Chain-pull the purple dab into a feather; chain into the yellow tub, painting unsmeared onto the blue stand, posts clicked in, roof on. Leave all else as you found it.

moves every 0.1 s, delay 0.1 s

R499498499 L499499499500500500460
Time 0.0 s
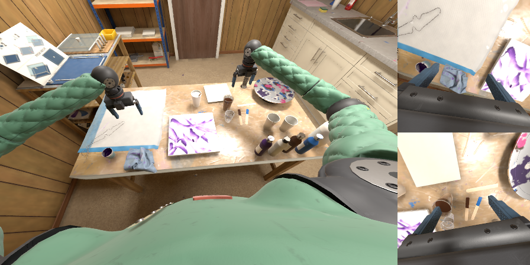C557 R571640434500600500598500521110e648598334 L411632363500600500598500521110e322590273 E488556

R500498499 L496499498500500500460
L491501496500499500460
L482504493500497500460
L471507490500496500460
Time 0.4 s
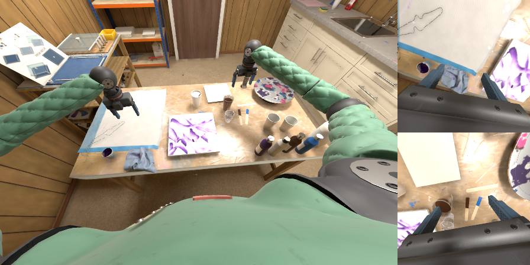C557 R571640434500600500598500521110e648598333 L407633362500600500597500523069e321589270 E488556

L460510487500495500467
L452513485501494500500
L449514484501494500500
L448514483500494500500
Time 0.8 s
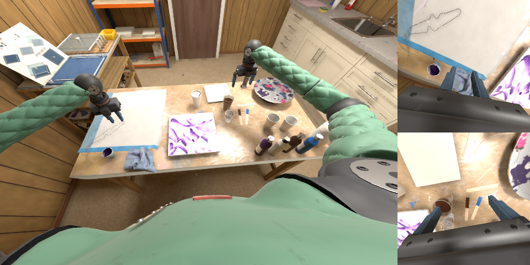C556 R572639434500600500598500521110e648598334 L388639356500600500595500530036e314585254 E488556

L448513484500494500500e488485466
L448513484500493500500
L449513484500493500500
L450514483500494500500
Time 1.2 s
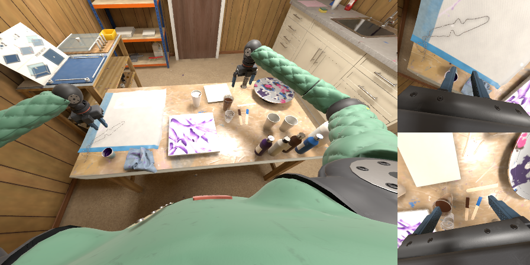C556 R572639434500600500598500521110e648598334 L366645350500600500592500539036e309578238 E488556

L449513484500494500500
L448513484500493501500
L450514484500493501500
L452516484500494500500
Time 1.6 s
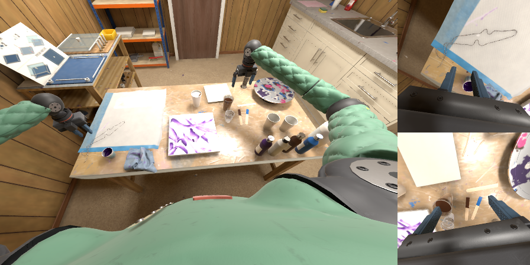C556 R572639435500600500598500521110e648598334 L344652344500600500588500548036e307572225 E488556

L461521487501495500500
L471528490501496501500
L485526495
L494519498500499500500
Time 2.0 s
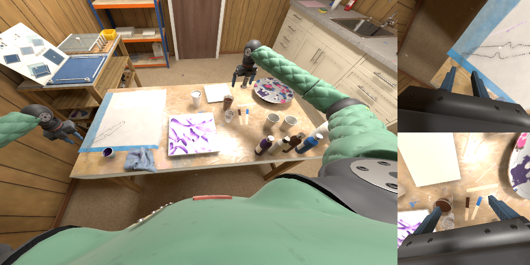C556 R572639435500600500598500521110e648598335 L331662340500600500585500553036e307571221 E488556

L500509499
L502502499
hold
hold
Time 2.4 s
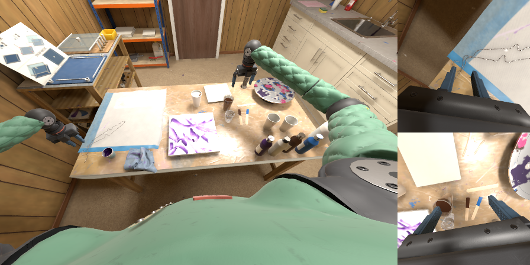C556 R572639435500600500598500521110e648598334 L331665340500600500585500553036e307572221 E488556

hold
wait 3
L502496499
hold
hold
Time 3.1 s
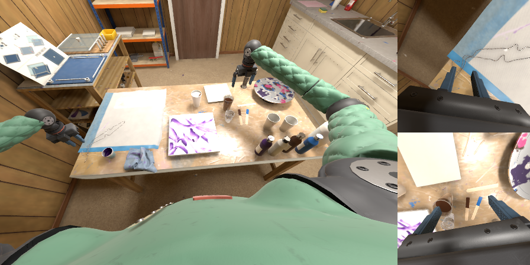C556 R572639435500600500598500521110e648598334 L331665340500600500585500553036e307572221 E488556

hold
L501501500500502500500
L500504501500504500500
L500509501500508500500e501506510
L500514502500512500500
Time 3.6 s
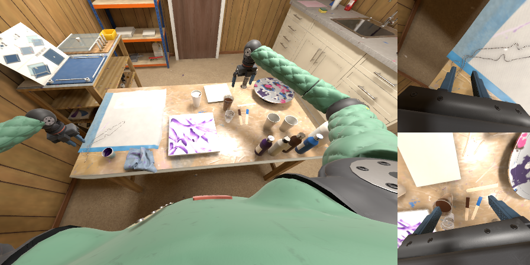C556 R572639435500600500598500521110e648598334 L331666340500600500587500550036e307573222 E488556

L499518503500515501500
L499520503500515501500
L499517503500513500500
L500514503500510500500
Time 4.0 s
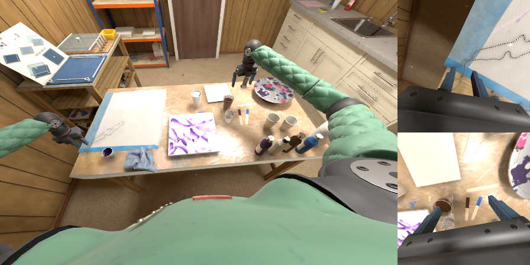C556 R572639435500600500598500521110e648598334 L330675342500600500595500531036e308576225 E488556

L500513501500507500500
L500512500
L501510499
L502508499
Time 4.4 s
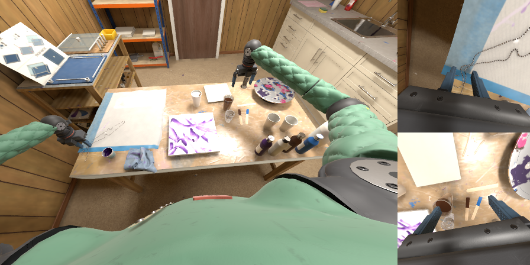C556 R572639435500600500598500521110e648598334 L330681343500600500597500522036e308579227 E488556

L501504499
hold
L501500499500500500490
L501500499500500500490
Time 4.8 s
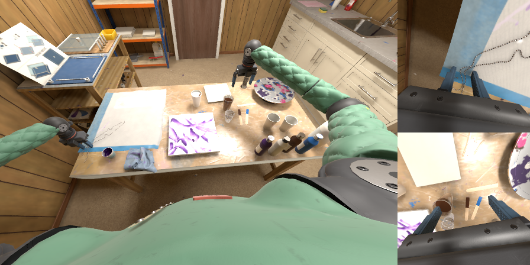C556 R572639435500600500598500521110e648598334 L330682343500600500597500522036e308579227 E488556

L501500499500500500490
L500500499500500500490
L500500499500500500490
L501500499500500500491
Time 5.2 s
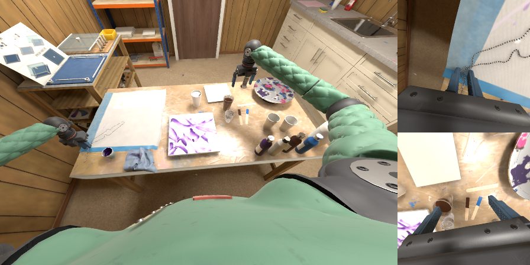C556 R572639435500600500598500521110e648598334 L330682343500600500597500522016e308579227 E488556

L501500499500500500492
hold
L500500499500500500495
hold
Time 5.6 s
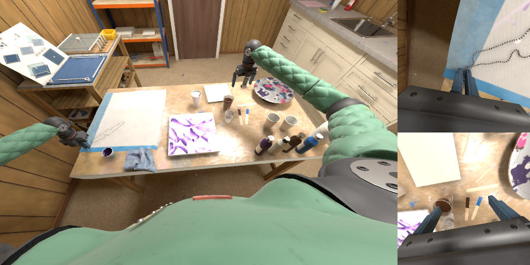C556 R572639435500600500598500521110e648598334 L330682343500600500598500522003e308579227 E488556

hold
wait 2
L501498499
L501494499
L501488500
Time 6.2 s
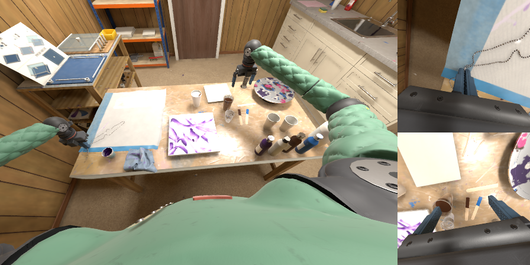C556 R572639435500600500598500521110e648598334 L330682343500600500598500522003e308579227 E488556

L501481500
L503475502
L505469505
R501499499 L507463507
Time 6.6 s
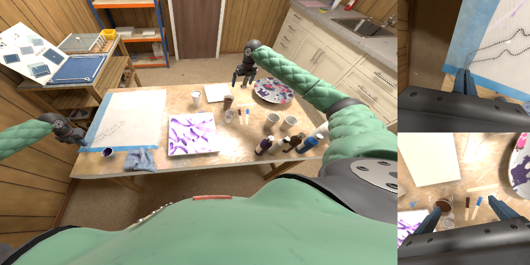C556 R572639435500600500598500521110e648598334 L331672344500600500598500522003e308576226 E488556

L508458508
L509453509
L510450511e499492511
L511447511
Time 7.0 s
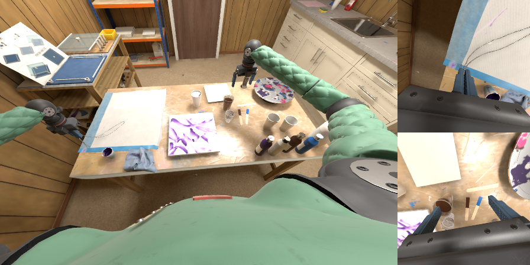C556 R572639435500600500598500521110e648598334 L335654348500600500598500522003e307572227 E488556

L510445512
L511447511500500500500
L510446512
L510445512
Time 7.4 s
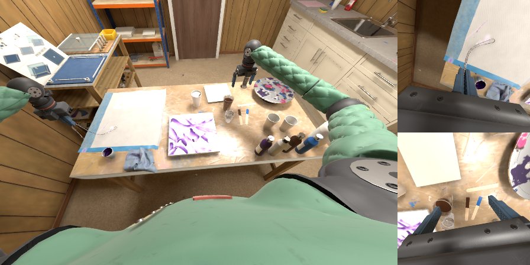C556 R572639435500600500598500521110e648598334 L339631353500600500597500522003e307569230 E488556

L511445511
L513447510
L516448510500499500500
L522452510500498500500e504499530
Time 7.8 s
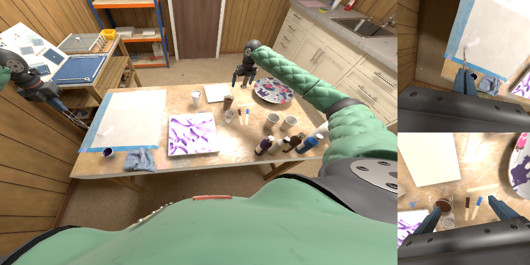C556 R572639434500600500598500521110e648598334 L344609358500600500597500523003e307567237 E488556

L529458508500497500500e505499532
L536466506500496500500e506500533
L540475503500495500500
L544484501500494500500
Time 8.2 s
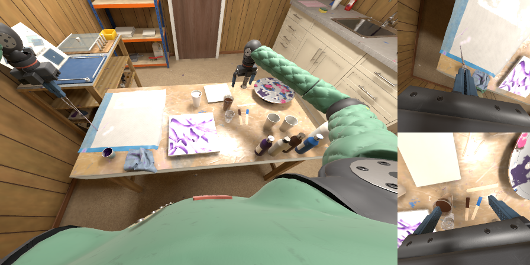C556 R572640434500600500598500521110e648598334 L358595361500600500596500528003e309566247 E488556

L545490499500494500500
L545496498500494500500
L546498497500493499500
L546500497500493499500
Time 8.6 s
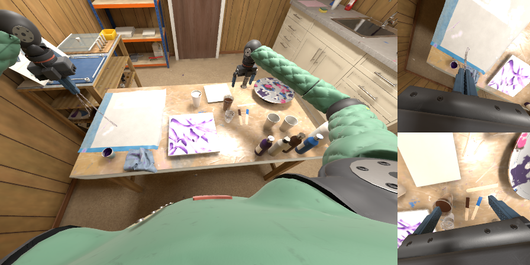C556 R572640434500600500598500521110e648598334 L377593361500600500593500537003e311569257 E488556

L546500497500493500500e510507530
L547500496500494500500e509496530
L546499496500494500500e511495532
L545500497500493499500e513499533
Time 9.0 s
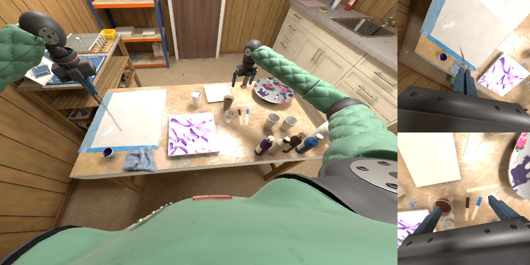C557 R571639434500600500598500521110e648598334 L396593359499600500589500546003e315569267 E488556

L546501497500493499500e513495533
L545499497500493499500e515495534
L545499496500494500500e517499536
L546501496500494500500e519503537
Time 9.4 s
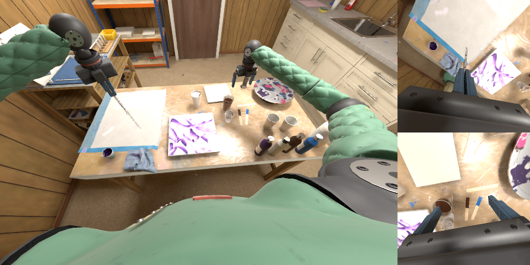C557 R571640434500600500598500521110e648598334 L415594358500600500584500555003e320567280 E488556

L546500497500493500500e519493537
L545499497500493499500e519491535
L545499496500494499500e524498537
L545500496500494499500e525505536
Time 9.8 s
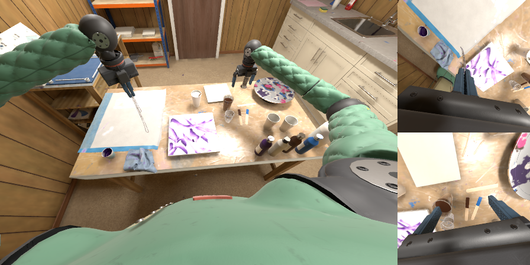C557 R571640434500600500598500521110e648598333 L435594357500600500578500563003e328564295 E488556

L545500497500493500500e527502537
L544500497500493500500e527490536
L545500497500494500500e527488535
L544499497501494499500e529493533
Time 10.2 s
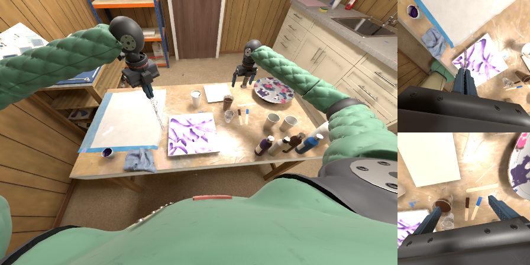C557 R571640434500600500598500521110e648598333 L454595356499600500572501570003e339561310 E488556

L545500496500493499500e534503534
L543499496500493500500e535504533
L542500496500494500500
L537500497501495499500
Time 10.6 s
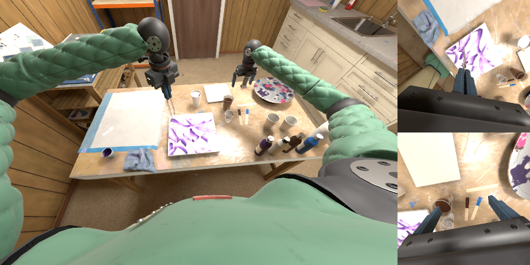C557 R571639434500600500598500521110e647598333 L473595355499600500564501576003e353560323 E488556

L532499497501495499500
L525499497500496499500
L519499497500497500500
L513499498500498500500
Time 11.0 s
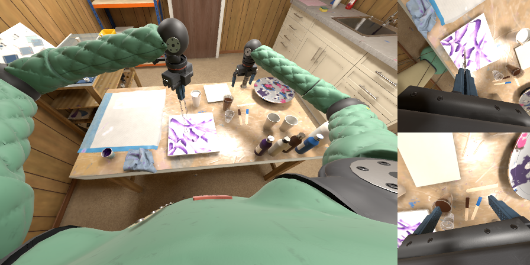C557 R571639434500600500598500521110e647598333 L484596355500600500560500580003e363561330 E488556

L508499498
hold
hold
hold
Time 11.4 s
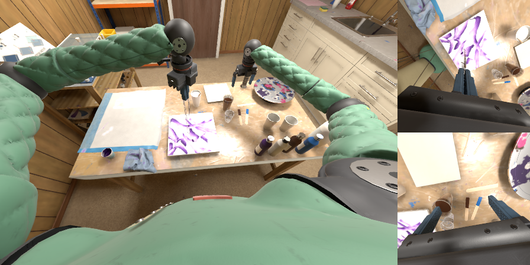C557 R571639434500600500598500521110e647598333 L486596354500600500559500581003e364561332 E488556

hold
hold
hold
hold
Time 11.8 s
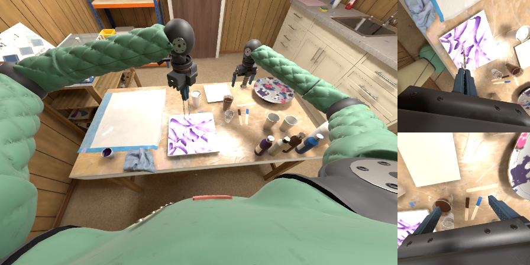C557 R571639434500600500598500521110e647598333 L486596354500600500559500581003e365561332 E488556

L498499498
hold
hold
hold
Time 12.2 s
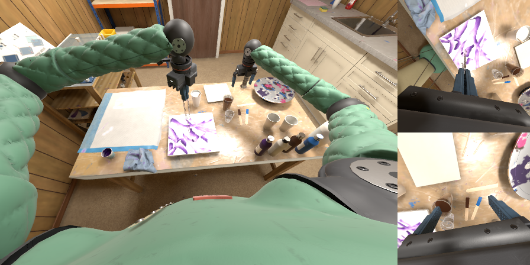C557 R571639434500600500598500521110e647598333 L486596354500600500559500581003e364561331 E488556

hold
hold
hold
hold
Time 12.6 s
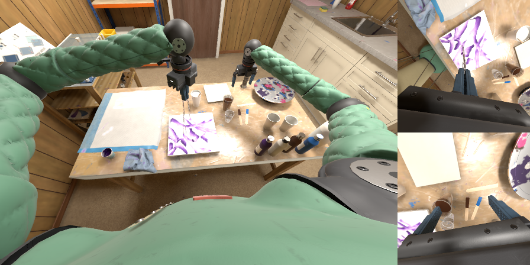C557 R571639434500600500598500521110e647598333 L486596354500600500559500581003e364561331 E488556

hold
hold
hold
hold
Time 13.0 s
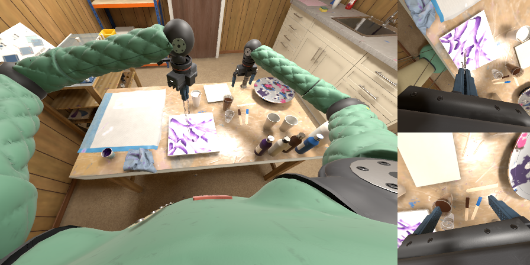C557 R571639434500600500598500521110e647598333 L486596354500600500559500581003e364561331 E488556

hold
hold
hold
hold
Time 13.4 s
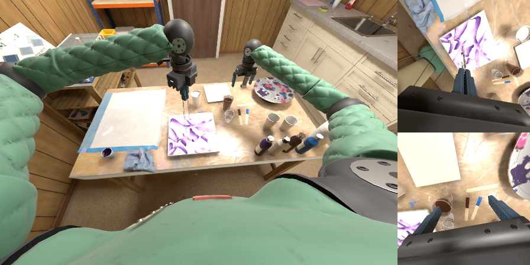C557 R571639434500600500598500521110e647598333 L486596354500600500559500581003e364561331 E488556

hold
hold
hold
hold
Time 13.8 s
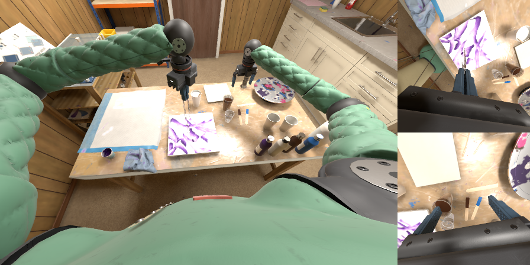C557 R571639434500600500598500521110e647598333 L486596354500600500559500581003e364561331 E488556

hold
hold
hold
hold
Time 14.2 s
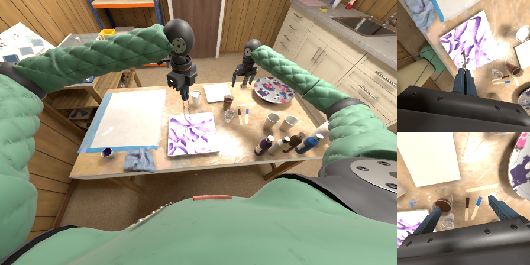C557 R571639434500600500598500521110e647598333 L486596354500600500559500581003e364561331 E488556

hold
hold
hold
hold
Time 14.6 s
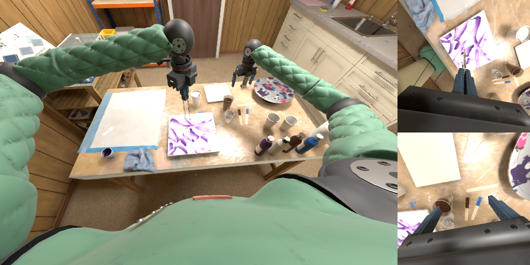C557 R571639434500600500598500521110e647598333 L486596354500600500559500581003e364561331 E488556

hold
hold
hold
hold
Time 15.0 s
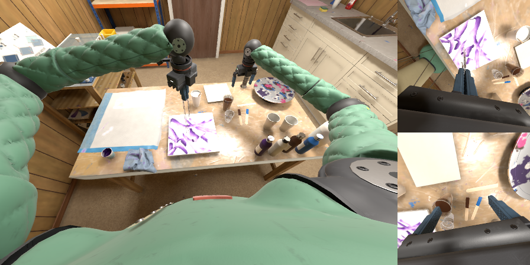C557 R571639434500600500598500521110e647598333 L486596354500600500559500581003e364561331 E488556

hold
hold
hold
hold
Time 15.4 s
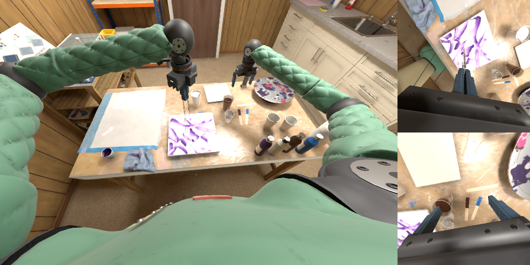C557 R571639434500600500598500521110e647598333 L486596354500600500559500581003e364561331 E488556

hold
hold
hold
hold
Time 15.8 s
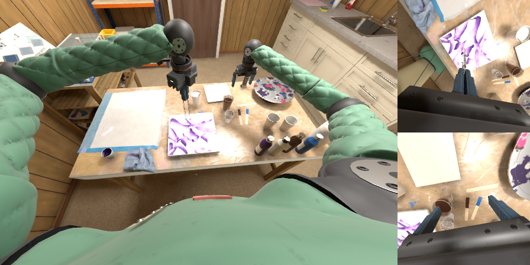C557 R571639434500600500598500521110e647598333 L486596354500600500559500581003e364561331 E488556

hold
hold
hold
L500501498
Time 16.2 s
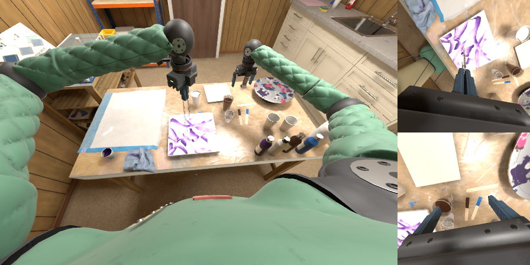C557 R571639434500600500598500521110e647598333 L486596354500600500559500581003e364561331 E488556

L501504497
L503509495
L505514494
L506517494
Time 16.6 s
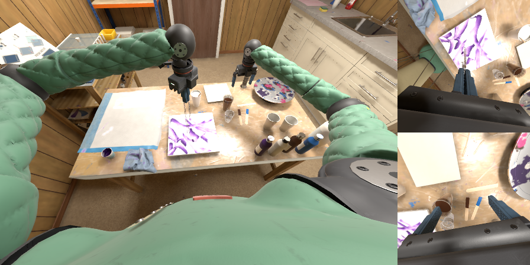C557 R571639434500600500598500521110e647598333 L488600353500600500559500581003e365564332 E488556

L508518493
L510518490
L512520487
L513519485e510513504
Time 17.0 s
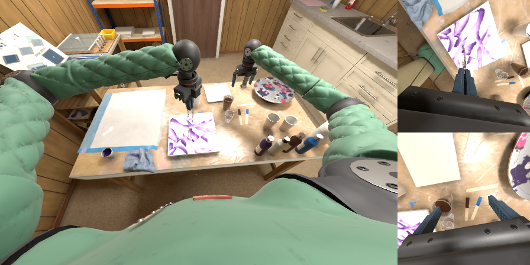C557 R571639434500600500598500521110e647598333 L492609350500600500559500581003e369569333 E488556

L514518485e512512505
L514518485
L514518485
L514518485
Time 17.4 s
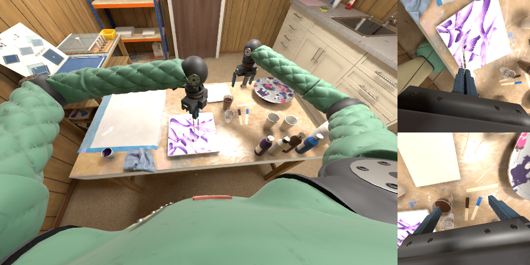C557 R571639434500600500598500521110e647598333 L498617344500600500559500581003e374574335 E488556

L513518485
L513517486
L513517486
L513512489
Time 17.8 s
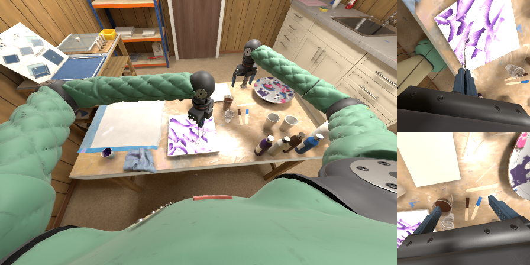C557 R571639434500600500598500521110e647598333 L504625338500600500559500581003e379580337 E488556

L513507492
L514502495
L515500496
L516499497
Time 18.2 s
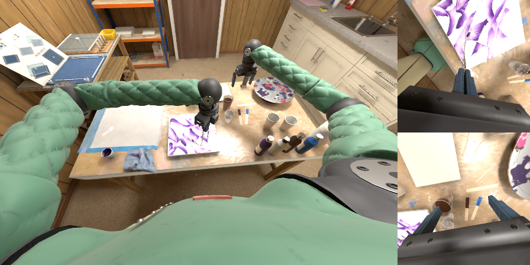C557 R571639434500600500598500521110e647598333 L510627336500600500559500581003e385583339 E488556

L516499497e516500507
L515498497
L515497497
L515495497
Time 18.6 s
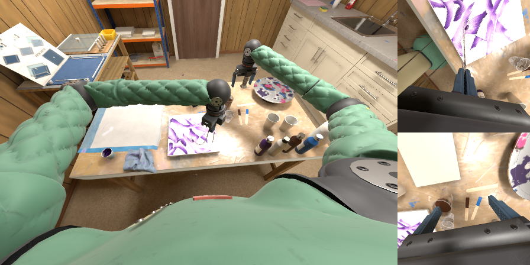C557 R570640434500600500598500521110e647598333 L517628335500600500559500581003e392583342 E488556

L514491498
L510484498
L506478498
L503474498
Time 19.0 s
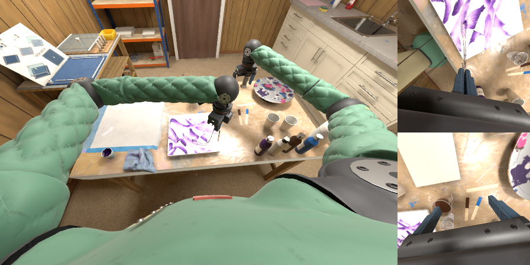C557 R570640434500600500598500521110e647598333 L521622335500600500559500581003e397580344 E488556

L501472498
L501472498
L501470498
L502471498e504482505
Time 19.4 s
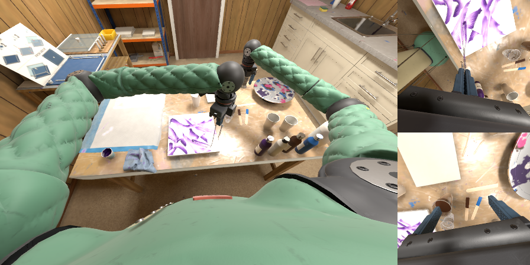C557 R570640434500600500598500521110e647598333 L522610335500600500559500581003e399574346 E488556

L501471499e502469506
L501470499e500461506
L501470498e502468504
L501471499e502476503
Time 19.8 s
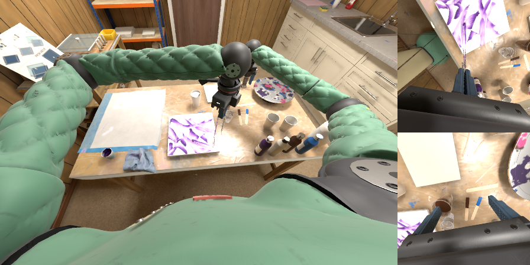C557 R570640434500600500598500521110e647598333 L523599335500600500559500581003e400560348 E488556

L501471502500501500500e501470502
Re495504504 L501472506500503500500e500463501
Re495503505 L502471509500504500500e500468501
R499498498 L503472515500507500500
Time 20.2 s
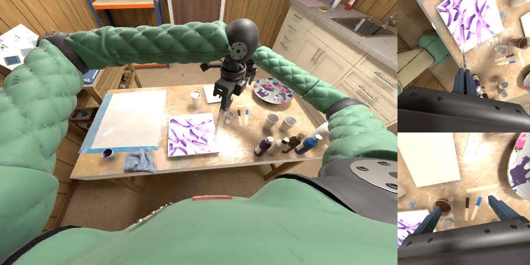C557 R570640434500600500598500521110e647598333 L524587337500600500562500578003e400545349 E488556

R500489499 L503466523500510500500
R501487498 L503466529500513500500
R501482498 L504465532500514499500e507484501
R502474498 L505463534500515500500e506466499
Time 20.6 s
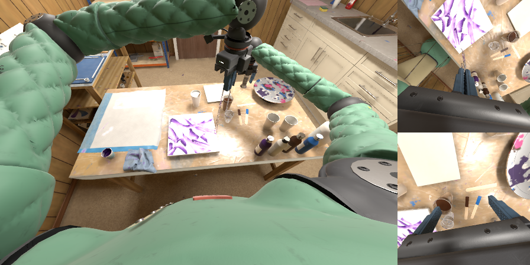C557 R571636433500600500598500521110e647596333 L526574349500600499575501566003e402538349 E488556

R502468498 L505462535501516500500e508463498
R503463497 L504463534501515500500e510476499
R503457497 L504463534501515500500e514485501
R505450497e501478509 L504462535500516500500e513470498
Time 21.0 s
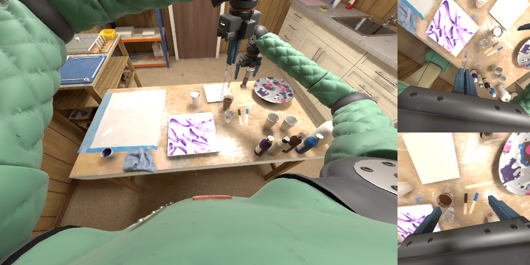C557 R572620433500600500598500521110e648591335 L528558365500600500588501547003e405524348 E488556

R507448495e505469508 L504465534500515500500e514470497
R512445491500501500500e511461504 L504464533501514499500e516479499
R516447487500502500500e513465499 L504467529501514499500e520489502
R522450484500503500500e517465493 L503470526501512500500e518479498
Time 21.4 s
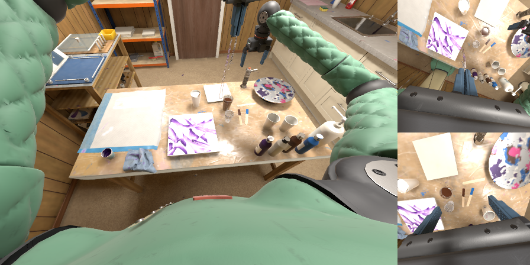C557 R577599430500600500598500520110e654575334 L530544379500600499596500527003e410513347 E488556

R526454480500503500500e518470487 L502474523501510500500e517476496
R530461476500504500500 L502480517501508500500e515487499
R533465473500504500500 L501484513500507500500
R535470472500504500500 L500489508500504500500
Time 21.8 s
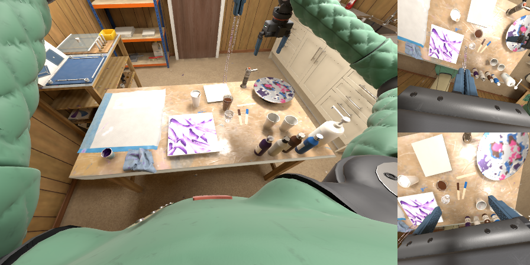C557 R590582421500600501599500514110e664564325 L532535388500600500599500515003e415505345 E488556

R536473472500505500500 L499493505501502500500
R534476473499505500500
R531478474499504500500 L499498499
R526481478500503500500
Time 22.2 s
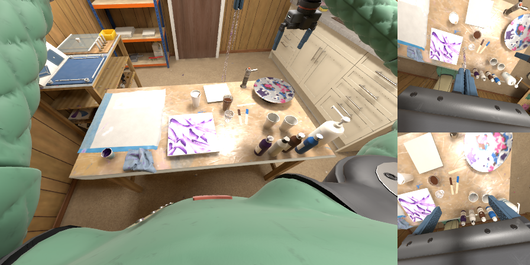C557 R604572410500600500600500508110e674558312 L531534390500600500599500513003e415504345 E488556

R522483481500503500500
R517487485
R513490488500502500500
R509492492
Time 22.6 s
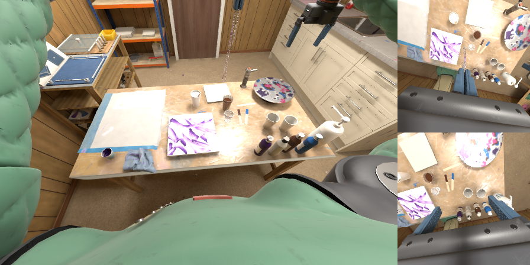C557 R613567404500600500600500504110e678554304 L531534390500600500599500513003e415505346 E488556

R505494494
hold
hold
hold
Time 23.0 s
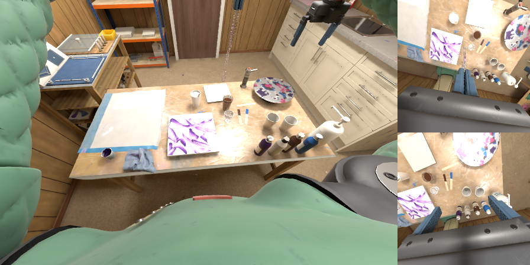C557 R614566402500600500600500504110e679554302 L531534390500600500599500513003e415505346 E488556

L499498498
hold
R499496497 L499497498
R498496497
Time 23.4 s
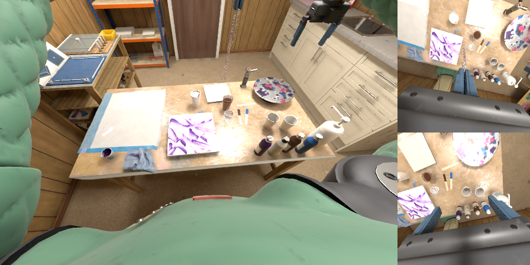C557 R614566402500600500600500504110e679553302 L531534390500600500599500513003e415504345 E488556

hold
hold
hold
hold
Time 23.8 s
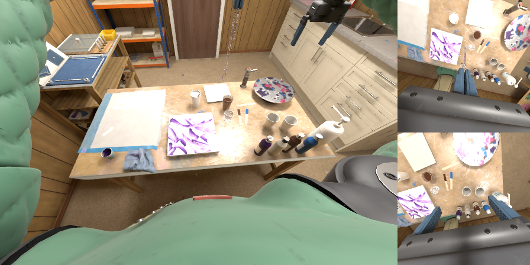C557 R614566402500600500600500504110e679554302 L531533390500600500599500513003e415504346 E488556

hold
hold
hold
hold
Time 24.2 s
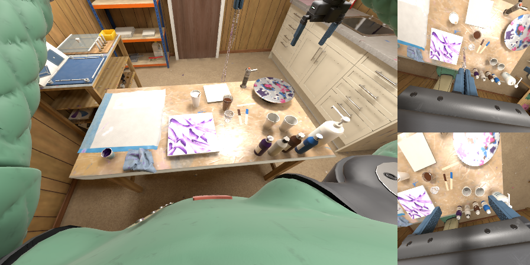C557 R614566402500600500600500504110e679553302 L531533390500600500599500513003e415504345 E488556

hold
hold
hold
hold
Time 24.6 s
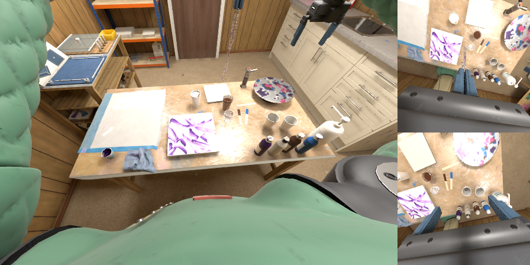C557 R614566402500600500600500504110e679553302 L531533390500600500599500513003e415504346 E488556

hold
hold
hold
hold
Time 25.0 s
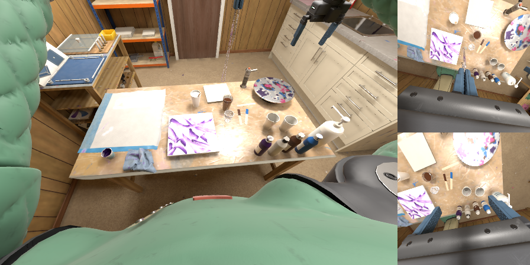C557 R614566402500600500600500504110e679553302 L531533390500600500599500513003e415504345 E488556

hold
hold
hold
hold
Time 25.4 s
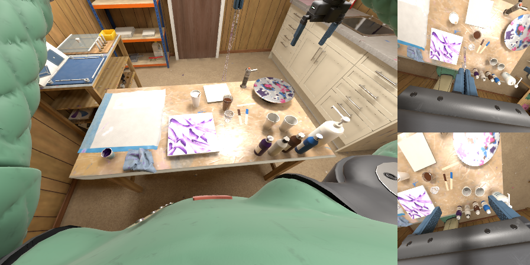C557 R614566402500600500600500504110e679553302 L531533390500600500599500513003e415504345 E488556

E497499
E482494
E455484
E422472
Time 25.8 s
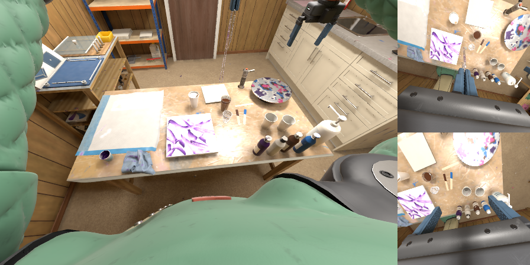C555 R602566409500600500599500510110e674554313 L521534391500600500598500519003e408505339 E484555

E391461
E366452
E353447
E351447
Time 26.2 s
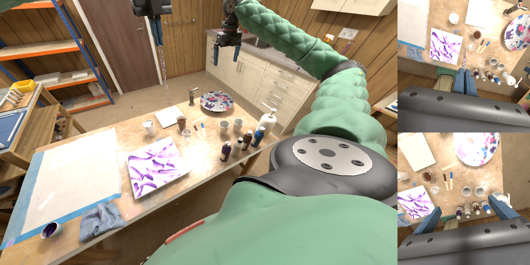C545 R502570434500600500582500558110e611558385 L440538378500600500576500565003e366509278 E455544

E362451
E385459
E416470
hold
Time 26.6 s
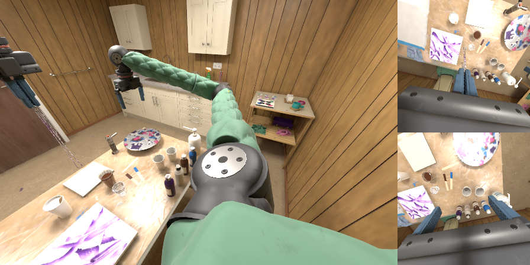C534 R398574405500600500541500591110e516562418 L372542325500600500533500594003e359513201 E424534

hold
hold
hold
hold
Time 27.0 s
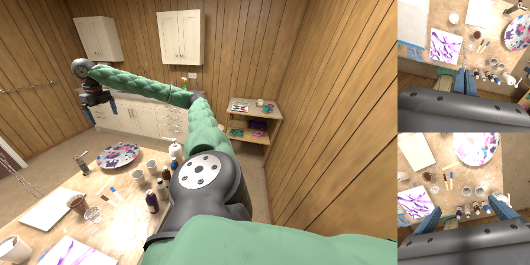C532 R385575397500600500534500594110e502563419 L365543316500600500526500597003e361514191 E420532

hold
hold
hold
B500499500
B499497501
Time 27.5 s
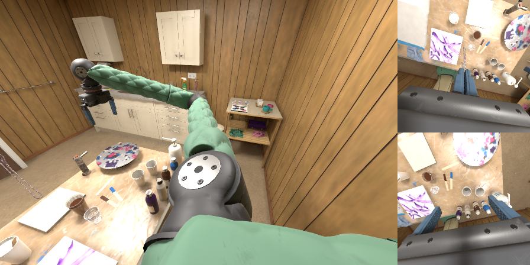C532 R385575397500600500534500594110e502563419 L365543315500600500526500597003e361514191 E420532

B498495502
L502499499500501500500 B497493502
B497492502
B496490503
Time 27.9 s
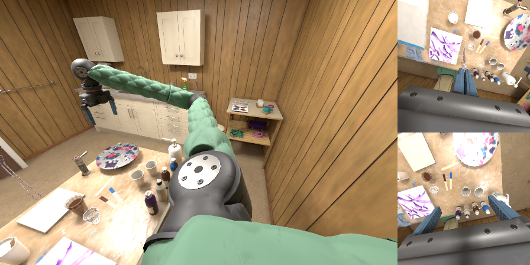C532 R385575397500600500534500594110e502563419 L365543316500600500527500596003e361514191 E420532

B495488504
L501498498 B495486505
B495484505
B494482505
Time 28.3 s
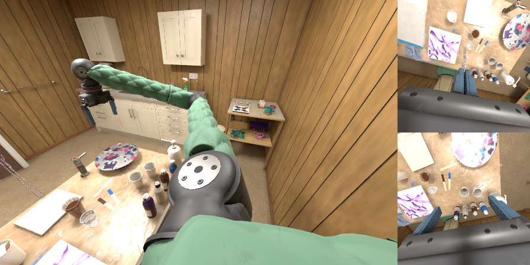C532 R385575397500600500534500594110e502563419 L365543316500600500527500596003e361514191 E420532

B493481506
B492479507
B491477507
B491475507
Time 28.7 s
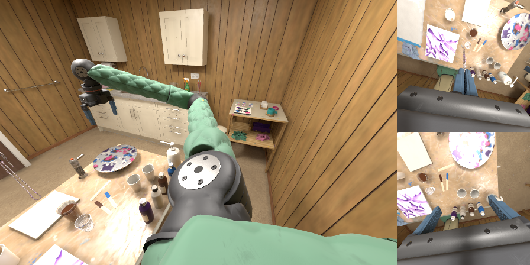C532 R385575397500600500534500594110e502563419 L365543316500600500527500596003e362514191 E420532

B491474508
B490473508
B489471509
B489469510
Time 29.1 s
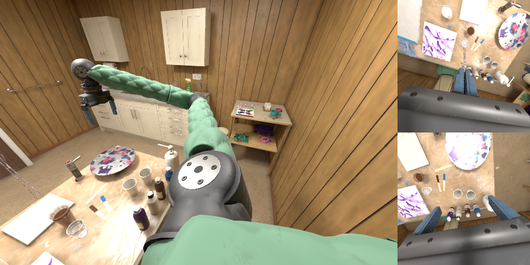C532 R385575397500600500534500594110e502563419 L365543316500600500527500596003e361514191 E420532

B488467510
B488467510
B488466510
B487463511
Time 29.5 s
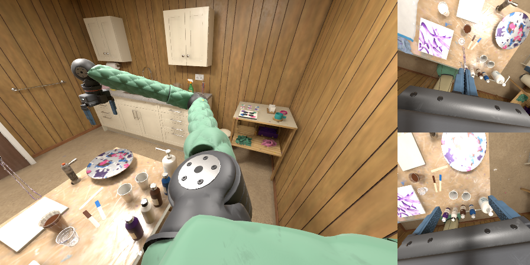C532 R385575397500600500534500594110e502563419 L365543316500600500527500596003e361514191 E420532

B486462512
B486461512
B486460512
B485459513
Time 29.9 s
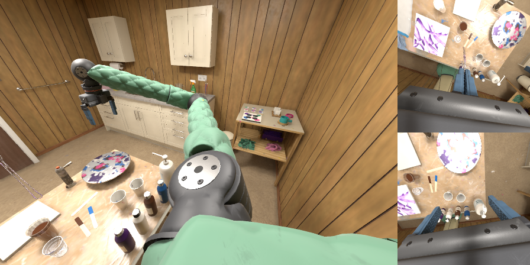C532 R385575397500600500534500594110e502563419 L365543316500600500527500596003e361514191 E420532

B485459513
B485458513
B484456513
B484455514
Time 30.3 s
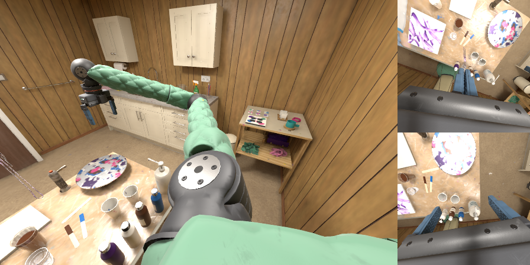C532 R385575397500600500534500594110e502563419 L365543315500600500527500596003e362514191 E420532

R502498500 B484456514
B483454514
B484454514
B484454514
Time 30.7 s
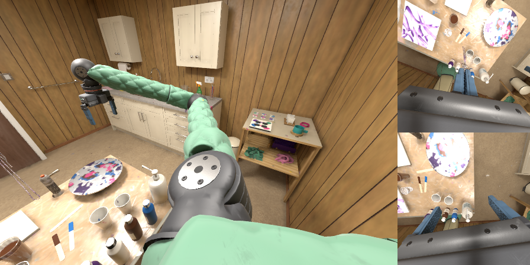C532 R384575397500600500534500594110e501563419 L365543315500600500527500596003e361514191 E420532

B483452515
B483452515
B483451515
B482451515
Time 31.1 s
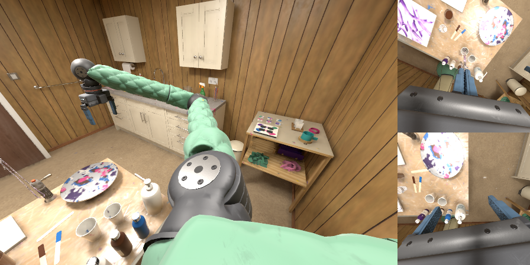C532 R385575397500600500534500594110e502563419 L365543316500600500527500596003e361514191 E420532

B482451515
B482451515
B483451515
B483451515
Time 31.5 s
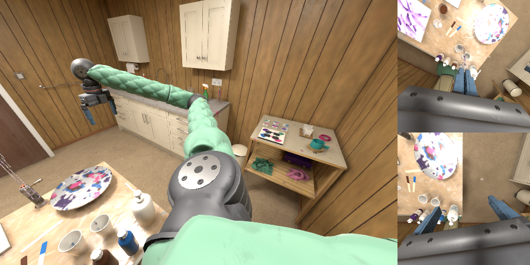C532 R384575397500600500534500594110e501563419 L365543315500600500527500596003e361514191 E420532

B483451515
B482451515
B483453514
B483452515
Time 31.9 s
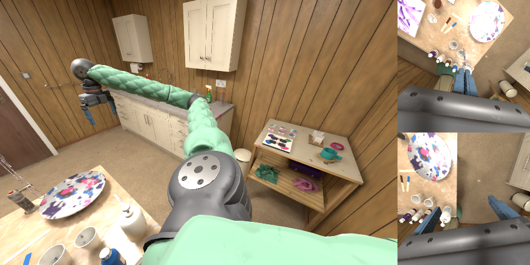C532 R384575396500600500534500594110e502563419 L365543315500600500527500596003e361514191 E420532

B483453515
B483454514
B484455514
B484456514
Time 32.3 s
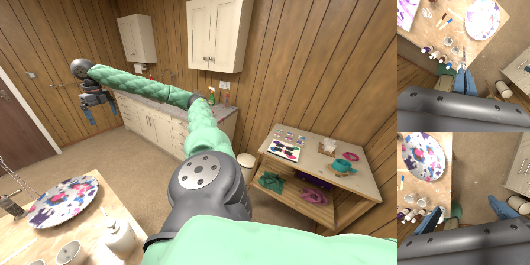C532 R384575396500600500534500594110e501563419 L365543315500600500527500596003e361514191 E420532

B484455513
B484456513
B485458513
B485458513
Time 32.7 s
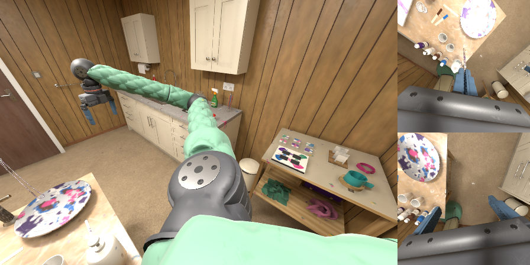C532 R384575396500600500534500594110e501563419 L365543315500600500527500596003e361514191 E420532

B485458513
B486460513
B486460512
B487463511
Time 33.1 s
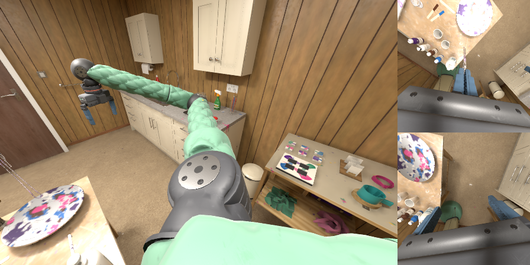C532 R384575396500600500534500594110e501563419 L365543315500600500527500596003e361514191 E420532

B487463512
B487465511
B487466510
B488468510
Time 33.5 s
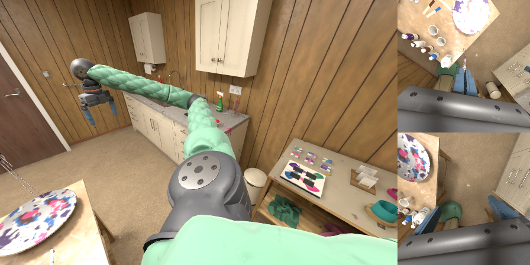C532 R384575396500600500534500594110e501563418 L365543315500600500527500596003e361514190 E420532

B489468510
B489470509
B490472509
B491473508
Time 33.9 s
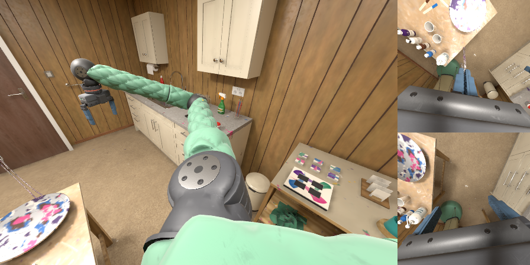C532 R384575396500600500534500594110e501563418 L364543315500600500527500596003e361514190 E420532

B491475508
B491477507
B492478507
B493480506
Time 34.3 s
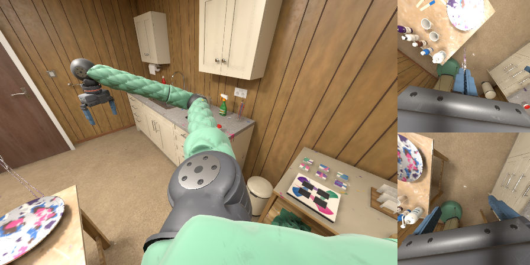C532 R384575396500600500534500594110e501563419 L365543315500600500527500596003e361514190 E420532

B493482506
B494484505
B495485504
B495487504
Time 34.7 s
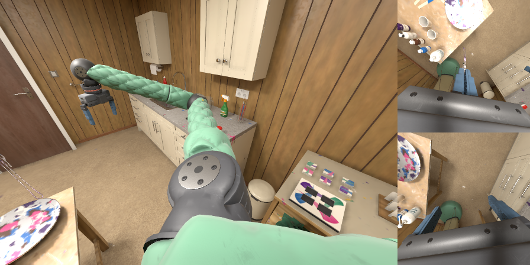C532 R384575396500600500534500594110e501563419 L365543315500600500527500596003e361514191 E420532

B496489504
B497491503
B497493502
B498495501
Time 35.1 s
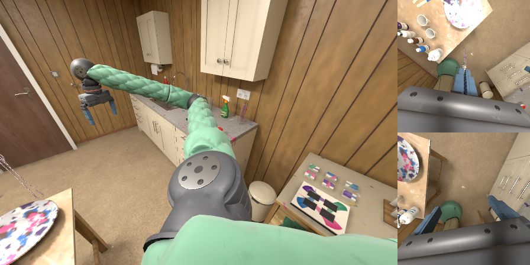C532 R384575396500600500534500594110e501563418 L365543315500600500527500596003e361514190 E420532

B499496501
hold
hold
B500499501
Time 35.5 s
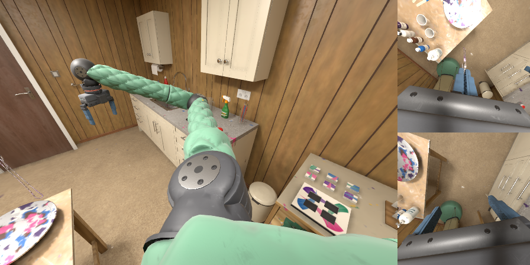C532 R384575396500600500534500594110e501563419 L365543315500600500527500596003e361514190 E420532

B501497502
B502495502
B502494502
B502493503
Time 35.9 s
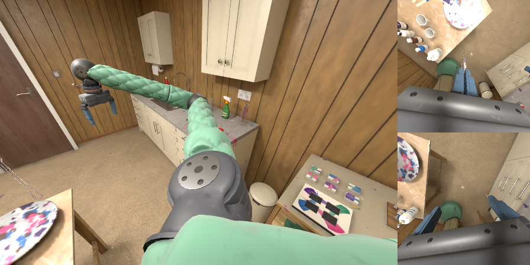C532 R384575397500600500534500594110e502563419 L365543316500600500527500596003e361514192 E420532

B503491504
B503490505
B504488506
B505487506
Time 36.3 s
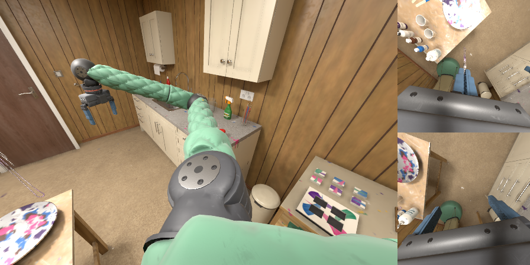C532 R384575397500600500534500594110e501563419 L365543315500600500527500596003e361514191 E420532

B505486507
B505484507
B505482508
B506481509
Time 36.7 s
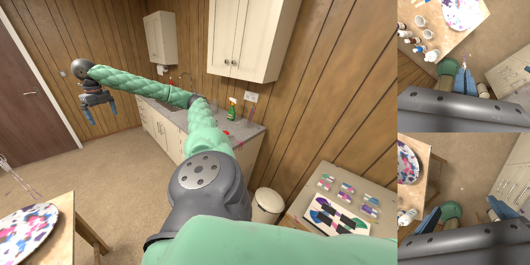C532 R385575397500600500534500594110e502563419 L365543316500600500527500596003e361514191 E420532

B507481509
B507479509
B507478510
B508476511
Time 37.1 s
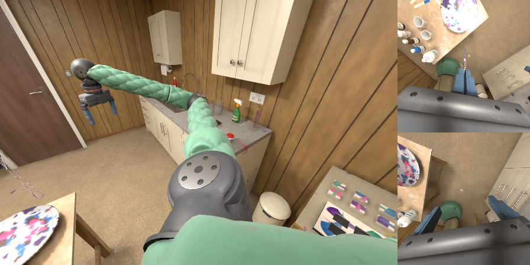C532 R384575397500600500534500594110e501563419 L365543315500600500527500596003e361514191 E420532

B509475511
B509474512
B509473513
B510472513
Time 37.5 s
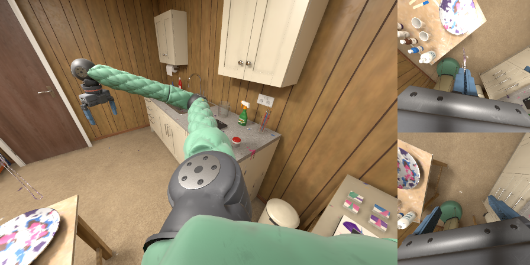C532 R384575397500600500534500594110e502563419 L365543316500600500527500596003e361514191 E420532

B510470514
B510469514
B511469514
B512467515
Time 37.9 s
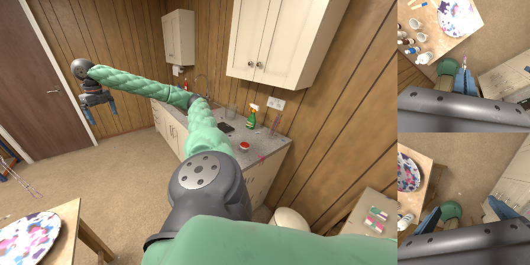C532 R384575397500600500534500594110e501563419 L365543316500600500527500596003e361514191 E420532

B512466516
B512465516
B512464516
B512463517
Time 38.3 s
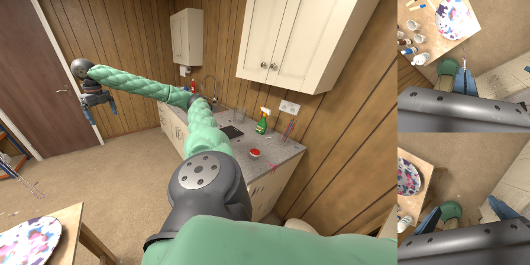C532 R384575397500600500534500594110e502563419 L365543315500600500527500596003e361514191 E420532

B513462518
B514461518
B514460518
B514460518
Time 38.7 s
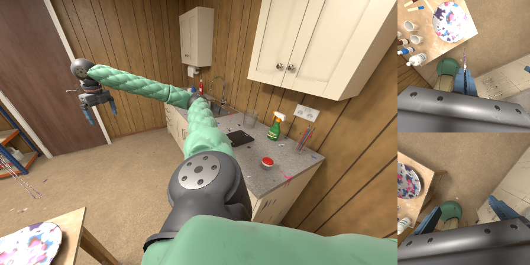C532 R384575397500600500534500594110e501563419 L364543316500600500527500596003e361514191 E420532

B514460519
B514459519
B514457520
B515456520
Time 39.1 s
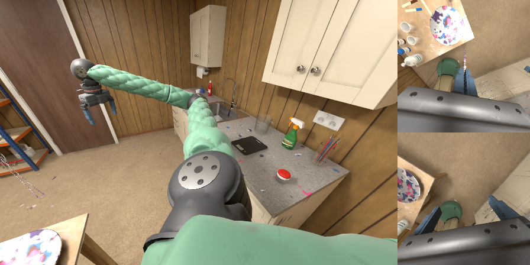C532 R384575397500600500534500594110e501563419 L365543315500600500527500596003e361514191 E420532

B515456520
B516455521
B516455521
B516454521
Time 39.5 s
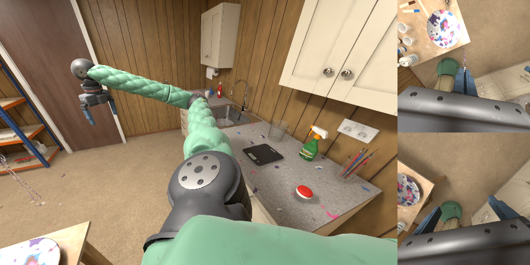C532 R384575397500600500534500594110e501563419 L364543315500600500527500596003e361514191 E420532

B516455521
B516454521
B516453522
B516453522
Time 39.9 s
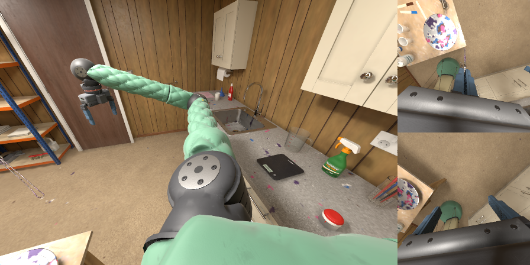C532 R384575397500600500534500594110e501563419 L365543315500600500527500596003e361514191 E420532

B517452522
B517453521
B517452522
B516452522
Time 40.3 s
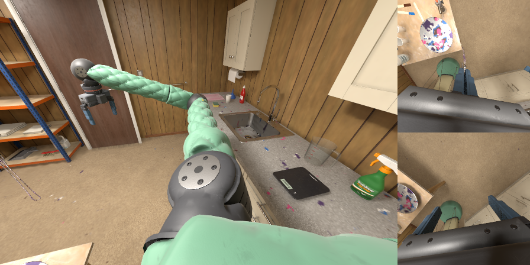C532 R384575397500600500534500594110e501563419 L365543315500600500527500596003e361514191 E420532

B517451523
B517452522
B516452522
B516453522
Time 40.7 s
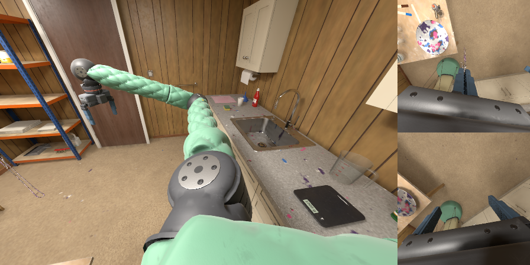C532 R384575397500600500534500594110e501563419 L365543315500600500527500596003e361514191 E420532

B517453522
B517453521
B517451522
B516452522
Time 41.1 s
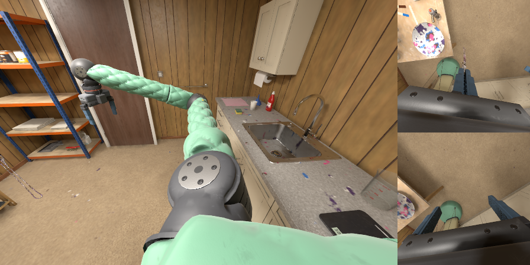C532 R384575397500600500534500594110e501563419 L364543315500600500527500596003e361514191 E420532

B516453522
B517454522
B517453522
B516452522
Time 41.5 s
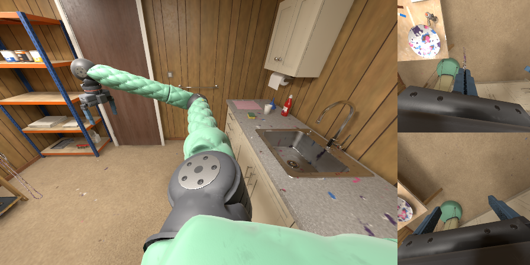C532 R384575396499600500534500594110e501563419 L364543315500600500527500596003e361514191 E420532

B515455521
B516453521
B516454521
B516456520
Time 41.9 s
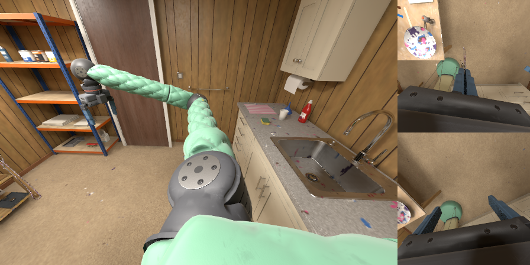C532 R384575397500600500534500594110e501563419 L365543315500600500527500596003e361514191 E420532

B516456520
B515456521
B515457520
B515457519
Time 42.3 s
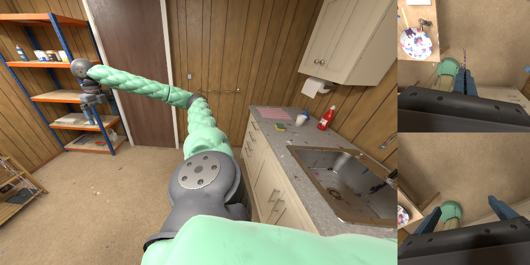C532 R384575396500600500534500594110e501563419 L365543315500600500527500596003e361514191 E420532

B515458519
B514459519
B514459519
B513461518
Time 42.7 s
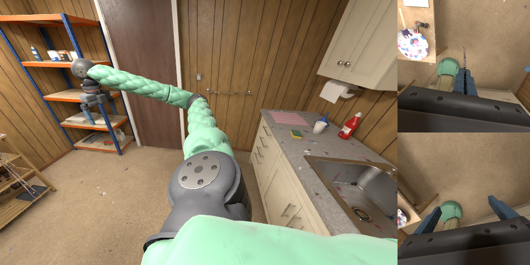C532 R384575396500600500534500594110e501563419 L365543315500600500527500596003e361514191 E420532

B513461518
B513463518
B513464517
B513463517
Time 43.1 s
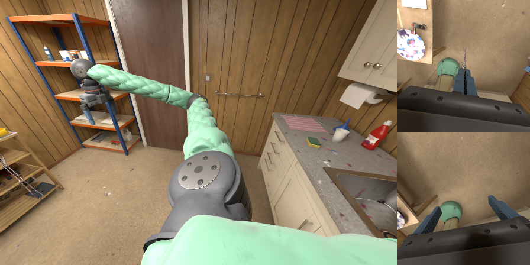C532 R384575396500600500534500594110e501563419 L365543315500600500527500596003e361514191 E420532

B512464516
B512466516
B511466515
B511467515
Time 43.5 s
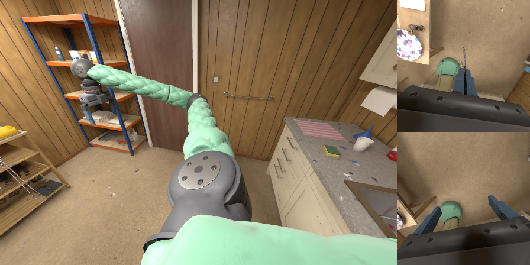C532 R385575396500600500534500594110e502563419 L365543315500600500527500596003e361514191 E420532

B511470514
B510470514
B509472513
B510472513
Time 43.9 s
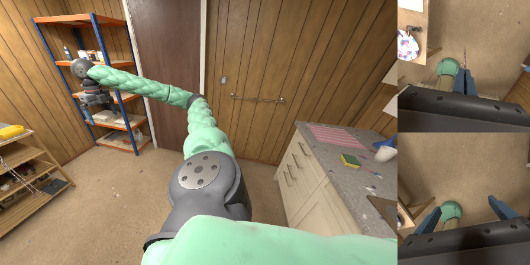C532 R384575396500600500534500594110e501563419 L365543315500600500527500596003e361514191 E420532

B509474512
B509474512
B508475511
B508477510
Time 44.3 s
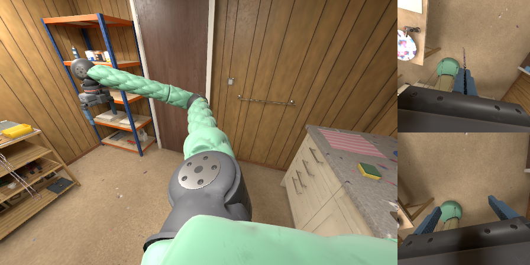C532 R385575396500600500534500594110e502563419 L365543315500600500527500596003e361514191 E420532

B507479510
B507480510
B506481509
B506482508
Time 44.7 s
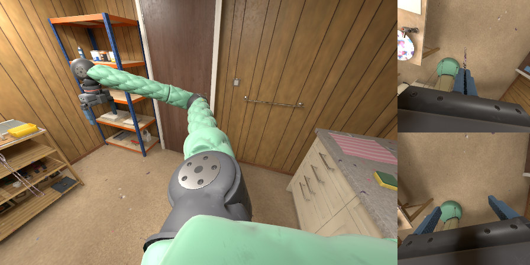C532 R385575396500600500534500594110e502563419 L365543315500600500527500596003e361514191 E420532

B505484507
B505485507
B505487506
B504488506
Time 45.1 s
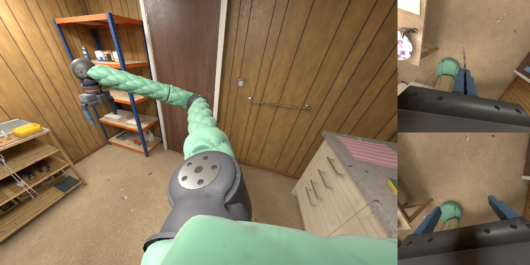C532 R385575396500600500534500594110e501563418 L365543315500600500527500596003e361514190 E420532

B503489505
B503491504
B503492504
B502494503
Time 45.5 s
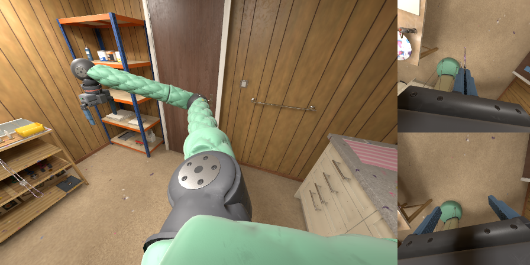C532 R385575396500600500534500594110e502563419 L365543315500600500527500596003e361514191 E420532

B502495502
B501496501
hold
hold
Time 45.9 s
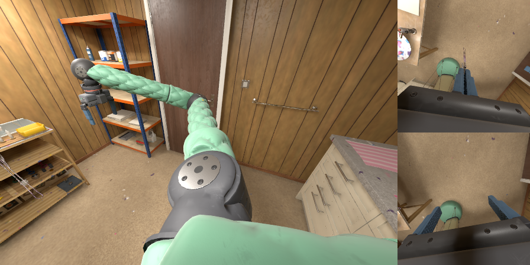C532 R385575396500600500534500594110e502563418 L365543315500600500527500596003e361514190 E420532

B501499501
B502499501
B503499500
B504498499
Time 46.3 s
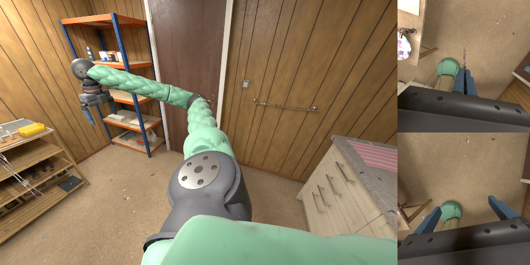C532 R384575397500600500534500594110e501563419 L364543315500600500527500596003e361514191 E420532

B505497500
B506497500
B507497500
B508496500
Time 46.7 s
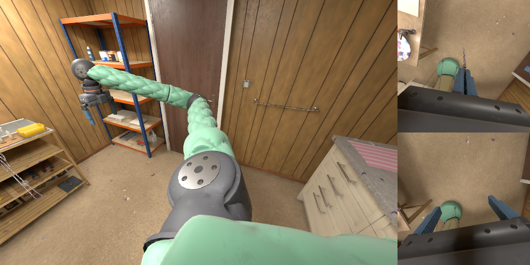C532 R384575397500600500534500594110e501563419 L365543315500600500527500596003e361514191 E420532

B509495500
B511495500
B512494500
B513494499
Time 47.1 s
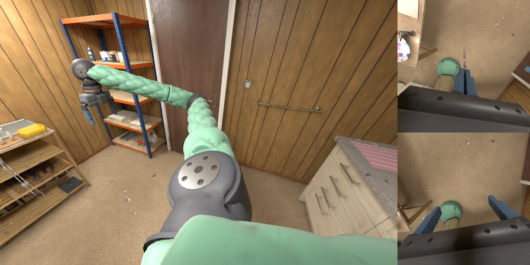C532 R384575397500600500534500594110e501563419 L364543316500600500527500596003e361514191 E420532

B514493499
B514493500
B515492500
B517491500
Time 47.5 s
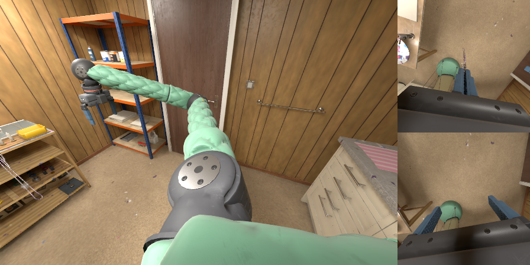C532 R384575397500600500534500594110e501563419 L365543315500600500527500596003e361514191 E420532

B518491500
B518491500
B519490499
B520490499
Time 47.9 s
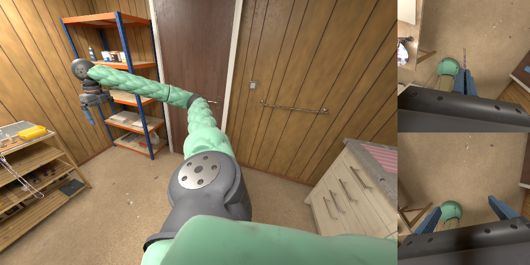C532 R384575397500600500534500594110e502563419 L365543315500600500527500596003e361514191 E420532

B522489500
B522489500
B524488499
B524488499
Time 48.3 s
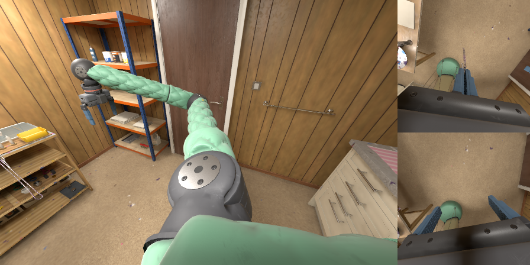C532 R384575397500600500534500594110e501563419 L364543315500600500527500596003e361514191 E420532

B525487500
B525487500
B526487499
B527486499
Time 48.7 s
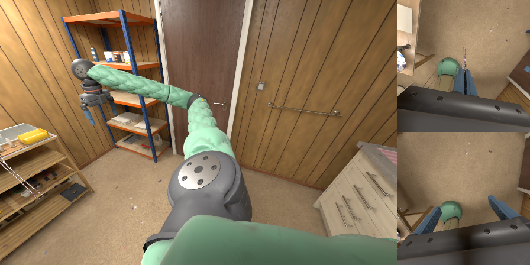C532 R385575397500600500534500594110e502563419 L365543315500600500527500596003e361514191 E420532

B529486500
B529486500
B529485499
B530484499
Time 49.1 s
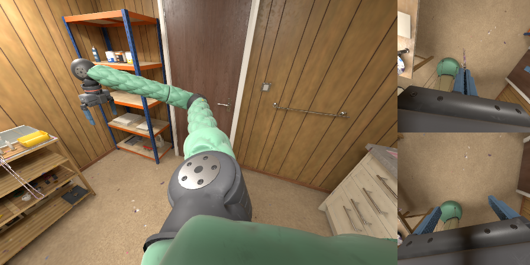C532 R384575397500600500534500594110e501563419 L364543315500600500527500596003e361514191 E420532

B531484500
B532484500
B532484499
B533483499
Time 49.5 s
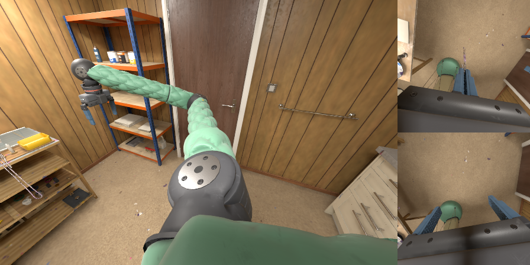C532 R384575397500600500534500594110e501563419 L365543315500600500527500596003e361514191 E420532

B534483500
B534483500
B534483499
B535482499
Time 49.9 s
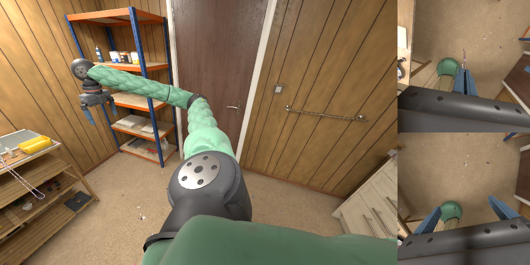C532 R385575397500600500534500594110e502563419 L365543315500600500527500596003e361514191 E420532

B536482499
B536482499
B535482499
B537481500
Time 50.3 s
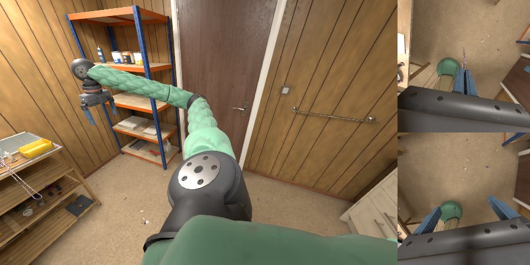C532 R384575397500600500534500594110e502563419 L365543315500600500527500596003e361514191 E420532

B537481500
B536482499
B537481499
B537481499
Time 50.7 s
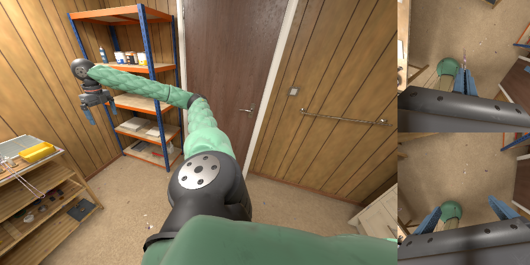C532 R385575397500600500534500594110e502563419 L365543315500600500527500596003e361514191 E420532

B538481500
B538481499
B538481499
B538481500
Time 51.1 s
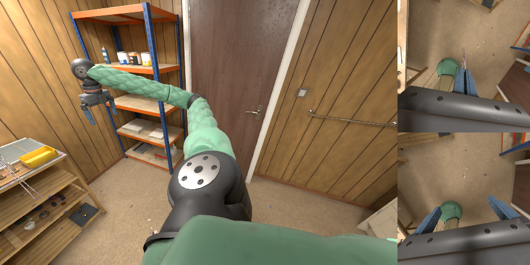C532 R384575397500600500534500594110e501563419 L365543315500600500527500596003e361514191 E420532

B538481500
B537481499
B538481499
B538481499
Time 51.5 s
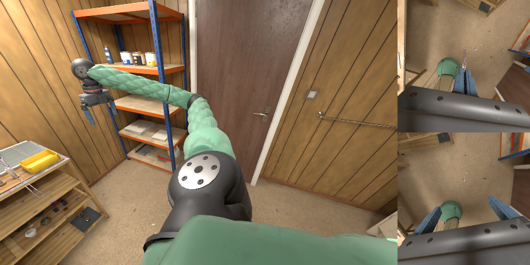C532 R385575396500600500534500594110e502563419 L365543315500600500527500596003e361514191 E420532

B538480499
B539480499
B538481500
B537481499
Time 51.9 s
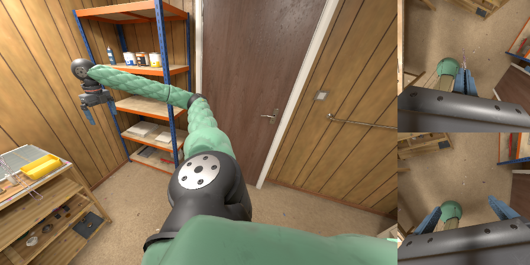C532 R384575397500600500534500594110e502563418 L365543315500600500527500596003e361514191 E420532

B538481499
B538481499
B537481500
B536482500
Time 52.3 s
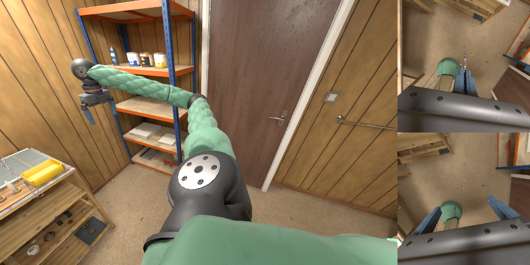C532 R385575397500600500534500594110e502563419 L365543315500600500527500596003e361514191 E420532

B536482499
B537482499
B535482500
B535482499
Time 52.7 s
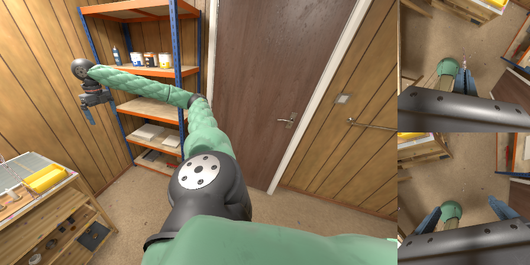C532 R385575396500600500534500594110e502563419 L365543315500600500527500596003e361514191 E420532

B535482499
B535483499
B534483500
B533483500
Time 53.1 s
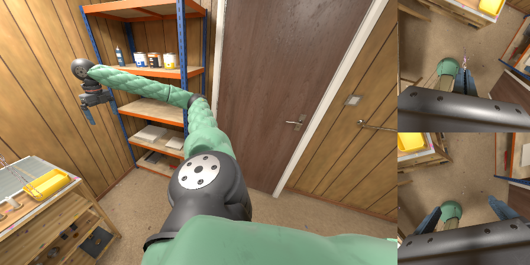C532 R385575397500600500534500594110e501563419 L365543315500600500527500596003e361514191 E420532

B533483499
B533483499
B531484500
B531485500
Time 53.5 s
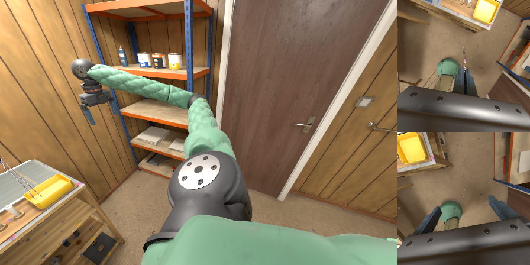C532 R385575396500600500534500594110e502563418 L365543315500600500527500596003e362514191 E420532

B531485499
B529485499
B529485500
B528486500
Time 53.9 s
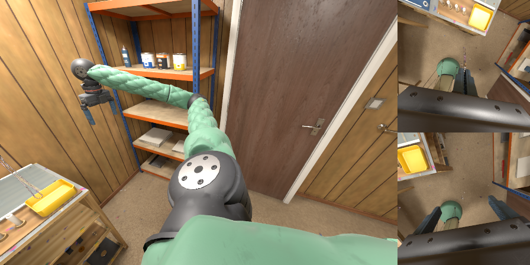C532 R385575396500600500534500594110e502563419 L365543315500600500527500596003e361514191 E420532

B527486499
B527486499
B526487499
B525488500
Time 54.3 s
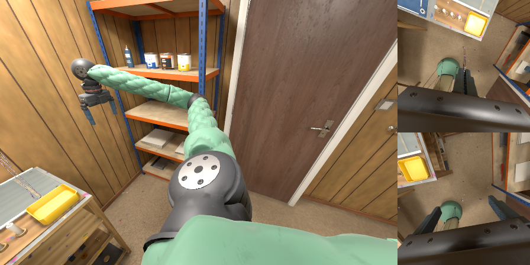C532 R385575396500600500534500594110e502563419 L365543315500600500527500596003e361514191 E420532

B524488500
B524488500
B523488499
B522489499
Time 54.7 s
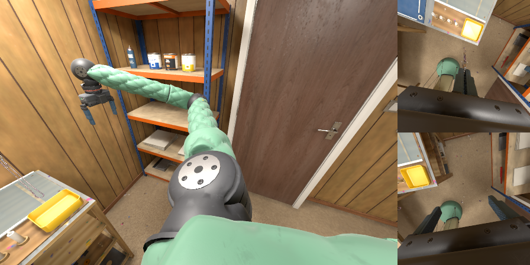C532 R385575397500600500534500594110e502563419 L365543315500600500527500596003e361514191 E420532

B520490500
B519490500
B519490500
B518491500
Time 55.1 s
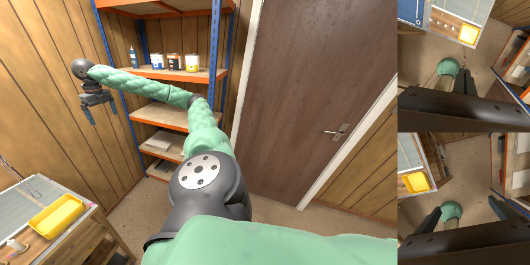C532 R385575396500600500534500594110e502563419 L365543315500600500527500596003e361514191 E420532

B517492499
B516492499
B515492500
B514493500
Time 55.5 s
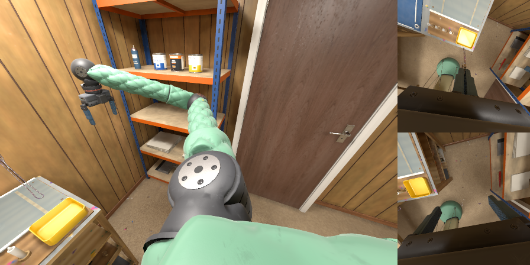C532 R385575396500600500534500594110e502563419 L365543315500600500527500596003e361514191 E420532

B513493500
B512494500
B511495500
B509495499
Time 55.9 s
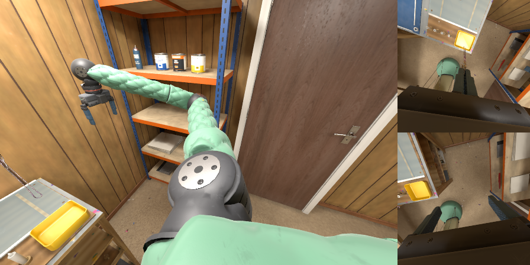C532 R385575396500600500534500594110e502563419 L365543315500600500527500596003e361514191 E420532

B508495500
B508496500
B507497500
B505498500
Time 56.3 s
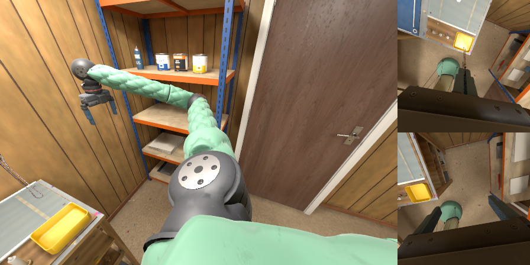C532 R385575396500600500534500594110e502563419 L365543315500600500527500596003e361514191 E420532

B504498500
B503498500
B502499500
hold
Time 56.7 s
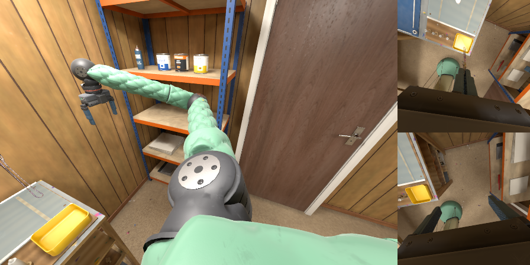C532 R385575396500600500534500594110e502563419 L365543315500600500527500596003e361514191 E420532

hold
hold
hold
hold
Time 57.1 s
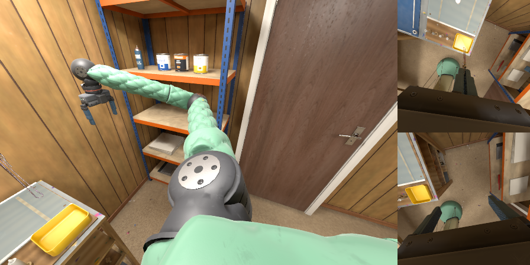C532 R385575396500600500534500594110e501563419 L365543315500600500527500596003e361514191 E420532

E510501
E533503
E565506
E599509
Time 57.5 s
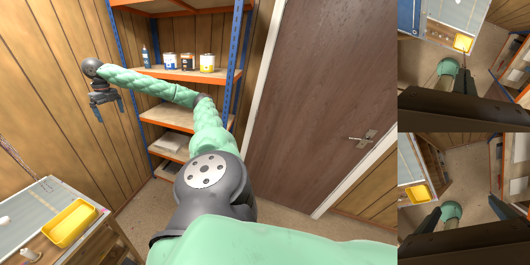C533 R404575408500600500544500590110e522563417 L375543330500600500537500593003e358514206 E426533

E626512
R501498498 E643513
E647513
E640513
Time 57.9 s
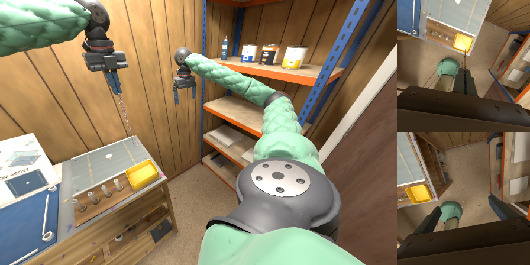C536 R515573432500600500585500552110e621561377 L449541380500600500581500559003e369512285 E458536

E619511
E587508
E551505
hold
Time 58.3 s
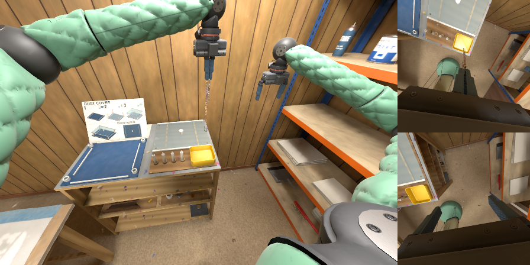C538 R600573406500600500599500512110e673560312 L519540388500600500598500520003e406511334 E483538

hold
hold
hold
hold
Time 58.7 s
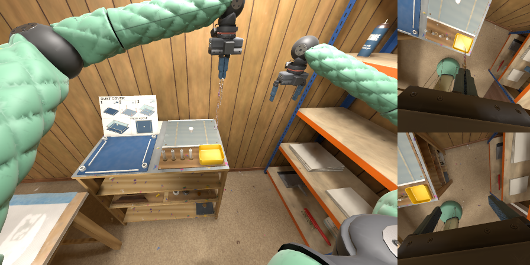C538 R606572403500600500600500509110e675560307 L524540387500600500599500517003e409511337 E485538

hold
hold
hold
hold
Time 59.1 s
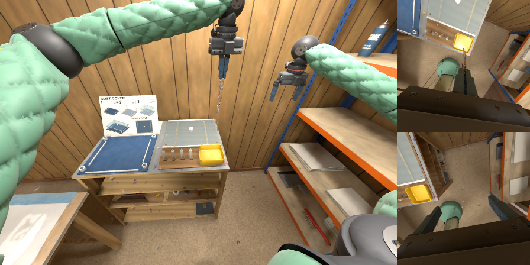C539 R606572403500600500600500509110e675560307 L524540387500600500599500517003e409511337 E485538

hold
hold
hold
hold
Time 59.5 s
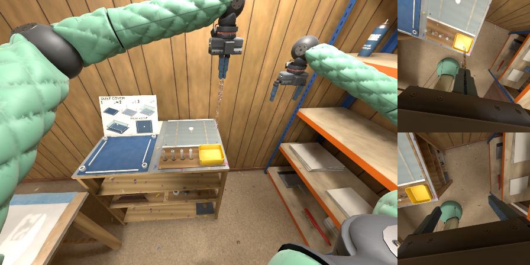C539 R606572403500600500600500509110e675560307 L524540387500600500599500517003e409511337 E485538

hold
hold
hold
hold
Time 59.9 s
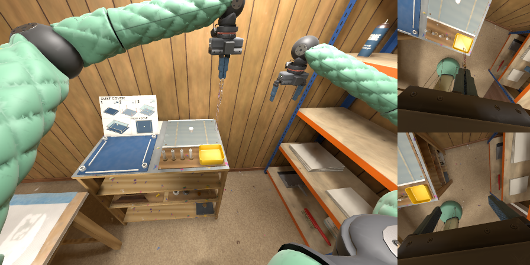C539 R606572403500600500600500509110e675560307 L524540387500600500599500517003e409511337 E485538

hold
hold
hold
hold
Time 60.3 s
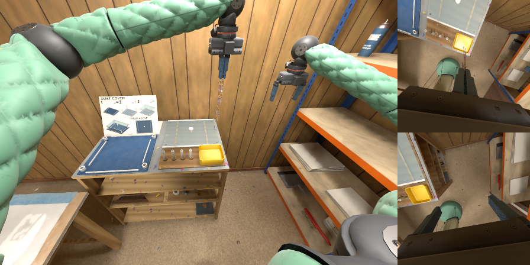C539 R606572403500600500600500509110e675560307 L524540387500600500599500517003e409511337 E485538

L499499498
L499502498
L498506499
L497513500
L495519501
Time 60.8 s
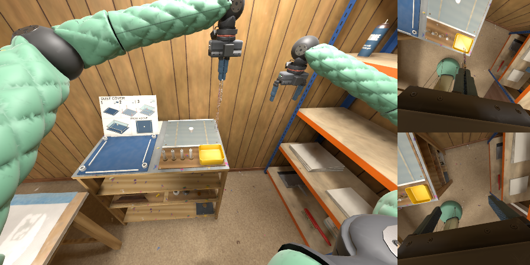C538 R606572403500600500600500509110e675560307 L523544387500600500599500517003e409513338 E485538

L494528502
L493536502
L492544503e498527507
L492549504e497527506
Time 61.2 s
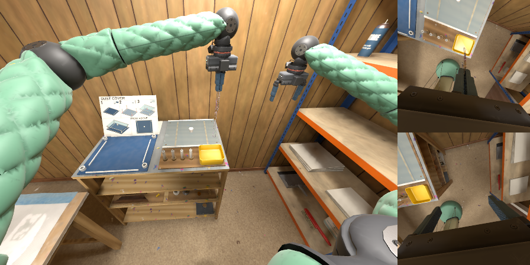C539 R606572403500600500600500509110e675560307 L521559389500600500599500517003e405522339 E485538

L493550503
L495548502
L497549500
L498546499e502528505
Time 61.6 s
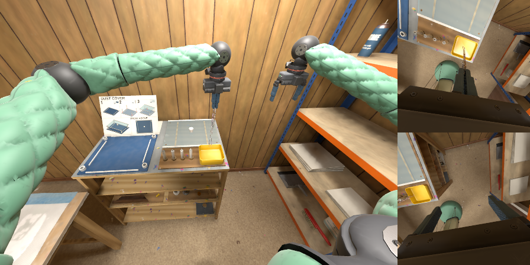C539 R606572403500600500600500509110e676560307 L519580391500600500599500517003e402533341 E485538

L499548498e504528505
L499546498e506527505
L499547498
L499548498
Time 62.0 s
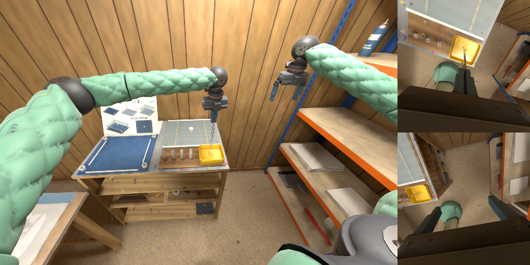C539 R606572403500600500600500509110e675560307 L519601390500600500599500517003e401544342 E485538

L499547499
L499546499e507528503
Re497503505 L499547498e508528503
L499547498e508530502
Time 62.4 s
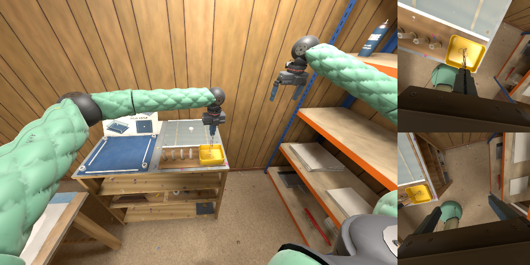C539 R606572403500600500600500509110e676560307 L519623390500600500599500517003e402555342 E485538

L499546499e510530502
L499547499e509529501
L499543499
L499540498
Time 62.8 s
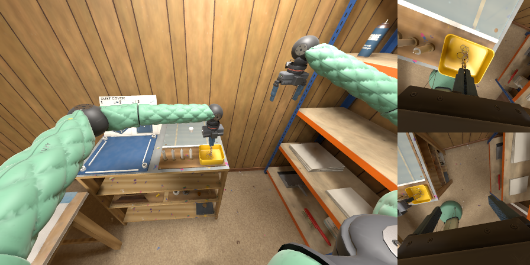C539 R606572403500600500600500509110e675560307 L519642390500600500599501517003e403566342 E485538

L500531499
L499525498
L499516498
L500509498500500500537
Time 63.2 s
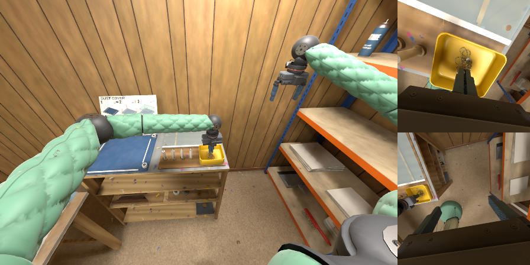C539 R606572403500600500600500509110e675560307 L519654390500600500599500517003e404573342 E485538

L500503499e507503501
hold
hold
hold
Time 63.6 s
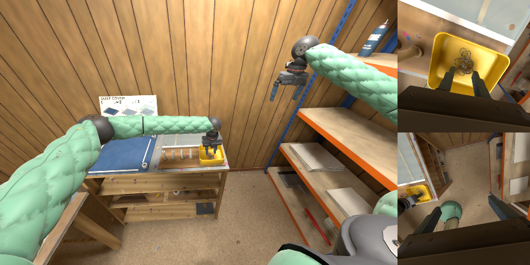C539 R606572403500600500600500509110e675560307 L519655391500600500599500517040e404573342 E485538

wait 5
L500499499
hold
hold
L499498499
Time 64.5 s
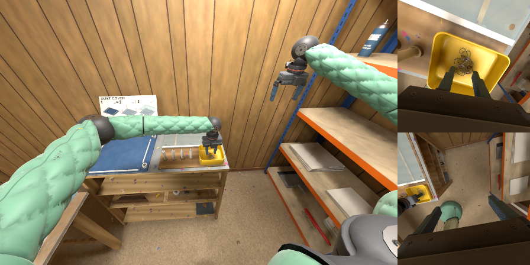C539 R606572403500600500600500509110e675560307 L519656391499600500599501517040e405573342 E485538

hold
L499497499
L499493499
L500485499
L500473499
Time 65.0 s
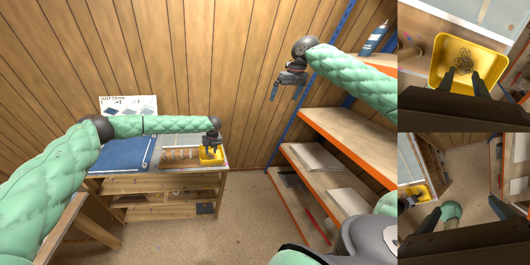C539 R606572403500600500600500509110e675560307 L519653391499600500599501517040e404572342 E485538

L500461498
L497450498e499476502
R498498498 L493446498501500499540e496474501
R493499499 L481449497501498498540e483478496
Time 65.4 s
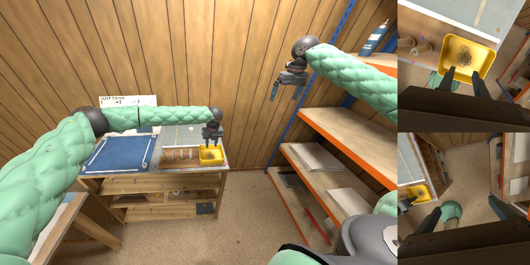C539 R605572403500600500600500509110e675560307 L518634391500600501599500517040e401561342 E485538

R486500499499499501500 L468458495502497496540e470484491
R473503500499498503500 L455471495503497495540e458492485
R461506501498497504500 L448485494503496495540e452502480
R452507501498496504500 L446491494503496494526e450505476
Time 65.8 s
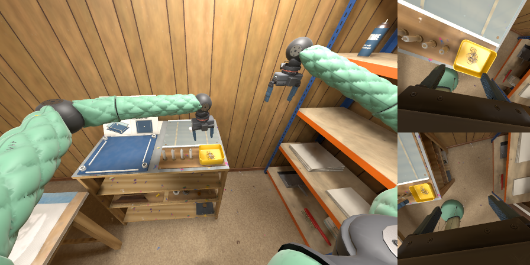C538 R596574404496600499599504511110e672563312 L501622389506600505597493521104e381556335 E485538

R446510501497496505500e475518536 L445496492503496494500e450507472
R444509501497496505500e473520537 L445496492503496494500e452507469
R445510501497496505500 L446496493503496494500e453509468
R444508501497495506500 L446493494503495494500e455507466
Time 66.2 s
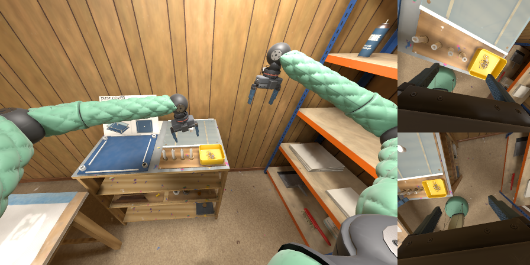C539 R573579405490599494598511517110e664569325 L479620387515598510595483526110e359558321 E485538

R443510500497495506500e471508533 L445496492503495494500e456509463
R443509501497496506500e471504532 L445496492504496494500e459509460
R443507501498496506500e468508532 L445495492504496495500e461507459
R443509501498496506500 L444496492503496495500e464508459
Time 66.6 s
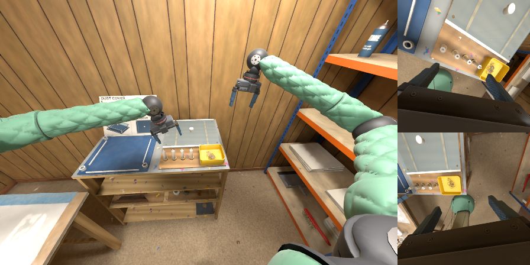C538 R549584406482598489595520523110e653572338 L456619384522596517591474532110e339560303 E485538

R445509501497496505500 L446496491503496494500e466508457
R444509501497496506500 L445496489503496494500e466507453
R444508499497496506500 L447496487503496494500e470508453
R444509497497495506500 L446496486504495494500e472507451
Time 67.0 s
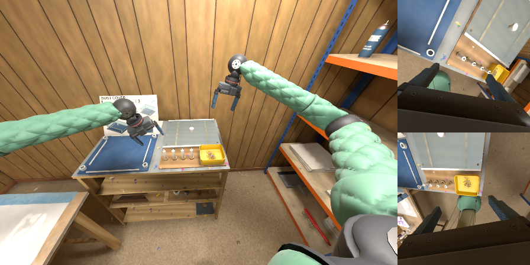C539 R526588407475595483592529527110e639578349 L433618380529593522586464536110e324562281 E485538

R445509497498495505500 L448496485504496495500e475505452
R445509496498496506500 L448497483503496495500e478504452
R444508495497496506500 L448496482503496494500
R444510493497496506500 L448497479504495494500
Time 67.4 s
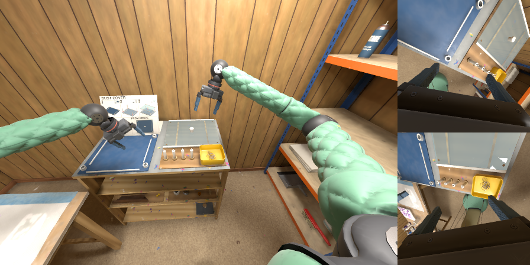C538 R503592406469592477587537532110e623584359 L411617374535589529581455539110e313563258 E485538

R444509491497496506500 L450498478504496494500
R445508490497495506500 L450498476503496494500
R445508490497495506500 L450498476503496494500e490497450
R447508489497496506500 L453498475503496495500
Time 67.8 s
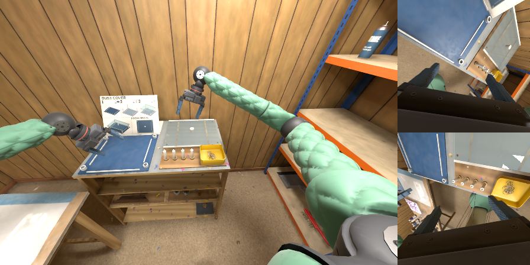C538 R479597403463588470581546536110e606590366 L390616365541584536574446541110e308563233 E485538

R448508488497496506500e456513511 L454497473503496495500
R448508486497496506500 L454498471503496495500
R448507484497495506500 L455498470504496495500
R447508482497495507500 L455499468503495495500
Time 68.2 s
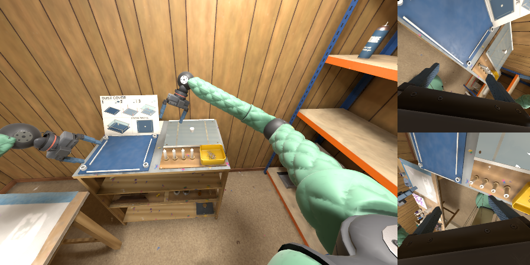C538 R456601397459583463575554538110e589596369 L370616353545579543567439542110e306561209 E485538

R448507483498496506500 L457499467503496495500
R450507482497496506500 L459499466503496495500
R450507480497496506500e455512501 L460500465503496495500
R450507478497496506500e454511500 L460500464503497495500
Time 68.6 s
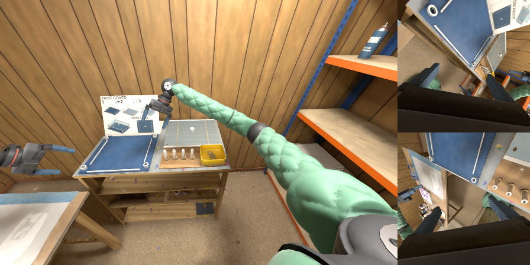C538 R434604390454578457567562540110e572601371 L351617339548573549559432543110e309556187 E485538

R451506478497496506500e454511498 L461499464503497495500
R451507477497496506500 L460499463503496495500
R451506476497496506500 L460499463503496495500
R453505474497496506500 L461500464503497496500e509496472
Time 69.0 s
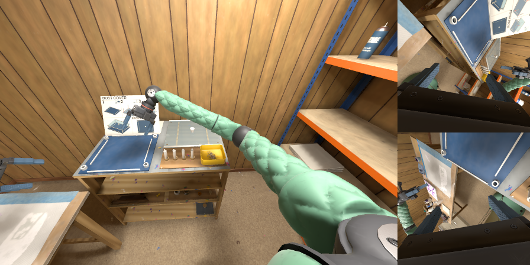C538 R412608381451572450559569541110e554606370 L334617324550567555551426543110e314551170 E485538

R453506473497496506500 L461500464503497496500e509500475
R452506472498496506500 L460499463503496495500
R453505473498495506500 L460499463502496495500
R452506472497495506500 L459500462502496495500
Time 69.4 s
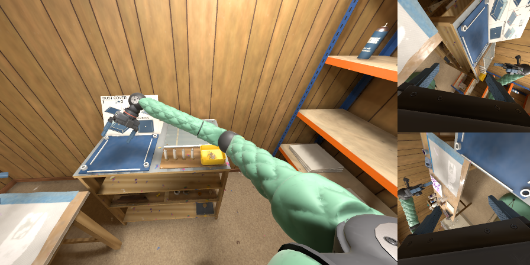C538 R392611370449565444550575542110e536611366 L316618309552561560544421542110e320549157 E485538

R454506472497496506500e453507485 L460499464503497495500
R454506472497496506500e453504484 L460499464503496495500
R453505472497496506500e451503482 L460499464503496496500
R452504472497496506500e449503479 L464499466503497496500
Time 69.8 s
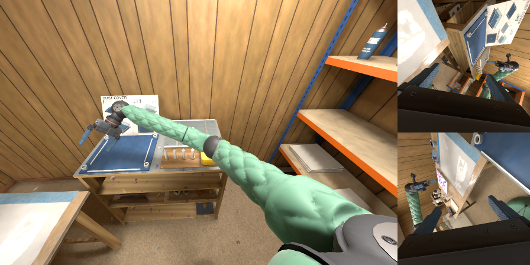C538 R371614359448558437541581542110e518614360 L299618294552554566535416541110e324549148 E485538

R454504473497496506500e450502477 L470499471502497496500
R458504475497497506500e453500478 L479498480502498497500
R465504479498497505500 L488499488
R476502485499498503500 L496498495
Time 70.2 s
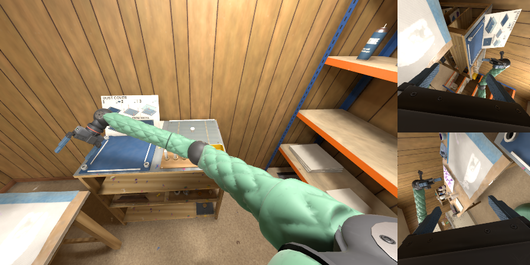C538 R353617349448551432532586540110e502614352 L289618285553550569531413539110e326550146 E485538

R486500490499499502500
R495499496
L502498499500499500500
hold
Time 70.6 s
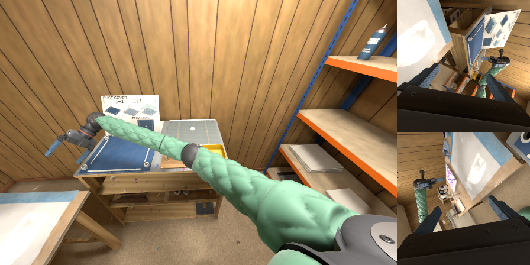C538 R349617347448550431530587539110e498614350 L288618285553550569530413539110e327549145 E485538

hold
hold
hold
R503498499 L502498500
R504498500 L503498501
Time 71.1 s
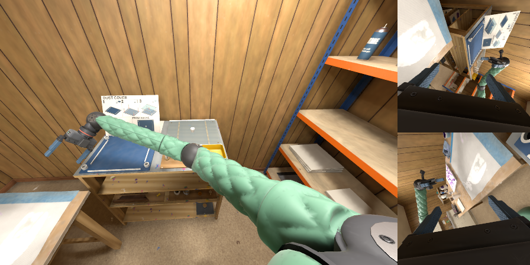C538 R349617346448550431530587540110e498614350 L288618285553550569530413539110e327549146 E485538

hold
hold
hold
B501500501
L502498499 B502503505
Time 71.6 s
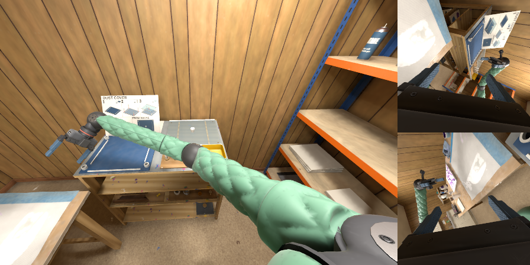C538 R349617347448550431530587540110e498615350 L289618285553550569530413539110e326549146 E485538

B505508512
B509513519
B513517526
B516522534
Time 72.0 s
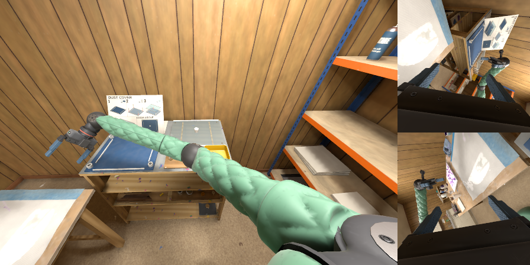C538 R349617347447550431530587540110e494614350 L288618285552550569530413539110e324550145 E485538

B519527541
B521531546
B523534551
B525537556
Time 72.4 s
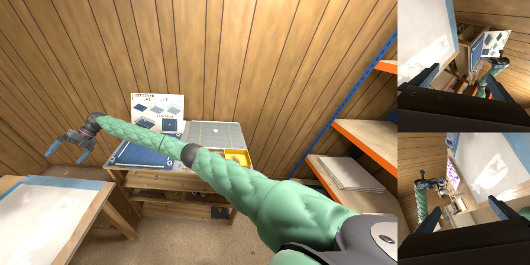C538 R349617347448550431530587539110e493614350 L288618285553550569530413540110e325549142 E485538

B526539559
B527540560
B528541561
B527541562
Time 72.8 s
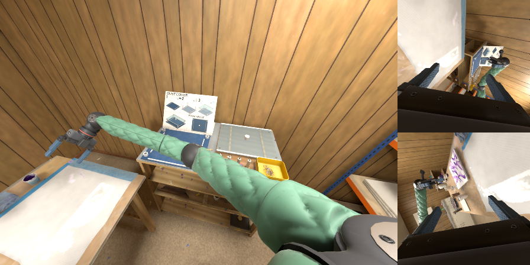C538 R349617346448550431530587540110e493615350 L289619285553550569530413539110e326549142 E485538

B527541561
B526538557
B525537556
B523534551
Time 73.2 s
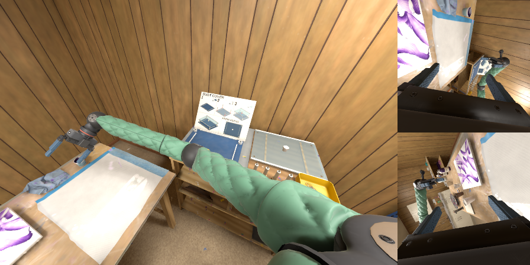C538 R350617346448550431530587540110e495615350 L289618285553550569530413539110e326549142 E485538

B521531547
B518527541
B516523534
B513519528
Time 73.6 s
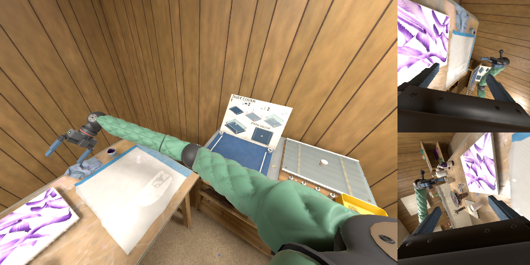C538 R350617346448550431530587540110e497615350 L290618285553550569530413539110e327549143 E485538

B509513521
B506508513
hold
hold
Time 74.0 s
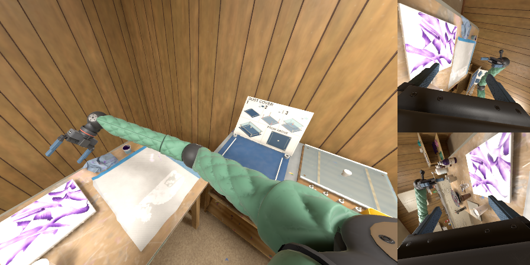C538 R350617347448550431530587540110e500615350 L290618285553550569530413539110e328549145 E485538

hold
hold
hold
R500503498 L500503499
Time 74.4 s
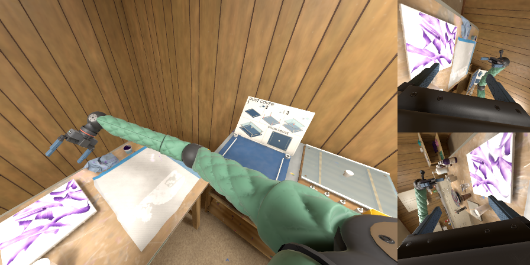C538 R349617347447550431530587540110e498615350 L289618285553550569530413539110e326549146 E485538

R501509497 L502508499
R501518496 L503517499
R500526496 L504525498e492511513
R499535494 L504535498e492517513
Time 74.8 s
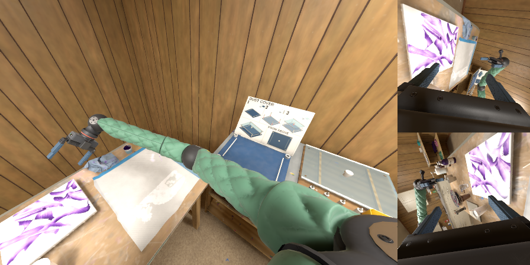C538 R349623346447550431530587540110e499618348 L289624285553550569530413539110e325551147 E485538

R498542492500499500500 L504541498500499500500e490515516
R497546492e490505489 L504544499e489511521
R497545492e488510483 L504543499
R499545494e488509486 L505543498e488512523
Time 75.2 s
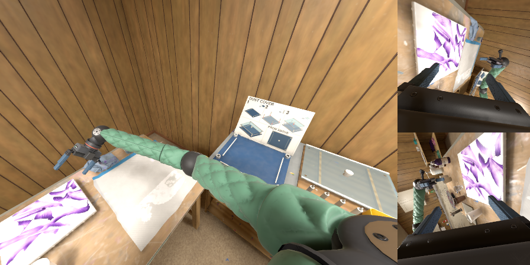C538 R348642343448550430530587540110e498624343 L291642285552549569530413539110e323556152 E485538

R499540493e485512481 L505539498e491518519
R499536495501500500500 L504536498500499501500e494521515
R499533493 L504531498e494520515
R499525495 L503525498e494516515
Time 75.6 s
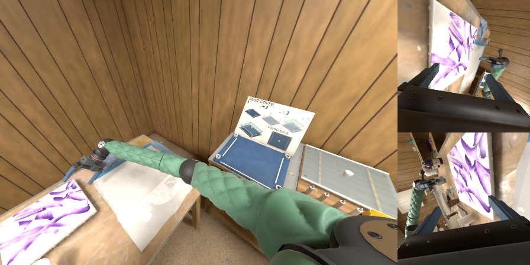C538 R347659341448550430530587540110e495630337 L292659284552549570530413539110e322564155 E485538

R500517497 L502517499e494512515
R501508498 L503507500e495506512
L503501499
R502499499
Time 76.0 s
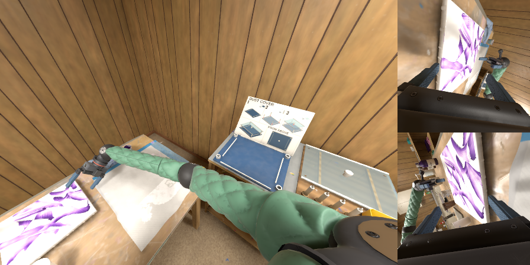C538 R346666340448550430530587540110e495632336 L292666284551550570530413540110e322567156 E485538

hold
hold
hold
hold
hold
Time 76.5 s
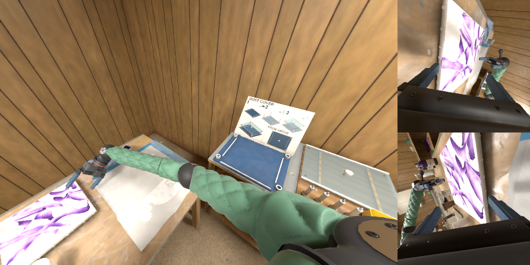C538 R346666340448550431530587540110e495632336 L292666284551550570530413540110e321567156 E485538

R500498499 L501497498
L501497497
hold
hold
hold
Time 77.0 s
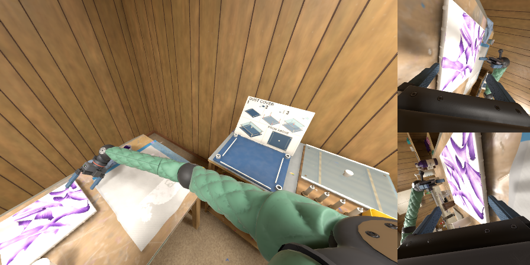C538 R346666340448550431530587540110e494631336 L292666284551550570530413540110e322567156 E485538

R502497499
Re490497497 L502497499e496504508
R501497499e490501498 Le498509505
Re490505500 Le499513502
Re491508502 Le499515501
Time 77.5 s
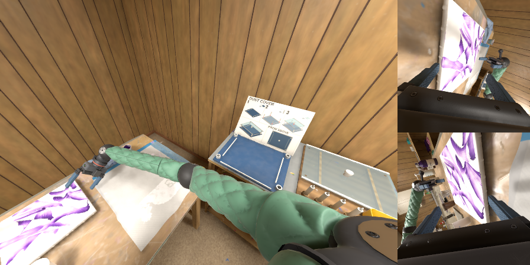C538 R346664340448550431530587540110e494632336 L292664284551550570530413540110e322568154 E485538

Re492509502 Le499516501
Re492510502 Le499517501
Re492509502 Le499517501
R502498499e491508501 Le499515502
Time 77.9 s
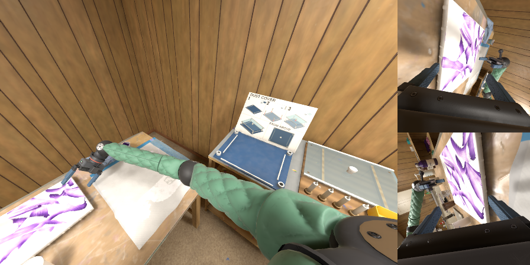C538 R346656340448550431530586540110e495630339 L292656284551550570530413540110e324567150 E485538

Re491506500 Le498512504
R501499499e491503499 L501499500e497508506
Re490499498
hold
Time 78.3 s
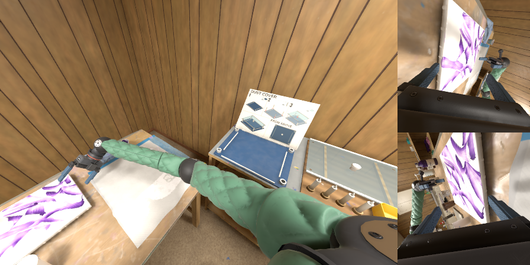C538 R346651340448550431530586540110e495628340 L292651284551550570530413540110e325566149 E485538

hold
L502498499
hold
hold
R500501498500499500500 L502501500
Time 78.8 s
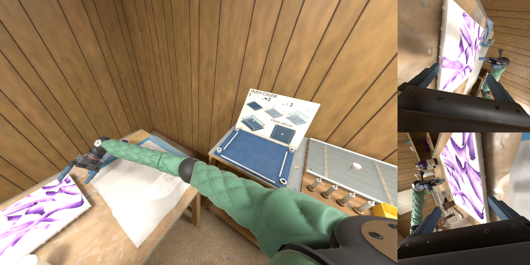C538 R346651340448550431530587540110e495628340 L292651284551550570530413540110e325566149 E485538

R499506496 L503506501
R497512493 L503513502499499500500
R495517492 L504517503
R495514491 L505514505
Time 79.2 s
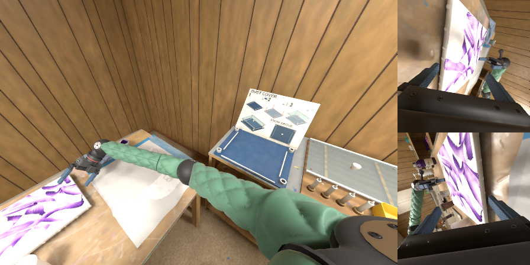C538 R344657338449550430530587540110e493629337 L293657285551550570529414541110e323566152 E485538

R495509491 L506509505
R496503492 L506503505500500500500
R497500492 L507500506
R497498493 L507498507
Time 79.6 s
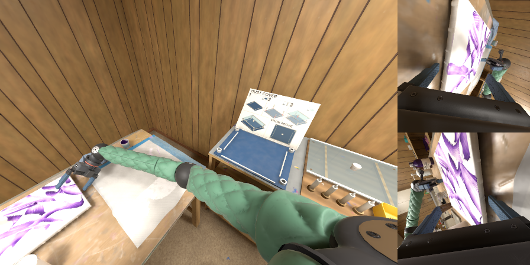C538 R341660334449550430530587540110e491630335 L295660288551550570529414541110e322566155 E485538

R496498493 L507497506
R496499492 L506497506
R497498492 L505497506
R498494495 L505495504
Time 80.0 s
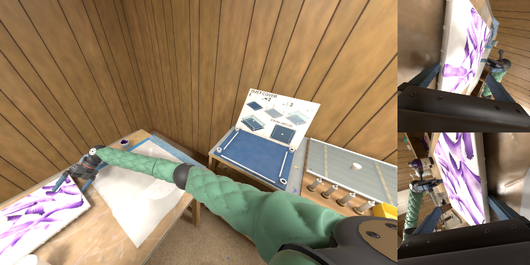C538 R340660332449550430530586540110e490630333 L297660290551551570529414541110e321566156 E485538

R500491497 L504492501
R501488498 L503488499
R501485499 L502485499
R501481499 L502481500
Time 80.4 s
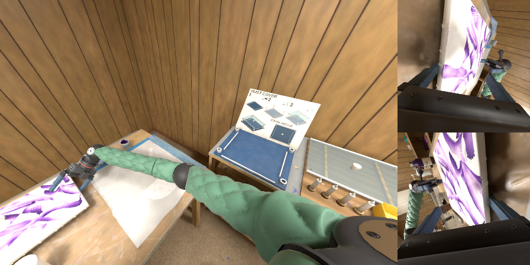C538 R339656331449550430530586541110e490629334 L297656291551551570530414541110e322565154 E485538

R501478499 L501479500
R501472499e492487505 L501473500
R501466499e492485507 L502466500
R501460499e492483507 L502459500
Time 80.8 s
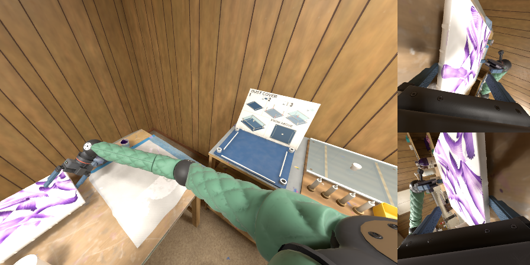C538 R339645331449550430530586541110e491625338 L297645291551551570530414541110e324564150 E485538

R502456499e491482506 L502455499
R502452499e490480506 L502453499
R501452499e490480506 L502453500
R501457500e489481505 L501457500
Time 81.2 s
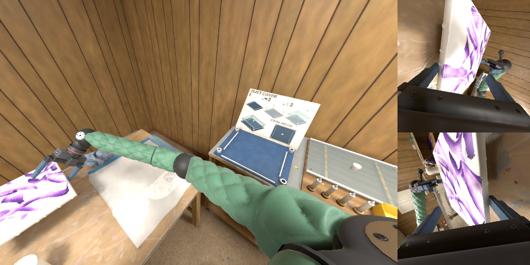C538 R339627331449551430530586541110e490619342 L297627291551551570530414541110e327563144 E485538

R501462499e489483503 L501462500
R501468499e489484502 L501467500
R501475499e490487500 L502475499
R501482499e491490499 L502482500
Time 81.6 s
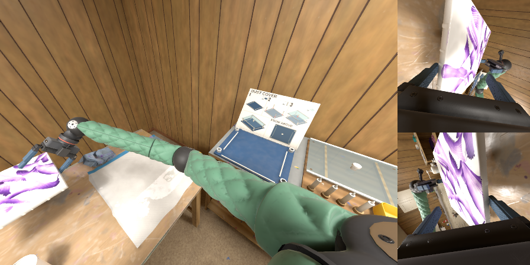C538 R339614331449550430530586541110e489613345 L297614291551551570530414541110e329562142 E485538

R501489499 L502488500
R502494499
hold
L502498499
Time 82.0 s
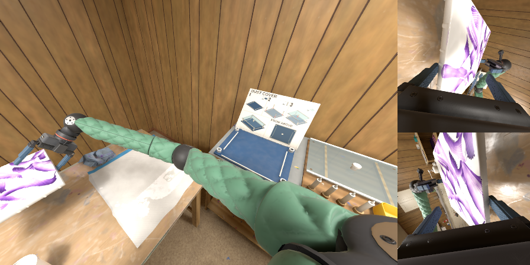C538 R339611331449550430530586541110e489612346 L297611291551550570529414541110e329561142 E485538

R501498499
hold
R503498500 L503498501
R507498502 L505498503500501500500
R512498504500502501500 L510497507500502500500
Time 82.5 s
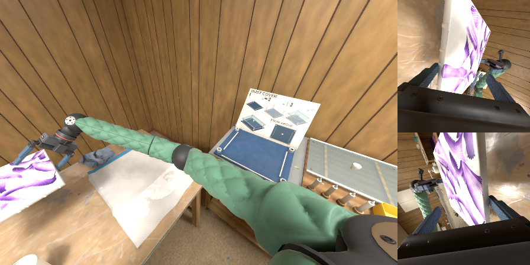C538 R340611332449550430530586540110e490612346 L298611291551550570529414541110e329561142 E485538

R517498507500503501500 L514497511500503500500
R524497509500504500500 L519497516501504500500
R530497512500504500500 L524497520501504500500
R536497515500505500500 L529497524500505500500e486501525
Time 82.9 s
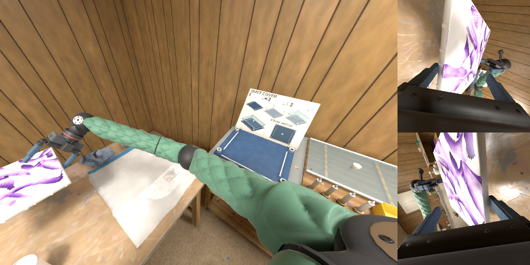C538 R348611335446550433532586539110e500617350 L304611297554550567531413539110e326561146 E485538

R540497517499506500500e536511512 L532497528500507500500e484501530
R543497519499507500500e540511512 L535496531500507500500
R545497520500507501500e542511511 L536496532500507500500
R545497520500507501500 L537497531500508500500
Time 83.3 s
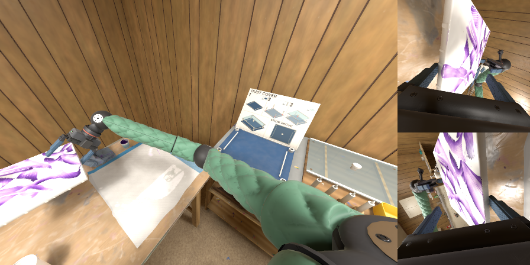C538 R364611343439550438535587535110e519622355 L317610309560550562535414536110e320561156 E485538

R546497520500507500500 L538497532500508500500
R545498519500507500500 L537497532500507500500
R544498519500507500500 L537497532500507500500
R544497519500507500500 L537497532500508500500
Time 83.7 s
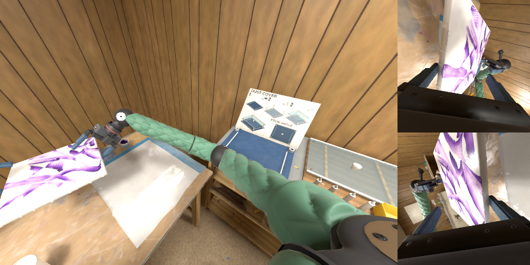C538 R383610351433550445539587532110e539626358 L332610323567550555539414532110e314558171 E485538

R544497518500507500500 L537497532501508500500
R545498519500508500500e542504502 L538497533501508500500
R544497519500508500500e541502501 L539496533500507500500
R543497518500507500500e539502499 L539496533500507500500
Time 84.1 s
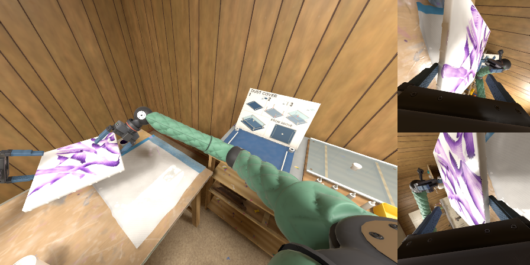C538 R401610359427550454542586527110e559628359 L347610337573550546542413527110e309557189 E485538

R543498517500507501500e538503497 L538497532500507500500
R545499518500507501500 L539498532500507500500
R501498499500500500500 L499498497500499500500
R500499501500500500500
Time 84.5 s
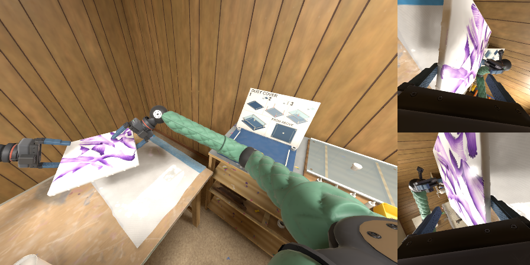C538 R411609364424550458543587524110e567629358 L362609350577550539545414523110e307556202 E485538

hold
L502497499
hold
hold
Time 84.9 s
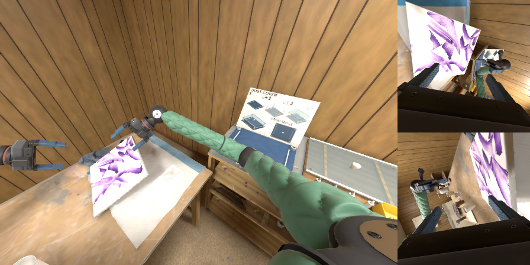C538 R411609364424550458544587524110e567629358 L356609345576550542544413525110e307556198 E485538

R501498499
hold
Re498495503
R501498499e505481511
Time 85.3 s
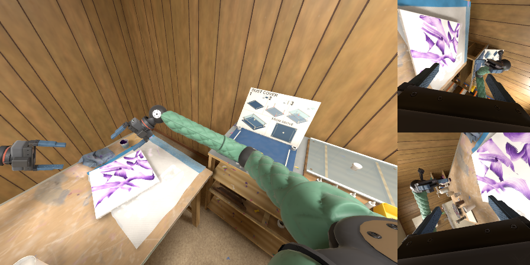C538 R411609363424550458544587524110e567628358 L356609345576550542544413525110e308556197 E485538

Re511468518
Re512464519
Re509464518
Re508463517
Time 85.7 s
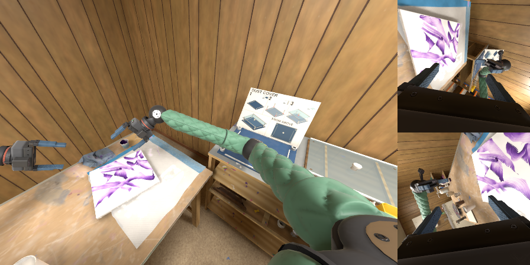C538 R411610363424550458544587524110e573613366 L356610345576550542544413525110e307556197 E485538

Re506464515
Re504463514
Re502463513
Re501465511
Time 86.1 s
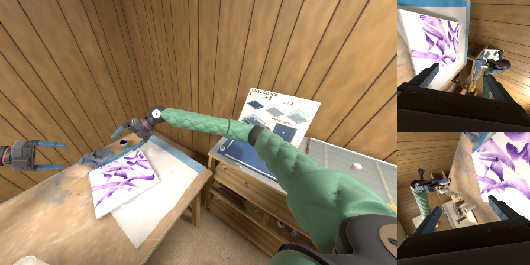C538 R411609363424550458544587524110e578597372 L356610345576550542544413525110e307556197 E485538

Re499465510
Re499466509
Re497467508
Re496467507
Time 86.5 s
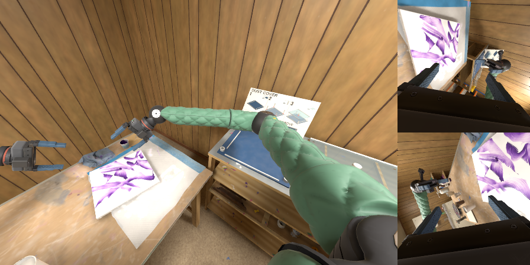C538 R411610363424550458544587524110e579581376 L356610345576550542544413525110e307556197 E485538

Re494468506
Re492467506
Re491469505
Re492474503
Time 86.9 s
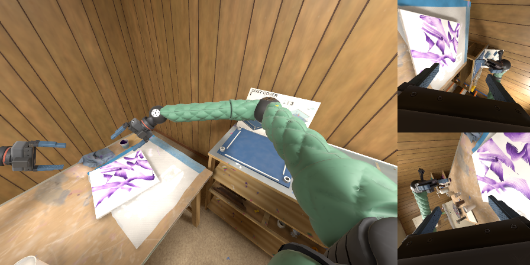C538 R411609363424550458543587524110e578565378 L356609345576550542544413525110e307556197 E485538

Re490474503
Re490477502 Le498501509
hold
hold
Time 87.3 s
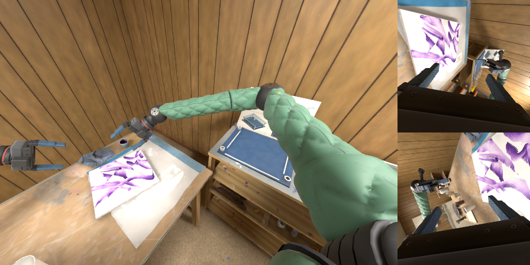C538 R411609363424550458544587524110e577554379 L356609345576550542543413525110e307556197 E485538

hold
hold
hold
R503503501 L502503498
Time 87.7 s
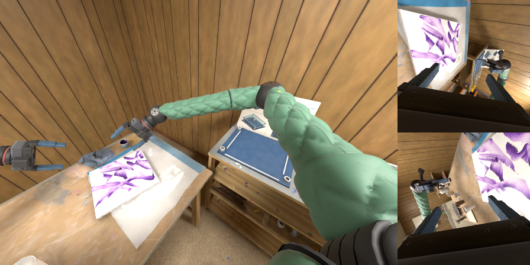C538 R411609363424550458544587524110e577555379 L356610345576550542544413525110e307556197 E485538

R505510504500499500500e497515500 L503510496500499500500
R508522509500497500500e498525500 L506521493500498500500
R511531513500496500500e499534499 L507530491500497500500e500505502
R514541517500496500500e500542497 L508540489500496500500
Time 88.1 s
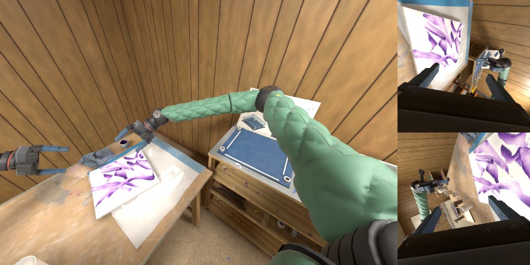C538 R413618367426550456543586526110e578562379 L357618342575550544543413526110e308557196 E485538

R516543520500495500500e498540496 L509542489501495501500
R517550519500495500500e496543495 L511549486500495501500
R516546519500495500500e495541494 L509546486500495500500
R514542518500496500500e494535494 L508541488500495500500
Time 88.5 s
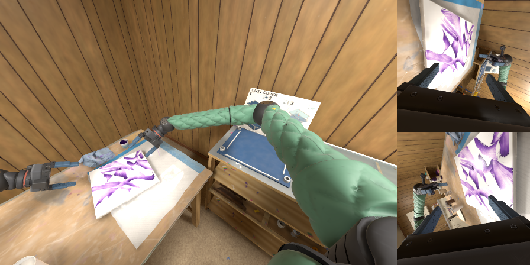C538 R420639376429550450541587529110e579579376 L361639337571550549541413529110e308559195 E485538

R512536515500496500500e492529495 L507535489500496500500
R509524510e491520497 L506524492
R506514506500499500500 L504514495500498501500
R504506503
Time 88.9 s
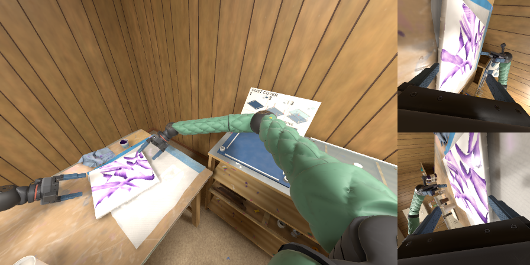C538 R424650381431550447539587530110e579587374 L363650334569550553540413530110e308561196 E485538

L502500498
R501498499 L501498499
hold
hold
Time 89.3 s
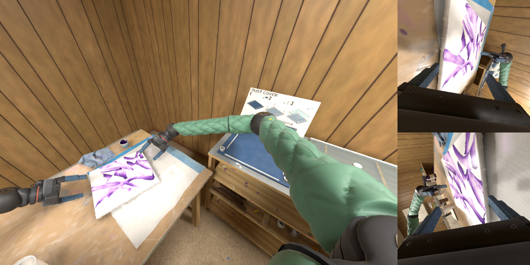C538 R424651381431550447540587530110e578588374 L363651334568550553540414531110e308561196 E485538

hold
hold
R500502498 L502502501
R498507497 L504507502
R496514496 L506513504
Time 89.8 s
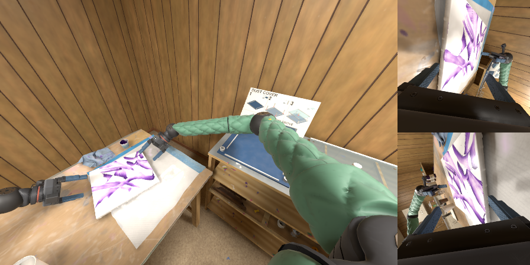C538 R423653381431550447540587530110e578589374 L363653335568550553540414530110e307561197 E485538

R494517495 L507517505500500499500
R494515494e484511499 L507515505
R494509494501500500500 L507508505
R494502494 L508502504e500508513
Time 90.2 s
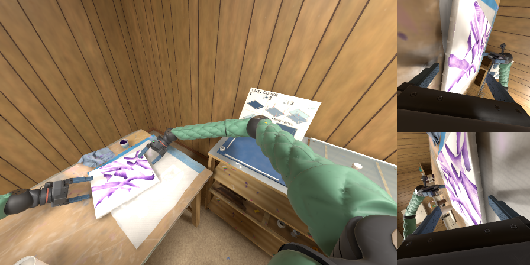C538 R420659379431550447540587530110e574592373 L366659337569550553539413531110e307563203 E485538

R495500493 L509499504
R495498494 L508499503
R494499494 L508498505
R494499495 L507498505
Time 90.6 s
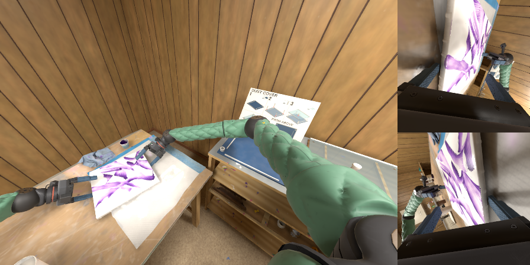C538 R417660376431550448540586531110e572593374 L369660339569550553539413530110e307565205 E485538

R495498495 L506497504
R497494496 L505495502e500506507
R500491497 L503492500e500505502
R501488498 L502488499
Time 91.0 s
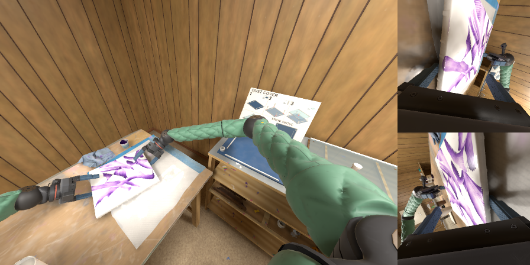C538 R416658375431551448540586531110e572592374 L371658340569550553539413531110e307565205 E485538

R501484499 L501484499
R501482499 L501481500
R501479499e495492503 L501479500
R501472499e496487504 L502472500
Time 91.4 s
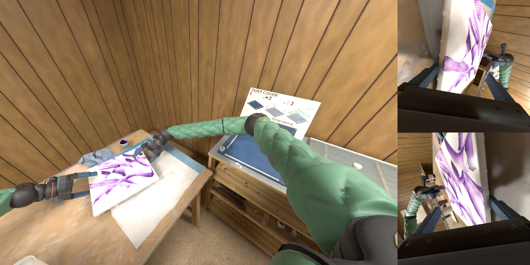C538 R416652375431550448540586531110e572588375 L370652340569550553539413531110e307564202 E485538

R501465499e497484504 L502466500
R501461499e498482504 L502460499
R501457499e499480504 L501456499
R501458499e497481504 L501457500
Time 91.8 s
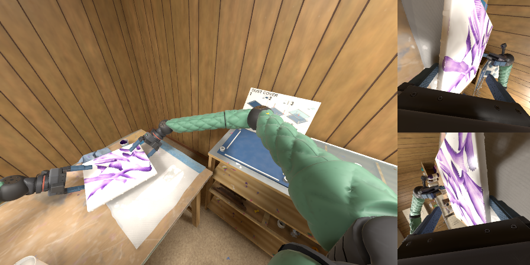C538 R416636375431550448540586531110e575578377 L371636340569550553539413531110e308560196 E485538

R501463499e496485503 L501463499
R500468500e497488502 L502469500
R501475499e494492502 L502475500
R501483499e495496501 L501483500
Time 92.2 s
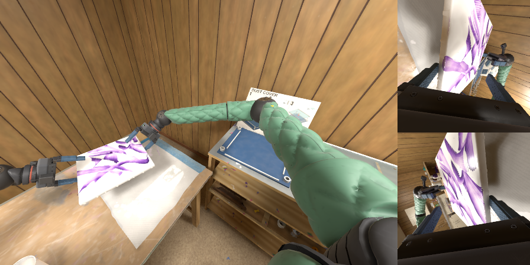C538 R416623375431550448540586531110e576571378 L370623340569550553539413531110e308558192 E485538

R501489499e493499501 L501489499
L502494499
hold
hold
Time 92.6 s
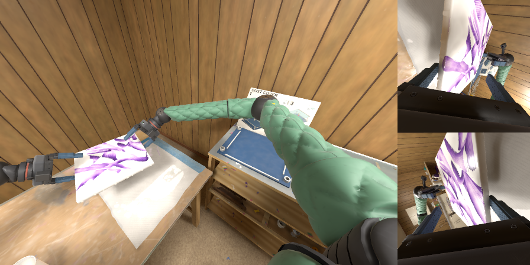C538 R416621375431550448540586531110e576569378 L370621340569550553539413531110e308558191 E485538

hold
R504498500 L504498501500501500500
R508497500500501500500 L507497502
R515497501500502500500 L512497505500502500500
R521496502500503501500 L517496508501503500500
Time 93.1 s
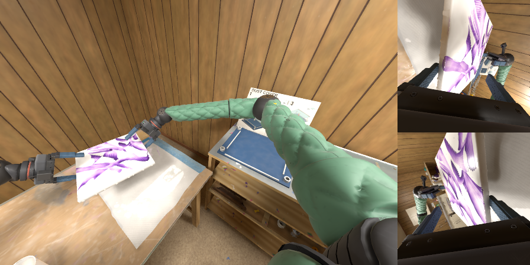C538 R419621376431551449541586530110e579569378 L373621341570550551540413530110e308558194 E485538

R528496504500505501500e524500496 L524495511501505500500
R535495505500506500500e531497494 L530494514500506500500
R541494506500506500500e536496492 L534494518500507500500
R548494507500507500500e542496489 L539494521500508500500
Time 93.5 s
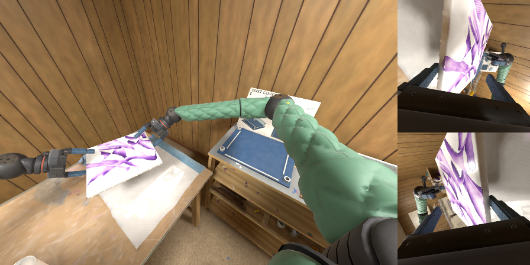C538 R433620378427550455543586527110e595567374 L384620348574550546542413526110e307559206 E485538

R550494507500508500500e546495486 L542494522500508500500
R553493507500509500500e547496483 L544492523500509500500
R552494507500509500500e546497481 L544493522500509500500
R551494507500509500500e543495480 L544493522500509500500
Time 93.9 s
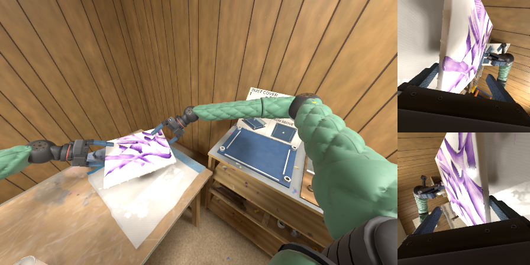C538 R454618381421550464546586521110e616563366 L401618357579550536545413521110e306560226 E485538

R551494507500508500500e543496478 L545494522500509500500e508500557
R551493507500508501500e544496475 L546493523501508500500
R551494506500508501500 L546493523501508501500
R551494506500509500500 L547494522500509500500
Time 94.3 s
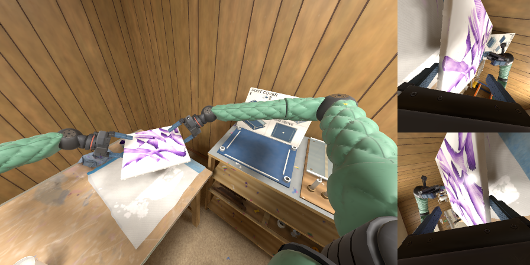C538 R475616384417550475547587515110e636560354 L420616367583550525548413514110e310559247 E485538

R551495505500509500500 L547494522500509500500e520505560
R550495504500509500500 L547495521500509500500e521503557
R551495503499509500500 L548494521501509500500e524504557
R549496502499508500500 L547496519500508500500e525505553
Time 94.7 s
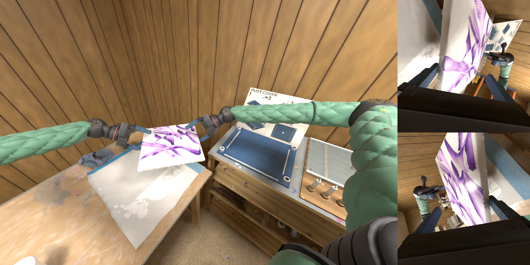C538 R496614386415550486549587508110e654558339 L439614376585550514549413508110e318560269 E485538

R549496502500508500500 L547495519500508500500e528505553
R547497501500508500500 L546496518500509500500e531508552
R547497500500509500500 L547497517501509499500e532509549
R546497499500509500500 L546497516501508499500e534509547
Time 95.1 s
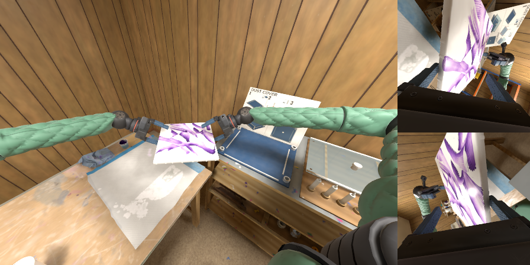C538 R516614387413550497550587502110e668558322 L459613384586550503550413502110e329561289 E485538

R547497499500509500500 L548497516500509500500e538510548
R546497498500509500500 L548498515500509500500e540513546
R545497497500509500500 L547498514500508500500e540523541
R546498496500509500500 L548499513500508500500e542523540
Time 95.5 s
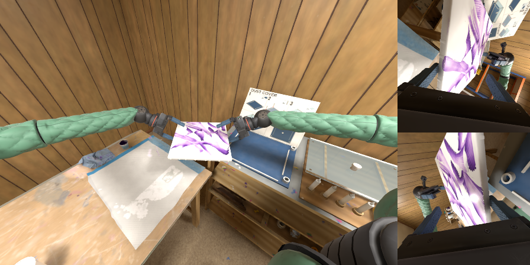C538 R536614387414550508550587495110e679557303 L479614391586550491550414495110e343566307 E485538

R546499496500508500500 L548498513500509499500e546518540
R545498495500508500500 L549497513501509499500e548510539
R544499495500508500500 L548499511501508500500e549510536
R543500494500509500500 L548501509500508500500e550509534
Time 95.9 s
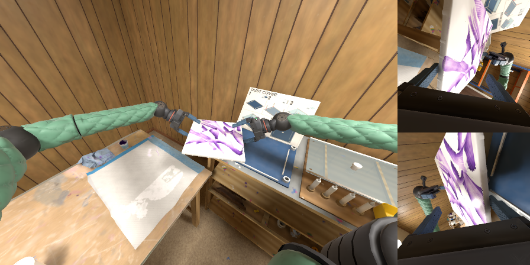C538 R556614385415550519549587489110e686557284 L500613397584550480549414489110e361569322 E485538

R543500494501509500500 L549500509500508499500e553508533
R542501493500508500500 L548501509500508499500e555511530
R542500493500508500500 L548500508501508500500e556519526
R543500492500509500500 L550500508501509500500e561524524
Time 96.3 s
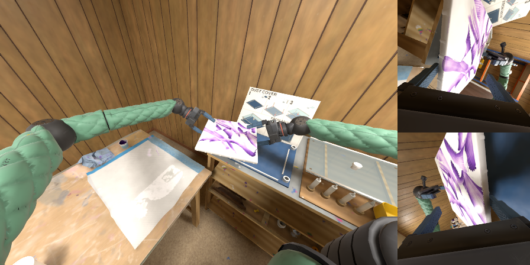C538 R574615383418550529547587483110e690557266 L520614402581550470547413483110e381573334 E485538

R543501492500509500500 L550501507500508500500e563519523
R541500493500508500500 L549500508500508500500e564510520
R542501493500509500500 L550501507500508500500e568506519
R541501493500509500500 L550500507500508499500e572505517
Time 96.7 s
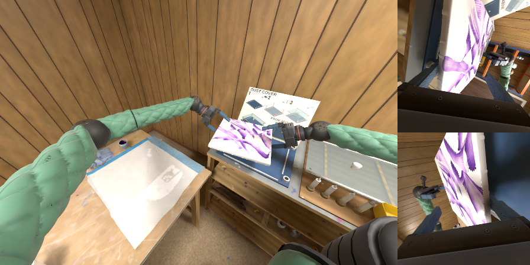C538 R593616380423550540544587477110e691556249 L542615405576550459545414477110e405577342 E485538

R540500493500508500500 L549500507501508499500e573504513
R537500494500508500500 L547501507501508500500e575504509
R531504495501507500500 L540504505500506500500e568504505
R526508496501506500500 L533507504500505500500
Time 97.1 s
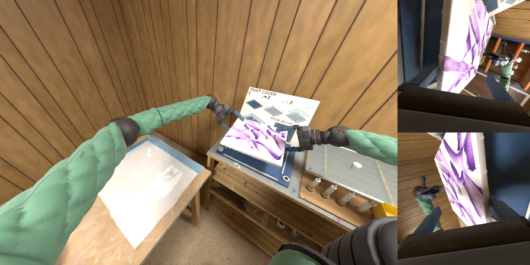C538 R609617378428550549542587472110e690556236 L561616409571550451542413472110e432577346 E485538

R515512497 L520511502
R508515498500502500500 L511515500500502499500
R501511499 L502513500
R499507499 L500508499
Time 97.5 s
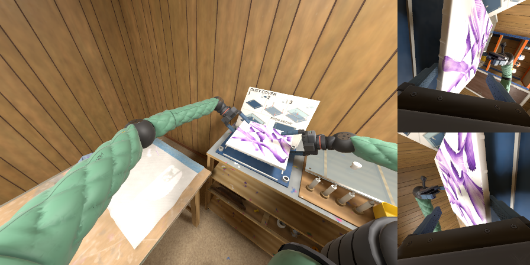C538 R613623377430550551541587471110e690557234 L567623410570549448540413471110e442581346 E485538

hold
hold
hold
hold
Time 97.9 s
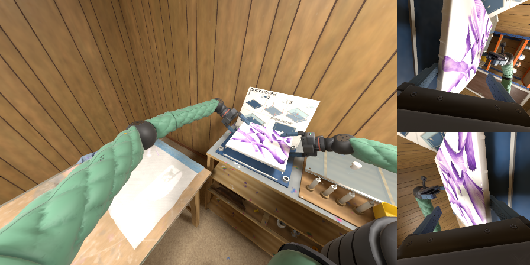C538 R613624377430550551541587471110e690557234 L567623410570550448540413471110e442582346 E485538

hold
R499501499 L499501499
R498504499 L499504499
R498508499 L498509499
R498512500 L498513499
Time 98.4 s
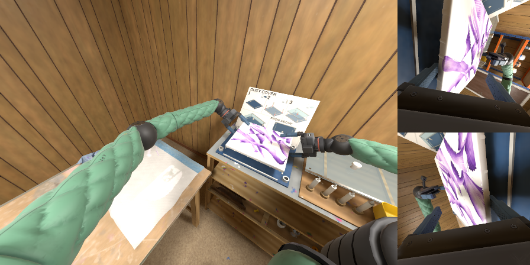C538 R613626377430550551541587471110e690558235 L567625410570550448540413471110e443583345 E485538

R498513499 L498513499e518506498
R498511499 L498510499
R498509498 L498508498
R498507499 L499508498
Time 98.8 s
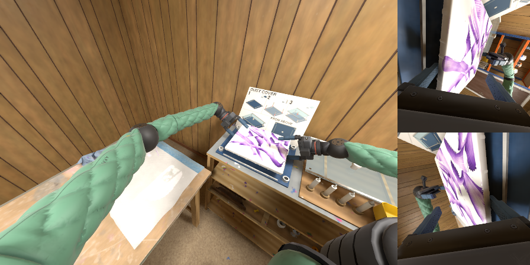C538 R613632377430550551540587471110e690559237 L567631410570549448540413471110e444585345 E485538

R498505499 L499506498
R499503499 L499504498
R500500498
R501498497 L498498499
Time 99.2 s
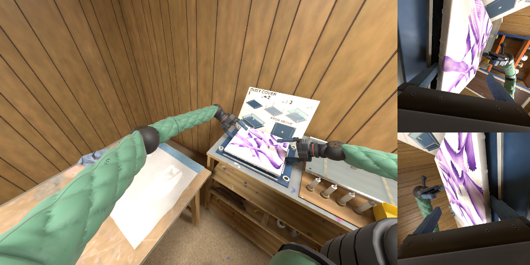C538 R613635378430550551541587471110e690560238 L567634410570550448540413471110e444587344 E485538

R502496497 L496496501
R503495496e500506500 L495495502
R504494495 L494494502
R505494494 L493494502
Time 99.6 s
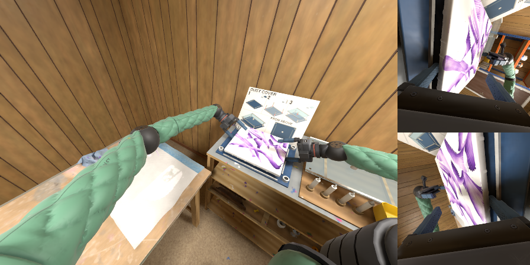C538 R614634377430550551540587471110e690561235 L566634411570549448540413471110e444586344 E485538

R506493494 L492493503
R507492493 L491492504
R507492493 L491492504
R507492493 L492493504
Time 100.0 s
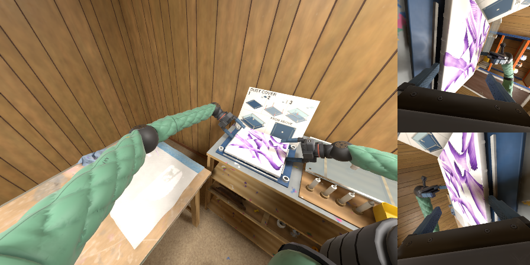C538 R617632374430550551540587471110e690561231 L562631414570550448540413471110e443585345 E485538

L495495502
hold
hold
hold
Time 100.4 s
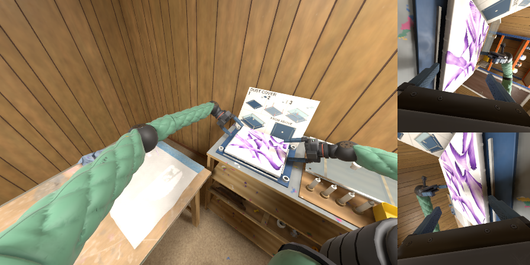C538 R618631373430550551540587471110e690561230 L561630415570550448540413471110e443585345 E485538

hold
hold
R499498498 L498498498
R498498498 L497498498
L497498498
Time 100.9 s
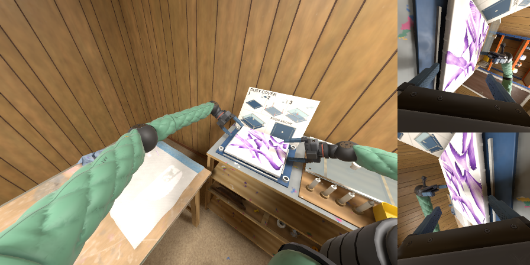C538 R618631373430550551540587471110e690561230 L561630415570550448540413471110e442585345 E485538

hold
hold
R500493498 L498493499
R501486497 L496486501
R503476496 L492475503e508486503
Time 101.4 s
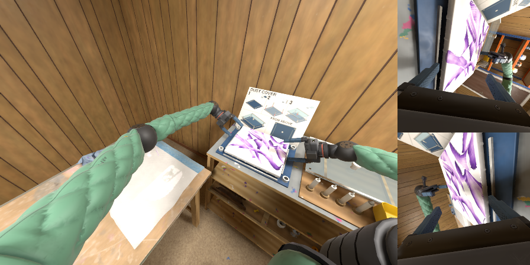C538 R618630373430550551540587471110e690560229 L560629415570550448540413471110e441584345 E485538

R504466495 L487467504e504487503
R506457491499500499500 L478460504e495491502
R507455486497500496460 L469461502
R507464481494500492460 L459468497
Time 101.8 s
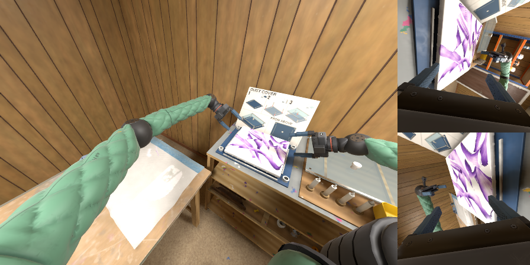C538 R621615370431552551542586469110e689554222 L553615417570550448540413471110e433578346 E485538

R507479477491500488460 L452479492
R505493475490500486460 L448487489e457498495
R505501475490500485460 L447490488
R504504475489500485476 L448492488
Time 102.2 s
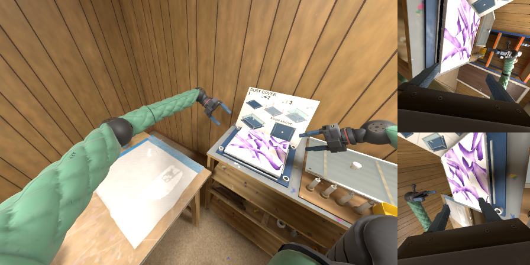C538 R624608361442569543556572459049e688539217 L533607415570550449540413471110e411577344 E485538

R505504475489500486500 L449492487500501500500e462500490
R505504475489500486500 L447492487e462498489
R505503474489500485500e498479509 L446491486e461498487
R504503474489500485500 L446491486e462499485
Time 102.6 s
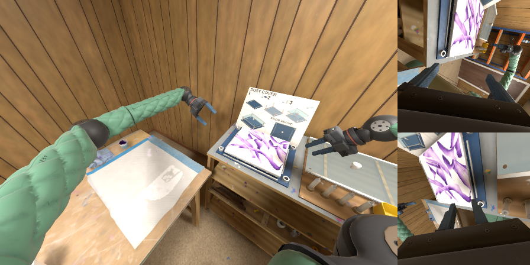C538 R626611351458585531569552449036e686528217 L512605410570550449540413470110e391576338 E485538

R505503474489499485500 L446491487e465500485
R505503474489499485500 L447491488e467499484
R505503474489500485500 L448492488e468499483
R506502474490500485500 L454492488e473498485
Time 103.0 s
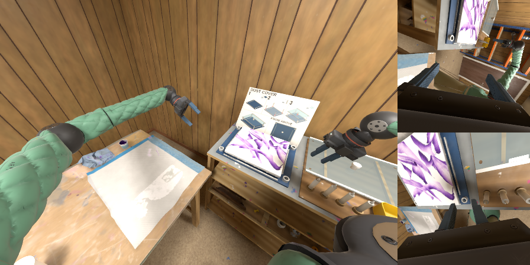C538 R629612341478596516578527443036e685519219 L490601405570550449540413470110e374575330 E485538

R506502475490500486500 L460493489e479499488
R504508479491500488500 L472494493e488500492
R503514483493500491500 L483496495e495499497
R502515490496500495500 L493498497e501501500
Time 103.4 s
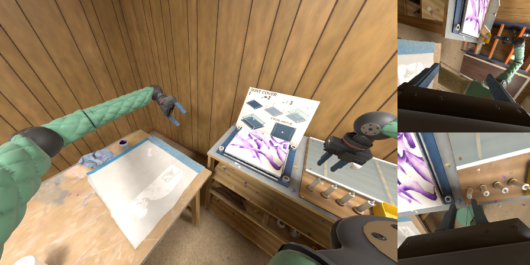C538 R632616332497600503581504441036e684514224 L475599402570550449540413470110e365574325 E485538

R501511496498500498500
R499506498
hold
hold
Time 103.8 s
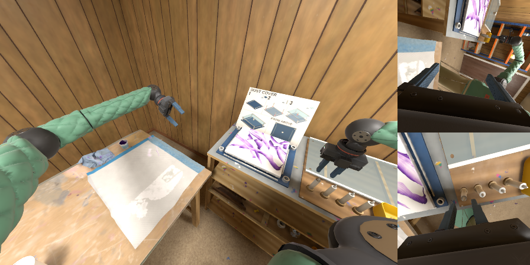C538 R632620330500600500581500441036e684514226 L474600402569550448540413470110e365574325 E485538

hold
hold
hold
hold
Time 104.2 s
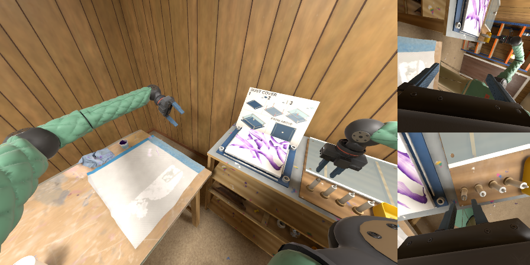C538 R632620330500600500581500441036e684514226 L474599402570550448540413470110e365574325 E485538

hold
L499499499
R500499499
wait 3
R499503498
R499510497
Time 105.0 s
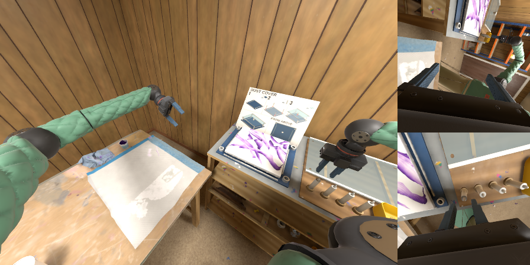C538 R632621330500600500581500441036e684514226 L474600402570550448540413470110e365574325 E485538

R499520497
R499527497
R499529497 L500499499
R500526498e505513520
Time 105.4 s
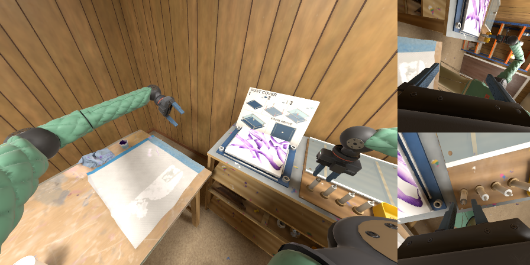C538 R632630329500600500581500441036e686516232 L474600402570550448540413470110e365574325 E485538

R500520499e505513516
R500513498
R499506498
hold
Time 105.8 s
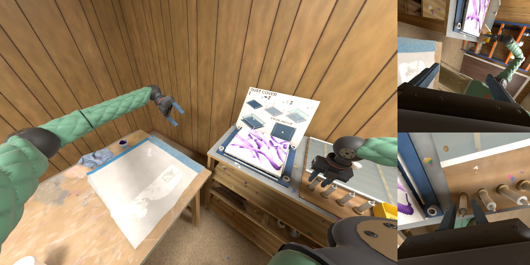C538 R632638329500600500581500441036e686518235 L474599402569550448540413470110e365574325 E485538

hold
R500498499500500500464
hold
hold
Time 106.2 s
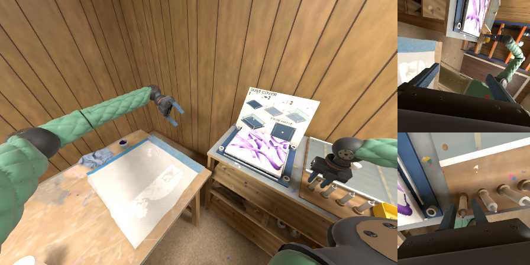C538 R632639329499600500581500441018e687518235 L474600402570550448540413470110e365574325 E485538

hold
R499498499
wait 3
R499493499
R499487499
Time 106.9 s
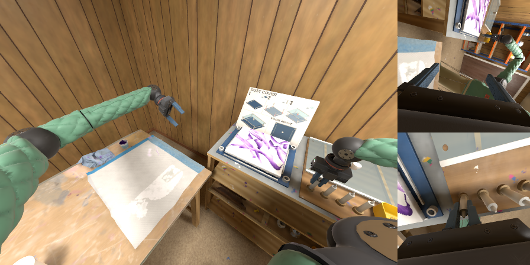C538 R632638329499600500581500441017e686518235 L474600402569550448540413470110e365574325 E485538

R500477498
R499468498
R499458499e497495487 L499498498
R498453502e498498488
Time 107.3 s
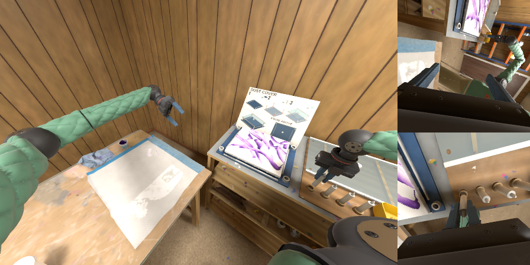C538 R632626329500600500581500441017e685514228 L474599402570550448540413470110e365574325 E485538

R493454512e502505502
R487463525
R481478538
R478493544
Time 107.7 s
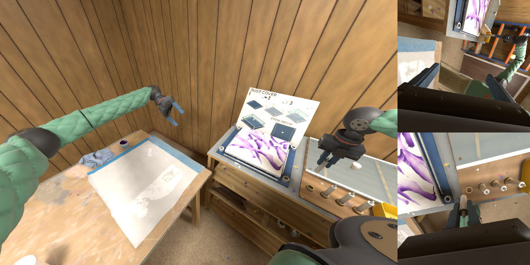C538 R627611339500600500581500441017e686518234 L474600402570550448540413470110e365575326 E485538

R476500547
R475501548e507541566
R476501545e504545562
R476500545
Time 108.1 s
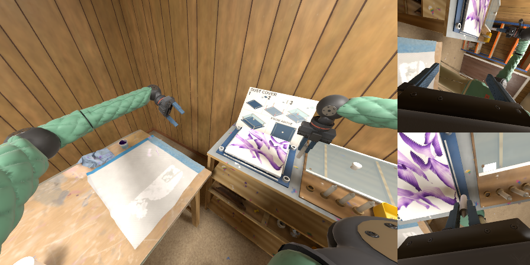C538 R617611359499600499581500441017e689532257 L474600401569550448540413470110e365574324 E485538

R476500546
R475501546
R475501547
R476501546
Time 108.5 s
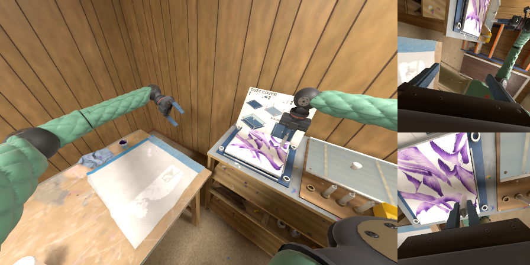C538 R607612379499600499581500441017e687550281 L474599401569550448540413470110e365574324 E485538

R476500545
R476500545
R476500546
R476501546e470536553
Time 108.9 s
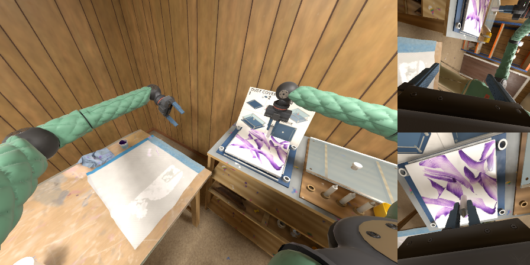C538 R597613399499600499581500441017e678566302 L474599401569550448540413470110e365574324 E485538

R476501546e468529551
R476500546
R476500547
R476500547
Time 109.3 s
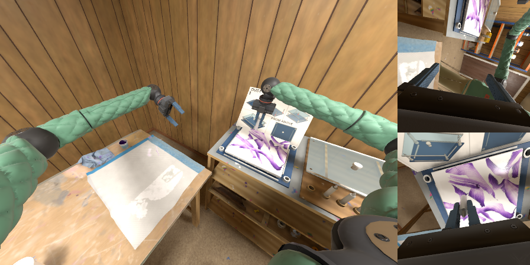C539 R588614420499600499581500441017e666577321 L474599401569550448540413470110e365574323 E485538

R477501546
R477502545
R478508542
R481516536
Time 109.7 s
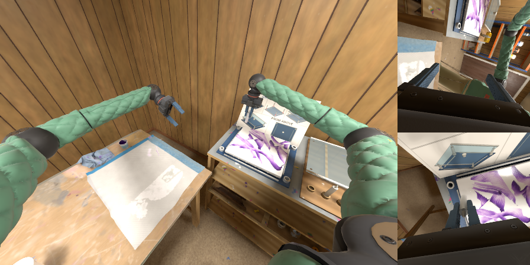C539 R578616439499600499581500441017e651583336 L475599400569550448540413470110e365574323 E485538

R487524525e473512521
R494527513
R498523504
R499514500
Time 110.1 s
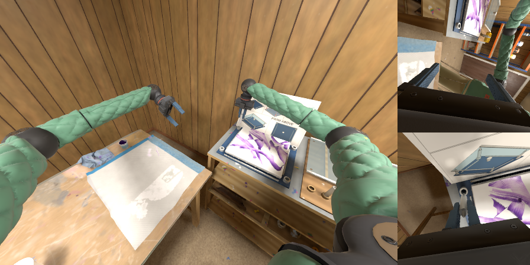C539 R575628446500600499581500441017e645587341 L475600400569550448540413470110e365574323 E485538

R499505499
hold
hold
R500498499
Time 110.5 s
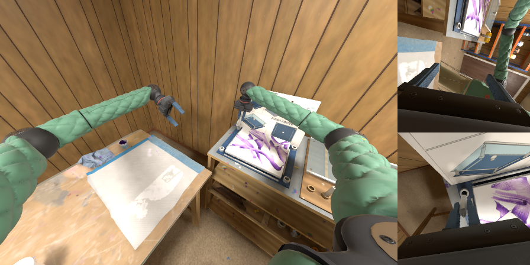C539 R575629447500600500581500441017e645588341 L475599400570550448540413470110e365574323 E485538

hold
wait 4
R499497498
hold
R499498498
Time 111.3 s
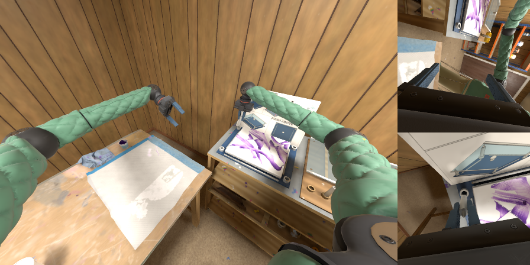C539 R575629446500600500581500441017e645588341 L475599400570550448540413470110e365574323 E485538

hold
R499498499
R499498499
R501502499
R502507500
R502509500
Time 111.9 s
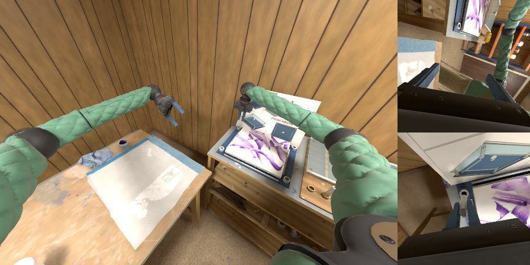C539 R575631447500600500581500441017e645589340 L475599400570550448540413470110e365574323 E485538

R501508499
R500507499
R499505499
R499502499
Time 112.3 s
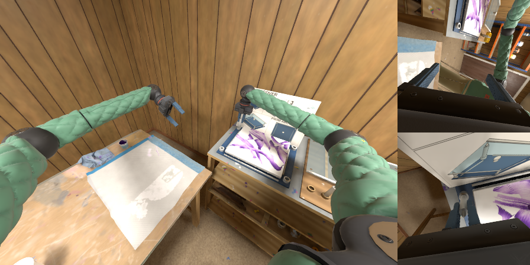C539 R576635447500600500581500441017e645590340 L475599400569550448540413470110e365574323 E485538

hold
hold
R499502498
R499506498
R499508499
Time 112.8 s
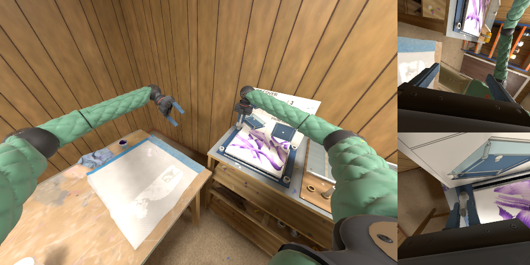C539 R576636447500600500581500441017e645591340 L475599400570550448540413470110e365574323 E485538

R499509499
R499509499
R499511498
R499511499
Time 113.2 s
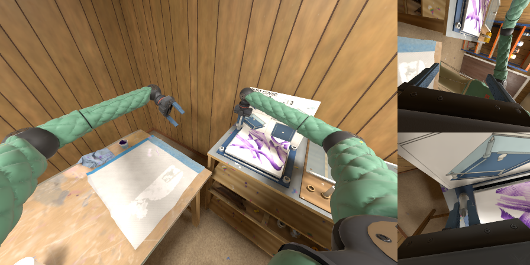C538 R576639448500600500581500441017e644592341 L475599401570550448540413470110e365574324 E485538

hold
R499508499
R499504499
R499500499
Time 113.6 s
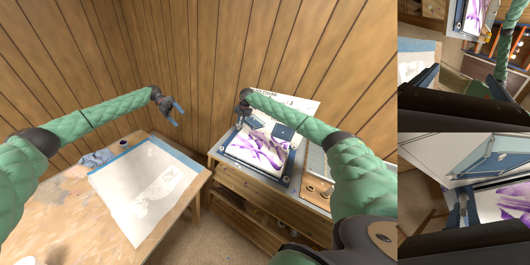C538 R576638448500600500581500441017e644592341 L475600401570550448540413470110e366574325 E485538

R499497499
R499496499
hold
hold
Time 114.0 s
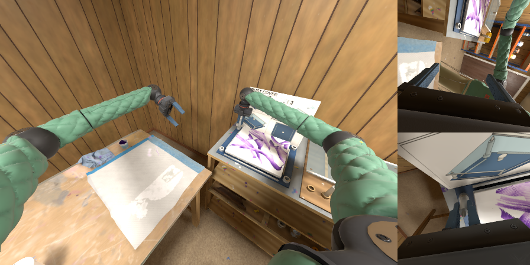C539 R576638447500600500581500441017e644591340 L475600401569550448540413470110e365574323 E485538

hold
R499497499500500500519
hold
R499498499
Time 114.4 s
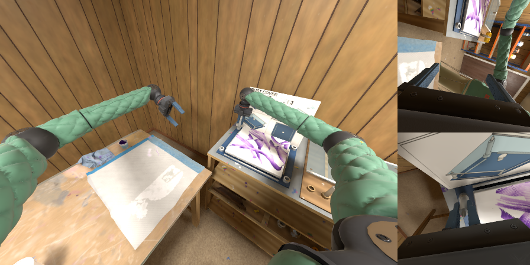C539 R576638447500600500581500441029e644591340 L475599400570550448540413470110e365574323 E485538

R500497499
R500493498
R500485498e494496507
R499473499e494492508
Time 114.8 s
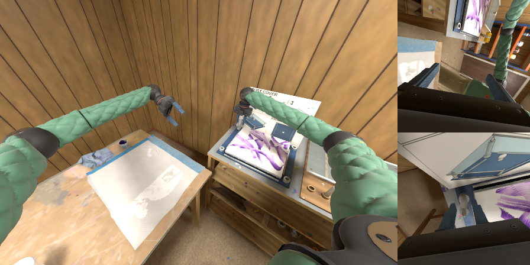C539 R576637447500600500581500441036e645590340 L475599400570550448540413470110e365574323 E485538

R500463497e495490508
R505459487
R512464475
R520476463
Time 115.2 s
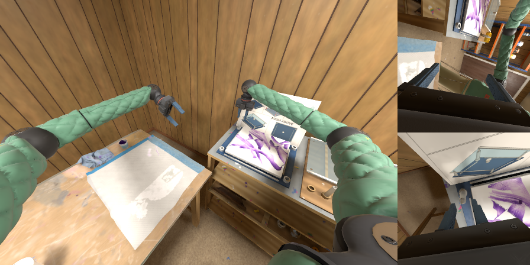C539 R577622443500600500581500441036e650584337 L475599400570550448540413470110e365574323 E485538

R524490454
R526497450
R526498450
R525499450e531483463
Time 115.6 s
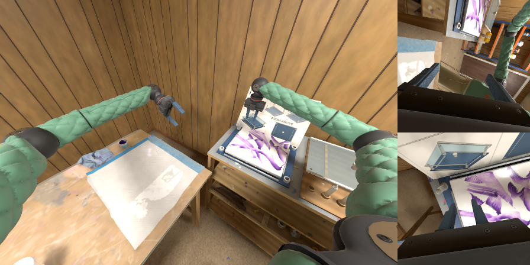C539 R587618425500600501581500441036e664579322 L475599400569550448540413470110e365574323 E485538

R525499449
R526498450
R527498449
R526498450
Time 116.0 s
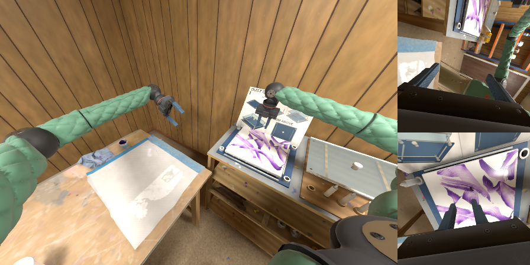C539 R598618405500600501581500441036e678567302 L475599401570550448540413470110e365574324 E485538

R526498449
R526499450
R526498449
R525498450
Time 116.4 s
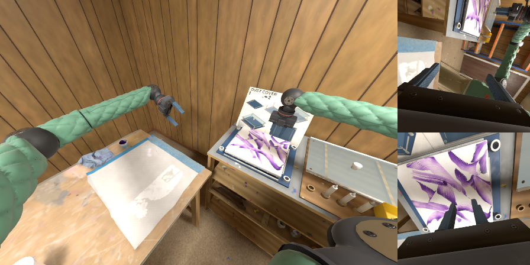C538 R609618384500600501581500441036e687550281 L474599401570550448540413470110e364574324 E485538

R526498450
R526498450e505462454
R526497451e502466455
R526497451e499465454
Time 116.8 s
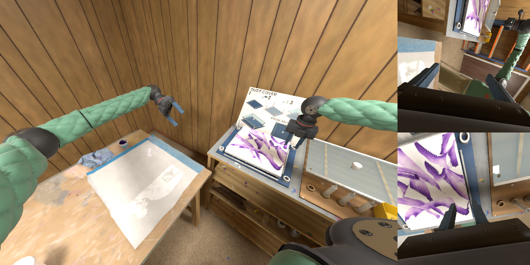C538 R620618364500600500581500441036e689531258 L474599401570550448540413470110e365574324 E485538

R525498451e496466455
R525498450e493469455
R525497451e491471455
R526497450e488471455
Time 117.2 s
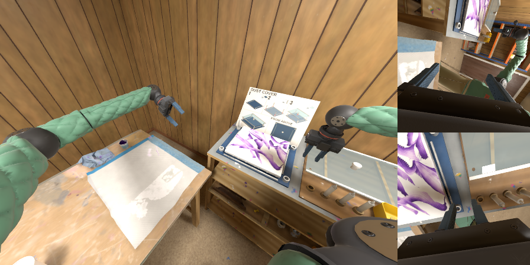C538 R631618343500600500581500441036e686515235 L474599401570550448540413470110e365574325 E485538

R525498452e487474457
R523502456e488481464
R518507465e491488476
R511510479e497496492
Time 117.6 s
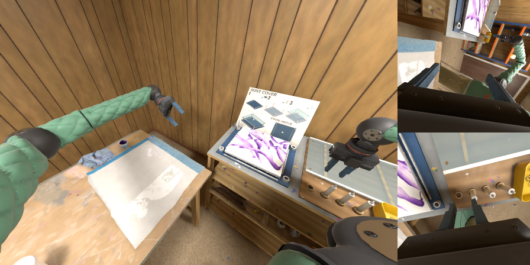C538 R641619325500600500581500441036e680506218 L474600402570550448540413470110e365575325 E485538

R504511491
hold
R499501499
hold
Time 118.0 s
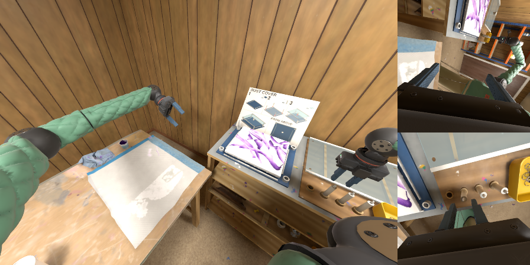C538 R643623322500600500581500441036e679505217 L474600402569550448540413470110e365575325 E485538

hold
hold
hold
R500499499
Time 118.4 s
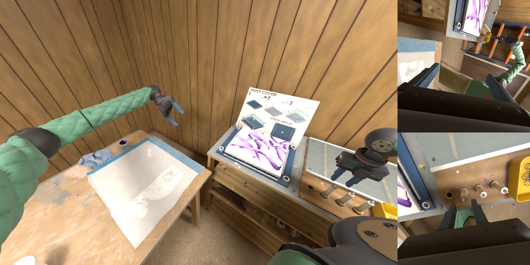C538 R643623321500600500581500441036e680505217 L474600402570550448540413470110e365575325 E485538

hold
R500499499
R500499500
hold
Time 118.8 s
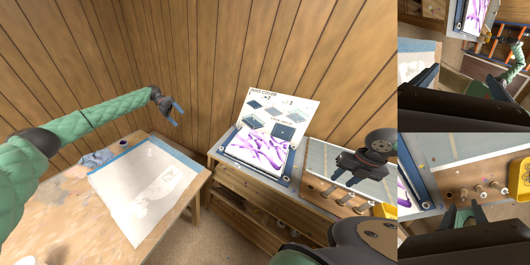C538 R643623322500600500581500441036e679505217 L474600402569550448540413470110e365575325 E485538

hold
hold
R500503498
R499509498
R499517498
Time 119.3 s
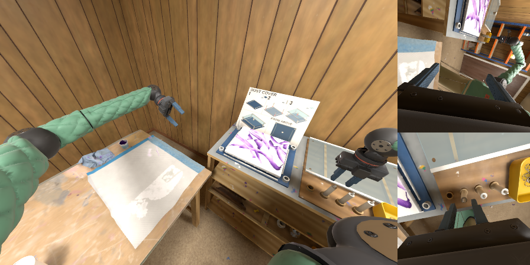C538 R643624322500600500581500441036e680506218 L474600402570550448540413470110e365575325 E485538

R499522497
R499524498
R499522498e508514518
R499517498
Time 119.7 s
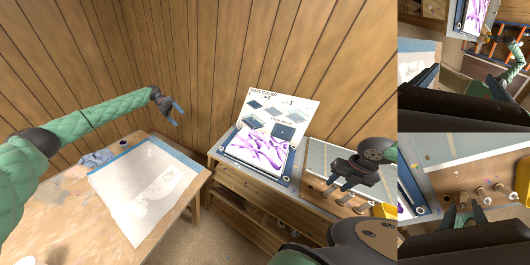C538 R643634321500600500581500441036e682509224 L474600402569550448540413470110e365574325 E485538

R500512498
hold
R499500499
hold
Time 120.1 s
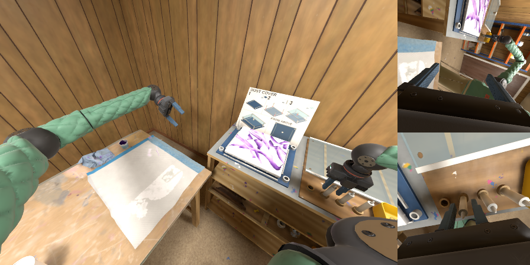C538 R643639321500600500581500441036e683510226 L474600402570550448540413470110e365574325 E485538

R499499499500500500464
hold
hold
hold
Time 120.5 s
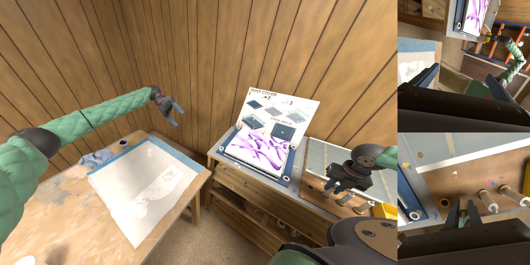C538 R643639321500600500581500441017e683510226 L474600402570550448540413470110e365575325 E485538

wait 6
R499497498
hold
hold
hold
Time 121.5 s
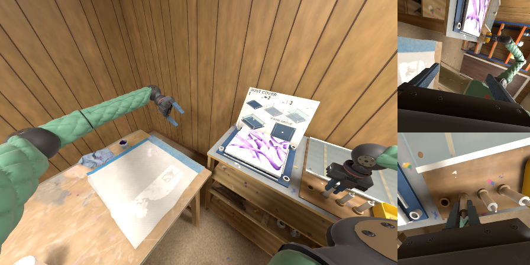C538 R643639321500600500581500441017e683510226 L474600402570550448540413470110e365575325 E485538

R500494499
R500487499
R499477499
R499469498
R499459499e495494484
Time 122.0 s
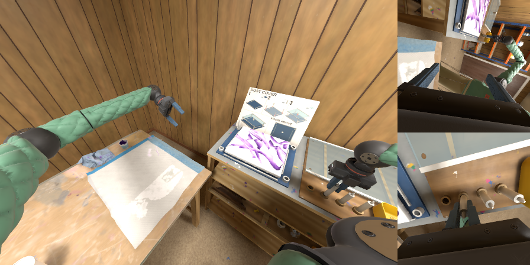C538 R642632321500600500581500441017e681507221 L474600402569550448540413470110e365574325 E485538

R499453502e495495484
R501454513e499500497
R502463527
R502479541
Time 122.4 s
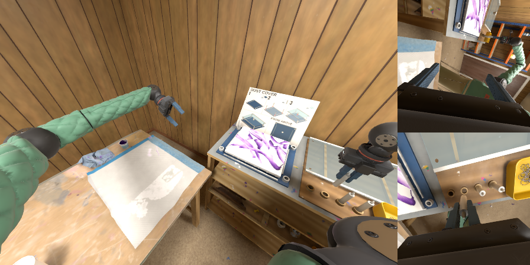C538 R643614325500600500581500441017e680505217 L474599402570550448540413470110e365574326 E485538

R502494549
R502502552
R502503551e515531553
R502502550e513534551
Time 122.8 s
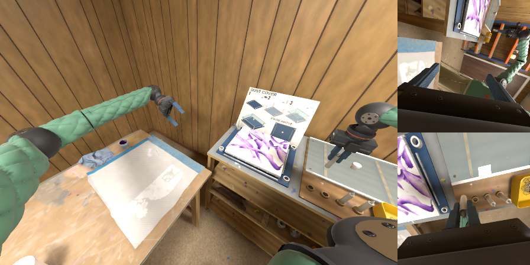C538 R644612346499600499581500441017e685514235 L474600402569550448540413470110e365574325 E485538

R502501550e510534553
R502502550e508535551
R502503551
R502503552
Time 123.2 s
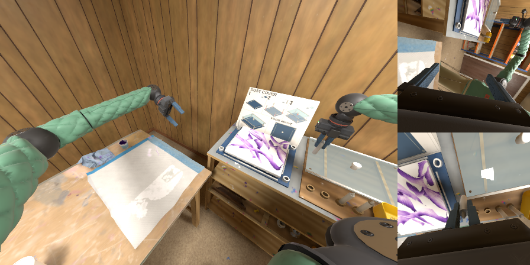C538 R645614368499600499581500441017e689527255 L474599402569550448540413470110e365574325 E485538

R502504550
R502510545
R502517538
R501525526
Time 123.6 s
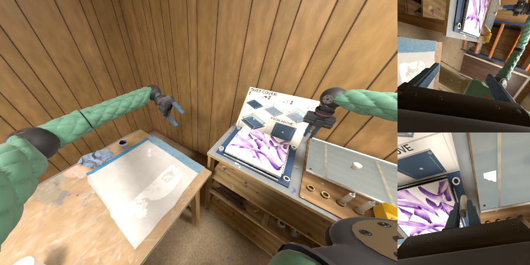C538 R646618388499600499581500441017e688541271 L474600401569550448540413470110e364574324 E485538

R500527514
R500522505
R500514500
R499506498
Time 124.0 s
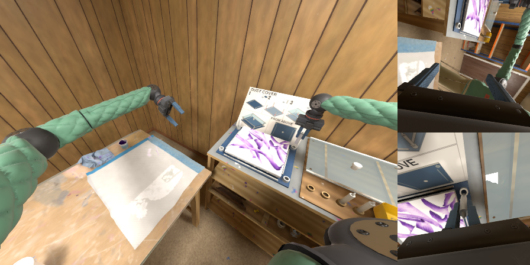C538 R647628394500600500581500441017e687545276 L474599401569550448540413470110e364574324 E485538

hold
R499498499
hold
hold
hold
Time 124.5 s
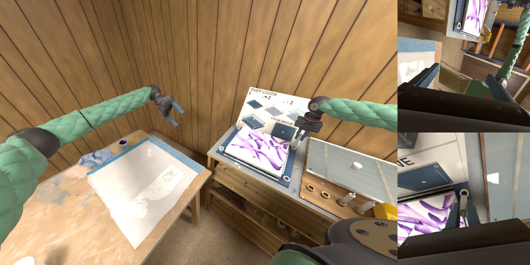C538 R647629394500600500581500441017e687546276 L474599401569550448540413470110e364574324 E485538

R501502499
R502506500
R502508500
R502508500
R501507499
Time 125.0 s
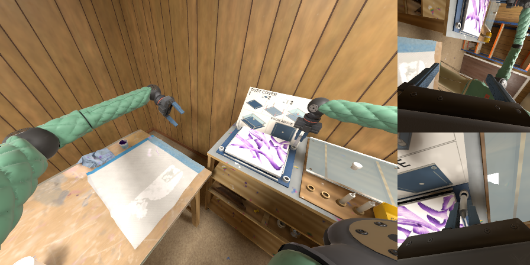C538 R648633395500600500581500441017e687546277 L474599401570550448540413470110e364574324 E485538

R500506499
hold
hold
hold
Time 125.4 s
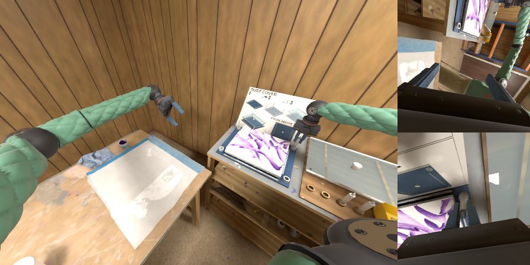C538 R648635395500600500581500441017e687547278 L474599401570550448540413470110e364574324 E485538

R499498498
hold
R499498498
hold
hold
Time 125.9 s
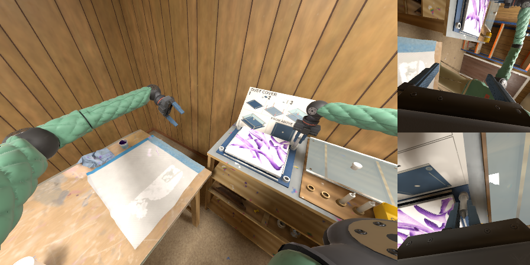C538 R648635394500600500581500441017e687547277 L474599401569550448540413470110e364574324 E485538

R499501498
R499505498
R499508498
R499509498
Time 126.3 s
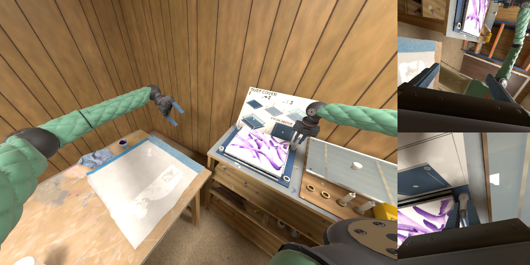C538 R648638394500600500581500441017e687547278 L474599401570550448540413470110e364574324 E485538

R499509498
R499509499
R499509498
hold
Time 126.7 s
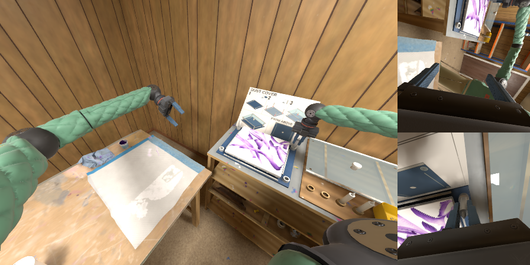C538 R648639395500600500581500441017e688548279 L474599401570550448540413470110e365574325 E485538

R499506498
R499502498
R499498498
R499495498
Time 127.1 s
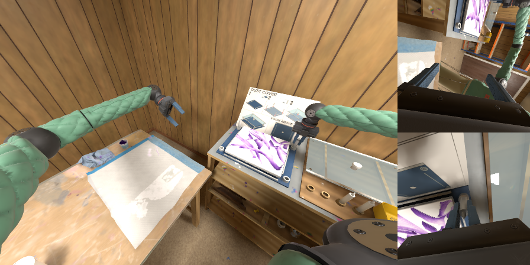C538 R648638395500600500581500441017e687548278 L475600401569550448540413470110e365574324 E485538

R498494498
hold
hold
hold
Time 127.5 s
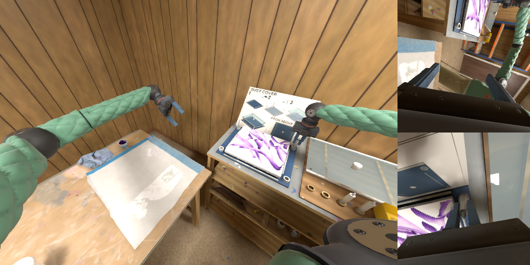C539 R648638394500600500581500441017e687547278 L474599401569550448540413470110e364574324 E485538

hold
R499497499501500501519
hold
R499498499500500500500
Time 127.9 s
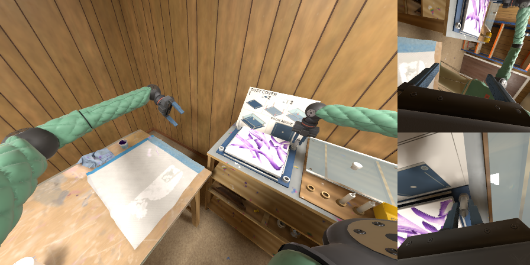C538 R648638394500600500581500441036e687547278 L474599401570550448540413470110e364574324 E485538

R500498499
R500494499
R500487499
R499475499
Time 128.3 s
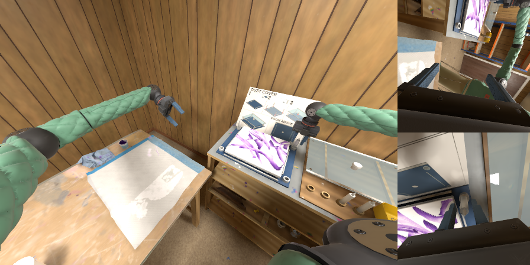C538 R648636394500600500581500441036e687547277 L474599401569550448540413470110e364574324 E485538

R500464496
R500460486
R501461474e503486482
R502475461
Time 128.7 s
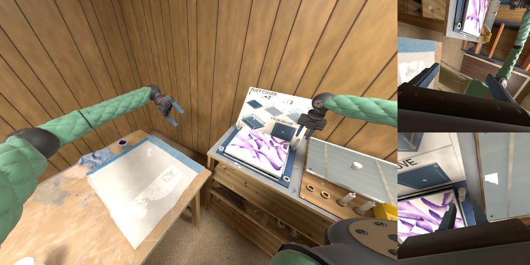C539 R648621389500600500581500441036e688540270 L474599401570550448540413470110e364574324 E485538

R503489450
R503497445
R503498446
R503498446
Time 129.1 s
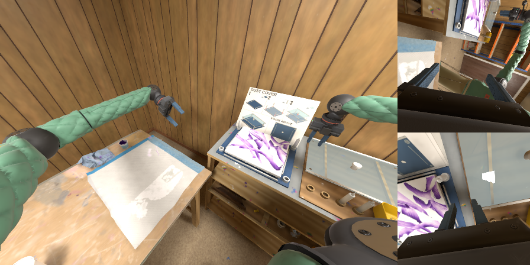C538 R649619368500600500581500441036e688525253 L474599401570550448540413470110e364574324 E485538

R503498445e495475462
R503497444
R503497446
R503497446
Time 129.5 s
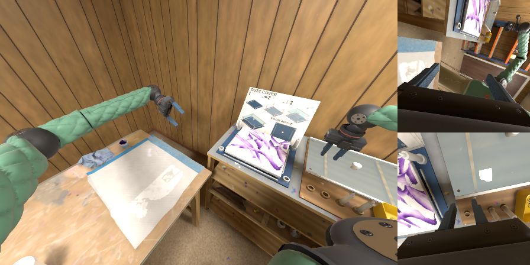C538 R651618345500600500581500441036e684511233 L474599402570550448540413470110e365574325 E485538

R503497445e488480462
R503497445e487482460
R503499447e485483463
R502502453e486485470
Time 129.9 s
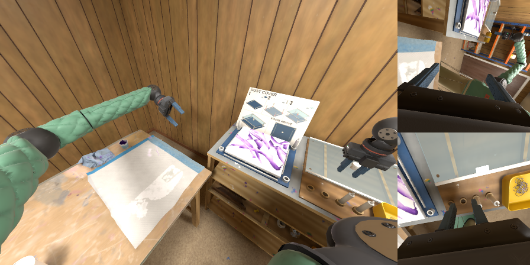C538 R652618323500600500581500441036e677501214 L474599402570550448540413470110e365574325 E485538

R501506462e491492479
R501509478e498498495
R501511491
R500507498
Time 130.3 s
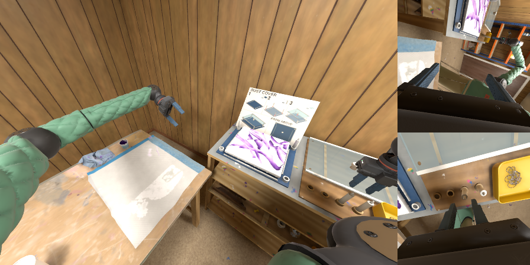C538 R653622313500600500581500441036e674499208 L474599402570550448540413470110e365575326 E485538

hold
R499498498
hold
hold
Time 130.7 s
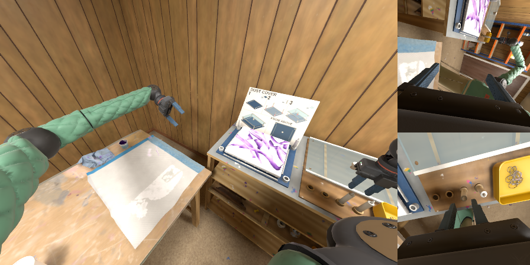C538 R653623313500600500581500441036e674499208 L474599402569550448540413470110e365574325 E485538

hold
hold
hold
R500499500
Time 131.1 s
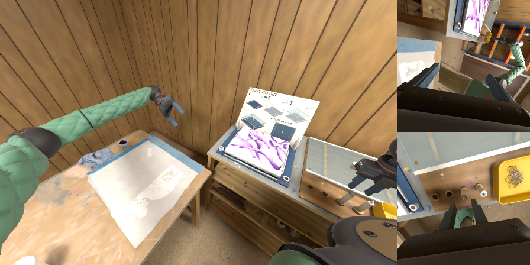C538 R653623313500600500581500441036e674499208 L474600402569550448540413470110e365574325 E485538

R500499500
hold
R500498499
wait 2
R500503499
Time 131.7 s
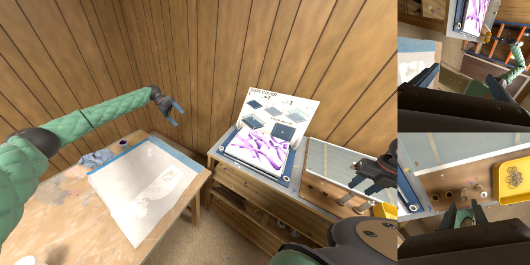C538 R653623313500600500581500441036e674499208 L474599402570550448540413470110e365574325 E485538

R500509498
R500517498
R500522498
R500524499
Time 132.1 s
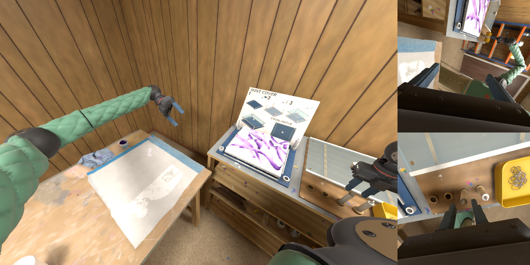C538 R654630313500600500581500441036e676501212 L474599402570550448540413470110e365574325 E485538

R500523498e511515517
R500517498e509513514
R499511498
R499505498
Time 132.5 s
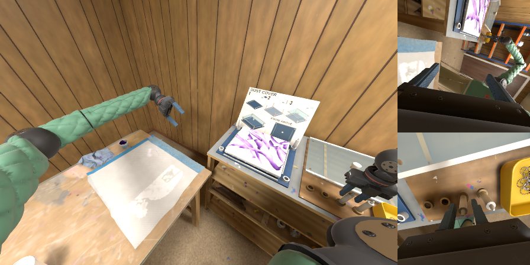C538 R654638313500600500581500441036e679504216 L474600402569550448540413470110e365574325 E485538

hold
hold
R499498499500500500464
hold
hold
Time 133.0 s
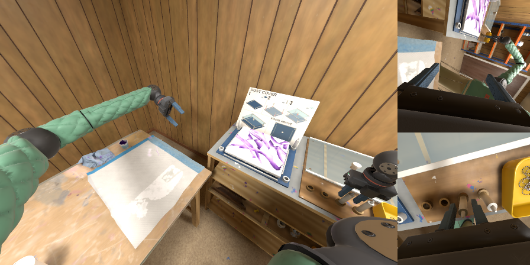C538 R654639313500600500581500441036e679504217 L474600402570550448540413470110e365575325 E485538

hold
hold
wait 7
R500493498
R499486498
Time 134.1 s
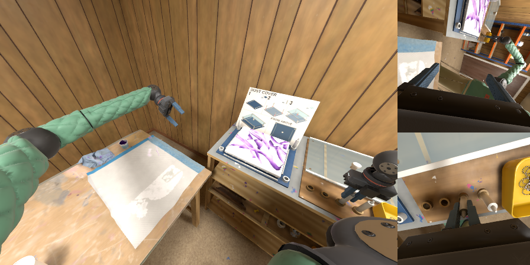C538 R654639313500600500581500441017e679504216 L474600402570550448540413470110e365574325 E485538

R499477499
R499468499
R499457499e491490484
R497451500e491491482
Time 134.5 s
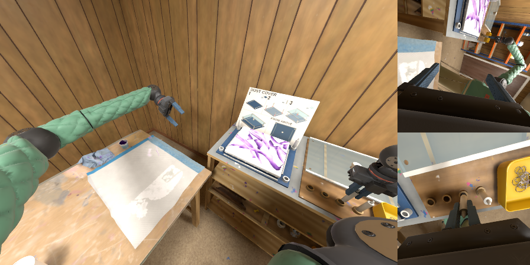C538 R653628313500600500581500441017e675499209 L474600402570550448540413470110e365575325 E485538

R487454507e496495493
R475462515
R465479523
R459493528
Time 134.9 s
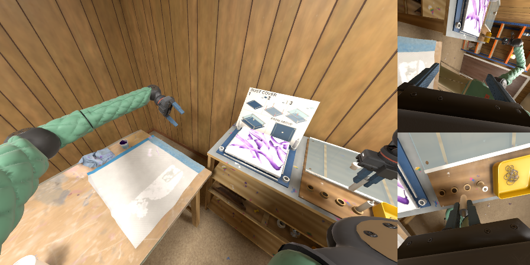C538 R647611318500600500581500441017e674497211 L474599402570550448540413470110e365575326 E485538

R455501530
R454501528e521525551
R455500527
R454500528
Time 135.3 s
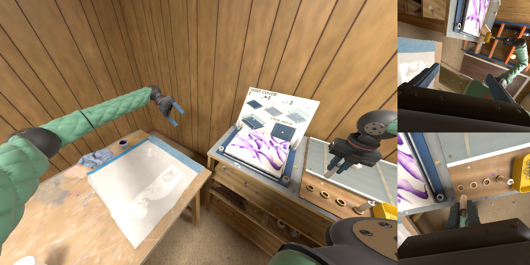C538 R628611330500600499581500441017e682505229 L474600402569550448540413470110e365574325 E485538

R454501528
R455501529
R454501529
R454501529
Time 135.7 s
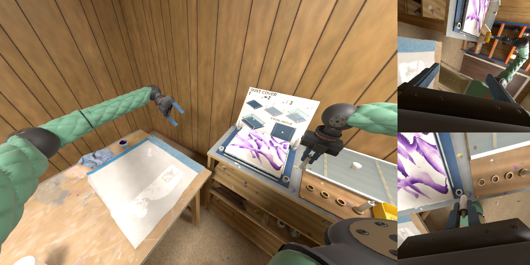C538 R609612343500600499581500441017e687520253 L474600402569550448540413470110e365574325 E485538

R455500528
R456500528
R455500528
R454501528
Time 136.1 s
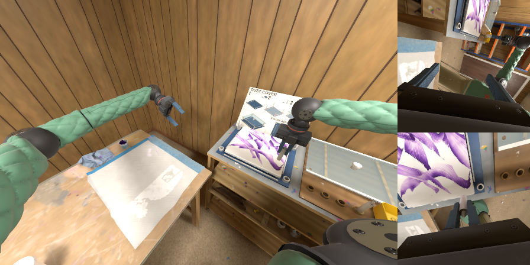C538 R591613355500600499581500441017e687545278 L474599401569550448540413470110e365574324 E485538

R454501529
R455501528e472566563
R455500528e465561562
R455499528e462552558
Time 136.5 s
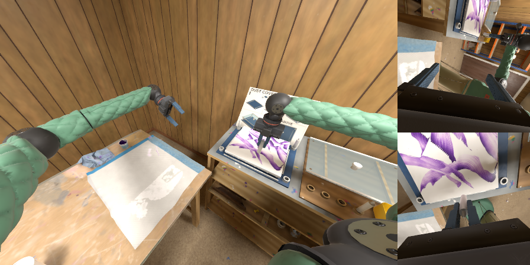C538 R572614367500600499581500441017e677572304 L474600401569550448540413470110e365574324 E485538

R455501528e458548555
R455501529
R455501528
R455502528e457517546
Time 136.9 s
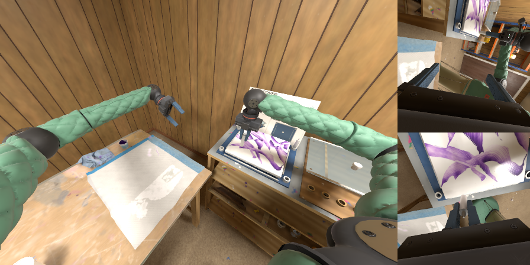C539 R553614380500600499581500441017e659589325 L475599401569550448540413470110e365574324 E485538

R460508525e464509537
R465514522
R475524514
R486528507
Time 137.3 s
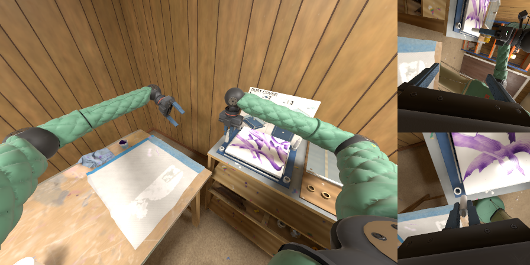C539 R537620391500600499581499441017e647594337 L475599401570550448540413470110e365574323 E485538

R495524502
R498514500
R499505499
R499501498
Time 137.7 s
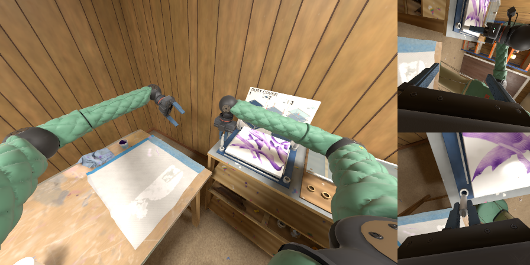C539 R535629392500600500581500441017e646597336 L475599401569550448540413470110e365574323 E485538

hold
hold
hold
R500501499
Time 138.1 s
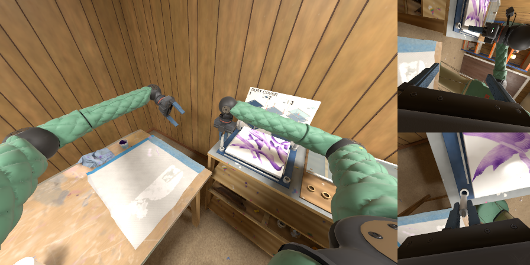C539 R535629392500600500581500441017e646597336 L475599401570550448540413470110e365574324 E485538

R501505499
R502507499
R502507499
R501507499
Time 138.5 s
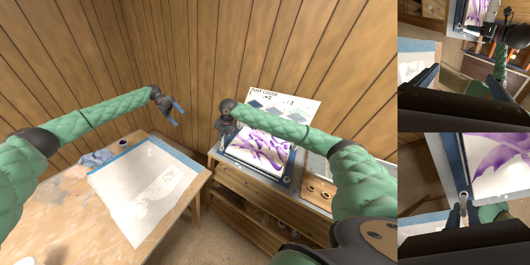C539 R536632392500600500581500441017e647598335 L475599401570550448540413470110e365574324 E485538

R499506499
R499505499
R499504499
hold
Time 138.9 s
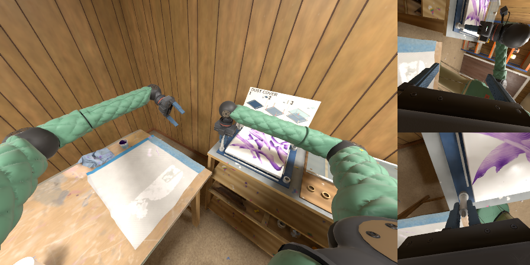C539 R536635392500600500581500441017e647599335 L475599401570550448540413470110e365574324 E485538

hold
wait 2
R500502498
R500506498
R499508499
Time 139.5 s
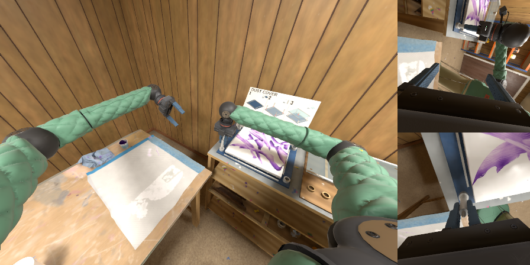C539 R536637392500600500581500441017e647599334 L475599401570550448540413470110e365574324 E485538

R499509499
R499508499
R499511498
hold
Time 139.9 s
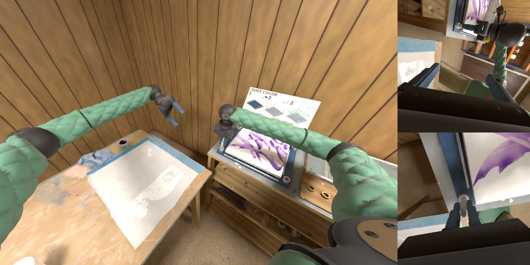C538 R536639393500600500581500441017e647600335 L475599401570550448540413470110e365574324 E485538

hold
R499508498
R499504498
R499500498
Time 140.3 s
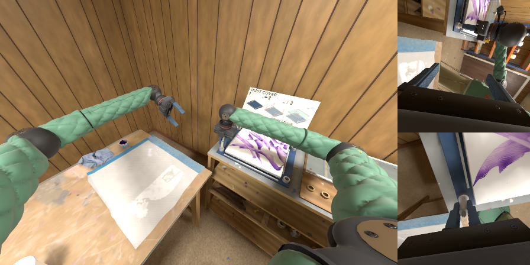C538 R536639393500600500581500441017e647600335 L475600401570550448540413470110e366574325 E485538

R499497498
R499496498
hold
hold
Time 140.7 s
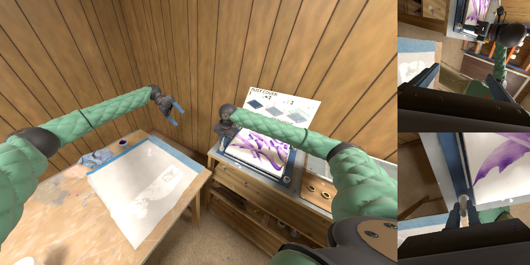C539 R536638392500600500581500441017e647600334 L475599401569550448540413470110e365574323 E485538

hold
R499497498500500500519
R499498499
hold
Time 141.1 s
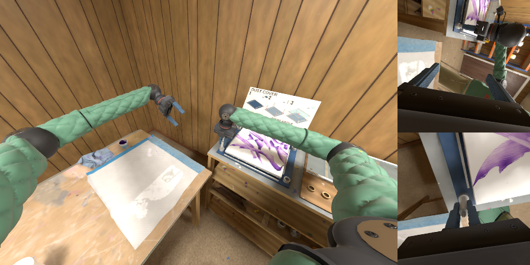C539 R536638392500600500581500441035e647600334 L475599401570550448540413470110e365574323 E485538

R500498499
R500493499
R500486499
R499474499e496492508
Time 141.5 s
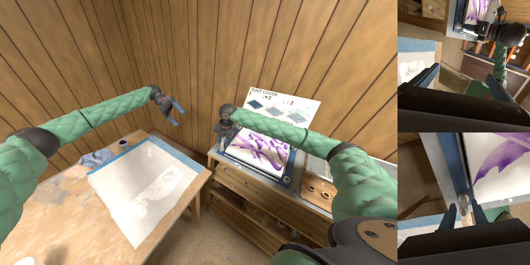C539 R536637392500600500581500441036e647599334 L475599401569550448540413470110e365574324 E485538

R501464497
R510461491
R522464483
R535476475
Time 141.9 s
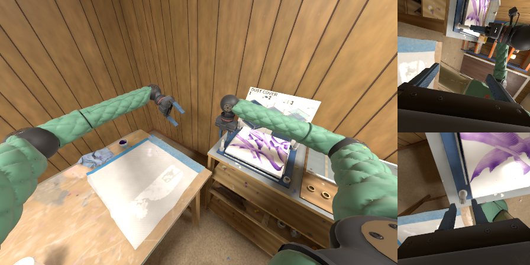C539 R539623390500600500581500441036e651592333 L475599401570550448540413470110e365574323 E485538

R543489469
R545497468
R545498468
R545499468
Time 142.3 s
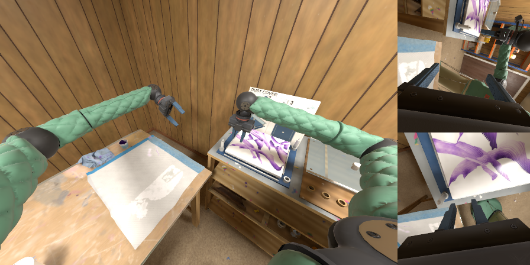C539 R557619378500600500581500441036e669581315 L475599401569550448540413470110e365574324 E485538

R543498468
R545498467
R546497468
R546498468
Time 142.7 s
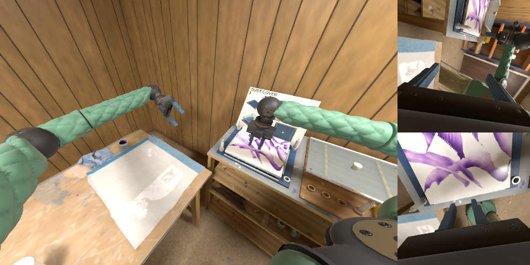C538 R576619365500600500581500441036e683561292 L475599401570550448540413470110e365574324 E485538

R545498468
R544497468e512447447
R545497468
R546498467
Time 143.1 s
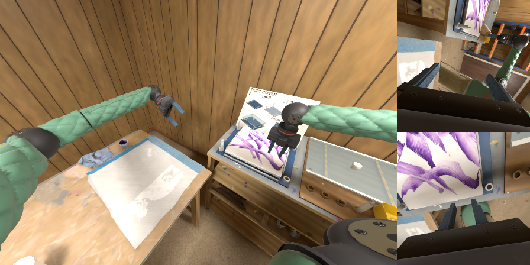C538 R595619352500600500581500441036e689535267 L474600401570550448540413470110e365574324 E485538

R545498467
R545497468
R546497468
R544498468e490470454
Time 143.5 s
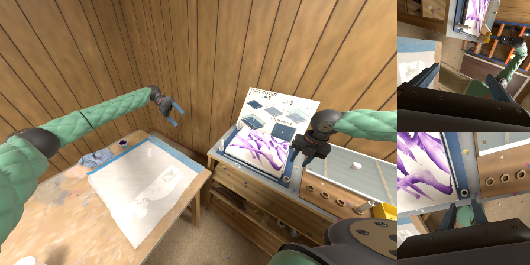C538 R615619339500600500581500441036e686514242 L474600401570550448540413470110e365574325 E485538

R545498468
R544498468
R545497468
R546498467e486483461
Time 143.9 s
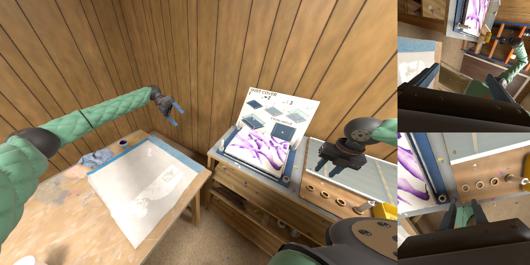C538 R633618326499600500581500441036e679501221 L474599402570550448540413470110e365574325 E485538

R546498467
R545498468
R544498469
R538502472e491497478
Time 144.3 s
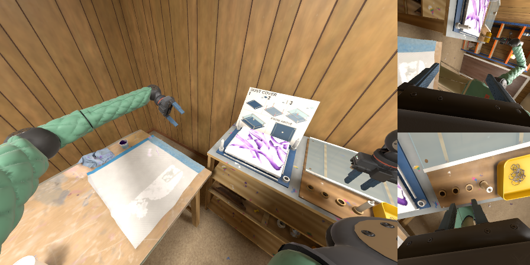C538 R653618313499600500581500441036e671495205 L474599402570550448540413470110e365574325 E485538

R532506477
R518510486
R507510494
R501506498
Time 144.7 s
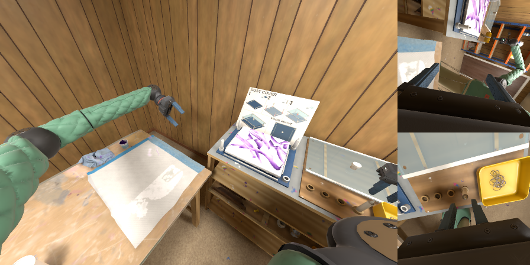C538 R664621305499600500581500441036e670495201 L474599402570550448540413470110e365574326 E485538

hold
hold
hold
hold
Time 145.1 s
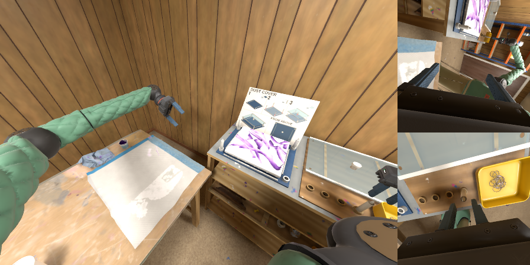C538 R664622305500600500581500441036e670495200 L474599402570550448540413470110e365574325 E485538

R499504499
R499510499
R500517499
R500522499
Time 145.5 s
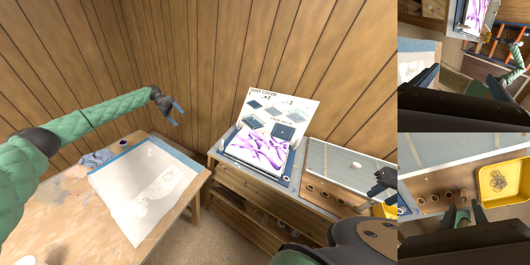C538 R664626305500600500581500441036e671496203 L474599402570550448540413470110e365574325 E485538

R499525499e513513518
R499524498e513514517
R499518498
R500511498
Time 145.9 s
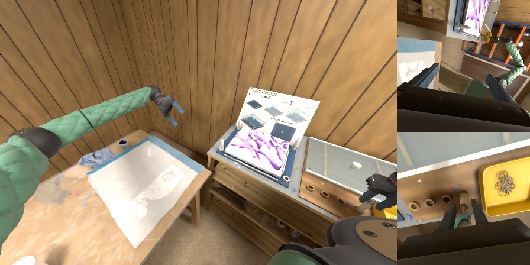C538 R664637305500600500581500441036e675500208 L474600402569550448540413470110e365574325 E485538

R499505499
hold
hold
R500498499500500500464
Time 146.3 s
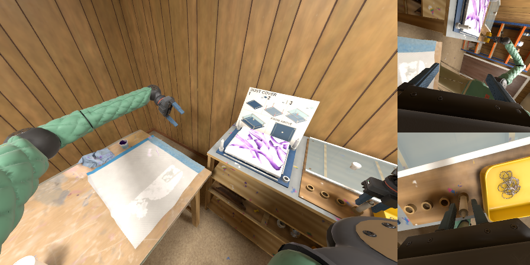C538 R664639305500600500581500441036e676501209 L474600402570550448540413470110e365575325 E485538

hold
hold
hold
hold
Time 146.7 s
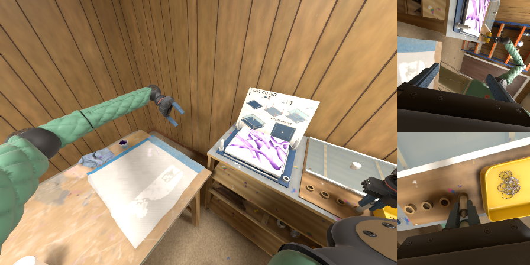C538 R664639305500600499581500441017e676501209 L474600402570550448540413470110e365575325 E485538

hold
R499493499
R499486498
R500475498
R499466498e492493487
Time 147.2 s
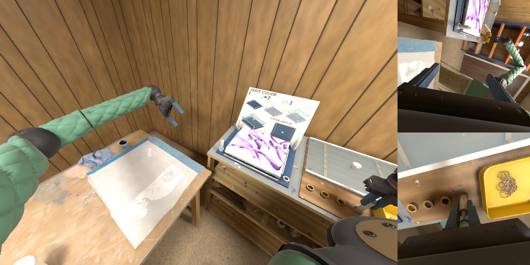C538 R664634305500600500581500441017e673499206 L474600402569550448540413470110e365575325 E485538

R498456499e489491483
R495452501e489489485
R484456509
R472467517
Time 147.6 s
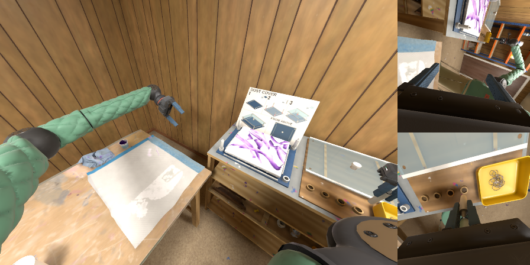C538 R662615307500600500581500441017e668493199 L474599402570550448540413470110e365575326 E485538

R461484524
R455497527
R454503528e521513544
R453503527e522519546
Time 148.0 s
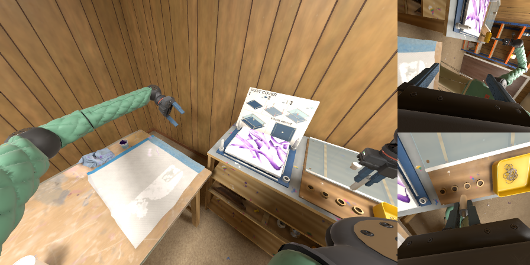C538 R644612318500600499581499441017e673494211 L474600402569550448540413470110e365574325 E485538

R453503526e522522549
R453503526
R453503527
R452504528
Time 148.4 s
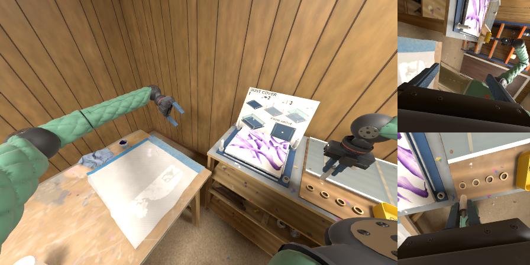C538 R625614330500600499581499441017e681503231 L474600402569550448540413470110e365574325 E485538

R456510526
R463518522
R474525514
R484528507e507532535
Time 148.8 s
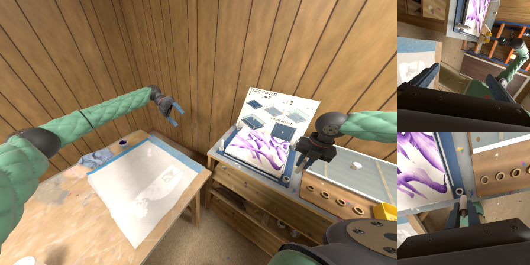C538 R609622339500600499581500441017e686517251 L474600401569550448540413470110e365574324 E485538

R492523502e505524523
R497515500
R499507499
hold
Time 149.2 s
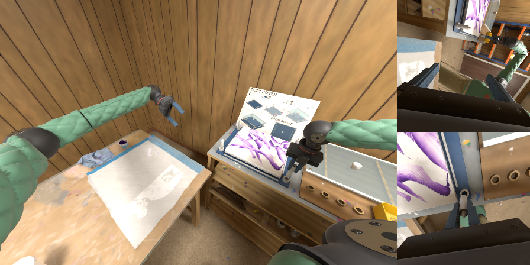C538 R607629340500600500581500441017e687522257 L474599401569550448540413470110e365574324 E485538

hold
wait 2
R501501498
R501504498
R501506498
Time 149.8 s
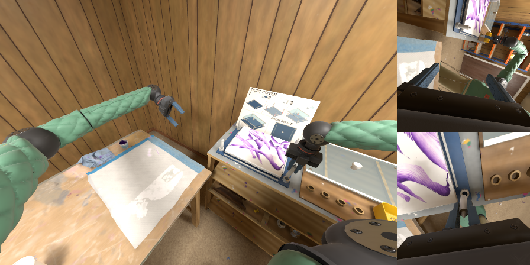C538 R608630340500600499581500441017e687522257 L474599401570550448540413470110e365574325 E485538

R501507498
R501507498
R500506499
R499505499
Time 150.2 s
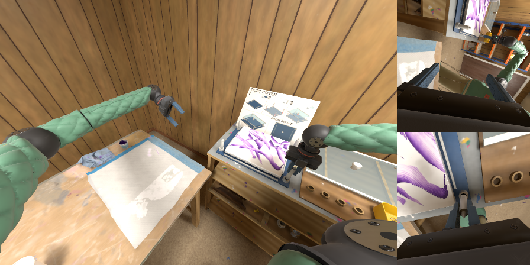C538 R608634340500600500581500441017e687523258 L474599401569550448540413470110e365574325 E485538

R499504498
hold
hold
hold
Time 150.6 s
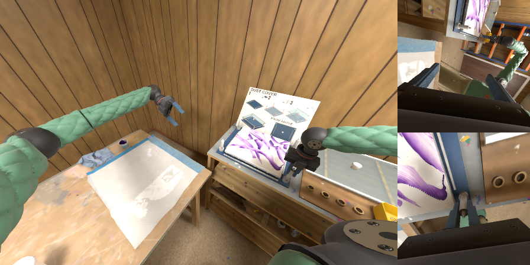C538 R608636340500600500581500441017e687523259 L474599401569550448540413470110e365574324 E485538

R499502499
R499506499
R500508499
R500509499
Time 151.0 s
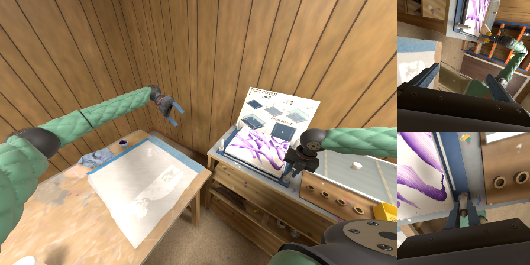C538 R608638340500600500581500441017e687524260 L474599401570550448540413470110e365574325 E485538

R499509499
R499510498
R499511498
hold
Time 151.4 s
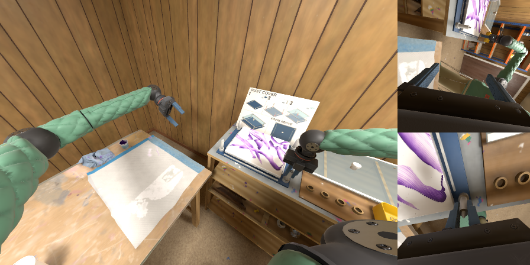C538 R609639341500600500581500441017e688525262 L475600402570550448540413470110e366575325 E485538

R499507498
R499504498
R499500498
R499497498
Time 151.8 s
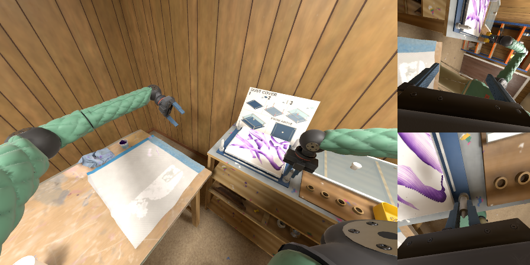C538 R608639340500600500581500441017e688524261 L475600402569550448540413470110e365574325 E485538

R499496498
hold
hold
hold
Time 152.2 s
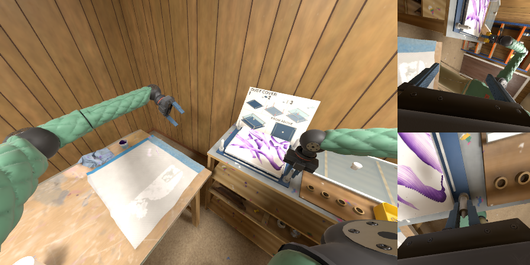C538 R608638340500600500581500441017e687524260 L474599401569550448540413470110e365574324 E485538

hold
R500497498500500500519
R500498499
hold
R500497499
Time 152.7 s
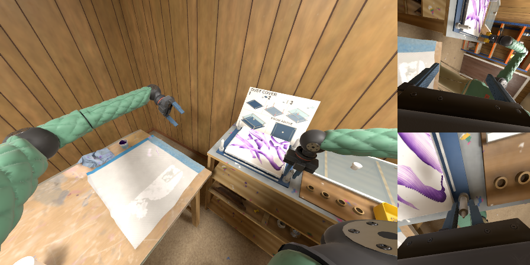C538 R608638340500600500581500441036e687524260 L474599401570550448540413470110e365574324 E485538

R500494499
R499487499
R499475498
R501465498e501494487
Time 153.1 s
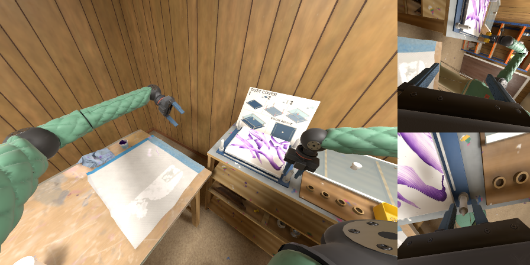C538 R608635340500600500581500441036e687521258 L474599401569550448540413470110e365574324 E485538

R512461500
R525465503500500500524
R538479505
R547493506
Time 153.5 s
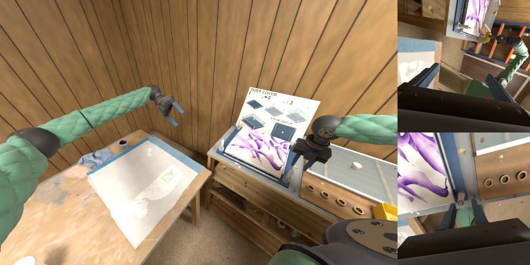C538 R615620341500600500581500441036e686513247 L474599401570550448540413470110e365574325 E485538

R552501507
R553502507e499496490
R554501507e500499492
R553501506e500500496
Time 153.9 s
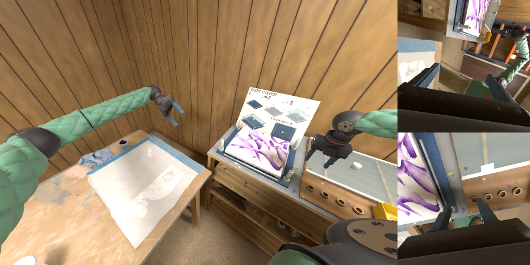C538 R638621344499600500581500441060e684509239 L474600402569550448540413470110e365574325 E485538

R553501506e501502499
R552500506
R552501507
R552501507
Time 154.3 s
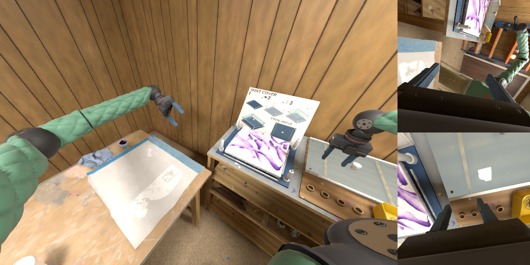C538 R660622347499600500581500441060e683508237 L474600402570550448540413470110e365574325 E485538

R553501507
R552501507
R553501507e505514511
R552501506e506517511
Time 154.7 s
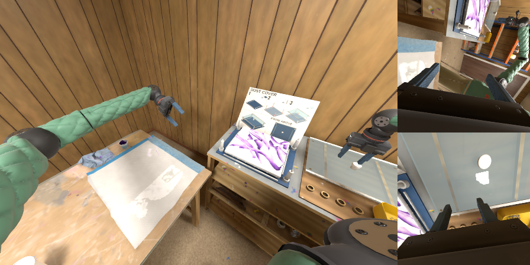C538 R683623351499600499581500441060e684511238 L474600402570550448540413470110e365574325 E485538

R545502505
R537504504
R522507502
R509508500
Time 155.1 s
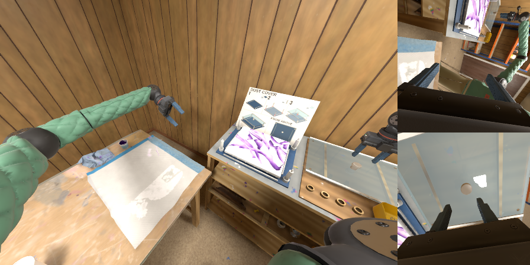C538 R701625353499600500581501441060e685515240 L474599402569550448540413470110e364574325 E485538

R502505499
hold
hold
hold
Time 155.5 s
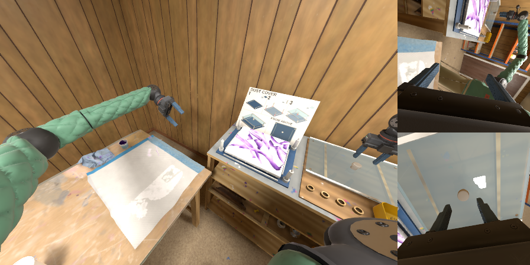C538 R702628354500600500581500441060e686515241 L474600402570550448540413470110e364574324 E485538

hold
R499504499
R500510500
R501518501
R502523501
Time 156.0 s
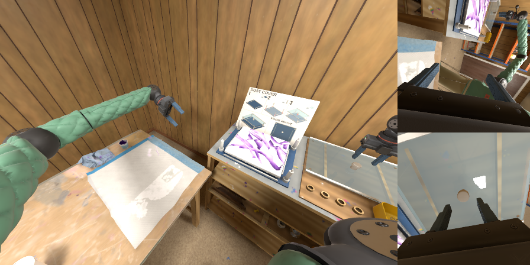C538 R703631354500600500581500441060e686517243 L474600402570550448540413470110e364574325 E485538

R501524500
R500520499
R499516499
R500512498
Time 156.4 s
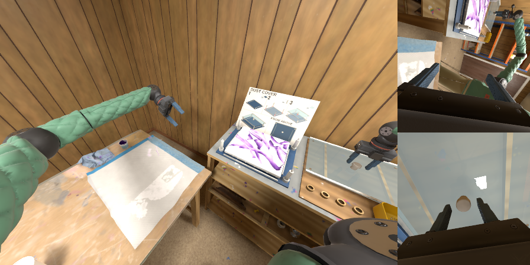C538 R703642354499600500581500441060e687520247 L474600401569550448540413470110e364574324 E485538

R499506498
hold
hold
R500498499501500500460
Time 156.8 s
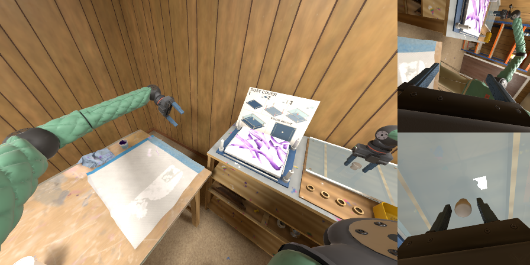C538 R703644354500600500581500441060e687521247 L474599401570550448540413470110e364574324 E485538

R500498499500500500460
R499498499500500500460
R499498499500500500466
hold
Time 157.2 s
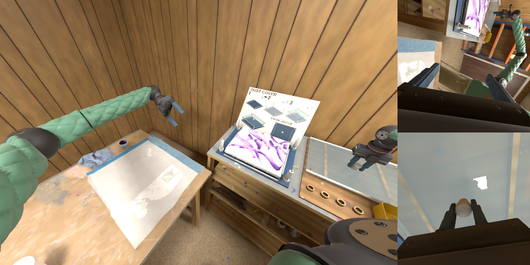C538 R703644354500600500581500441033e687521247 L474600402569550448540413470110e364574324 E485538

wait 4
R499498500
hold
R499498499
hold
R499497499
R499494499
R499489499
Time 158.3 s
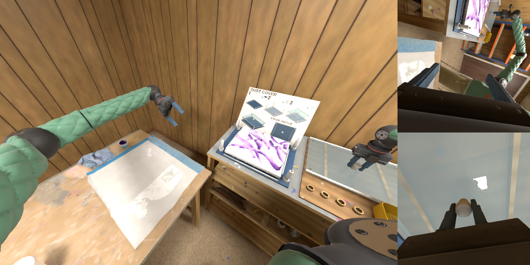C538 R703644354499600500581500441033e687521247 L474600401569550448540413470110e364574324 E485538

R500479498
R499471498
R495465495
R488465492
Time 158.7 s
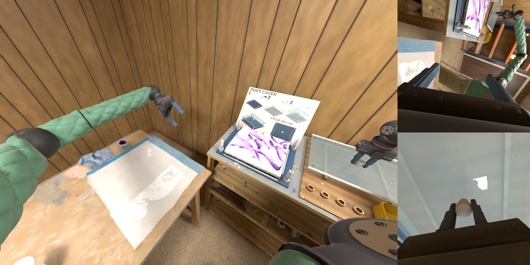C538 R702634354500600500581500441033e686516243 L474599401570550448540413470110e364574324 E485538

R477469484500499500500e497491485
R467473478e495487482
R459475476e494485483
R453477478500499500500
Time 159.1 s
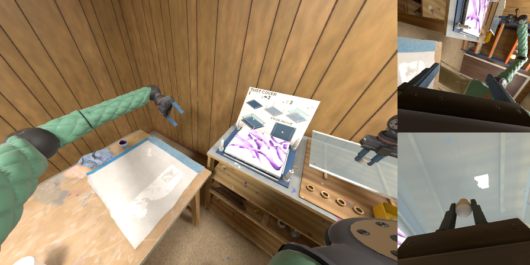C538 R690624346500600500581500441033e683509233 L474599401570550448540413470110e364574324 E485538

R449481489
R447486501
R447491514
R451496523
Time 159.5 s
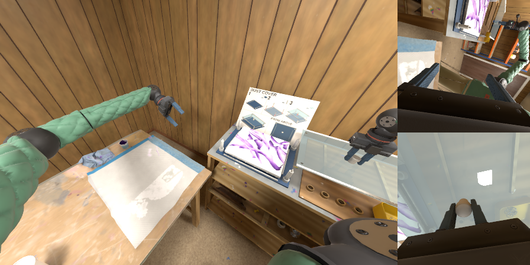C538 R669618346500600500581499442033e682505234 L474600402570550448540413470110e365575325 E485538

R450498528
R451497529
R451496528e510532540
R451496528
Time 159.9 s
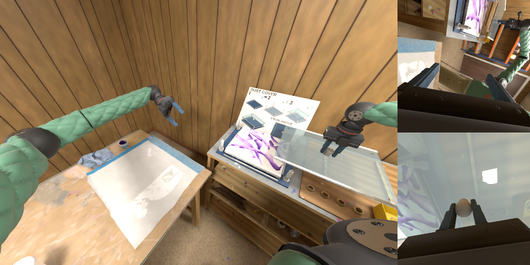C538 R648618358500600499581499442033e685514247 L474600401569550448540413470110e364574324 E485538

R451497528
R451498528
R451498528
R453497528
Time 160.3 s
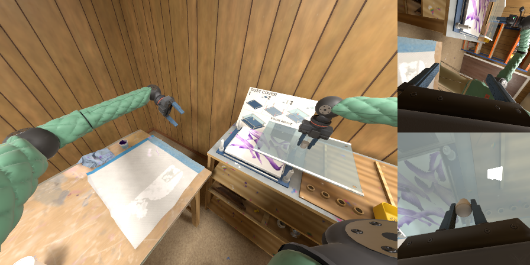C538 R628619371500600499581499442033e688529264 L474600401569550448540413470110e364574324 E485538

R452497528
R452497528
R453497527
R454497526
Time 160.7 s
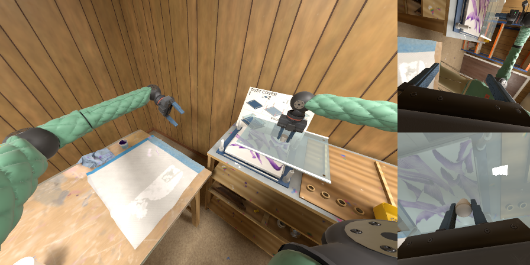C538 R608619383500600499581499442033e686552284 L474600401569550448540413470110e364574324 E485538

R459497523
R466498519
R475502513
R483506508
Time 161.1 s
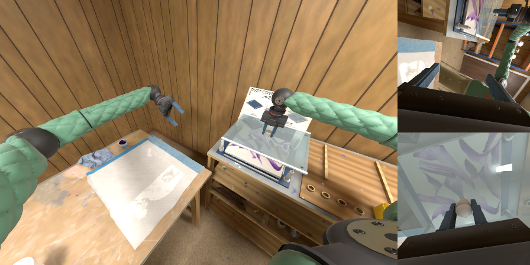C539 R594619392500600499581500442033e679569298 L474600401570550448540413470110e364574323 E485538

R491507503
R496506500
R500502499e497503506
Re497502506
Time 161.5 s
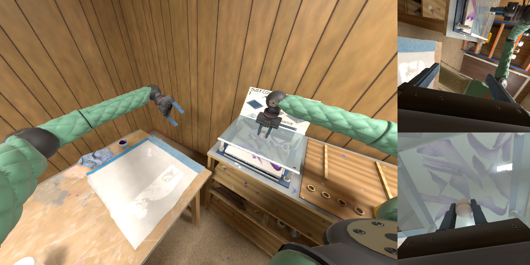C539 R591623393500600500582500442033e678571301 L474599401569550448540413470110e364574324 E485538

hold
hold
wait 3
R499497498
hold
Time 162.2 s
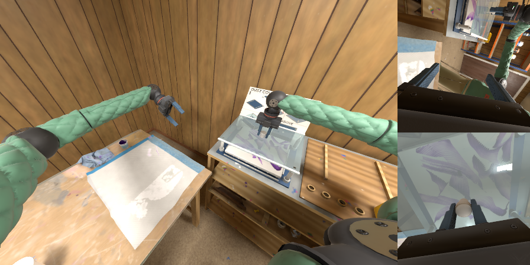C539 R591623393500600500582500442033e678571301 L474599401569550448540413470110e364574324 E485538

R500497498
R500496498
hold
hold
R500499498
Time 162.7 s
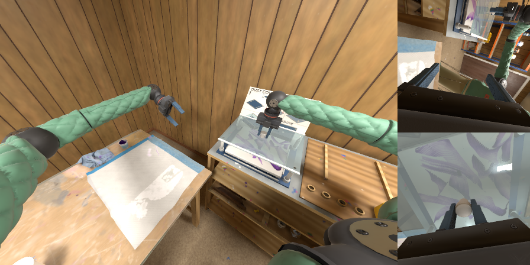C539 R592623393500600500582500442033e678570300 L474599401569550448540413470110e364574324 E485538

R500502498501501500500
R500504498
R499505498
R499505498
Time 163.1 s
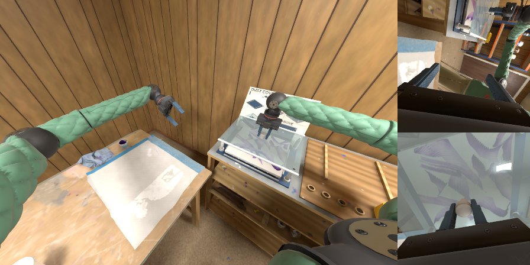C539 R592625393500600501581501441033e679570300 L474599401570550448540413470110e364574324 E485538

R499505499
R500503499
R500502499
hold
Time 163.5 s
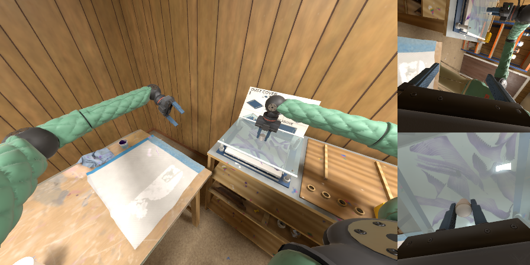C539 R592628393500600500581500441033e679571300 L474599401570550448540413470110e364574324 E485538

R499498499500500500500
hold
hold
R499499498500500500537
R499498498
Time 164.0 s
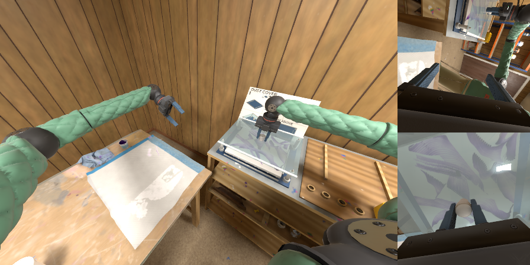C538 R592628393500600500581500441033e679571300 L475599401569550448540413470110e365574324 E485538

hold
R500497499
R500493499
R500486499
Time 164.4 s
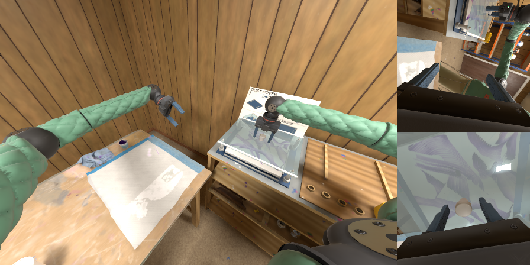C538 R592628393500600500581500442070e679571300 L475599401570550448540413470110e365574324 E485538

R499475499
R499465497
R501456490
R502453482
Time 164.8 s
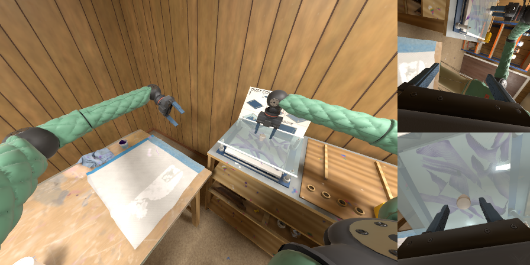C539 R592617392500600500581500442070e679568299 L474599401570550448540413470110e365574324 E485538

R505461469
R506469457
R508478451
R508482450
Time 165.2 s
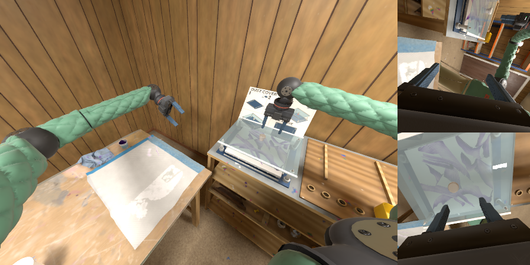C539 R594602379500600500581500442070e685554287 L475599401570550448540413470110e365574324 E485538

R507485453
R505488460
R503492473
R502495483
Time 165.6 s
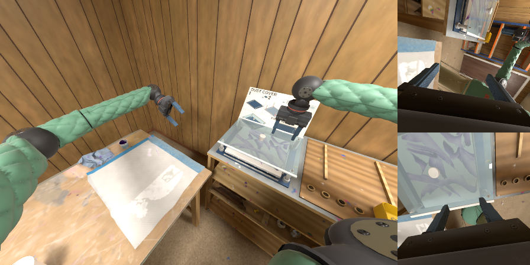C538 R597597361500600501581500442070e688539272 L474599401570550448540413470110e365574325 E485538

R501497492
hold
hold
hold
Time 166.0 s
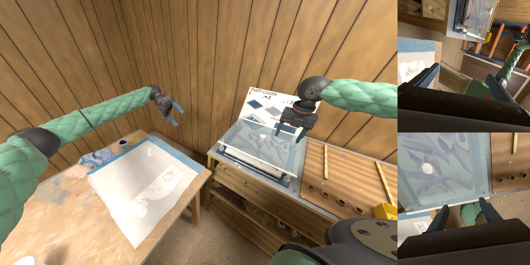C538 R597596359500600500581500441070e688537270 L474599401569550448540413470110e365574324 E485538

hold
R499498498
hold
hold
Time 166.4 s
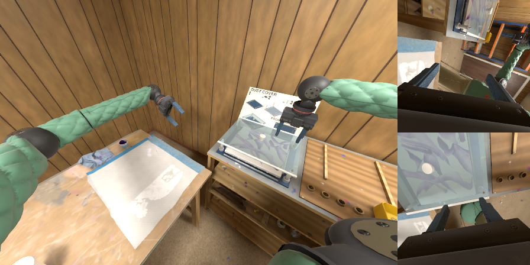C538 R597596359500600500581500441070e688537270 L474599401570550448540413470110e365574324 E485538

hold
hold
hold
hold
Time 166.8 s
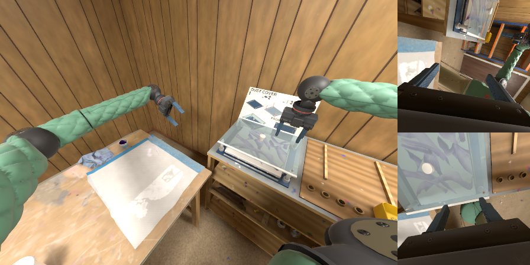C538 R597596359500600500581500441070e688537270 L474599401570550448540413470110e365574324 E485538

done
